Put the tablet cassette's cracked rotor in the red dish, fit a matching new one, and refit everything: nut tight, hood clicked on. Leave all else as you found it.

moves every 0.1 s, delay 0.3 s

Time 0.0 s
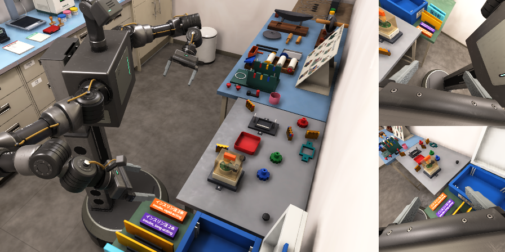C543 R472686387570563534545498411110e362654379 L491690532463560429407478529110e502672639

hold
B500500496
B500500487
B500500474
R499500499 B500500460
R498500499 B500500448
R498500499 L499500498 B500500439
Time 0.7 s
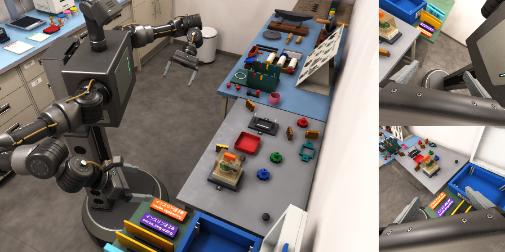C543 R471686387570563533544498410110e360654379 L491690531462560429407478530110e504672637

B500500432
R499500500 B500500426
B500500422
B500500423
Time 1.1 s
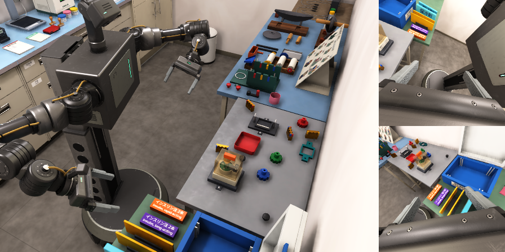C543 R447686377575563521529498404110e340654387 L491690516451560437414478545110e519672622

B500500424
B500500428
B500500434
B500500444
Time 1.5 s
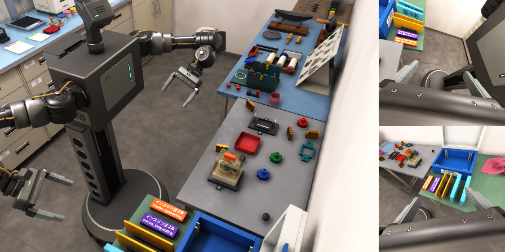C543 R413687371578563504506498400110e311654404 L487690496438560449426478564110e539672593

B500500454
B500500466
R502500500 L501500501 B500500480
B500500492
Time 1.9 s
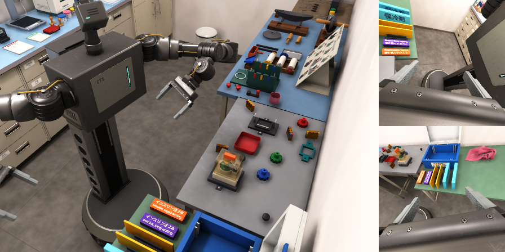C543 R385687371577563489488498401110e290654424 L481690480430560462439478576110e550672565

L502500501
hold
R501499500
hold
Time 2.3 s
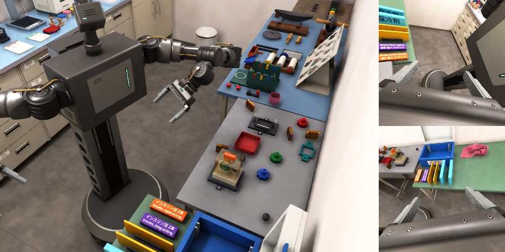C543 R377687372576563485482498402110e284654432 L479690476428560465443478579110e553672555

R500500500
hold
hold
L501500500
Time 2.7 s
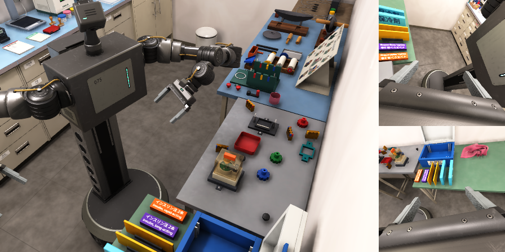C543 R377686372576563485483498402110e284654432 L479690477428560465443478579110e553672555

L504500497501497500500
L510500494502494499500
L518500489503488498500
L524500486504483498500
L531501481505477497500
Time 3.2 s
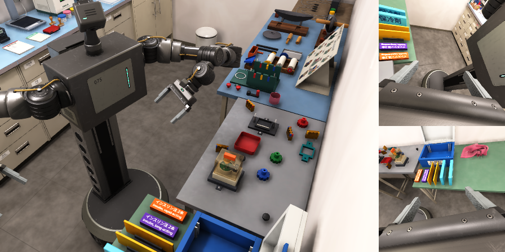C543 R377687372576563485483498402110e284654432 L480690476429560464442477578110e553672555

L537501478507472497500
L540503477508467496500
L540504478509465496500
L539505479509465495500e500475491
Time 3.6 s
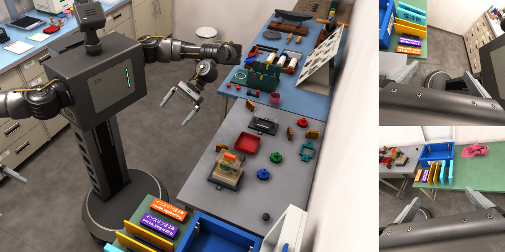C543 R377686372576563485483498402110e284654432 L490691470441565452424475560110e553670557

L538505480508465495500e498467489
L538506481508465495500e495459485
L537507482509465496500e492452481
L537507483509465496500e487447475
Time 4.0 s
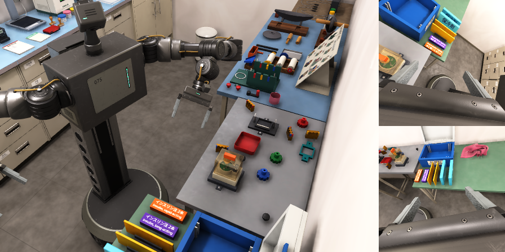C543 R377686372576563485483498402110e284654432 L506692462470574440405475517110e553664555

L537509483509464495500e482445468
L537510484509464495500e477447462
L538510485509465495500e471449457
L539511485509466495500e468457454
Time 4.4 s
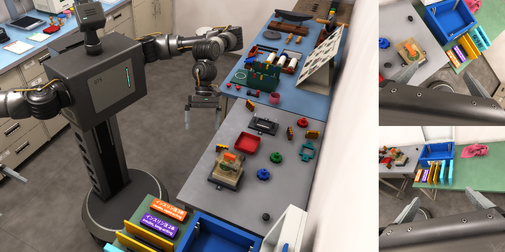C543 R377686372576563485483498402110e284654432 L520695455502581442407480470110e550647548

L539512485509467495500e467467451
L535511487507472496500e470479454
L528510489506478497500e476491462
L521508492504484498500e483497472
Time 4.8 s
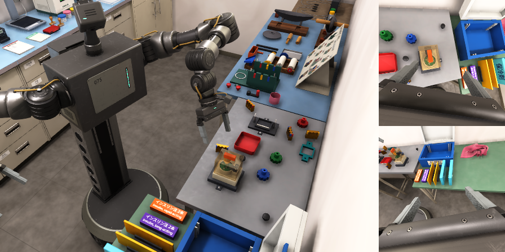C543 R377687372576563485483498402110e284654432 L535699449530587460430491429110e541628533

L514506495503489498500e487499480
L508503497e493498489
hold
hold
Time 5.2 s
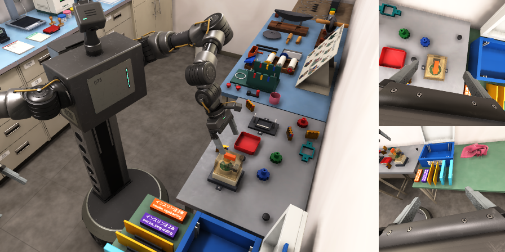C543 R377687372576563485483498402110e284654432 L544703445541588475450499413110e531623518

hold
L501508502500500500460
L502517504500499500460
L503530506500499500460
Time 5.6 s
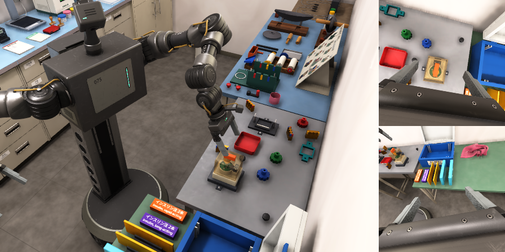C543 R377687372576563485483498402110e284654432 L546703444543587478454500411110e530623515

L503538507500499500460
L502540506500500501460
L501534503500500501471
L501525501
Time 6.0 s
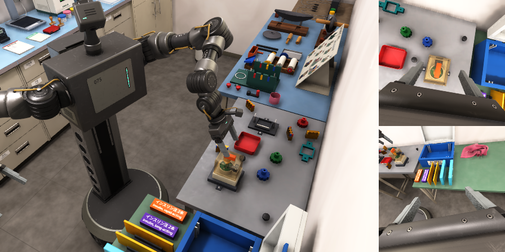C543 R377687372576563485483498402110e284654432 L547711446543587479455500411080e531626515

L500518501
L499509500
hold
L500500500
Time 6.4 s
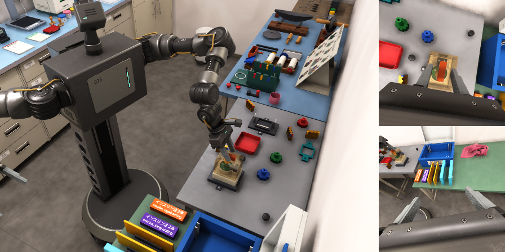C543 R378686372576563485483498402110e284654432 L548723447543588479455500411044e535635513

L500500500500500500460
L500500500500500500460
L500500500500500500460
L500500501500500500468
hold
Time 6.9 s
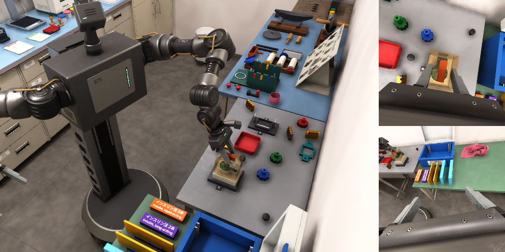C543 R377687372576563485483498402110e284654432 L548725447543588479455500411044e535637513

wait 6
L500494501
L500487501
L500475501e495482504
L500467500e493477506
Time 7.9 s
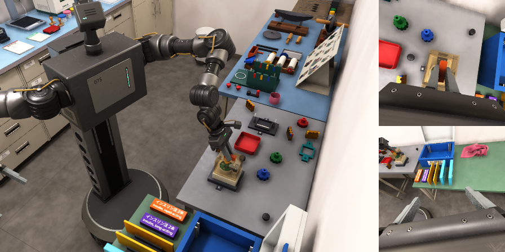C543 R377687372576563485483498402110e284654432 L547725447543588479455500411015e535637513

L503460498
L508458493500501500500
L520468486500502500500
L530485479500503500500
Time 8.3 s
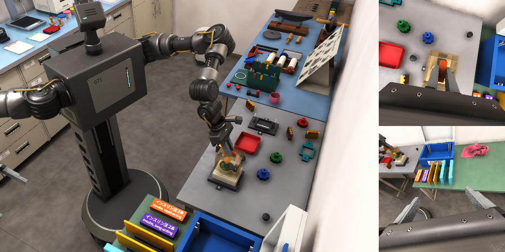C543 R378686372576563485483498402110e284654432 L548718447543588479455500411016e534631515

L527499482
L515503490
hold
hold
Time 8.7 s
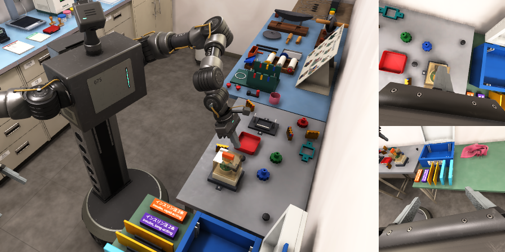C543 R377686372576563485483498402110e284654432 L554705443542588478453500412000e532626515

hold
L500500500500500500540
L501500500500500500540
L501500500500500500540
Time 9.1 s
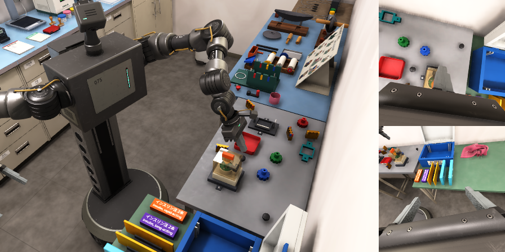C543 R377687372576563485483498402110e284654432 L558706440542588478453500412000e531628514

L500500500500500500535
hold
hold
hold
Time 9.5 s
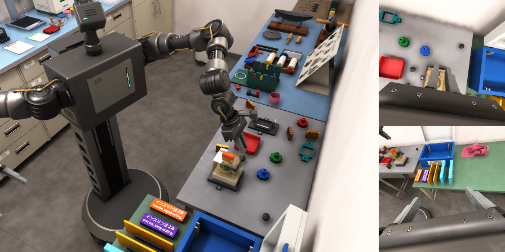C543 R378687372576563485483498402110e284654432 L558706440542588478453500412024e531628514

hold
L498501502
L493503505
L486508510499500499500
L478514515498500498500
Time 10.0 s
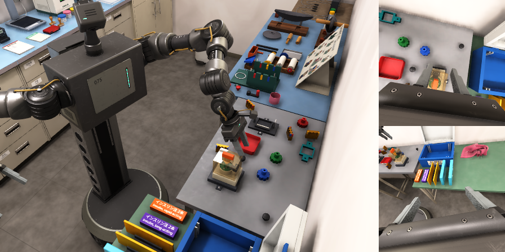C543 R377687372576563485483498402110e284654432 L558706440542588478453500412044e531628514

L474521517498500497500
L476527516498500497500
L482529511499500497500
L491528506
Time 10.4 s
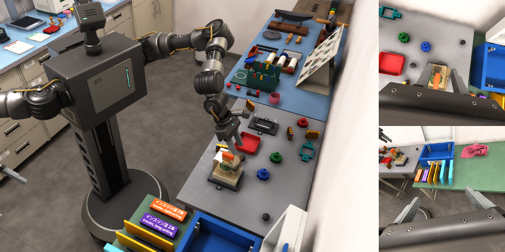C543 R377687372576563485483498402110e284654432 L552710444544587476452500412044e533628516

L497523502
L500518501
L500511500
L500506500
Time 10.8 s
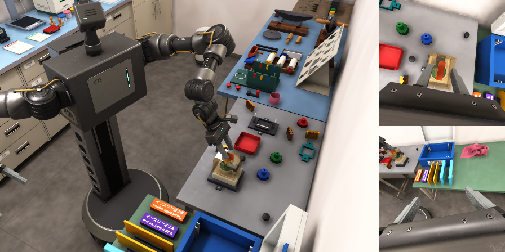C543 R377687372576563485483498402110e284654432 L545721448547585475452500412044e534633514

L500501500
hold
L500499500500500500460
L500500500500500500460
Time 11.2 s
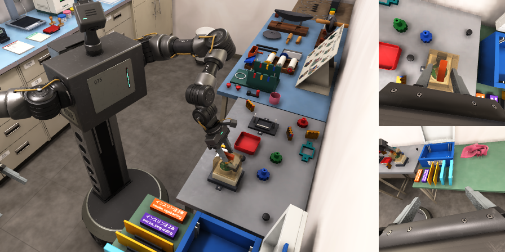C543 R377686372576563485483498402110e284654432 L546725448546585475453500412044e535636513

L500500500500500500460
L500500500500500500460
hold
hold
hold
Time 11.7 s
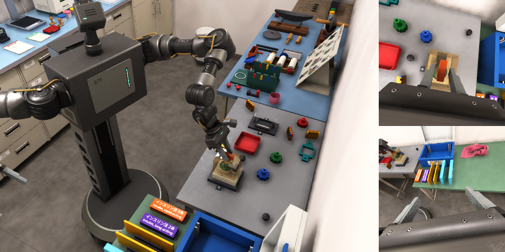C543 R377687372576563485483498402110e284654432 L546725448546585475453500412027e535637513

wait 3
L500494500
L500488500e498489504
L500480501e496484505
L500474501e496481507
L500465500e495478509
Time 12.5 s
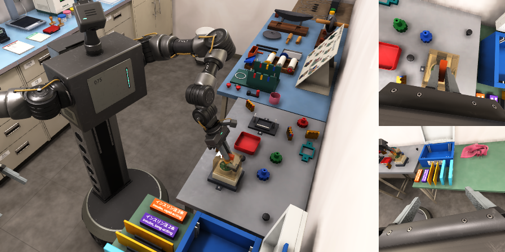C543 R377687372576563485483498402110e284654432 L546724448546585475452500412015e535636513

L503461498e494477509
L511466493500501500500e495483507
L521477486e497492502
L533493479501502501500e500506494
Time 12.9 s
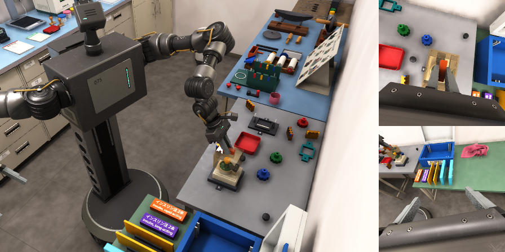C543 R377686372576563485483498402110e284654432 L545715448546585475452500412015e533629516

L540506473e500515487
L543518471501502502500e501525482
L542525471500503501500e499528478
L539532473500503501500
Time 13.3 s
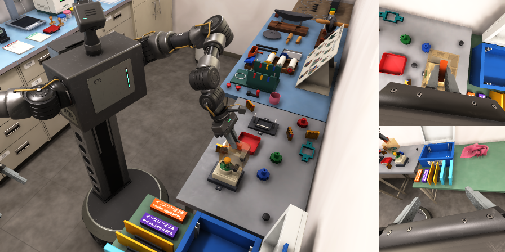C543 R377686372576563485483498402110e284654432 L552705443545586475451500413015e532626516

L535537476500503500500
L529543481500502500500
L522545485500502500500
L513541491
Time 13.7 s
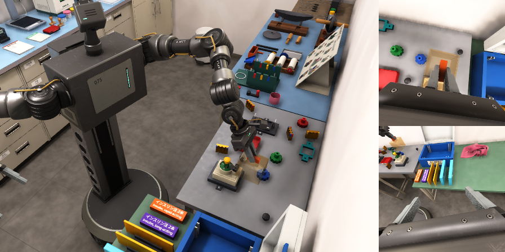C543 R378687372576563485483498402110e284654432 L569714432542587475448500414015e532636508

L506533495500501500500
L502524499
L500517500
hold
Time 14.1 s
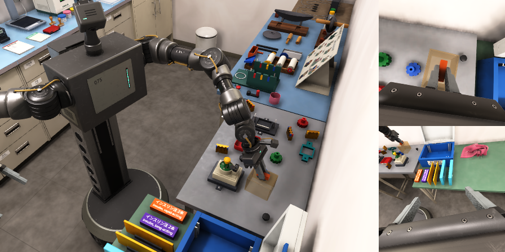C543 R378687372576563485483498402110e284654432 L578730426541587474446500416015e530651500

L499504500
hold
hold
hold
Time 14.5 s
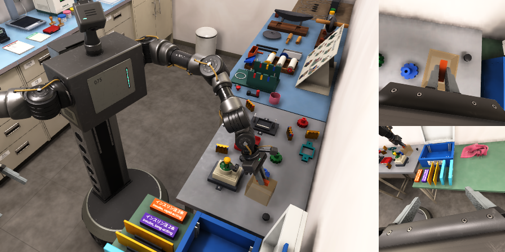C543 R377687372576563485483498402110e284654432 L579737426541587474446500416015e530656499

L500500500500500501512
hold
hold
hold
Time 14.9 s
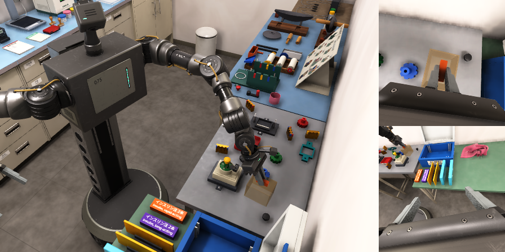C543 R377687372576563485483498402110e284654432 L578737426541587474446500416015e530657499

L500495500
L500488500
L500482501501503499500
L498480502504508499500
L496479504508515499515
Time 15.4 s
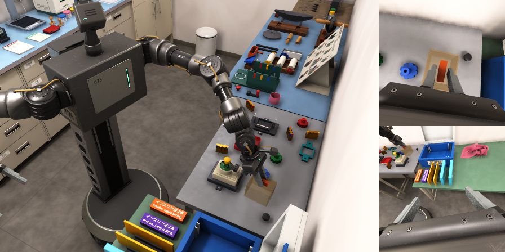C543 R377687372576563485483498402110e284654432 L578737426540588474446500416027e530656499

L492479506513522498500
L487482509516529497500e497482502
L481484512518536497500e500483505
L478487515520542498500e500483506
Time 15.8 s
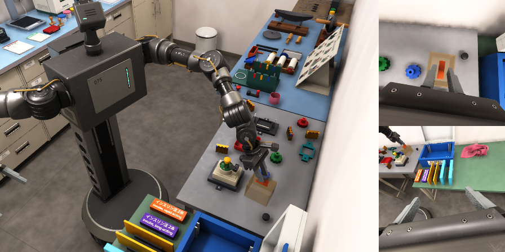C543 R377686372576563485483498402110e284654432 L578730426539589474438504422027e530651500

L477489517520546499500e500483506
L476491518520548500500e499483506
L476493517518549500500e500486506
L475496517517549501500e498486505
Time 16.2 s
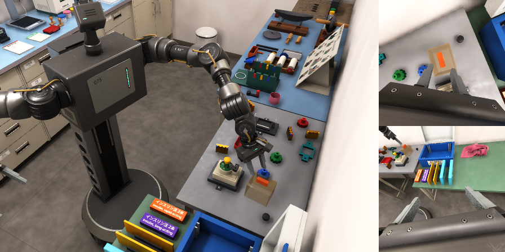C543 R377687372576563485483498402110e284654432 L571723430531593479411521460042e529644501

L475498517516550502500e499489505
L475499518514550503500e500489506
L474501518512550504500e501491506
L475503518511548505500e502495507
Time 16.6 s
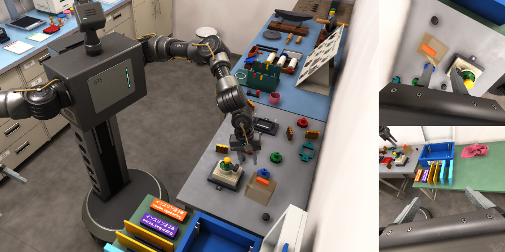C543 R377687372576563485483498402110e284655432 L562721437520597486407523527042e529638504

L476506517509544505500e501495504
L479509515507538505500
L483512512505532505500
L489515508504523504500
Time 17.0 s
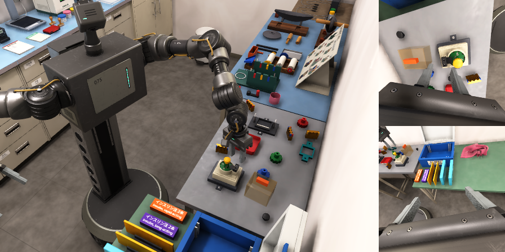C543 R377687372576563485483498402110e284654432 L552721444509599494443510582042e529634506

L495519504502514503500
L498520501501507501500
L500518500
L500512500500500500460
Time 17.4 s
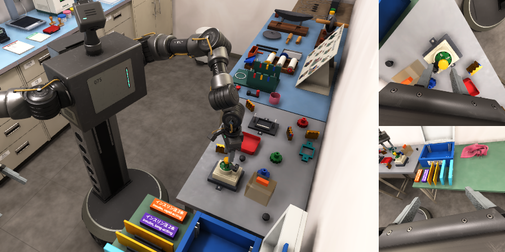C543 R377687372576563485483498402110e284654432 L545725448501600499484501599042e529633507

L500506501500500500460
L500501500500500500462
hold
hold
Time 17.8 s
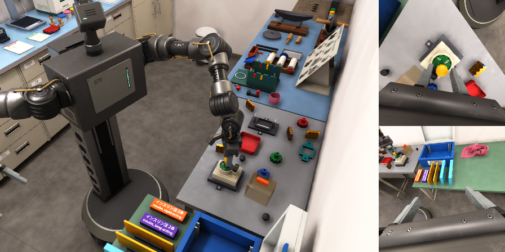C543 R378687372576563485483498402110e284654432 L545732449500600500490500599038e530637505

hold
L500500501500478500500
L500500501500455500500
L500500501500440500500
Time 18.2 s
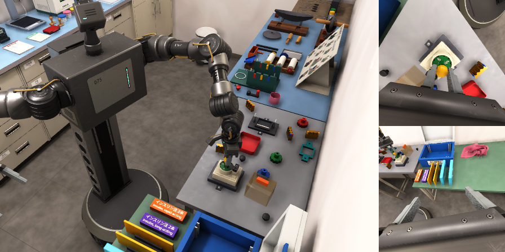C543 R377687372576563485483498402110e284654432 L545732448500600500490500599026e530638505

L500500500500438500500
L500500500500439500500
L500500500500440500500
L500500501500440500500e504509502
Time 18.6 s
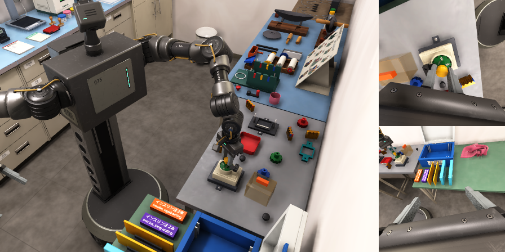C543 R377687372576563485483498402110e284654432 L545732448500600500438500578026e532640506

L500500501500440500500e502503502
L500500501500439500500e500500500
L500500501500439500500e500499501
L500500501500439500500e500501500
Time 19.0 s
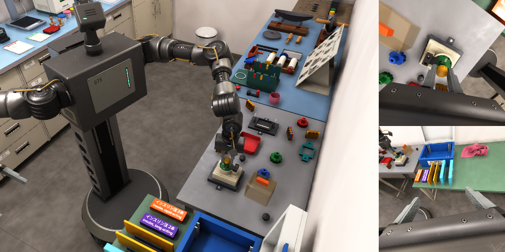C543 R377687372576563485483498402110e284654432 L545732448500600500401500510026e534645507

L500500501500439500500e500500500
L500500501500440500500e500500500
L500500501500439500500e500500500
L500500501500440500500e500500500
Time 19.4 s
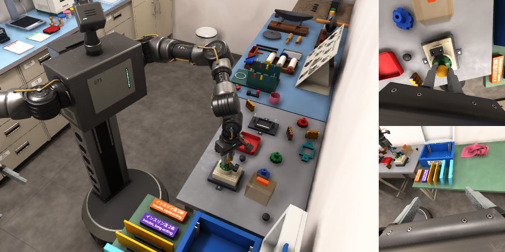C543 R377687372576563485483498402110e284654432 L545732448500600500424500435026e534645507

L500500501500439500500e500500500
L500500501500440500500e500500500
L500500501500439500500e500499501
L500500501500439500500e500500500
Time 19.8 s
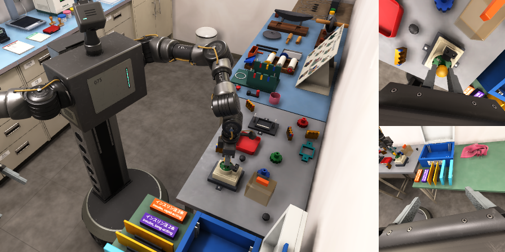C543 R377687372576563485483498402110e284654432 L545732448500600500494500400026e534645507

L500500501500439500500e500500500
L500500501500440500500e500501500
L500500501500440500500e500500500
L500500501500440500500e500500500
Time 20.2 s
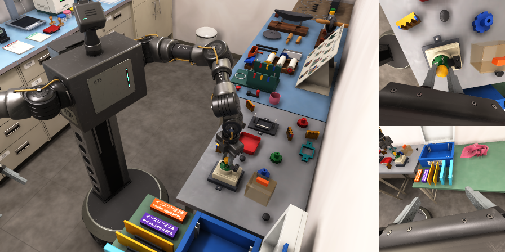C543 R377687372576563485483498402110e284654432 L545732448500600500568500427026e534645507

L500500501500440500500e501501501
L500500501500439500500e500500500
L500500501500438500500e500500500
L500500501500439500500e500500500
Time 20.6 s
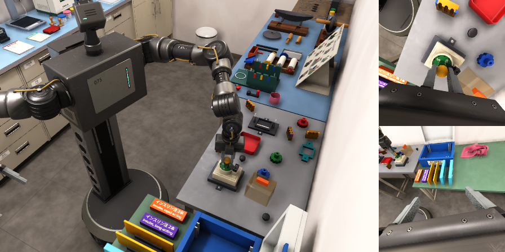C543 R377687372576563485483498402110e284654432 L545732448500600500600500497026e534645507

L500500501500443500500
L500500501500462500500
hold
hold
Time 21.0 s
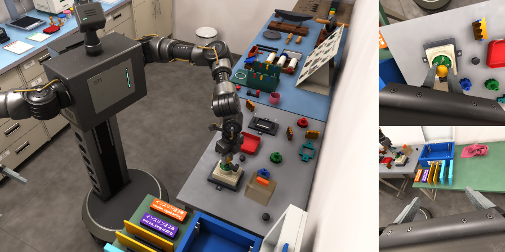C543 R377687372576563485483498402110e284655432 L545732448500600500571500571026e534645507

hold
L500500501500500500510
L500500501500500500508
hold
hold
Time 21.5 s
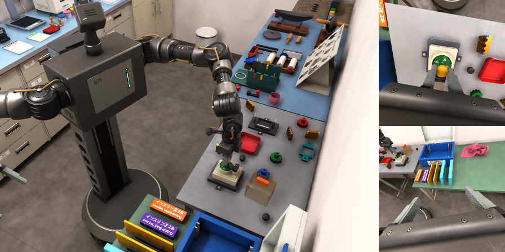C543 R377687372576563485483498402110e284655432 L545732448500600500552500585026e534647507

L500500499500504500500
L500500499500523500500
L500500500500544500500e496488499
L500499501500556500500
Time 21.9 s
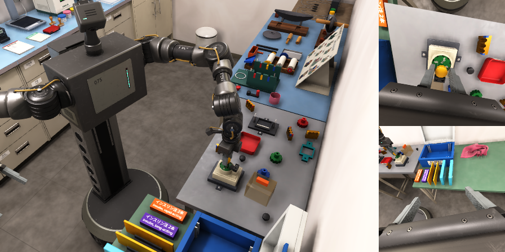C543 R377686372576563485483498402110e284655432 L545732449500600500552500585034e534647507

L500499501500560500500
L500500500500561500500
L499500500500561500500
L500500500500560500500
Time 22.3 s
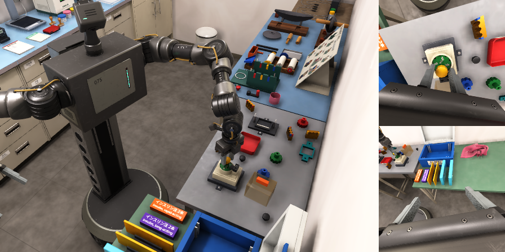C543 R378686372576563485483498402110e284654432 L545732449500600500585500552034e533644506

L500500500500560500500e498496500
L500500500500561500500e501502501
L500500500500561500500
L500500500500561500500e501500502
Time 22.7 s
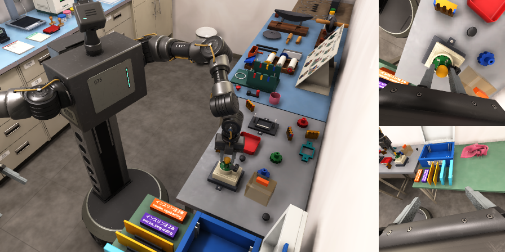C543 R377687372576563485483498402110e284654432 L545732449500600500597500474034e531640506

L500499500500560500500e501500502
L500500500500560500500e501501501
L500500500500560500500e500499501
L500500500500561500500e500499501
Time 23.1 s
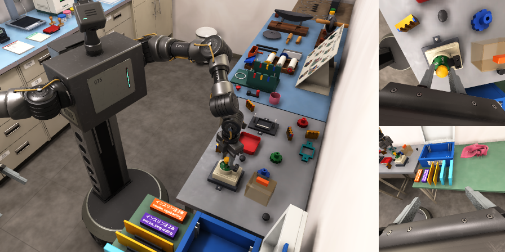C543 R378686372576563485483498402110e284654432 L545732449500600500548500412034e531639506

L500500500500561500500e500499501
L500499500500561500500e500499501
L500500500500561500500e500499501
L500500500500561500500e500499501
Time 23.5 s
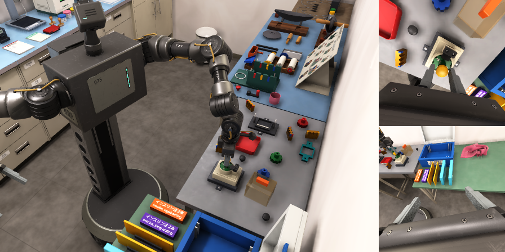C543 R377687372576563485483498402110e284654432 L544732449500600500470500405034e531640506

L500500501500561500500e501500502
L499500500500561500500e501501501
L500500500500561500500
L500500500500561500500e499498500
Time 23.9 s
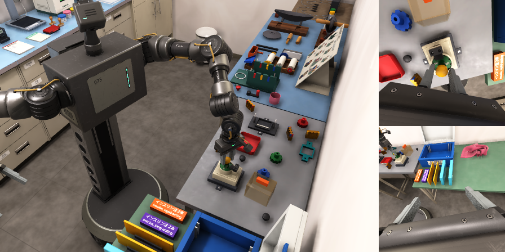C543 R377687372576563485483498402110e284654432 L544732449500600500410500456034e531639506

L500499500500560500500e501502501
L499500500500560500500e502504501
L500500500500561500500
L500500501500561500500e497494499
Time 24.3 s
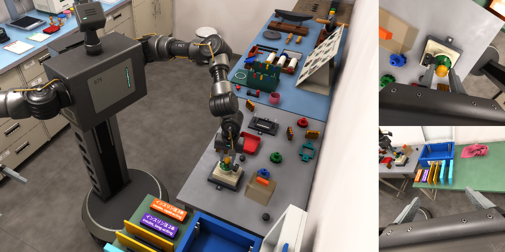C543 R377687372576563485483498402110e284654432 L544732449500600500407500535034e531638506

L500499500500557500500
L500500500500538500500
L500500500500517500500
hold
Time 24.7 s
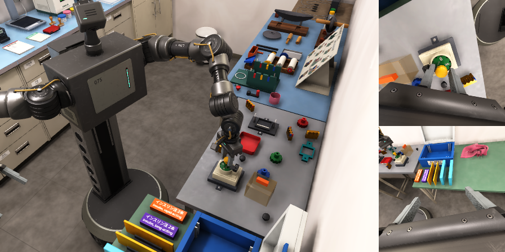C543 R378686372576563485483498402110e284654432 L544732449500600500461500592034e531638506

L500500501500500500466
hold
hold
hold
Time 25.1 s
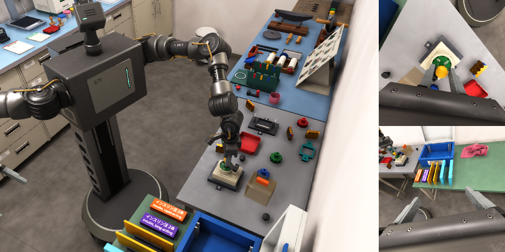C543 R377687372576563485483498402110e284654432 L544732448500600500494500600034e530637505

L500500501500496500500
L500500501500477500500
L500500501500455500500
L500500501500441500500
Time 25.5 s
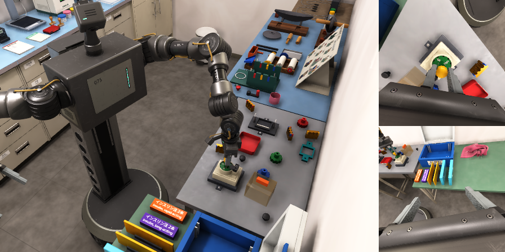C543 R377687372576563485483498402110e284654432 L544732448500600500494500600026e530637505

L500500501500438500500
L500500501500437500500
L500500502500437500500
L499500502500436500500
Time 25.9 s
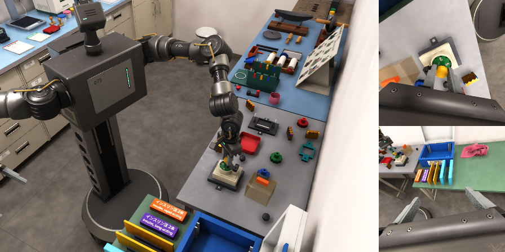C543 R377687372576563485483498402110e284654432 L544732448500600500448500586026e531640506

L499500502500437500500e503506502
L499500502500437500500e500498501
L498500502500437500500
L498500502500437500500e501500502
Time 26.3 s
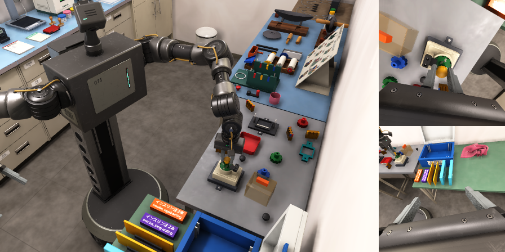C543 R378687372576563485483498402110e284654432 L545732448500600500402500519026e534645507

L498500502500437500500e500499501
L498500502500437500500e500499501
L497500502500437500500e501499503
L497500502500438500500e501500502
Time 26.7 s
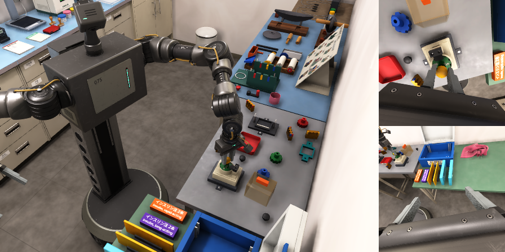C543 R378687372576563485483498402110e284654432 L545732448500600500420500440026e534645507

L497500501500437500500e501501502
L497500501499437500500e501500501
L497500501499437500500e500497501
L497500501499438500500
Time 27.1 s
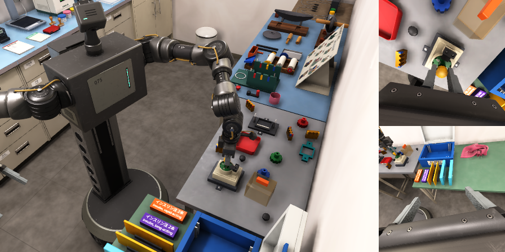C543 R378687372576563485483498402110e284654432 L545732448500600500491500400026e534645507

L497500500499437500500e501500501
L497500500499436500500e501501501
L498500500500437500500e499499499
L498500500500437500500e500499501
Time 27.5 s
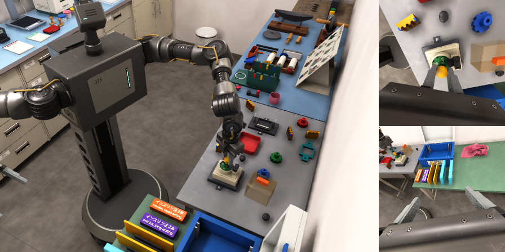C543 R378687372576563485483498402110e284654432 L545732449500600501567500426026e534645507

L498500499500437500500e500499501
L498500499500438500500e500500500
L499500499500437500500
L499500500500437500500e503508501
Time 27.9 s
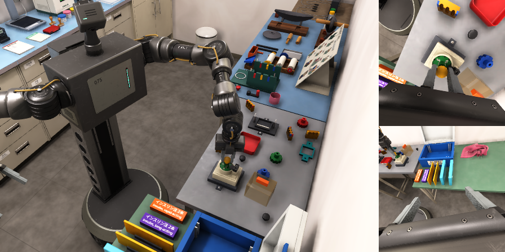C543 R377686372576563485483498402110e284654432 L545732449500600500600500501026e534645507

L499500500500441500500e501503500
L500500500500461500500
hold
L500500500500496500500
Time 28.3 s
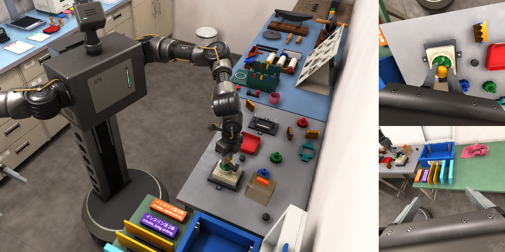C543 R378686372576563485483498402110e284654432 L544732449500600500566500575026e534647507

hold
hold
L500500500500500500510
L500500500500500500508
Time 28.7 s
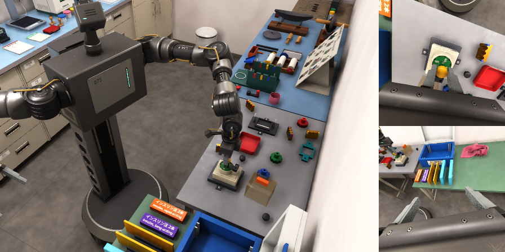C543 R377687372576563485483498402110e284654432 L544732449500600500537500593026e534647507

hold
hold
L500500500500512500500
L500500500500535499500
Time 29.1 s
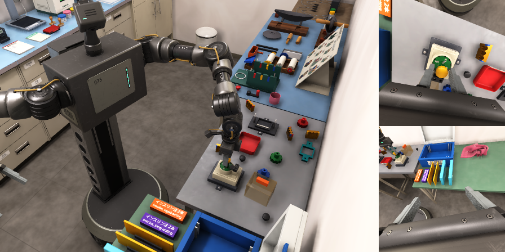C543 R377687372576563485483498402110e284654432 L544732449500600500537500593036e534647507

L500499500500553499500
L500499501500561500500e494485498
L500500501500562500500
L500500501500563500500
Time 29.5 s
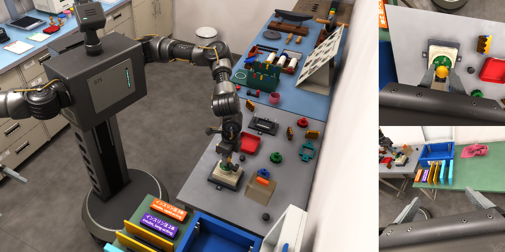C543 R378687372576563485483498402110e284654432 L544732448500600500561500579034e534646507

L500500500500563500500
L500500500500563500500e497495498
L500499500500562500500e499498499
L500500500500562500500e501501500
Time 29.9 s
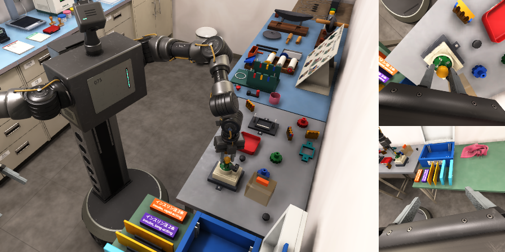C543 R377687372576563485483498402110e284655432 L544732449500600500600500508034e532641506

L501500500500562500500e501502500
L500500500500563500500e501502501
L500500500500563499500
L500500500500563499500e500499501
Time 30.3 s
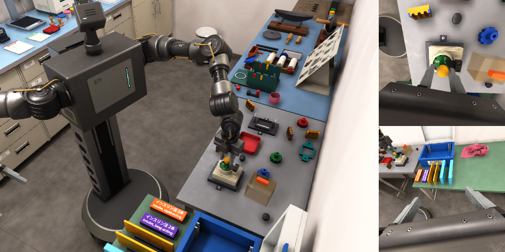C543 R377686372576563485483498402110e284654432 L544732449500600500573500432034e531639506

L500499500500563500500e501500502
L500500500500563500500e501502500
L501500500500563500500e500499501
L500500500500563500500e500500500
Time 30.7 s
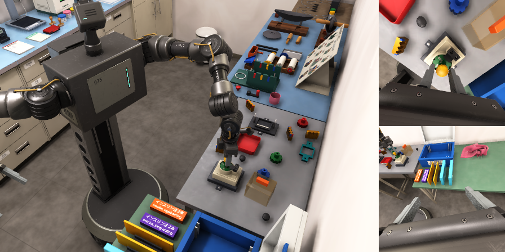C543 R377687372576563485483498402110e284654432 L544732449501600500508500400034e531639506

L500500500500562500500e500499500
L500500501500563500500e500500500
L500500501500562500500e501501501
L500500500500563500500e501501501
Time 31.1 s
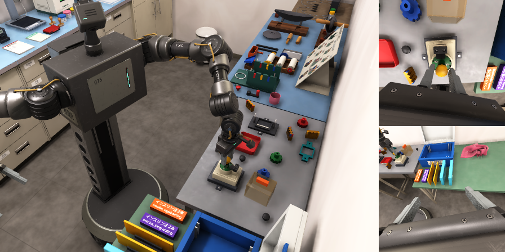C543 R377686372576563485483498402110e284654432 L544732448500600500424500435034e531639506

L500500500500563500500e500499500
L500500500500562500500e499498500
L500500500500563500500e500500501
L500499500500563500500e499499500
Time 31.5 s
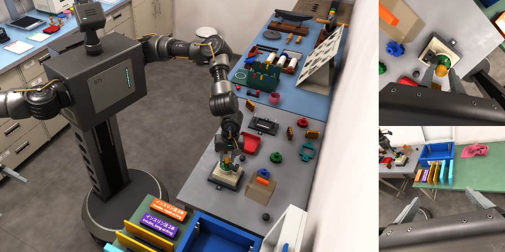C543 R377686372576563485483498402110e284654432 L544732449500600500401500512034e531639506

L500500500500562500500
L500500500500562500500
L500500501500550500500
L500499500500528500500
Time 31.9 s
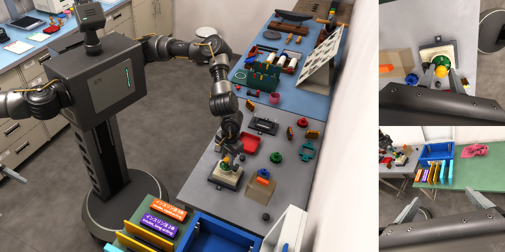C543 R377687372576563485483498402110e284654432 L544732449500600500442500582034e531639506

hold
L500500500
L500500501500500500466
hold
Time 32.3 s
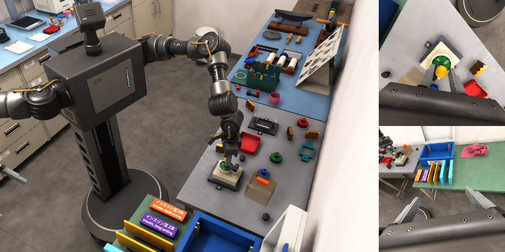C543 R377687372576563485483498402110e284655432 L544732449500600500495500600034e529635505

L500500500
hold
hold
hold
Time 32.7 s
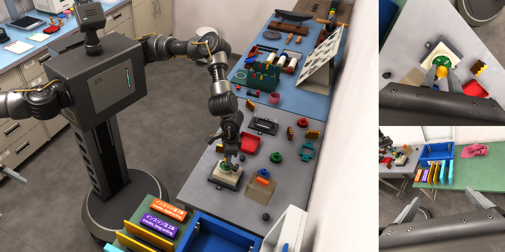C543 R377687372576563485483498402110e284655432 L544732448500600500495500600027e529635505

L500500501500487500500
L500500501500465500500
L500500501500446500500
L500500501500439500500
L500500501500437500500
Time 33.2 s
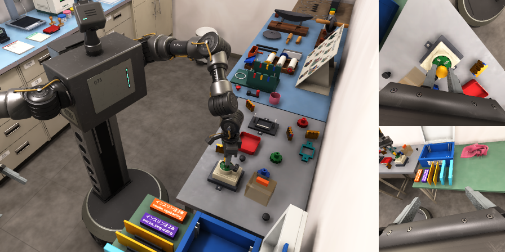C543 R377687372576563485483498402110e284655432 L544732448500600500494500600026e529636505

L500500502500437500500
L500500502500437500500
L499500502500437500500
L499500502500437500500e503506502
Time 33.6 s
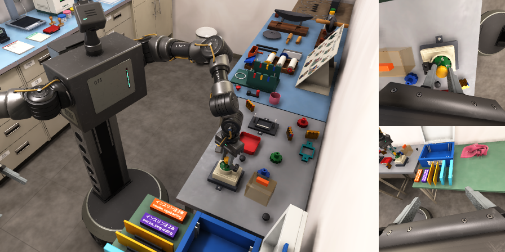C543 R378687372576563485483498402110e284655432 L544732448500600500425500566026e532640506

L499500502500437500500e501500502
L498500502500437500500e501500502
L498500502500438500500e500500500
L498500502500437500500e501502501
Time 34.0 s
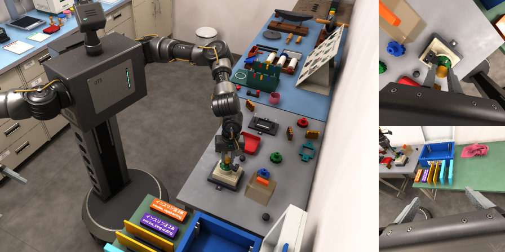C543 R378687372576563485483498402110e284655432 L545732448500600500401500489026e534645507

L497500502500437500500e500499501
L497500502500437500500e500499501
L497500502500438500500e500499501
L497500501500438500500e501501502
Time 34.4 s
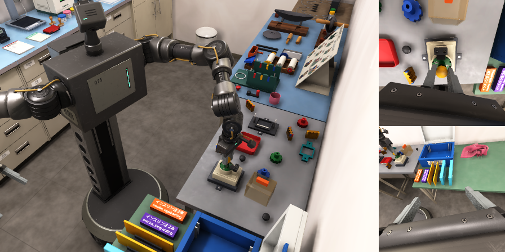C543 R378687372576563485483498402110e284654432 L545732448501600500442500419026e534645507

L497500501499438500500e501500501
L497500501499437500500e500498500
L497500500499437500500e501500501
L497500500499437500500e501500501
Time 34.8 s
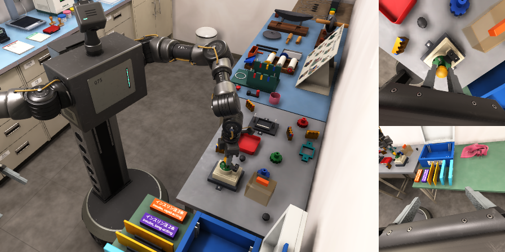C543 R378687372576563485483498402110e284655432 L545732449501600500521500402026e533645507

L497500500499438500500e502502502
L498500500499438500500e501500501
L498500499499437500500e500499500
L498500499499437500500e501500501
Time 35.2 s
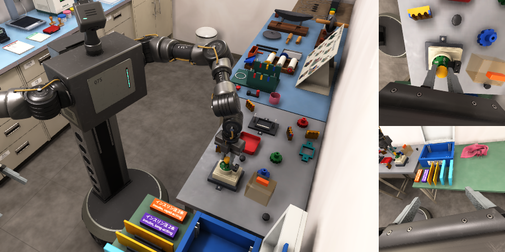C543 R378687372576563485483498402110e284654432 L545732449500600501587500450026e533645507

L499500499500437500500e500500501
L499500499500437500500
L499500500500437500500
L500500500500450500500e503508501
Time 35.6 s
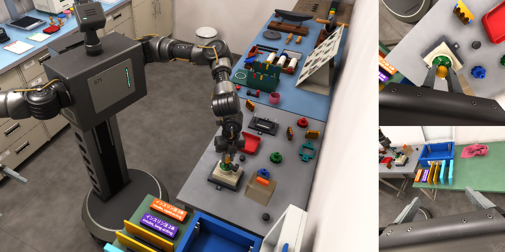C543 R377687372576563485483498402110e284654432 L544732449500600500595500530026e534645507

L500500500500472500500
hold
hold
hold
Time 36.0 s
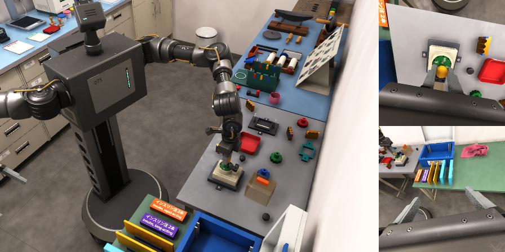C543 R378687372576563485483498402110e284655432 L544732449499600500546500589026e535647507

L500500500500500500510
L500500500500500499508
hold
hold
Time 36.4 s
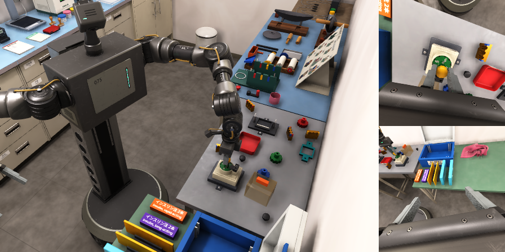C543 R377687372576563485483498402110e284654432 L544732449499600500538500593026e535647507

L500500500500513500500
L500500500500535500500
L500500500500553500500
L500499501500561500500e496486500
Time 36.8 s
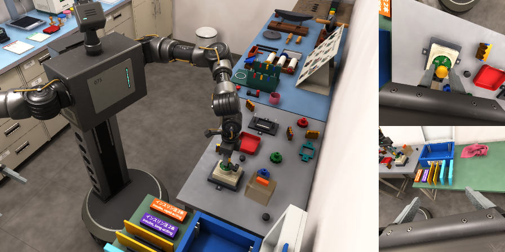C543 R377687372576563485483498402110e284654432 L544732449500600500539500592034e534647507

L500500501500562500500
L500499500500563500500
L500500500500562500500
L500499500500562500500
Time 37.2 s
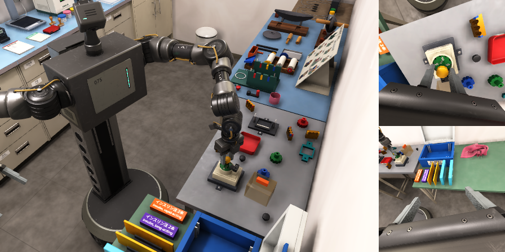C543 R377687372576563485483498402110e284654432 L544732449500600500588500547034e534644507

L500500501500562500500e496493497
L500500500500562500500e498497499
L500500500500563499500e500500500
L501500500500563499500e501502500
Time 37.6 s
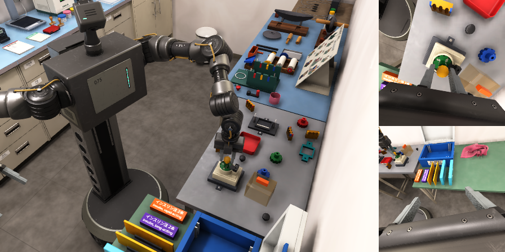C543 R377687372576563485483498402110e284654432 L544732449500600500594500467034e532640506

L500500500500563500500
L500500500500562500500e500500500
L500500500500562500500e501502501
L500500501500563500500e501502500
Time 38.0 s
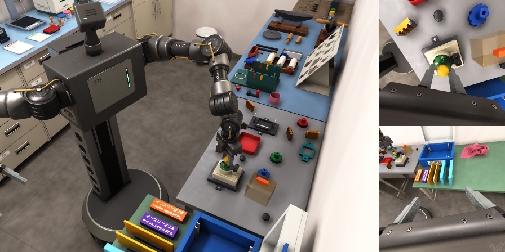C543 R377686372576563485483498402110e284654432 L544732449500600500539500408034e531639506

L501500501500563500500e500499500
L500499500500563500500e500499501
L500500500500563500500e500500500
L500500500500563500500e500500500
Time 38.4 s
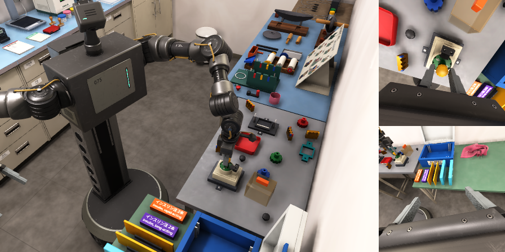C543 R377687372576563485483498402110e284654432 L544732449500600500458500409034e531639506

L500500500500562500500e500500501
L500500500500562500500e501501502
L500500500500562500500
L500500500500562500500e500499501
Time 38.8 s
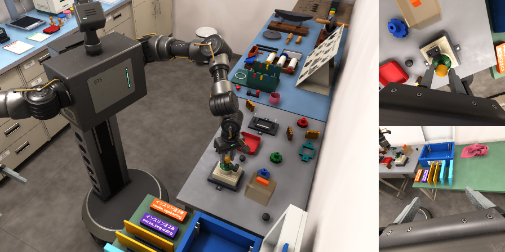C543 R377686372576563485483498402110e284654432 L544732449500600500408500461034e531639506

L500500500500563500500e500500500
L500500500500563500500e501501501
L500500500500563500500e499499499
L500500500500563500500
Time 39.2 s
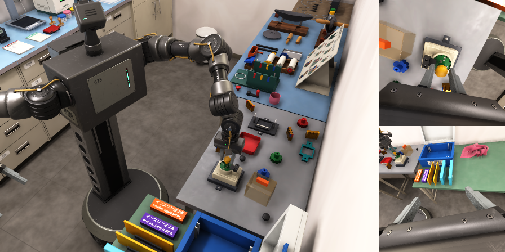C543 R377686372576563485483498402110e284654432 L544732449500600500409500541034e531638506

L500500501500550500500
L500499501500528500500
hold
hold
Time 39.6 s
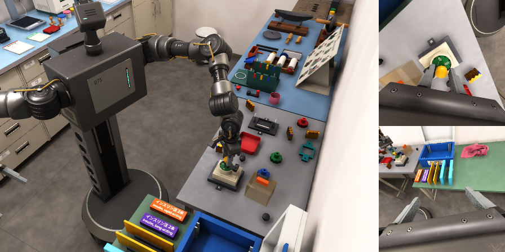C543 R378686372576563485483498402110e284654432 L544732449500600500479500598034e531638506

L500500500500499500466
L500500500
hold
hold
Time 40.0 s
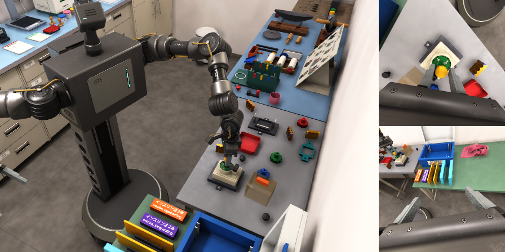C543 R377687372576563485483498402110e284654432 L544732449500600500494500600034e530636505

hold
hold
L500500501500488500500
L500500501500466500500
L500500501500447500500
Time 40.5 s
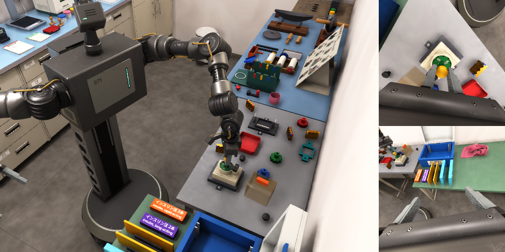C543 R377687372576563485483498402110e284654432 L544732448500600500493500600026e530636505

L500500501500438500500
L500500501500436500500
L500500502500437500500
L500500502500437500500
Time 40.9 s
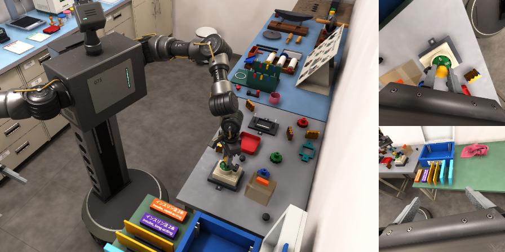C543 R377687372576563485483498402110e284654432 L544732448500600500458500591026e531639506

L499500502500436500500e504509502
L499500502500437500500e501502501
L499500502500437500500e500499501
L498500502500437500500e500499501
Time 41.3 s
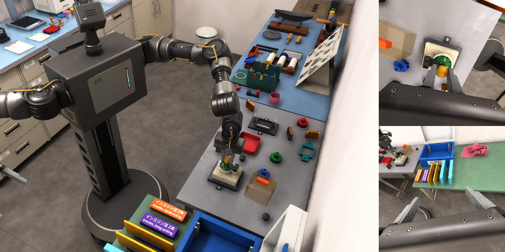C543 R378687372576563485483498402110e284654432 L544732448500600500404500529026e533644507

L498500502500437500500e501500502
L498500502500437500500e501500502
L497500502500437500500e501500502
L497500502500436500500e500500500
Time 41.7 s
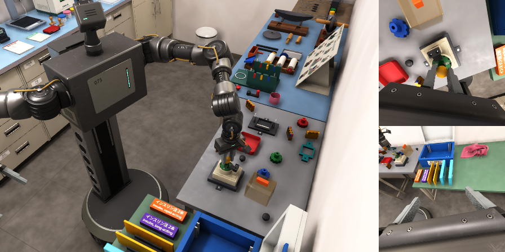C543 R378687372576563485483498402110e284654432 L545732448500600500414500449026e533645507

L497500502499437500500e501500501
L497500501499437500500e501499502
L497500501500437500500e500500501
L497500501499437500500e501501500
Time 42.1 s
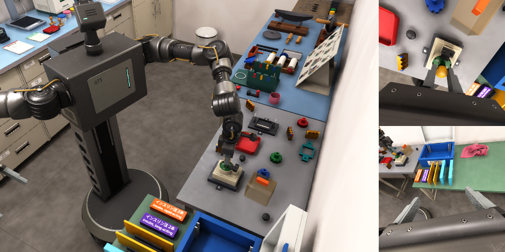C543 R378687372576563485483498402110e284654432 L545731448500600500480500402026e533645507

L497500500499437500500e501500501
L497500500499437500500e500498500
L497500500499437500500e500500499
L498500500499437500500e501500501
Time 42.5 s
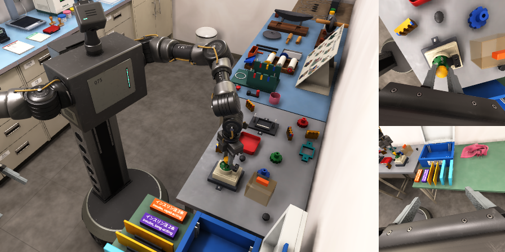C543 R378687372576563485483498402110e284655432 L545731449500600501559500419026e533645507

L498500499499437500500e501502500
L498500499499437500500e501501501
L499500499500437500500
L499500499500438500500e501502501
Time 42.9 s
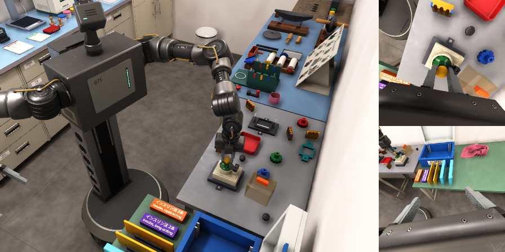C543 R378687372576563485483498402110e284654432 L545731449500600501599500490026e533644507

L499500500500437500500
L499500500500449500500
L500500500500472500500
hold
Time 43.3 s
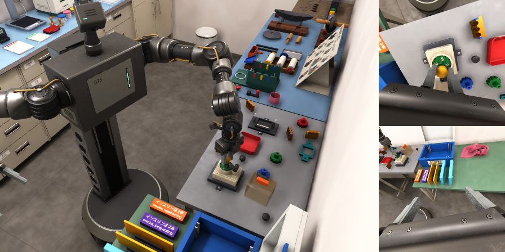C543 R377686372576563485483498402110e284655432 L544731449500600500575500567026e534646507

hold
hold
L500500500500500500510
L500500500500500500508
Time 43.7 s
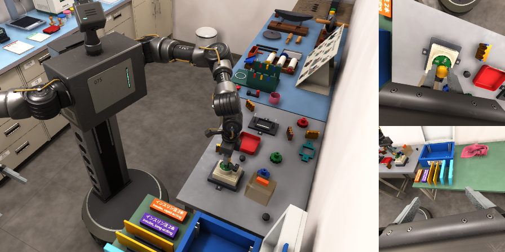C543 R377686372576563485483498402110e284654432 L544731449500600500537500593026e535648507

hold
hold
L500500501500503500500
L500500500500520500500e497492499
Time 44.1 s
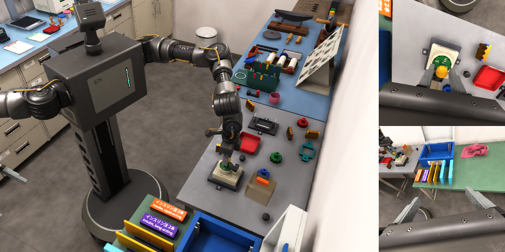C543 R377687372576563485483498402110e284654432 L544731449500600500537500593034e535648507

L500500500500539500500
L500499500500551499500
L500500500500554500500
L500500500500554500500
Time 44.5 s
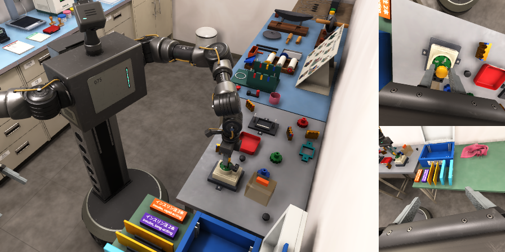C543 R377687372576563485483498402110e284654432 L544732449499600500545500590034e534647507

L500500500500554500500e494485499
L500500501500554500500
L500499500500554500500e497492500
L500500500500554500500
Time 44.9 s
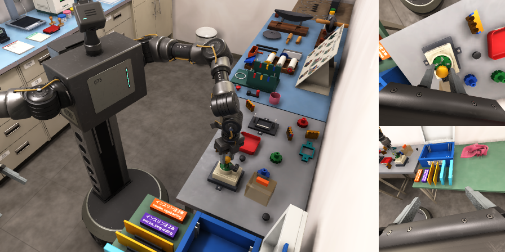C543 R377687372576563485483498402110e284654432 L544731448500600500592500540034e533643506

L500500500500554500500e500499501
L501500500500554500500e500500501
L500500500500551500500
L500500500500534500500
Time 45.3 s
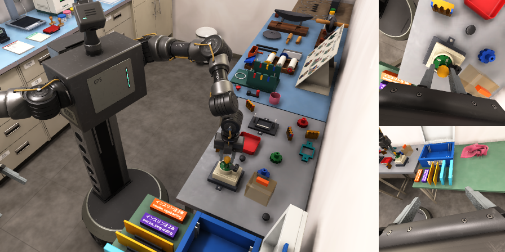C543 R377687372576563485483498402110e284654432 L544731449500600500598500478034e531639506

L500499500500516500500
hold
L500500500500500500466
hold
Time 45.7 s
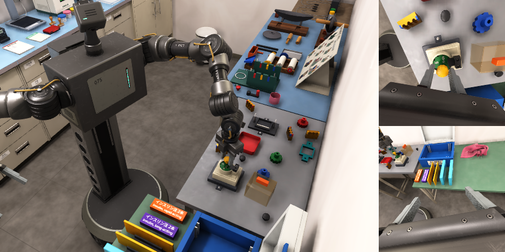C543 R377686372576563485483498402110e284655432 L544731449500600500558500419034e531638506

L500500501
hold
L500500502500497500500
L500500501500483500500
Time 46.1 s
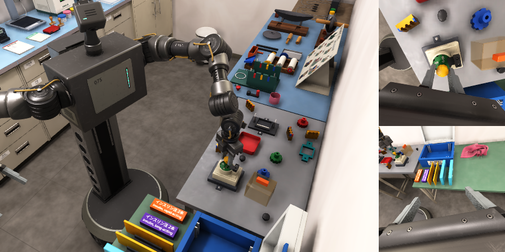C543 R377687372576563485483498402110e284655432 L544731448500600500556500417027e530638505

L500500501500466500500
L500500502500456500500
L499500502500453500500
L499500502500453500500
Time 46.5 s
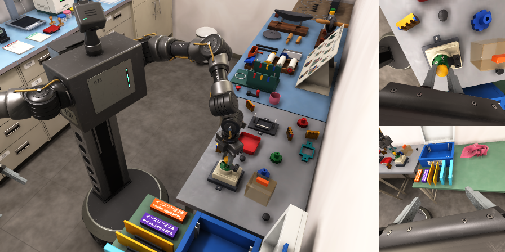C543 R377687372576563485483498402110e284655432 L544731448500600500561500421026e531638506

L499500502500452500500
L499499502500447500500e502504501
L499498502500441500500
L498497502500438500500e500499500
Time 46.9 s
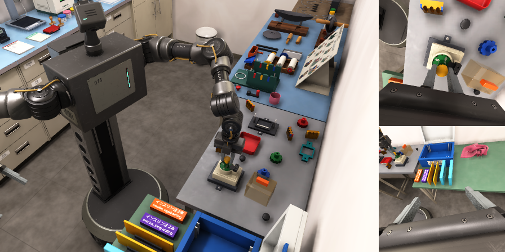C543 R378687372576563485483498402110e284655432 L544731448500600500595500469026e533643506

L498497502500437500500
L498496502500437500500e500498501
L498495502500441500500e501500502
L497495502500460500500
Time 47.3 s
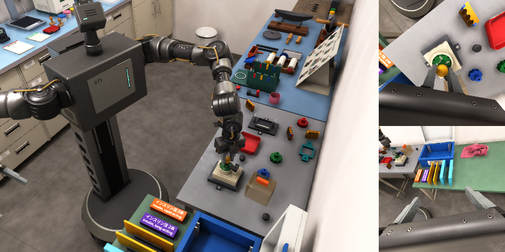C543 R378687372576563485483498402110e284654432 L545731448500600500591500542026e534645507

hold
L499499501500496500500
hold
hold
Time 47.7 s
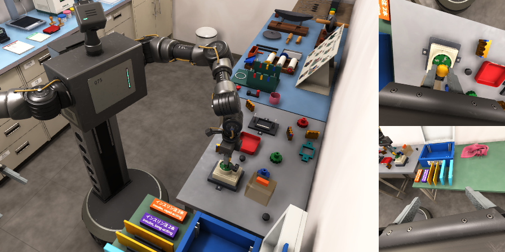C543 R378687372576563485483498402110e284655432 L544730448500600500539500592026e534645507

hold
L499495500500502500500
L499492499500506500500
L495492496500513500500
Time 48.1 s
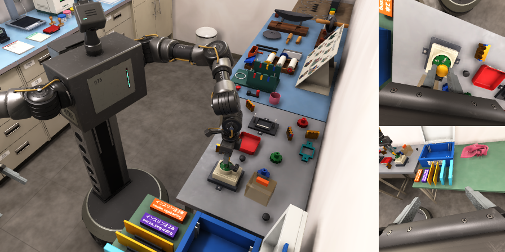C543 R378687372576563485483498402110e284655432 L544730449500600500536500593026e534645507

L491495492500520500500
L487501488500528500500
L486506485500535500500
L484511484500543500500e486498484
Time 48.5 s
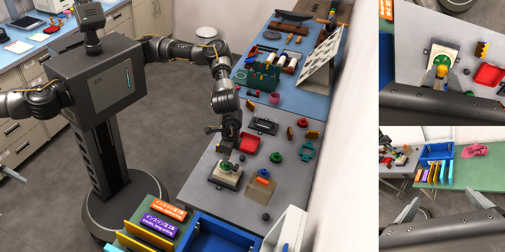C543 R377686372576563485483498402110e284655432 L544728448500600500543500590026e533644507

L483514483500549500500e484497483
L483516484500553500500e484499483
L484517485500554500500e484500483
L485517486500554500500e485503484
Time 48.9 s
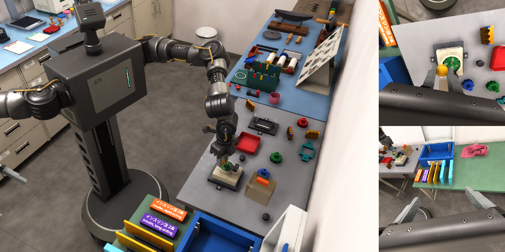C543 R377687372576563485483498402110e284655432 L538730443500600500578500562026e529643501

L486517486500555500500e487508485
L486518486500555500500e490515486
L486520486500554500500e490518486
L487521487500552500500e490518487
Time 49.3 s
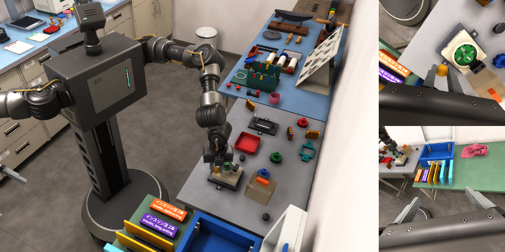C543 R377686372576563485483498402110e284654432 L532736437500600501600500496026e523643494

L488521488500547500500e490518488
L490519490499540500500e492518490
L491519492500534500500e494517492
L495516495500526500500e497515495
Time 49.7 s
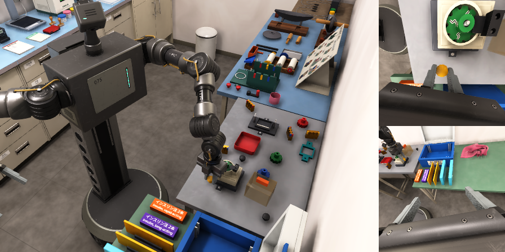C543 R377687372576563485483498402110e284655432 L527744431500600501573500431026e518649489

L497513497500518500500e499512497
L499513500500510500500e501512499
L500513500
L500509500
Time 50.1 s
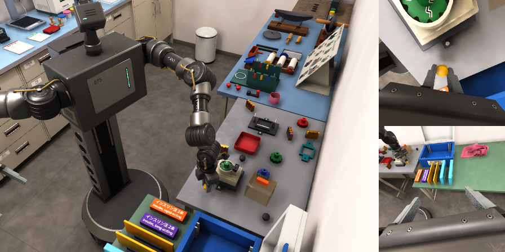C543 R377686372576563485483498402110e284654432 L523751428500600500533500406026e515656485

hold
L500500500
hold
hold
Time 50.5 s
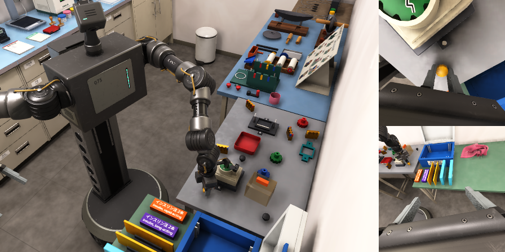C543 R377687372576563485483498402110e284655432 L523756428500600500524500403026e515660484

L500500500500500500512
hold
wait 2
L500496501
L500489501
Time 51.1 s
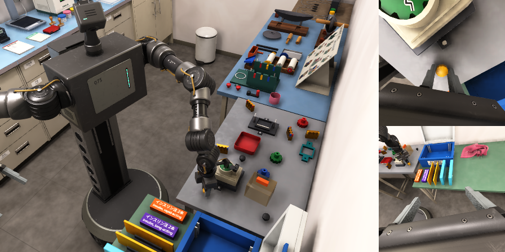C543 R377687372576563485483498402110e284655432 L523756428500600500525500403036e515660484

L503479501499502499500
L506472502498506496500
L513467506497511492508
L521465511496517488500
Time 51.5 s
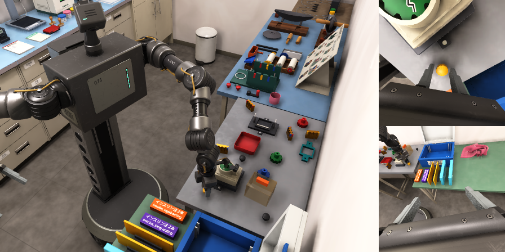C543 R377687372576563485483498402110e284655432 L523754428500600500525500403038e515659485

L531464516495522485500
L539464520496526481500
L543469522497527480500
L544475523499526480500e520477532
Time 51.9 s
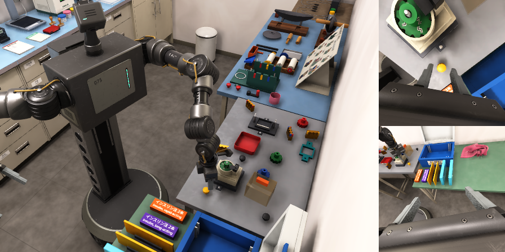C543 R377687372576563485483498402110e284655432 L527743430509599496511495401046e519648489

L541485522500522482500e524493531
L536497519500517485500e526509527
L527508514501512488500e521516520
L515517508501508492500
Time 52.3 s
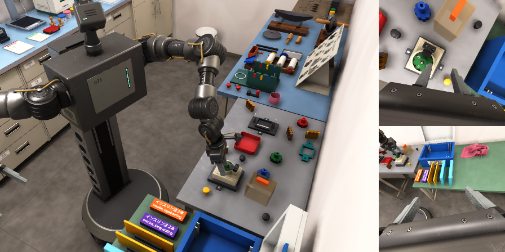C543 R377686372576563485483498402110e284655432 L543730438531594485475493403046e526635502

L506519503
L501518500500501498500
L500512500500500499460
L500507500500500500460
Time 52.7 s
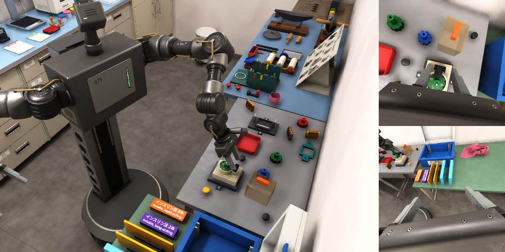C543 R378686372576563485483498402110e284655432 L554732444543588479457499410046e534639510

L500502501500500500460
L500500500500500500464
hold
hold
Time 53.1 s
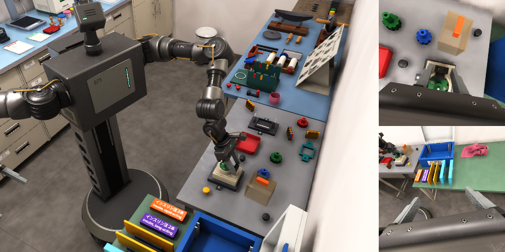C543 R377687372576563485483498402110e284654432 L554737444544587478455500410036e534643509

hold
hold
hold
hold
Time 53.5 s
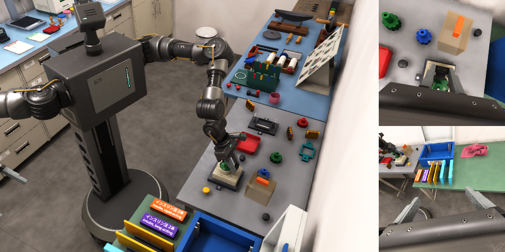C543 R377687372576563485483498402110e284654432 L554737444544587478455500410031e534643508

L500495500
L500489500
L500481500
L498478497499501500500
L495482489
L491490480500502500500
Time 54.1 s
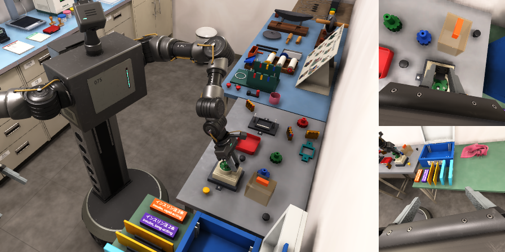C543 R377687372576563485483498402110e284654432 L554735444544587478455500410031e534642509

L487505469501503500500
L483518463500505500500
L482529460500505500500
L483535462500505500500e482536469
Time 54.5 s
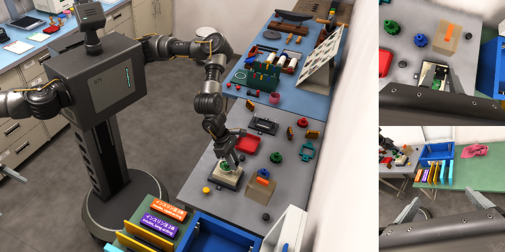C543 R377686373576563485483498402110e284654432 L552729439544587477454500411031e532638508

L485539466500505500500e483541472
L487540471499505500500e484539476
L491536479
L495529488499502500500
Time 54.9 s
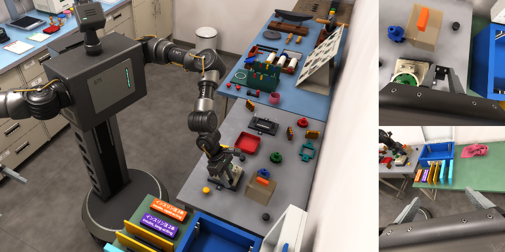C543 R377687372576563485483498402110e284654432 L545740424542587475448501414031e525648495

L498521496e499521498
L500515499e502518501
L501509501e503513502
Le502506501
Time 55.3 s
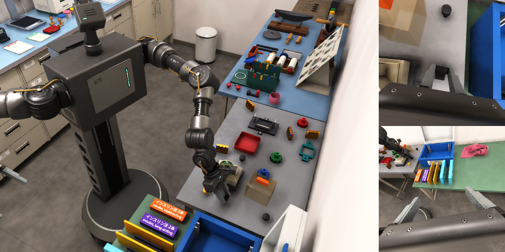C543 R377687372576563485483498402110e284654432 L542753416541587473445500417031e520661488

hold
hold
hold
L500500500500500500512
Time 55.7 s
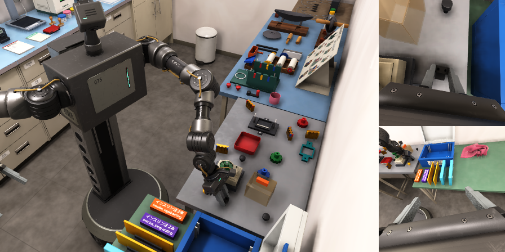C543 R377687372576563485483498402110e284654432 L542756416541587473445500417031e520666488

hold
hold
hold
L500495501
L500487501
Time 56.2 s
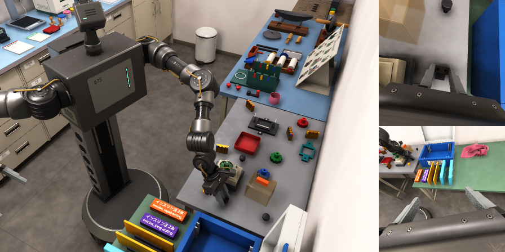C543 R377687372576563485483498402110e284654432 L542756416541587473445500417041e520666488

L501475506500502500500
L501465514501506500500
L503459526501509501497
L504457537501512502500e531457541
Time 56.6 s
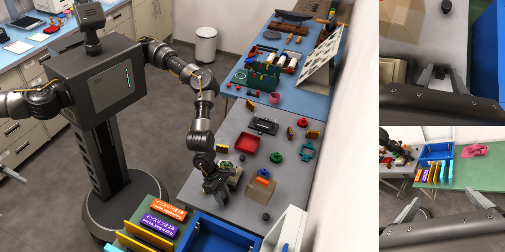C543 R377687372576563485483498402110e284654432 L542754416541587473445500417043e521665489

L505461546501513502500
L504465550501514501500
L504474549501513501500
L504485544501511501500
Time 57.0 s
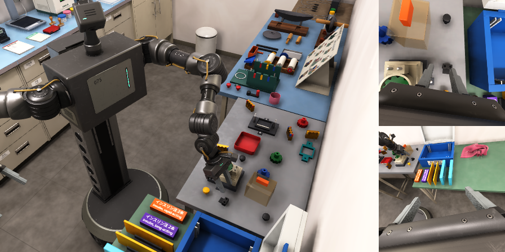C543 R377687372576563485483498402110e284654432 L543740424537588469436500423040e529651499

L503501534501508501500
L502516520501505501500
L501523508
L501522502
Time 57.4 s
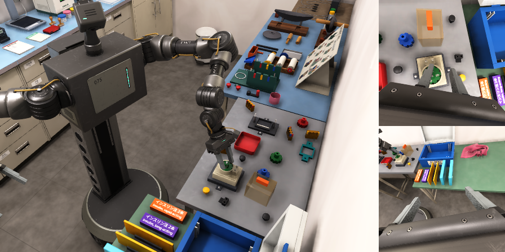C543 R377686372576563485483498402110e284655432 L544729443531588464424500435040e540641520

L500514501
hold
L500501500
L500500500
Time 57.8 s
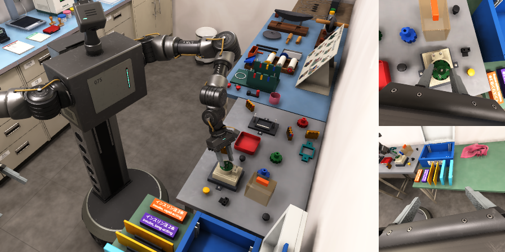C543 R378687372576563485483498402110e284655432 L545736448528589464421500438040e543645524

L500500500500501500460
hold
L500500500500500500500
hold
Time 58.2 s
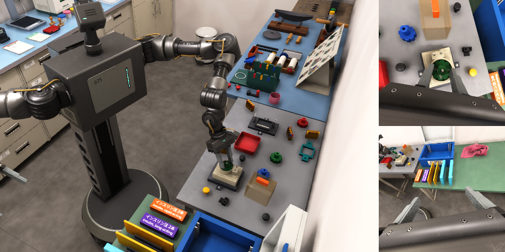C543 R377686372576563485483498402110e284655432 L545737448529589464421500438040e544646524

hold
hold
hold
hold
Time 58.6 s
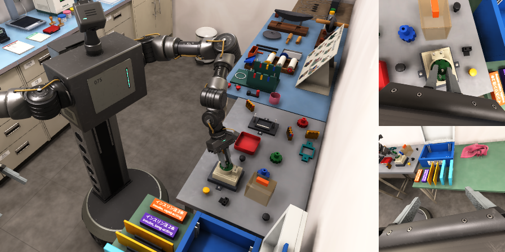C543 R377686372576563485483498402110e284655432 L545737448528589464421500438019e544646524

L500494500
L500486500
L500474500e496479504
L501465501
L503459504500498500500
L507458511500496500500
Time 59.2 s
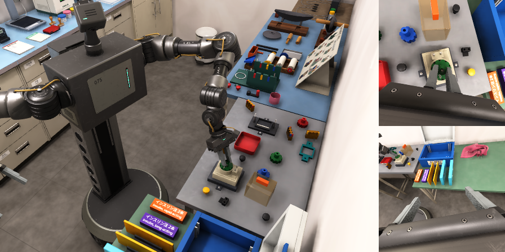C543 R378687372576563485483498402110e284655432 L545734448528589464421500438019e543645525

L515468523500494500500
L524482535501492500500
L531499545501490501500
L534510549501489501500e512505539
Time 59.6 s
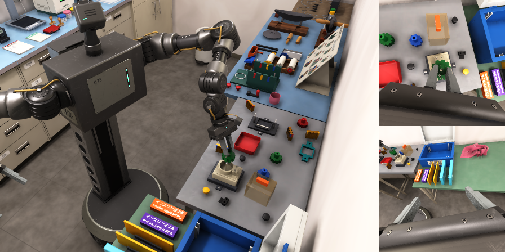C543 R377687372576563485483498402110e284655432 L546719451530589464423500436019e542635528

L534520549500488500500e512511538
L532524548500487500500e511515536
L531528547500487500500e511521535
L531529545500488499500e509521533
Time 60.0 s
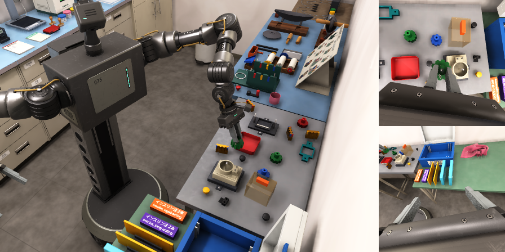C543 R378686372576563485483498402110e284655432 L558719468533589469432500426019e545633542

L529530542500490499500e507521530
L525530537500492499500e507526529
L518525527500494500500e506526523
L511519518500496500500e504521515
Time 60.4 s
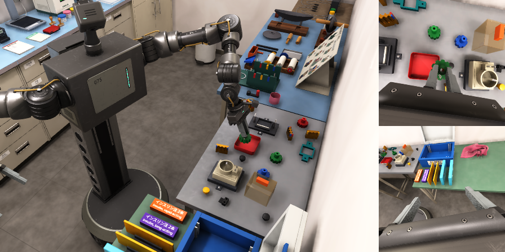C543 R377687372576563485483498402110e284654432 L570730486538589475445500416019e549640556

L505510508
L501504502500499499500
hold
hold
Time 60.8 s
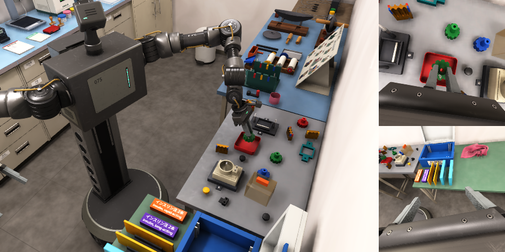C543 R378686372576563485483498402110e284654432 L576739496540589478452500412019e551649565

hold
L500507501
L499514501
L499521500
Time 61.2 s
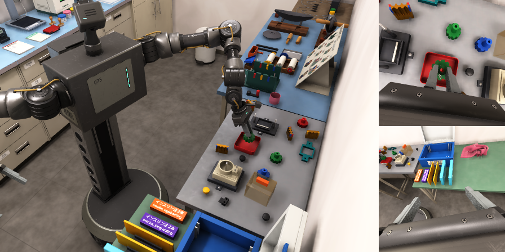C543 R377687372576563485483498402110e284654432 L576739495541589478452500412019e551650566

L499522499
L500520500
L500515500
L500508500
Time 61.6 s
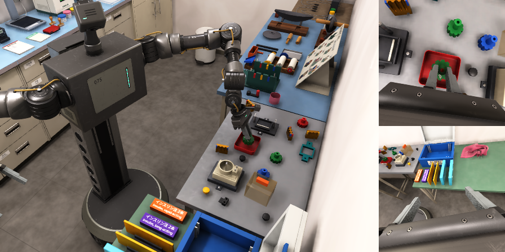C543 R377686372576563485483498402110e284654432 L576745496541589478452500412019e552653565

hold
hold
L500501500500500500513
hold
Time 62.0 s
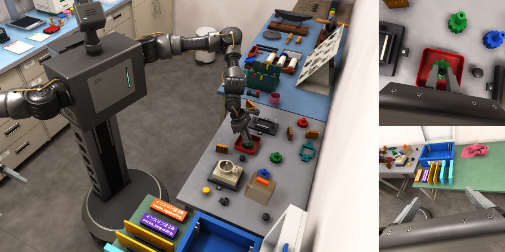C543 R377686372576563485483498402110e284654432 L576750496541589478452500412019e552657564

hold
hold
L500500500
hold
L499495500
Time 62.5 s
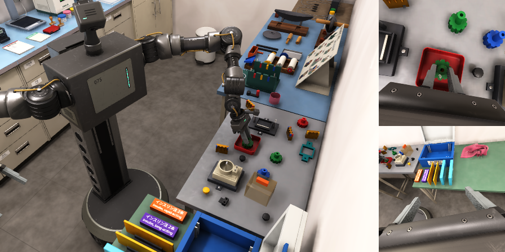C543 R377687372576563485483498402110e284654432 L576750496541589478452500412032e552657564

L500488500
L503480498500500500508
L509474494
L520473485499501500500e498484492
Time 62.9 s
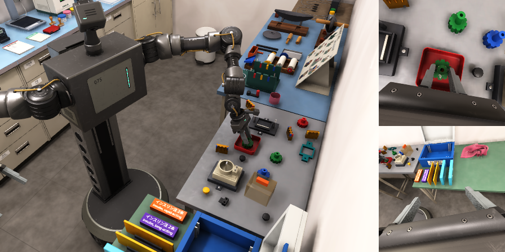C543 R377686372576563485483498402110e284654432 L576749495541588478452500412032e552657564

L532477476499501499500
L542484469499501499500
L546491466499501498500
L546498467
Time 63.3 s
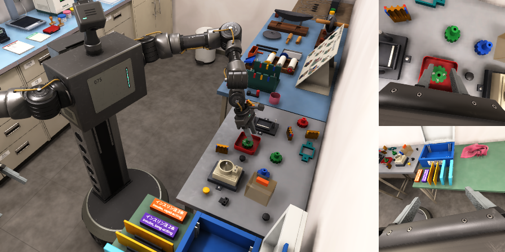C543 R377686372576563485483498402110e284654432 L581740492541588477452500412040e552652564

L543505469499501498500
L535509475
L523513483
L512512492500501499500
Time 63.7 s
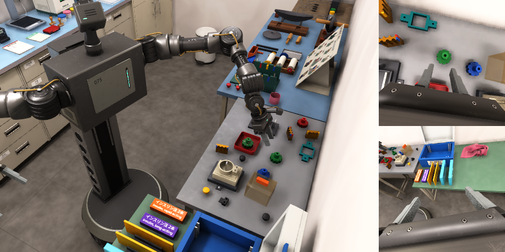C543 R377687372576563485483498402110e284654432 L598737480542588476451500413040e552652552

hold
L501503500
hold
L500500500
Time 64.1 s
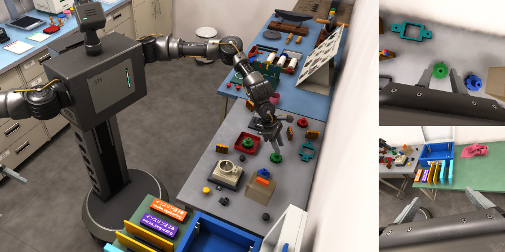C543 R378687372576563485483498402110e284654432 L607741473543587475450500414040e551657542

L500501500
L499506501
L498512501
L498517501
L499519500e500510496
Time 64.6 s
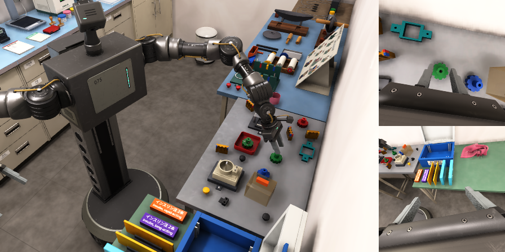C543 R377687372576563485483498402110e284654432 L607742473543587475449500414040e551658542

L500518500e499507496
L500514500
L499508500
hold
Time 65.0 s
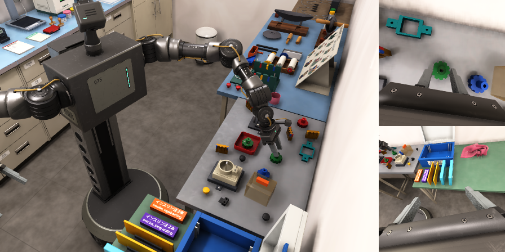C543 R377686372576563485483498402110e284654432 L606746474543587475449500414040e551661541

hold
L500500500500500500460
hold
hold
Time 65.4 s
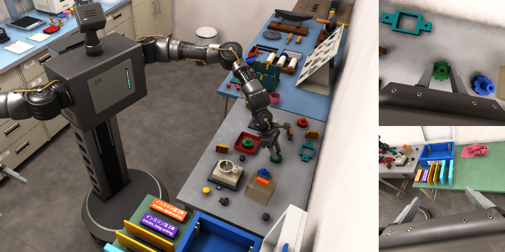C543 R377686372576563485483498402110e284655432 L606751474543587475450500414040e551663540

hold
hold
hold
hold
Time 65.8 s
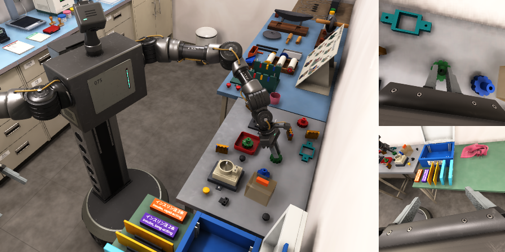C543 R377687372576563485483498402110e284655432 L606751474543587475450500414020e551663540

hold
L500493500
L499485500
L496472498500502500500
L491463496500504500500
L480457492500506501500
L470457488500507501500
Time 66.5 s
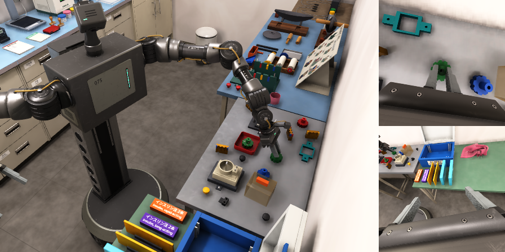C543 R378687372576563485483498402110e284655432 L606749474543587475449500414019e551661541

L460462484500508501500
L454469481501509500500
L450476479501509500500
L448481478500510501500e494480490
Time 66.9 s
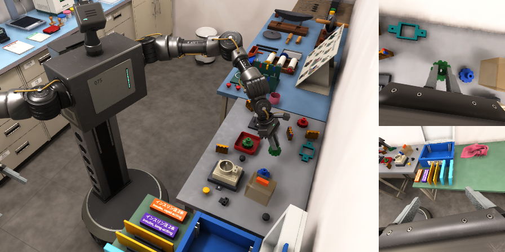C543 R378686372576563485483498402110e284655432 L599734471541587472444500417019e550652544

L447486478500510501500e494484489
L446490478500509500500e494488486
L445495477500509500500e493492481
L446497478500509500500e492492479
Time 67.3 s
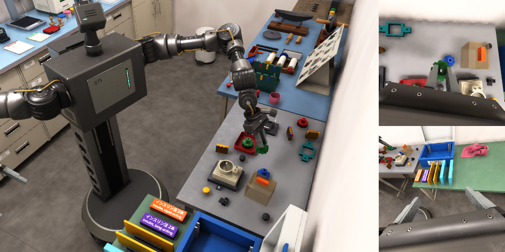C543 R377687372576563485483498402110e284655432 L581724463537587468434500425019e548643543

L449501479500508500500e492495477
L453503481499506500500e492497477
L465507487500504500500
L478508492500503500500
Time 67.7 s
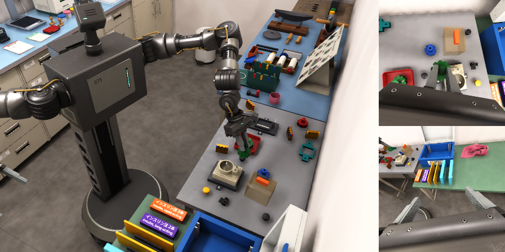C543 R377687372576563485483498402110e284655432 L560721454533587464426500433019e546639536

L490506496
hold
hold
hold
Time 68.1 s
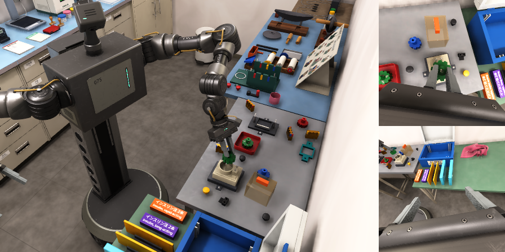C543 R377687372576563485483498402110e284654432 L546723448531587461421501438019e543639528

hold
L500506500
L500513500
L501517500
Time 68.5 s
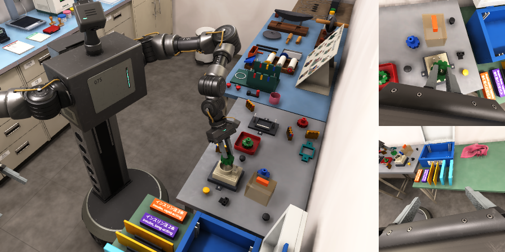C543 R377686372576563485483498402110e284654432 L545724448531587461421500439019e543639528

L501516500
L500510500
hold
hold
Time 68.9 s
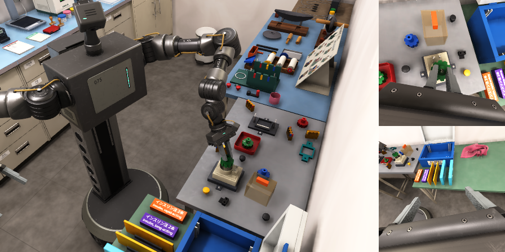C543 R377687372576563485483498402110e284654432 L545728448531587461421500439019e544642527

L500500501
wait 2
L500505500
L500510500
L500514500
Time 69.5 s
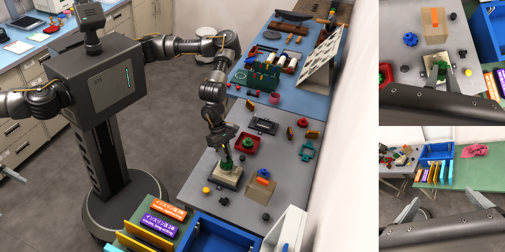C543 R377687372576563485483498402110e284654432 L545730448531587461421500439019e544644527

L500515500
L500514500
L500511500
L500506500
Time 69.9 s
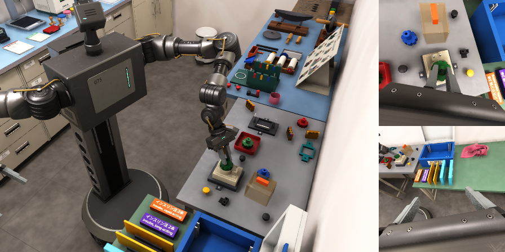C543 R377687372576563485483498402110e284654432 L545734448531587461421500439019e544646526

hold
hold
L500501501500500501513
hold
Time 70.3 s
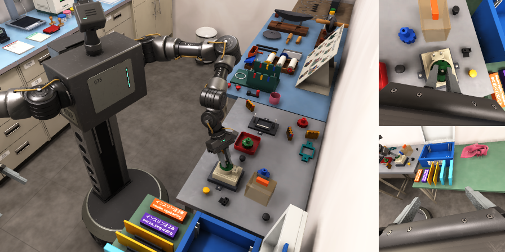C543 R377686372576563485483498402110e284654432 L545738448531587461421500439019e545649526

hold
L500499500
L500498500
L500491500
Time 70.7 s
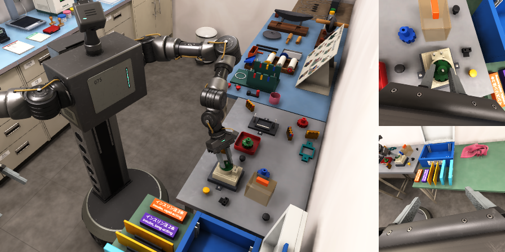C543 R377687372576563485483498402110e284654432 L545738448530587461421500439032e545650526

L500484499500500500514
L499481493500498500500
L498484485500496500500
L497496472501493500500e483495466
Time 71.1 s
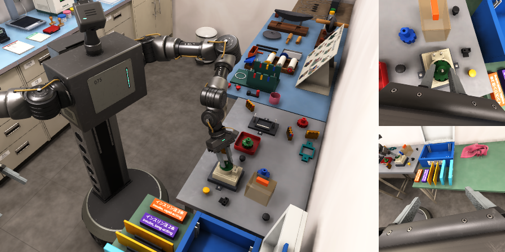C543 R377687372576563485483498402110e284654432 L545736448530587461421500439032e545649526

L497508460501490500500
L496519452501486500500
L496526451500485500500
L496528454499486500500
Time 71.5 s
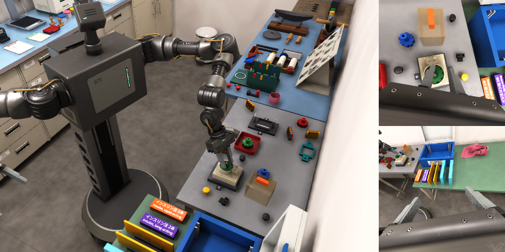C543 R377686373576563485483498402110e284654432 L545732441532587463425500434032e542645521

L497528461499488499500
L498523472499491499500
L498518482500494499500
L500510492
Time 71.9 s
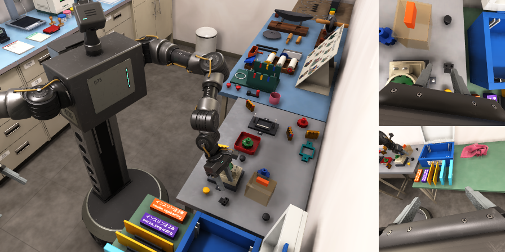C543 R377687372576563485483498402110e284654432 L543741422538588470439500421046e530654500

hold
hold
hold
hold
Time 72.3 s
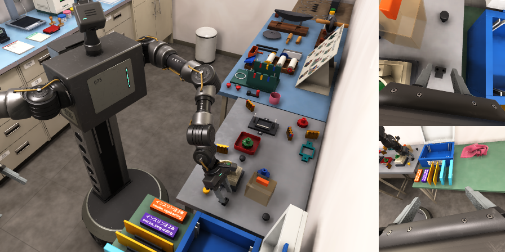C543 R377687372576563485483498402110e284654432 L543748416541587473445501417046e522661490

L500505500
L500511500
L500517501500501500500
L500518501
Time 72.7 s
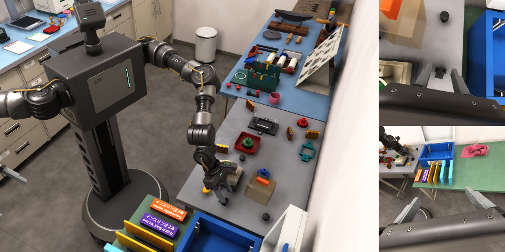C543 R377687372576563485483498402110e284654432 L543748416541587473444500417046e522662490

L500516501
L500512500
L500507500
hold
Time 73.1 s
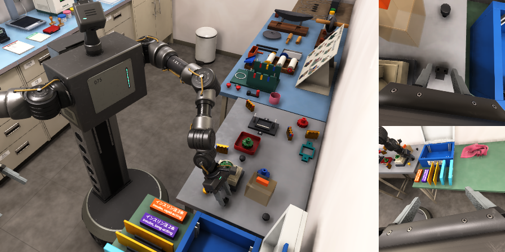C543 R377687372576563485483498402110e284654432 L543754416541587473444500417046e522665489

L500500500
L500500500500500500460
L500500500500500500460
L500500500500500500460
L500500500500500500461
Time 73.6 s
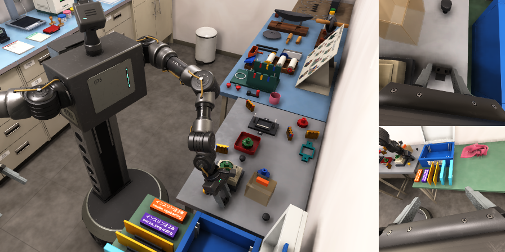C543 R377687372576563485483498402110e284654432 L543756416541587473444500417046e521668489

hold
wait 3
L500494501
L500486502
L502475506499499500500
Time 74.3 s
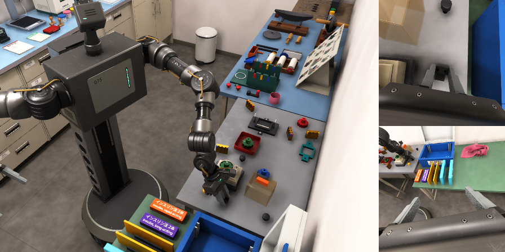C543 R377687372576563485483498402110e284654432 L543756416541587473444500417031e521668489

L505468512500497501500
L511463522500495500500e515470517
L514462531501495500500e519468524
L517465539500494500500e523470530
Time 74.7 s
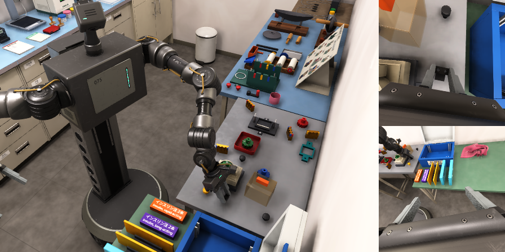C543 R377687372576563485483498402110e284654432 L543750417541587472444500417031e522664490

L519469542500494501500e524474534
L519476542500494501500e522479534
L517484538501496500500e518485530
L513495528501497500500e513493522
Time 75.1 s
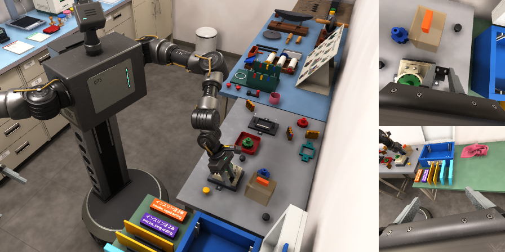C543 R377687372576563485483498402110e284654432 L548736429543587475450500413031e530653499

L508503517
L504505508500499500500
hold
L500501500
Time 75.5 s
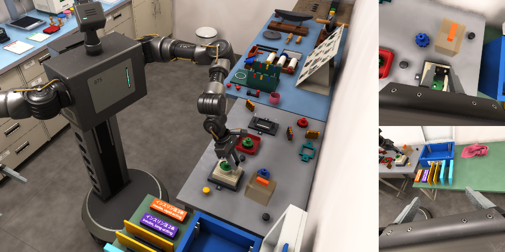C543 R377686372576563485483498402110e284655432 L554731442544587478455500411031e537647511

hold
hold
L500503500
L500506500
L500509500
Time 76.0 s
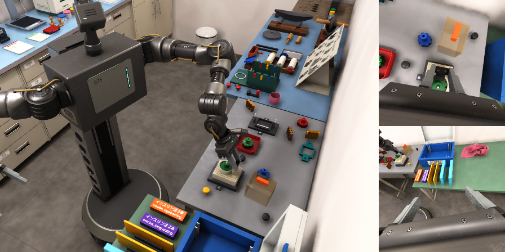C543 R377687372576563485483498402110e284654432 L555732444544587478455500410031e538647512

L500510500
L500510500
L500509500
L500506500
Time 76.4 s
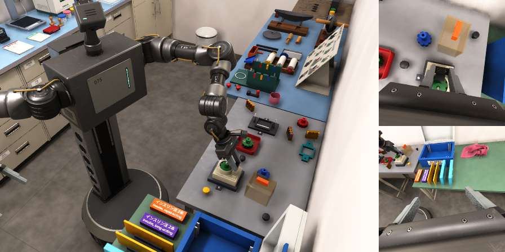C543 R377687372576563485483498402110e284654432 L555734443544587478455500411031e538649512

hold
hold
L500501501500500500512
hold
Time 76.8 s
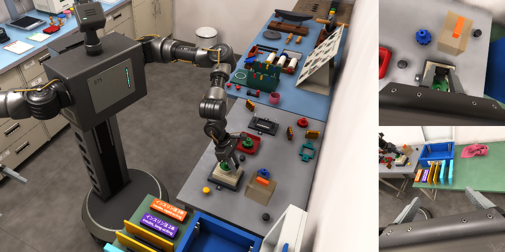C543 R377686372576563485483498402110e284654432 L555737443544587478455500411031e538651512

hold
hold
hold
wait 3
L500498500
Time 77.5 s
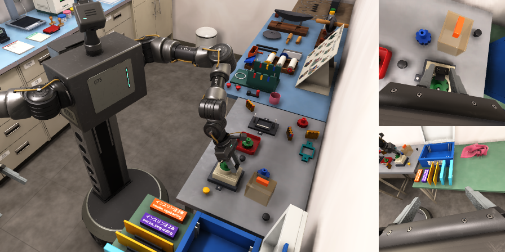C543 R377687372576563485483498402110e284654432 L554737443544587478455500411042e538651512

L500491500
L500484500499498501500
L497481499497491504500
L494482497494483508500
L487487494492474512500e492491491
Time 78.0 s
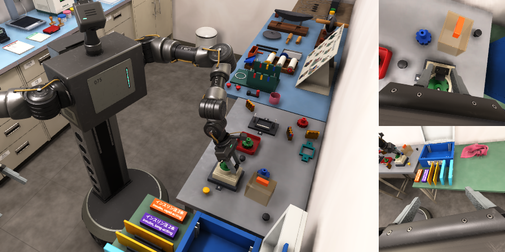C543 R377687372576563485483498402110e284654432 L554737444544587478455500411043e538650512

L481492490489467514500e489492486
L476498487488459516500e484491480
L474503486488454518500e484497479
L474507487489450518500e483499478
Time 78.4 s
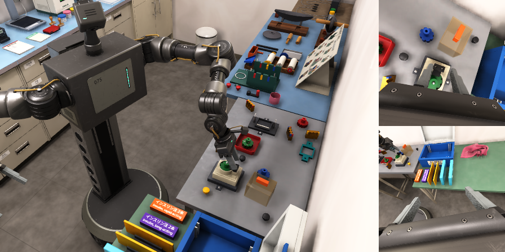C543 R377686372576563485483498402110e284655432 L552730442540589480475490404043e537647511

L474511488490448518500e484503479
L475512488492447517500e483503479
L476513488493446516500e485510480
L476514488495447515500e484512479
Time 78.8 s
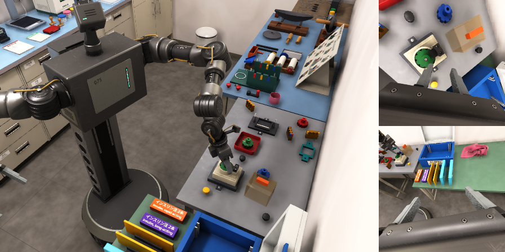C543 R377687372576563485483498402110e284655432 L543730437529595486535476410043e531645503

L476515489497448514500e485518480
L478516490499452512500e484516481
L481516491500457510500e485516483
L485516493501464508500e486515485
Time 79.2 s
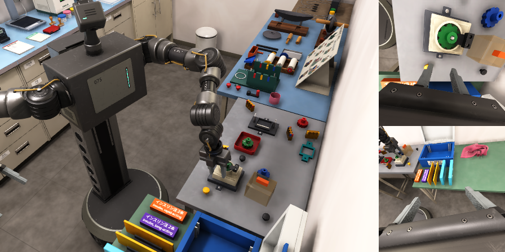C543 R377687372576563485483498402110e284654432 L533735432516599493589483458043e525648495

L488515495501471506500e488513488
L492512497501480504500
L496509498501487502500
hold
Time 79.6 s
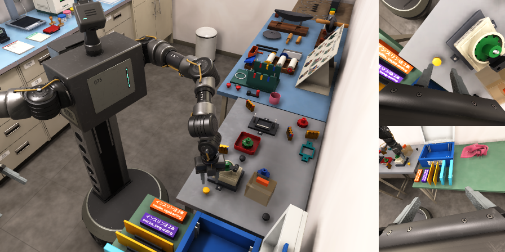C543 R377687372576563485483498402110e284655432 L526742429504600499599496516043e519654488

L500502500500498501500
hold
hold
hold
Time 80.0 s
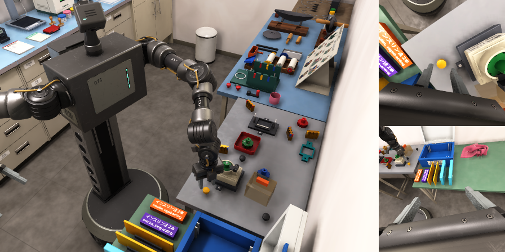C543 R377687372576563485483498402110e284655432 L524745428500600501593499536043e517658486

L500506500
L499513500
L499520500
L500521500
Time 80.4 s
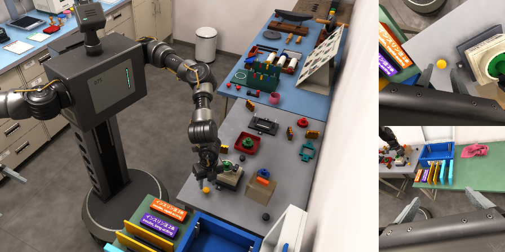C543 R377687372576563485483498402110e284655432 L524746428500600500593500536043e517658486

L500520501
L500515500
hold
L500503500
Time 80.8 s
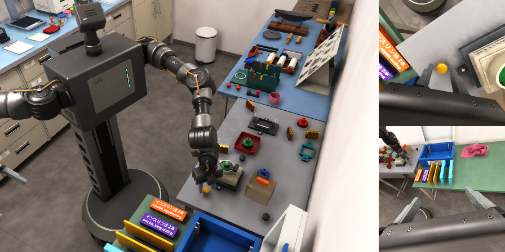C543 R377687372576563485483498402110e284655432 L523753428500600500593500536043e517663485

hold
L500500501500500500460
L500500501500500500460
L500499500500500500460
L500500500500500500463
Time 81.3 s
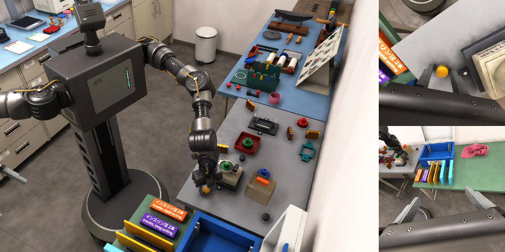C543 R377687372576563485483498402110e284655432 L523756428500600500593500536043e516666485

hold
hold
hold
hold
hold
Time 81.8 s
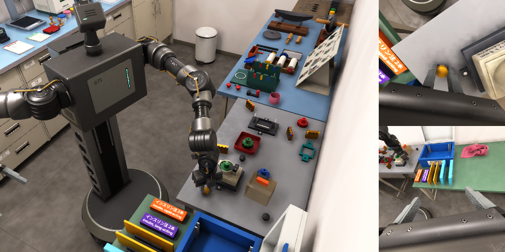C543 R377687372576563485483498402110e284655432 L523756428500600500593500536026e516666485

hold
L501493500
L501484501500498500500e503486502
L504473504500494500500e506478506
L508466508500490500500
L516462515500486500500e517471518
L523460522500482500500e521468524
L529464528500480500500e524470529
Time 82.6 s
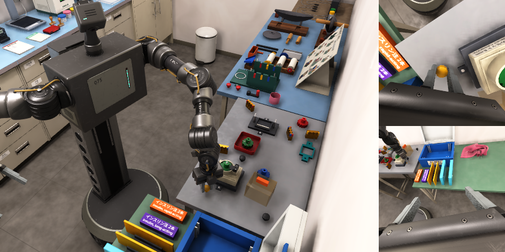C543 R377687372576563485483498402110e284655432 L524751428500600500592500539026e517661486

L531469530500480501500e522472530
L531475531500482501500e520477528
L529481529501485500500
L523490523501489500500
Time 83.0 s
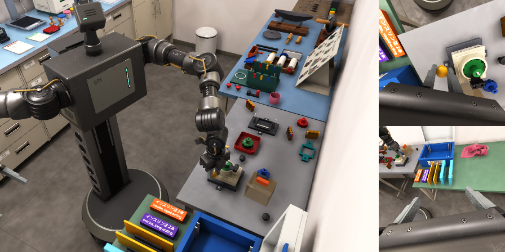C543 R377687372576563485483498402110e284655432 L532736436500600500582500558026e525650495

L516497515500493500500
L508501508
L503501503
hold
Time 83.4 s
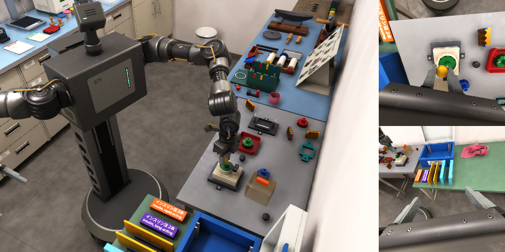C543 R377686372576563485483498402110e284654432 L542728446500600500568500574026e532643505

hold
L500503500
L500506500
L500508500
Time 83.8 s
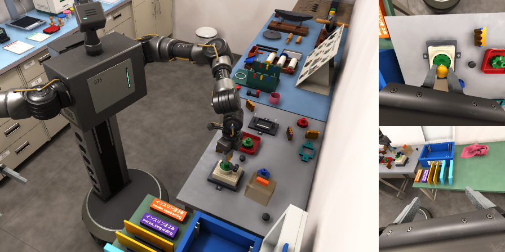C543 R378686372576563485483498402110e284654432 L545729449500600500566500575026e533643507

L500507500500503500500
L500504500500521500500
L500502500500542500500
L500500500500555500500e495488499
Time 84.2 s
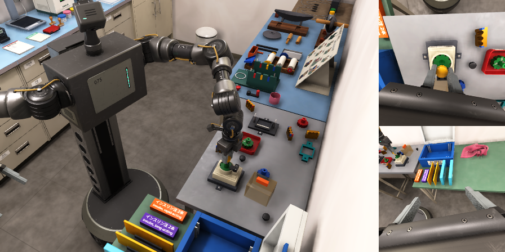C543 R377687372576563485483498402110e284654432 L544730448500600500566500575026e534645507

L500500500500558499500
L500500500500559500500
L500500500500559500500
L500500500500558500500e498496499
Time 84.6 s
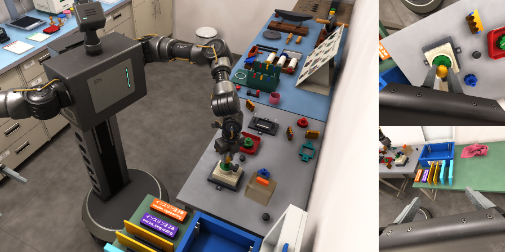C543 R377686372576563485483498402110e284654432 L545731449500600500592500540026e533643506

L500500500500558500500
L500500500500558500500e501501501
L500500500499559500500e501501500
L499500500499559500500e501501500
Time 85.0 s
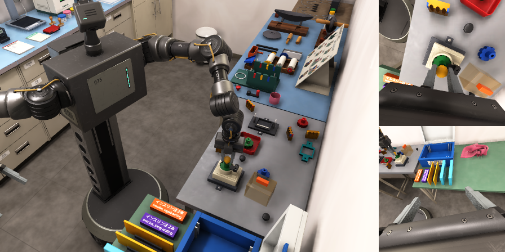C543 R377687372576563485483498402110e284655432 L545731449500600500593500464026e531639506

L499500500500558500500e500500500
L499500500500558500500e502503502
L499500500499558500500
L499500500500559500500e501500502
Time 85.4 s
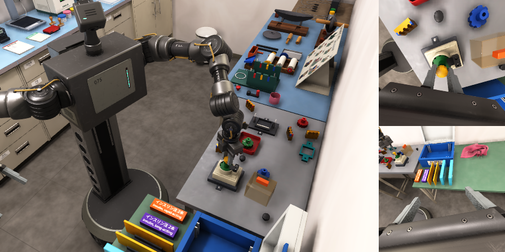C543 R377687372576563485483498402110e284654432 L545732449500600500541500409026e531639506

L499500500500559500500
L499500500500558500500e501501501
L499500501500558500500e502502502
L499500501500558500500
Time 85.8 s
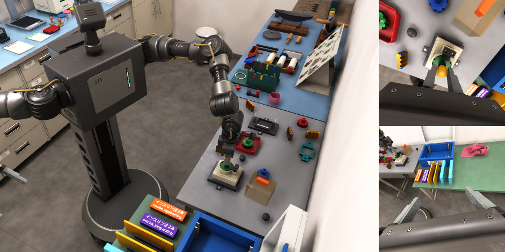C543 R378687372576563485483498402110e284655432 L545732448500600500465500406026e531639506

L499500501500559500500e500498501
L500500501500558500500e502502502
L500500501500559500500
L500500501500560500500e500500500
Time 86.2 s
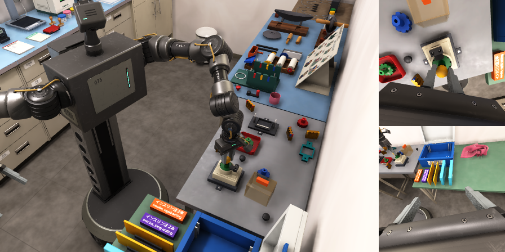C543 R378687372576563485483498402110e284655432 L545732448500600500410500457026e531639506

L500499501500561500500e500500500
L500499501500562500500e502503501
L500498501500562500500
L500498501500563500500
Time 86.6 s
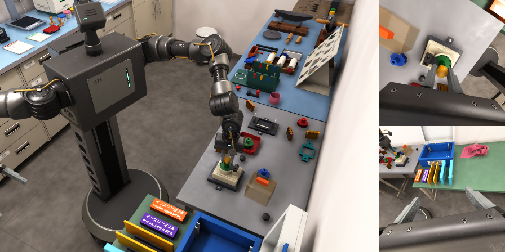C543 R377687372576563485483498402110e284655432 L545732448500600500403500524026e531639506

L500497501500559500500
L500497500500540500500
hold
L500497500500504500500
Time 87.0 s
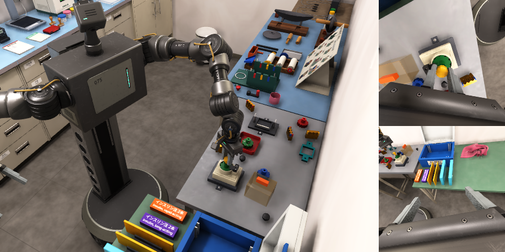C543 R378687372576563485483498402110e284655432 L544732448500600500461500592026e530638506

hold
hold
hold
L500497500500500500510
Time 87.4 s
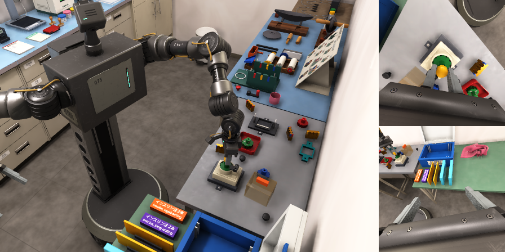C543 R378687372576563485483498402110e284655432 L544732448500600500496500600026e529635505

L500497500500500500508
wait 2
L500501501500488500500
L500501501500466500500
L500501501500448500500
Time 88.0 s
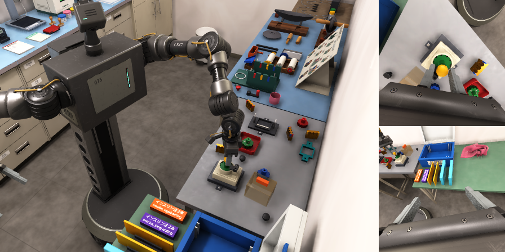C543 R378686372576563485483498402110e284654432 L545731448500600500496500600034e529635505

L500501501500441500500
L500500500500440500500
L500500500500439500500
L500500500500439500500
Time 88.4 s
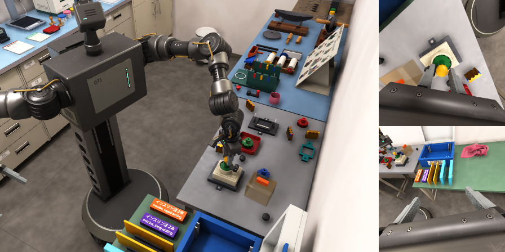C543 R377687372576563485483498402110e284655432 L544731448500600500460500592034e530637506

L500501500500439500500
L500501500500440501500e503508501
L500501501500440501500e500501499
L501500501500440500500e500498501
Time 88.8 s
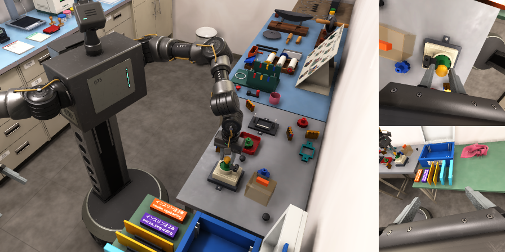C543 R377687372576563485483498402110e284655432 L544731448500600500406500534034e533643507

L500500500500439500500e500500500
L500500500500439500500e500500500
L500500500500439500500e500501499
L500500500500439500500e500500500
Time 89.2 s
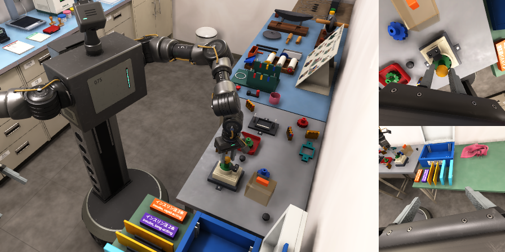C543 R377687372576563485483498402110e284655432 L545731449500600500410500456034e534644507

L500500500500439500500e499500498
L500500500500439500500e499499499
L500500500500439500500e499499499
L500500500500439500500e500500500
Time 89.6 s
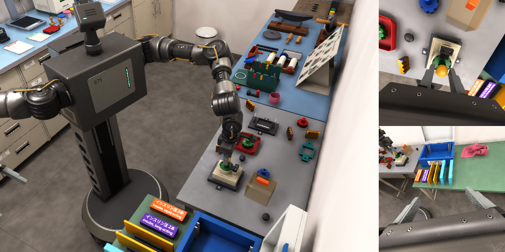C543 R377686372576563485483498402110e284654432 L545731448500600500469500405034e534645507

L500500500500439500500e500501500
L500500500500439500500e500501500
L500501501500439500500e500501500
L500500500500439501500e500500500
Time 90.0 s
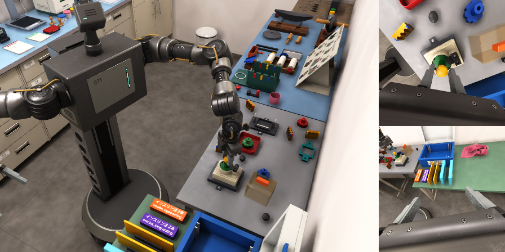C543 R377687372576563485483498402110e284654432 L545731448500600500548500412034e533644507

L500500500500439501500e500500500
L500500500500439500500e500500500
L500501501500439500500e500499500
L500500500500440500500
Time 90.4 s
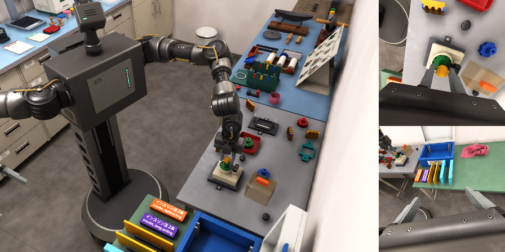C543 R377687372576563485483498402110e284655432 L545732448500600500597500474034e534645507

L500500500500439500500e502506501
L500500500500451500500
L500501501500473500500
hold
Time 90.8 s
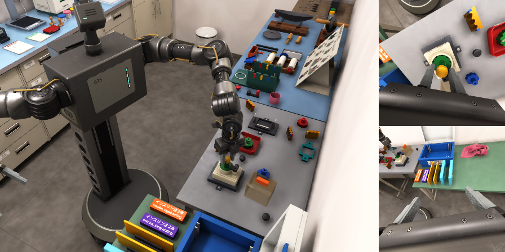C543 R377687372576563485483498402110e284654432 L545732448500600500585500552034e534645507

hold
L500499500500500500466
hold
hold
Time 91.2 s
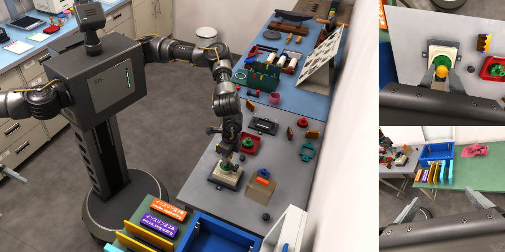C543 R377687372576563485483498402110e284654432 L545732448500600500555500584034e534647507

L500500500
L500500500500513500500
L500500500500535500500e497490500
L500500500500553500500
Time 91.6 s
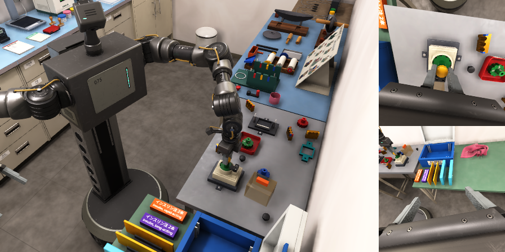C543 R377687372576563485483498402110e284654432 L545732448500600500555500584026e534647507

L500500500500561500500
L500500500500563500500e494486498
L500500500500563500500
L500500500500562500500e495490498
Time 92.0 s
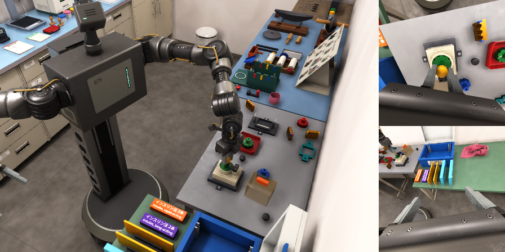C543 R377686372576563485483498402110e284654432 L545732448500600500582500558026e533644507

L500500500500563500500e498497498
L500500500500563500500e500501499
L500500500500562500500
L500500500500563500500e500500500
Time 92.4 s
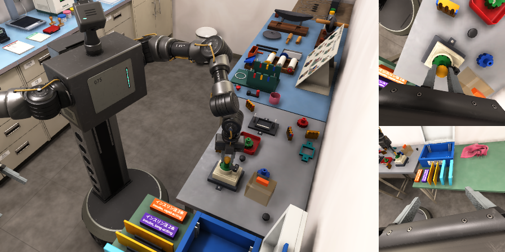C543 R377686372576563485483498402110e284655432 L545732448500600500598500478026e531640506

L500500500500563500500e500501500
L500500500500563500500e500500500
L500500500500563500500e500500500
L500500500500563500500e500500500
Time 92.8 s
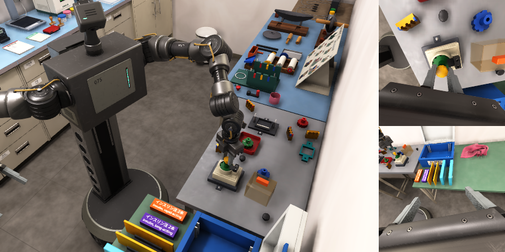C543 R377686372576563485483498402110e284654432 L545732448500600500549500413026e531639506

L500500500500562500500e500500501
L500500500500563500500e500499501
L500500500500563500500e501501501
L500500500500563500500e501501501
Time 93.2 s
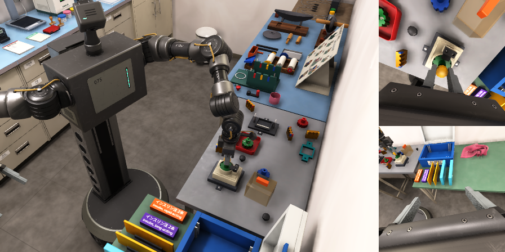C543 R377686372576563485483498402110e284654432 L545732448500600500469500405026e531639506

L500500500499563500500
L500500500499562500500e501500501
L500500500500563500500e501501502
L500500500500563500500e501501501
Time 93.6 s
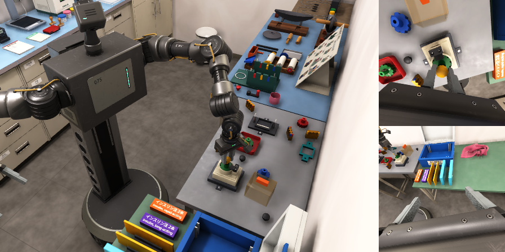C543 R377687372576563485483498402110e284654432 L545732448500600500408500460026e531640506

L500500500500563500500e499498500
L500500500500563500500e501501501
L500500500500563500500
L500500500500563500500
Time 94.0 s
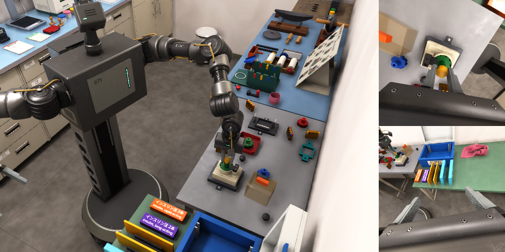C543 R377686372576563485483498402110e284655432 L545732448500600500408500540026e531639506

L500500500500563500500
L500500500500550500500
L500500500500528500500
hold
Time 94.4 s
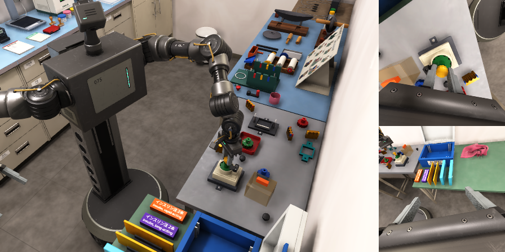C543 R377686372576563485483498402110e284654432 L545732448500600500469500595026e530638505

hold
hold
L500500500500500500510
L500500500500500500508
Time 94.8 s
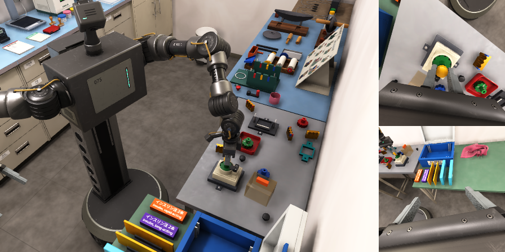C543 R377687372576563485483498402110e284654432 L545732448500600500514500599026e528635504

hold
hold
L500500500500487500500
L500500500500465500500
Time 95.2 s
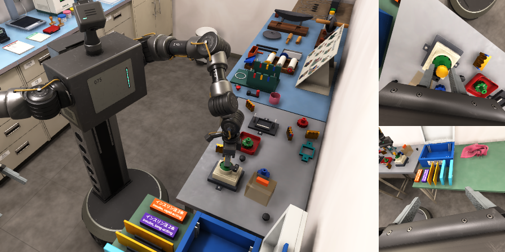C543 R377687372576563485483498402110e284654432 L545732448500600500514500599036e528635504

L500500500500447500500
L500500501500439500500
L501500501499437500500
L500500501500438500500
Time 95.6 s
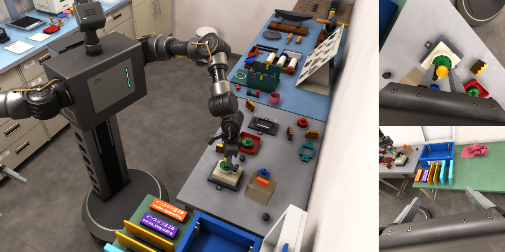C543 R377687372576563485483498402110e284654432 L544732448500600500486500599034e529636505

L500500500500438500500
L500500500500438500500
L500500500500437500500e503508501
L500500500500438500500e501504500
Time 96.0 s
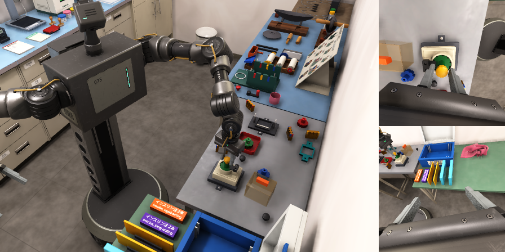C543 R377686372576563485483498402110e284654432 L544732449500600500418500557034e532641506

L500500500500437500500e500501500
L500500500500437500500e500499501
L500500500500438500500e500499501
L500500500500438500500e500500500
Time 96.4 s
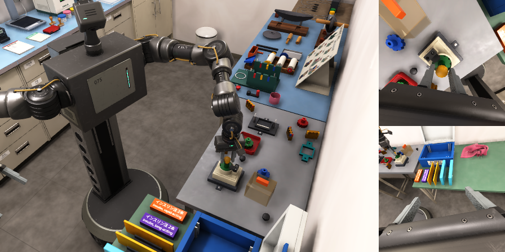C543 R377687372576563485483498402110e284655432 L545732448500600500403500477034e534645507

L500500500500437500500e500500500
L501500500500437500500e499499499
L500500500500437500500e499500499
L500500500500437500500e500501500
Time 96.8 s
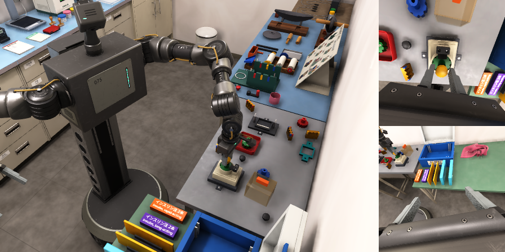C543 R377687372576563485483498402110e284654432 L544732448500600500451500413034e534645507

L500499500500437500500e500501500
L500500501500437500500e500500500
L500500501500438500500e499498499
L500500500500438500500e500500500
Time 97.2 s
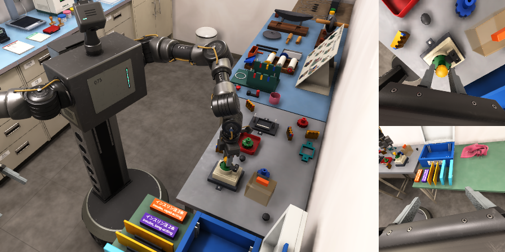C543 R377687372576563485483498402110e284655432 L545732448500600500532500405034e534645507

L500499500500437500500e500500500
L500500500500437500500e500501500
L500500500500438500500e500501500
L500500500500438500500e499498500
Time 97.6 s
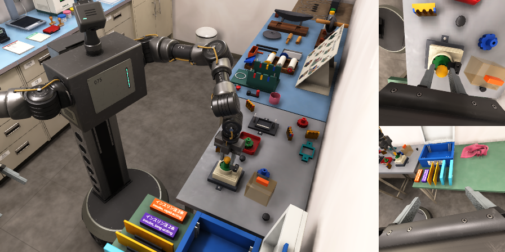C543 R377686372576563485483498402110e284654432 L545732448500600500591500459034e533645506

L500500500500438501500
L500500500500438500500e501502501
L500500501500450500500
L500500501500472500500
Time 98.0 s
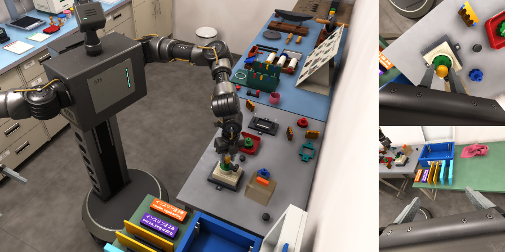C543 R377687372576563485483498402110e284655432 L545732448500600500591500540034e533645506

hold
L500500500
L500500500500500500466
hold
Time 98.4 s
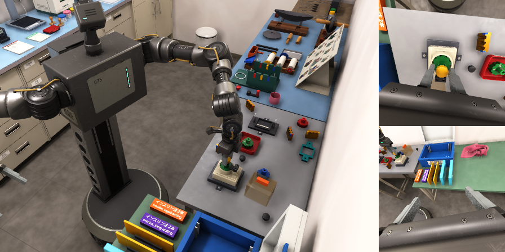C543 R377687372576563485483498402110e284654432 L545732448500600500556500583034e534646506

hold
hold
L500500500500513500500e498494500
L500500500500535500500
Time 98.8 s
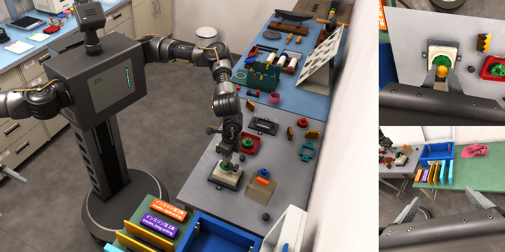C543 R377686372576563485483498402110e284654432 L545732448500600500556500583026e534647506

L500500500500553500500
L500500500500561500500
L500500500500563500500e493484498
L500500500500563500500e495488499
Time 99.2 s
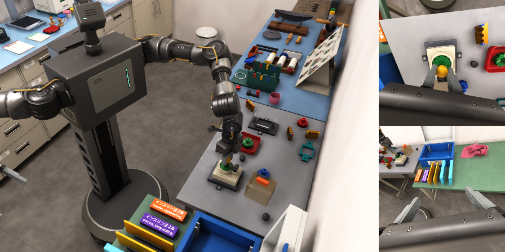C543 R377687372576563485483498402110e284655432 L545732448500600500577500564026e533645506

L500500500500562500500e498495500
L500500500500562500500
L500500500500563500500e500500500
L500500500500563500500
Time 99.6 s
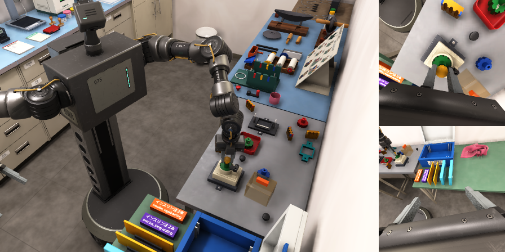C543 R377686372576563485483498402110e284654432 L545732449500600500600500497026e531640505

L500500500500563500500e501501501
L500500500500562500500e501501501
L500500500500562500500e502503501
L500500500500562500500
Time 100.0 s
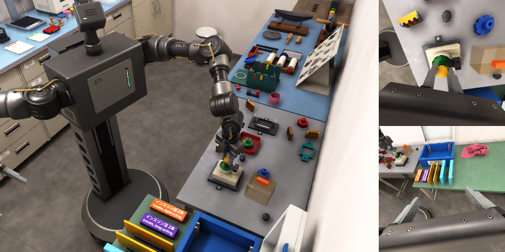C543 R377686372576563485483498402110e284655432 L545732448500600500556500417026e531639505

L500500500500563500500e500500500
L500500500500563500500e501501501
L500500500500563500500e501501501
L500500500500563500500e500500500
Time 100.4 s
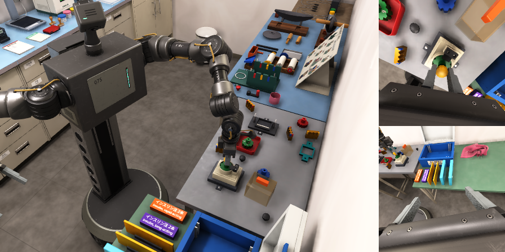C543 R377686372576563485483498402110e284654432 L545732448500600500478500402026e531639506

L500500500500563500500e500501500
L500500500500563500500e500500500
L500500500500562500500e500499501
L500500500500563500500e500499500
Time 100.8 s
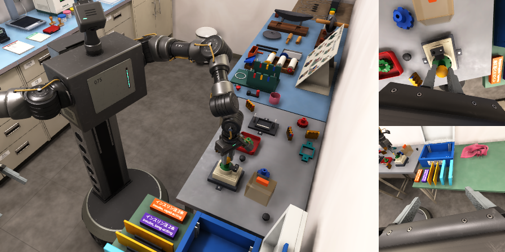C543 R377686372576563485483498402110e284655432 L545732448500600500413500451026e531639506

L500500500500563500500e500500500
L500500500500563500500e500501500
L500500500500563500500e500501500
L500500500500563500500
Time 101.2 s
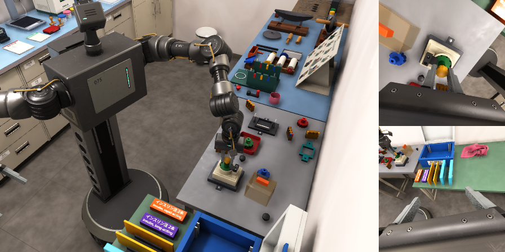C543 R377686372576563485483498402110e284655432 L545732448500600500405500531026e531639506

L500500500500563500500
L500500500500563500500
L500500500500550500500
L500500500500529500500
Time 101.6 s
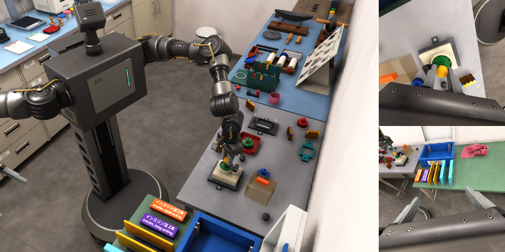C543 R377686372576563485483498402110e284655432 L545732448500600500460500592026e531639506

hold
hold
hold
L500500500500500500510
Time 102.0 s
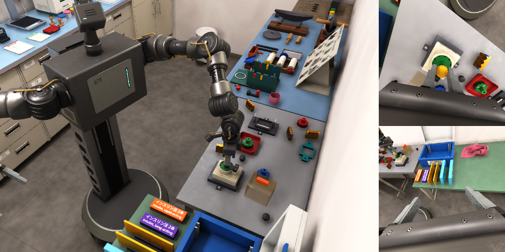C543 R377687372576563485483498402110e284655432 L545732448500600500515500599026e528635504

L500500500500500500508
hold
hold
hold
hold
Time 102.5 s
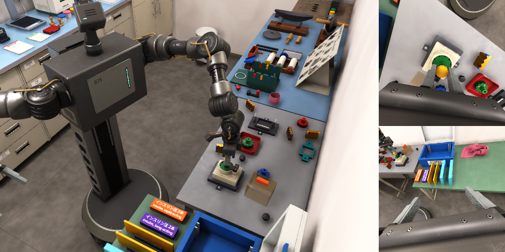C543 R377687372576563485483498402110e284655432 L545732448500600500515500599034e528635504

L500500500500487500500
L500500500500465500500
L500500500500447500500
L500500501500440500500
L501500501500438500500
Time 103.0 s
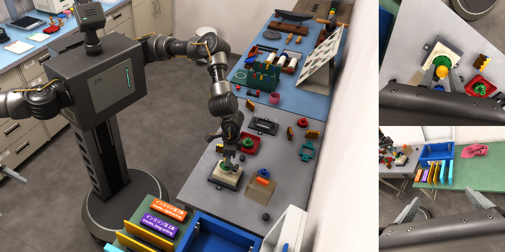C543 R377687372576563485483498402110e284655432 L544732448500600500505500600034e528635504

L500500501500438500500
L500500500500437500500
L500500500500437500500
L500500500500437500500e504509502
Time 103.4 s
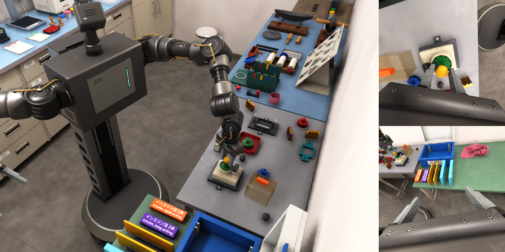C543 R377686372576563485483498402110e284655432 L545732448500600500432500574034e531640506

L500500500500438500500e502505501
L500500500500438500500e500500500
L500500500500438500500e499499499
L500500500500437500500e499500498
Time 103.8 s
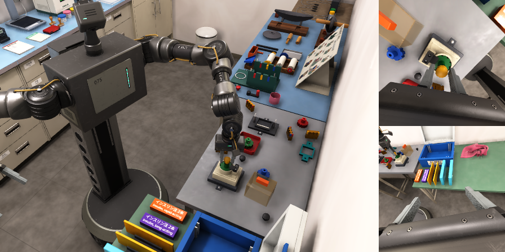C543 R377687372576563485483498402110e284655432 L544732448500600500400500499034e534645507

L500500500500437500500e499500498
L500500501500437500500
L500500501500438500500e500500500
L500500501500438500500e499498499
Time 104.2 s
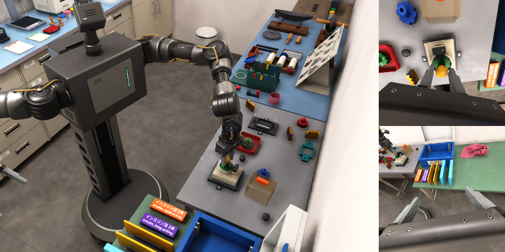C543 R377687372576563485483498402110e284655432 L544732448500600500433500425034e534645507

L500499500500437500500e498497498
L500500500500437500500e499500498
L500500500500437500500e500502499
L500500500500438500500e500501500
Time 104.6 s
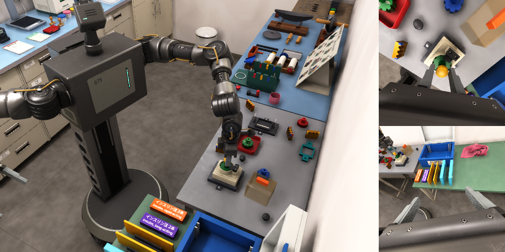C543 R378686372576563485483498402110e284655432 L545732449500600500510500401034e534645507

L500500500500438500500e499499499
L500500500500437500500e499499499
L500500500500438500500e500499501
L500500500500437500500e500499501
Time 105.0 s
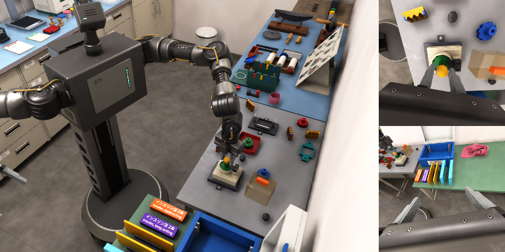C543 R377687372576563485483498402110e284655432 L545732448500600500581500441034e534646506

L500500501500438500500e500500500
L500499500500437500500e501501502
L500500500500437500500
L500500500500450500500
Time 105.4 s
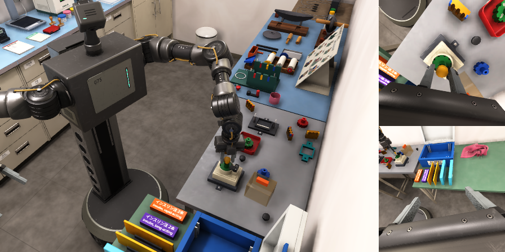C543 R377687372576563485483498402110e284654432 L545732448500600501598500520034e533645506

L500501501500473500500
L501500500499491500500
L500500501
L500499500500500500466
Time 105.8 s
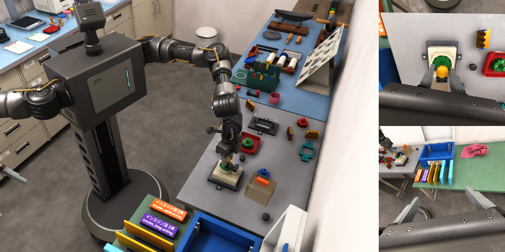C543 R377687372576563485483498402110e284655432 L544732448500600501559500581034e534647506

hold
L500500500
hold
L500500500500513500500
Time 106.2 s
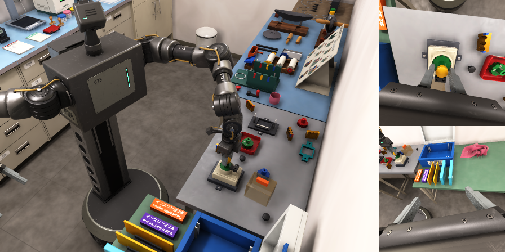C543 R377686372576563485483498402110e284655432 L545732448500600500556500583028e535648507

L500500500500535500500e497490500
L500500500500553500500
L500500500500561500500
L500500500500562500500e494486498
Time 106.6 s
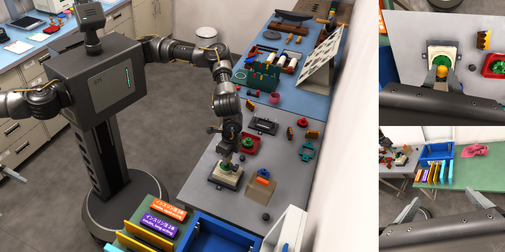C543 R377687372576563485483498402110e284654432 L545732448500600500565500576026e534648507

L500500500500563500500
L500500500500562500500
L500500500500562500500e498496499
L500500500500563500500
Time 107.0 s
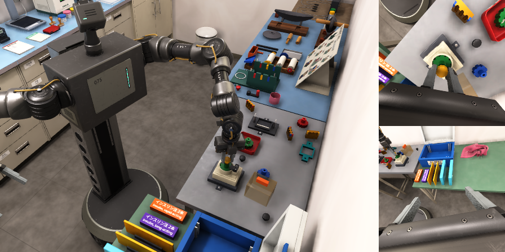C543 R377687372576563485483498402110e284655432 L545732448500600500600500507026e533643506

L500500500500563500500e500500500
L500500500500563500500e500500500
L500500500500563500500e501502500
L500500500500563500500e501501501
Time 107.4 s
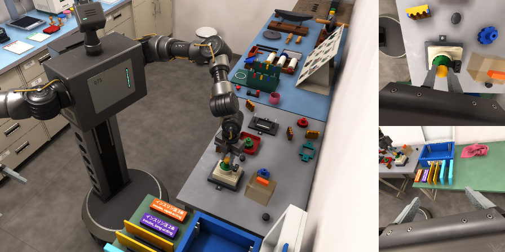C543 R377686372576563485483498402110e284655432 L545732448500600500572500431026e531640506

L500500500500563500500e501502500
L500500500500563500500
L500500500500563500500e499498500
L500500500500562500500e501501502
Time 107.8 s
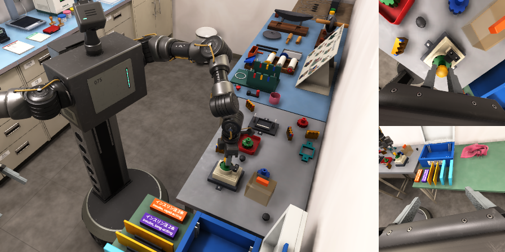C543 R377686372576563485483498402110e284655432 L545732448500600500497500400026e531640506

L500500500500563500500e502503502
L500500500500562500500
L500500500500563500500e500499501
L500500500500563500500e501500502
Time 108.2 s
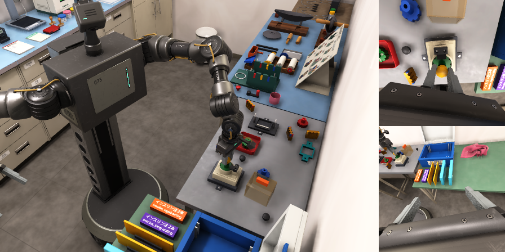C543 R377687372576563485483498402110e284655432 L545732448500600500424500435026e531640506

L500500500500563500500e501501501
L500500500500563500500e500499501
L500500500500563500500e501501501
L500500500500563500500
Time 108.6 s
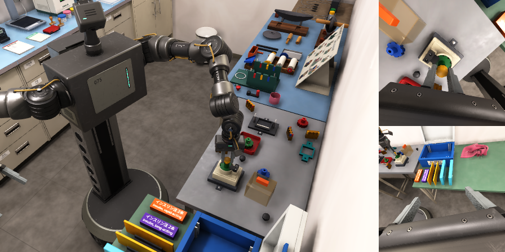C543 R377687372576563485483498402110e284655432 L545732448500600500401500512026e531640506

L500500500500563500500
L500500500500562500500
L500500500500562500500
L500500500500550500500
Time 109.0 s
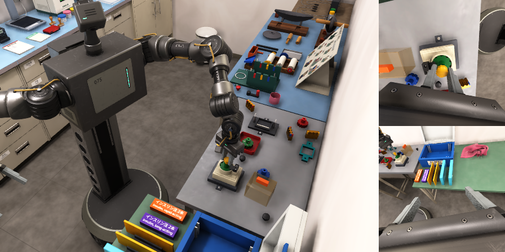C543 R377686372576563485483498402110e284654432 L545732448500600500443500582026e531639505

L500500500500529500500
hold
hold
hold
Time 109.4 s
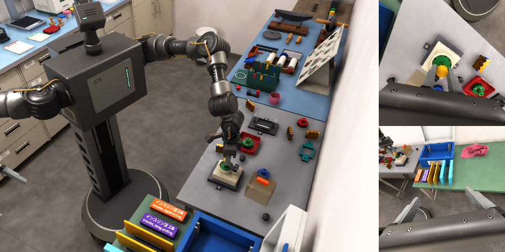C543 R377687372576563485483498402110e284654432 L545732448500600500512500599026e528635504

L500500500500500500510
L500500500500500500508
hold
L500500500
L500500500500487500500
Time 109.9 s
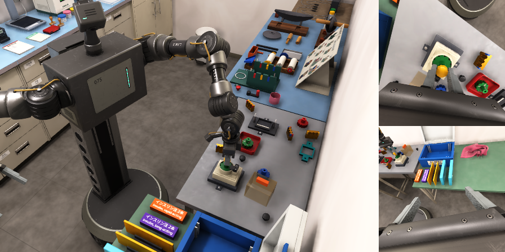C543 R377686372576563485483498402110e284654432 L545732448500600500516500599032e528634504

L500500500500466500500
L500500500500448500500
L500500500500442500500
L500500501500440500500
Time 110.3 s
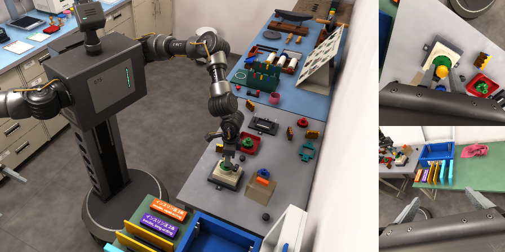C543 R377687372576563485483498402110e284654432 L544732448500600500512500599034e528634504

L501500501500440500500
L500500501500440500500
L500500500500440500500
L500500500500440500500
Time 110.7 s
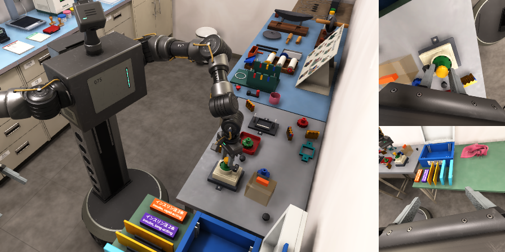C543 R377687372576563485483498402110e284654432 L545732448500600500443500582034e531639505

L500500500500439500500e504509503
L500500500500439500500e502505501
L500500500500439500500e500501500
L500500500500452500500
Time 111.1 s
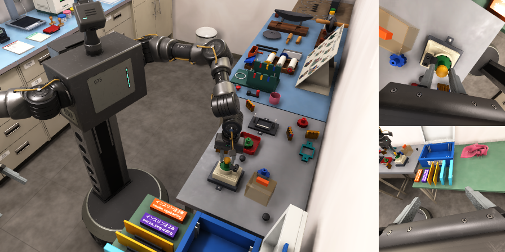C543 R377687372576563485483498402110e284654432 L545732448500600500401500516034e533644506

L500500500500473500500
L500500500500491500500
hold
L500500501500500500466
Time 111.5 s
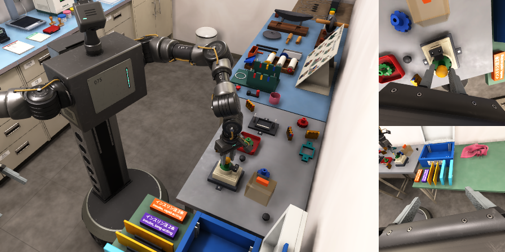C543 R377687372576563485483498402110e284655432 L545732448500600500418500443034e534646507

hold
hold
L500500500
hold
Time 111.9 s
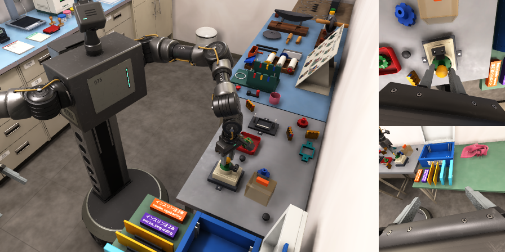C543 R377687372576563485483498402110e284655432 L545732448500600500423500436034e534646507

hold
L500500500500513500500
L500500500500534500500
L500500500500552500500
L500500500500559500500
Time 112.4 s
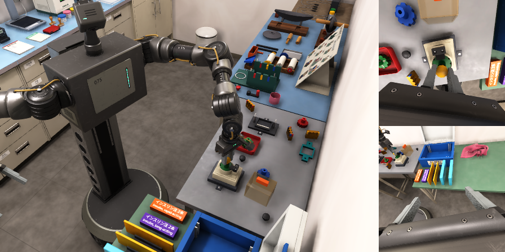C543 R377687372576563485483498402110e284655432 L545732448500600500423500437026e534646507

L500500500500561500500e493484498
L500500500500561500500e494487498
L500500500500562500500e496492499
L500500500500561500500e499498500
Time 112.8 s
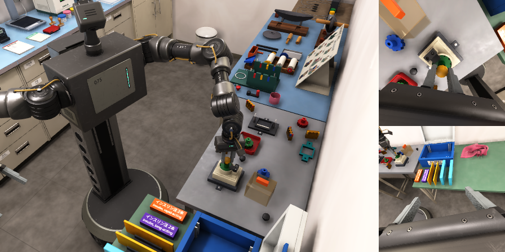C543 R377687372576563485483498402110e284655432 L545732448500600500400500498026e533643506

L500500500500561500500e501501501
L500500500500561500500
L500500500500562500500
L500500500500562500500
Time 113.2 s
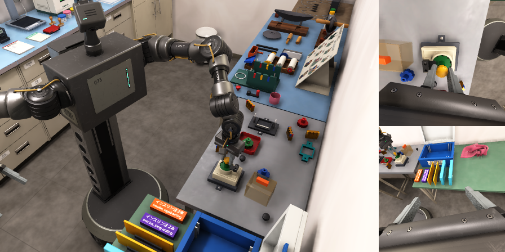C543 R377687372576563485483498402110e284655432 L545732448500600500430500571026e531639506

L500500500500550500500
L500500500500528500500
hold
hold
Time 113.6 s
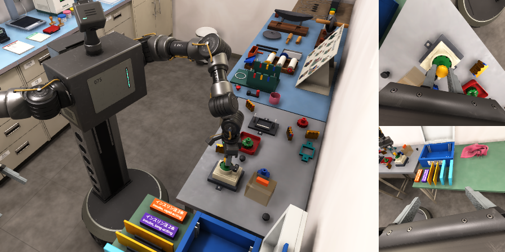C543 R377687372576563485483498402110e284654432 L545733448500600500502500600027e529637505

hold
L500500500500502500512
hold
hold
hold
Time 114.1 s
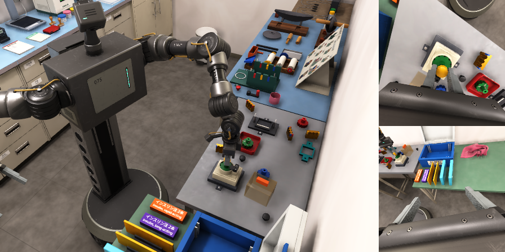C543 R377686372576563485483498402110e284654432 L545733448500600500516500599026e529636504

L500498500
L500491500
L500484500499499500500
L502481499498491499500
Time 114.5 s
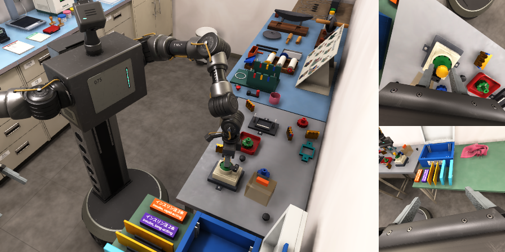C543 R377687372576563485483498402110e284654432 L545733448500600500518500598038e528635504

L506483497498482498506
L512486493497472496500
L517489489495464496500
L520492486493456495500
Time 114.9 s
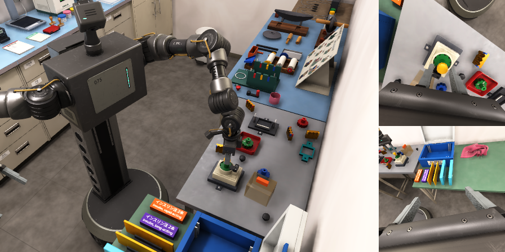C543 R377687372576563485483498402110e284654432 L545728448500600499514501599038e528632506

L522495485491451495500
L523497484489447496500
L523499485487447497500
L523500485485446498500
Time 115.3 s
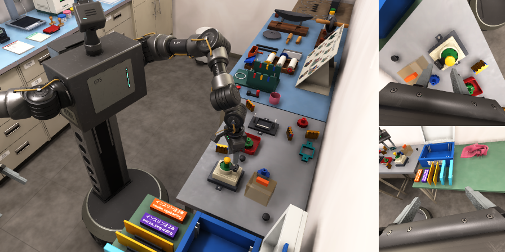C543 R377687372576563485483498402110e284654432 L550723444507600495470507595044e529633506

L523501485484447499500
L522501485483447500500
L522502485481447501500
L522502484480448501500
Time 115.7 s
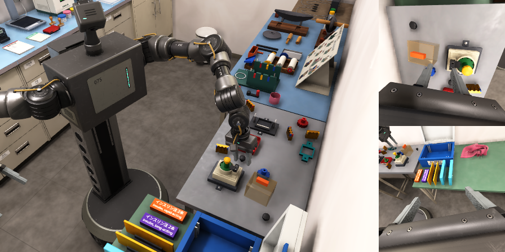C543 R377687372576563485483498402110e284654432 L559722439518598488416522550044e531639505

L523503485479450502500
L522505485480454503500
L520505487481460503500
L517506488484468502500
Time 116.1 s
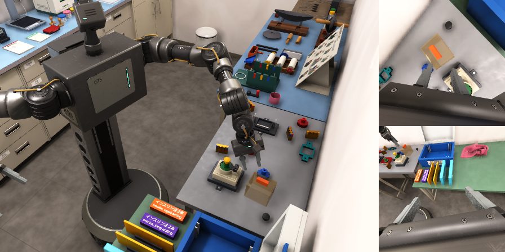C543 R377687372576563485483498402110e284654432 L568723433528594481405524479044e532646504

L514506490486475502500
L510506493490482502500
L507505497493488501500
hold
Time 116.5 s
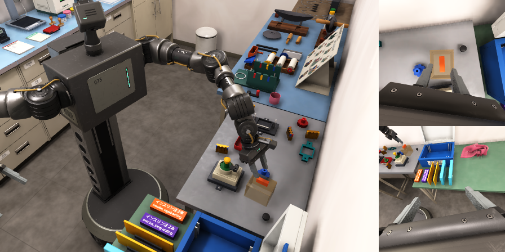C543 R377687372576563485483498402110e284654432 L576725428537590476431509428044e532653501

hold
L500499500500500500500
hold
hold
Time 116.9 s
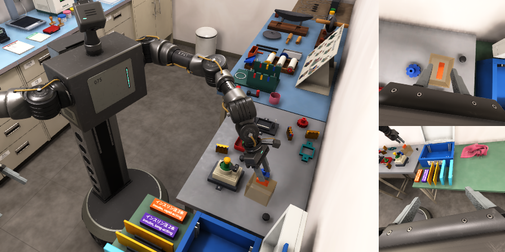C543 R377687372576563485483498402110e284654432 L579727426540588474446500416044e532657501

hold
L500506500
L499513500
L499520501
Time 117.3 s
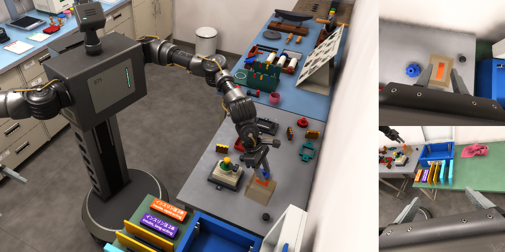C543 R377687372576563485483498402110e284654432 L579727426541588474446500416044e532657501

L499521501
L500519501
L500514500
L500509500
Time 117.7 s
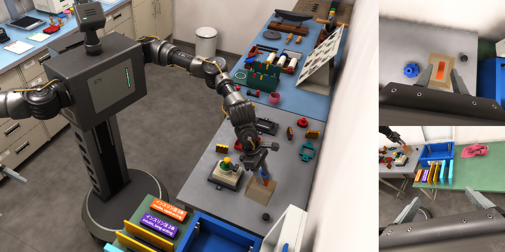C543 R377687372576563485483498402110e284654432 L578732426540588474446500416044e532659501

hold
hold
L500499500500500500460
L500499500500500500460
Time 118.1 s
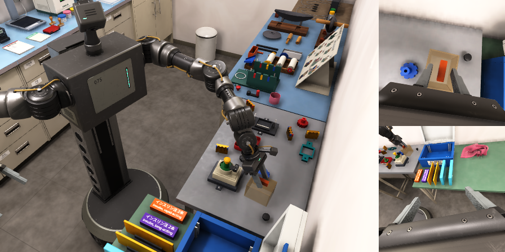C543 R377687372576563485483498402110e284654432 L578737426540588474446500416044e532663500

L500499500500500500460
L500500500500500500467
hold
hold
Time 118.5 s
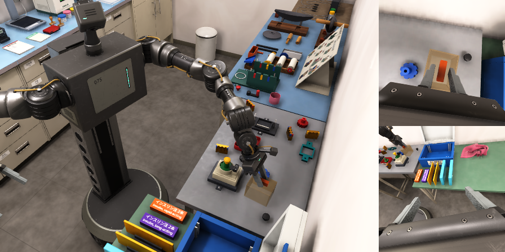C543 R377687372576563485483498402110e284654432 L578737426540588474446500416026e532663500

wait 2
L500492500
L499482501
L495467503500499500500
L490457508500498500500
L482449513500497500500
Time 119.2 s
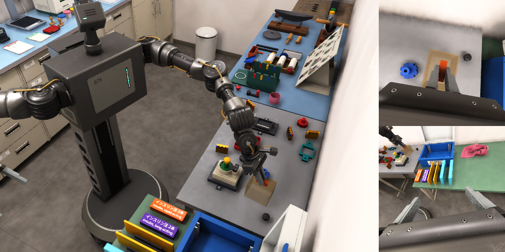C543 R377687372576563485483498402110e284654432 L578737426540588474446500416015e532663500

L474448519500497500500
L467452524500496500500e506458524
L462457527500496500500e500449523
L457467530500496500500e495448521
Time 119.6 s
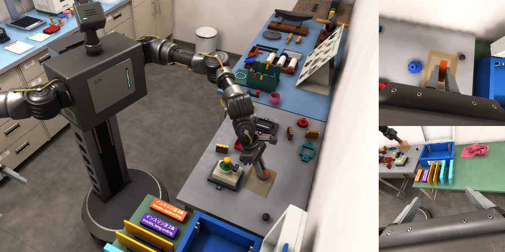C543 R378687372576563485483498402110e284654432 L575722428541588475448500415015e534653504

L455478532501496501500e492452519
L459498530501497501500e492465513
L468515524501497501500e495482506
L481525515e499500499
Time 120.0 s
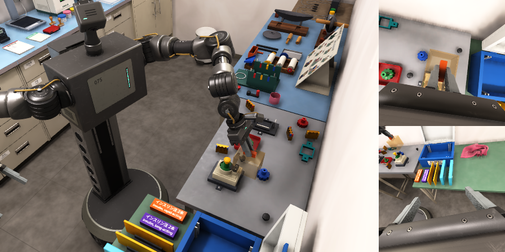C543 R378686372576563485483498402110e284655432 L561705437543587476452499412015e535635513

L492523507
L498515502
L499506501
hold
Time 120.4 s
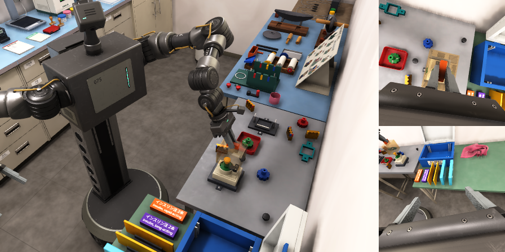C543 R377686372576563485483498402110e284654432 L548708447543587478455500411015e533627516

hold
hold
L500506500
L500512500
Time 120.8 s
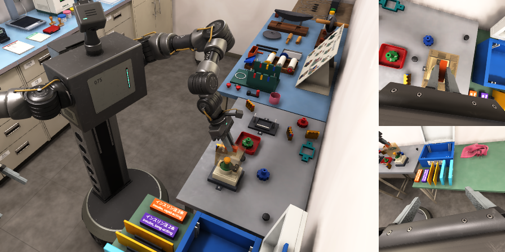C543 R377687372576563485483498402110e284655432 L547712447543588478455500411015e533629516

L500520500
L500522500
L500522501
L500517500
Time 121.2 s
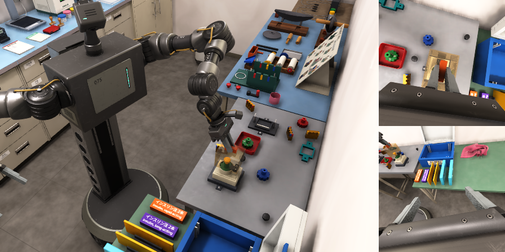C543 R377687372576563485483498402110e284655432 L547714447543588478455500411015e534630515

L500513500
L500510500
L500506501
hold
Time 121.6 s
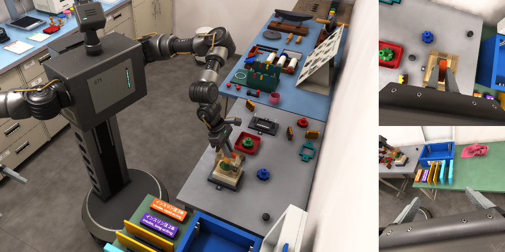C543 R378687372576563485483498402110e284655432 L547722447543588479455500411015e535636514

L500501500
hold
hold
L501505500
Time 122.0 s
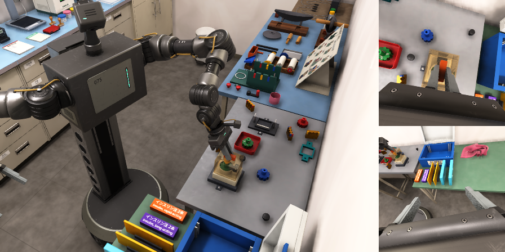C543 R377687372576563485483498402110e284655432 L547724447543588478455500411015e536638513

L501509500
L501513499
L502516499
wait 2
L501511499
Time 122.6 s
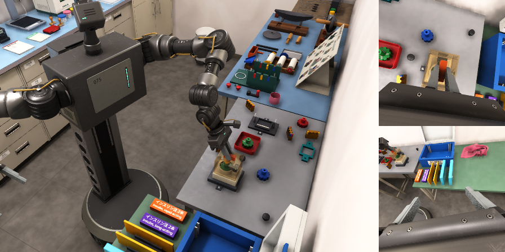C543 R377686373576563485483498402110e284654432 L547724447544587478455500411015e536638513

L501507500
L500502500
L499498500
L499497500
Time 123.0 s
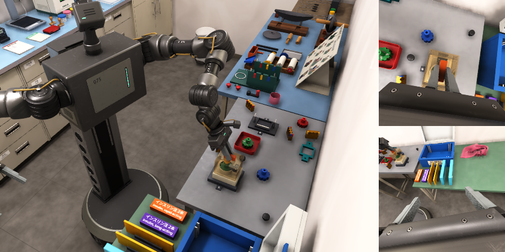C543 R377686373576563485483498402110e284655432 L547725447544587478456500410015e536638513

hold
hold
L499497500500500501512
hold
hold
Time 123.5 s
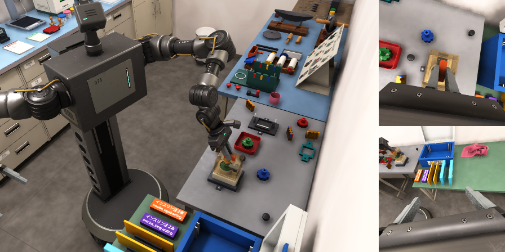C543 R378686372576563485483498402110e284655432 L547725447544587478456500410015e536638513

hold
L499499501
L500493501
L500483501501500501540e496486503
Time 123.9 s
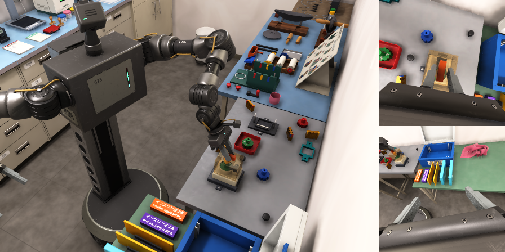C543 R377686372576563485483498402110e284655432 L547724447544587478455500410027e535637513

L498468504501500500540e494476507
L494458508500500500529e489464510
L487454517e488457517
L483458524e488459521
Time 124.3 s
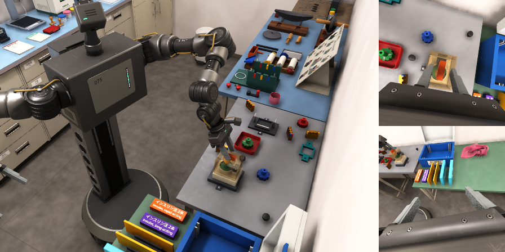C543 R378687372576563485483498402110e284655432 L547720447543588479455500410049e535635514

L483468523e489466519
L488479517e488473513
L494490509e491483507
hold
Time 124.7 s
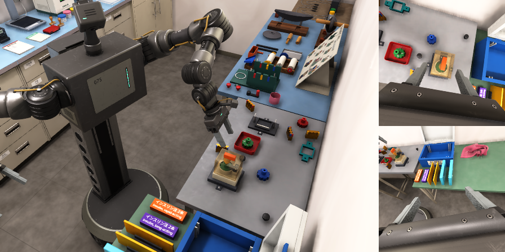C543 R377687372576563485483498402110e284654432 L542703454543587478455500410070e531620520

hold
hold
L500500501
hold
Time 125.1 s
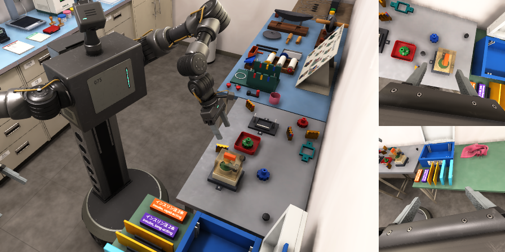C543 R377687372576563485483498402110e284655432 L539699457543588478456500410070e528613524

hold
hold
hold
hold
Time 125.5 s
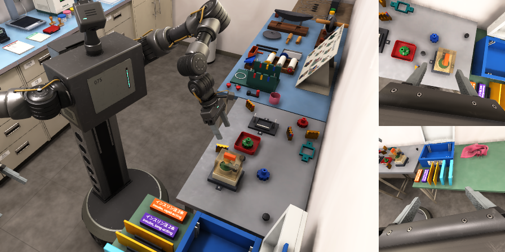C543 R377686372576563485483498402110e284655432 L539699457543588478456500410070e528613524

hold
hold
hold
hold
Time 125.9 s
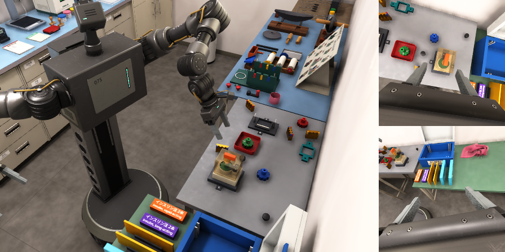C543 R377687372576563485483498402110e284655432 L539699457543588478456500410070e528613524

hold
hold
hold
hold
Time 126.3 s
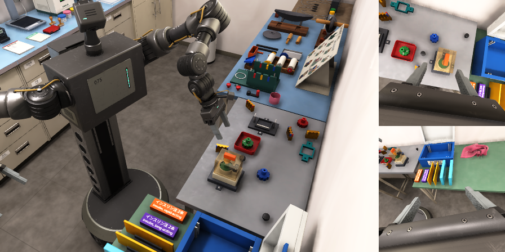C543 R377686372576563485483498402110e284655432 L539699457543588478456500410070e528613524

done
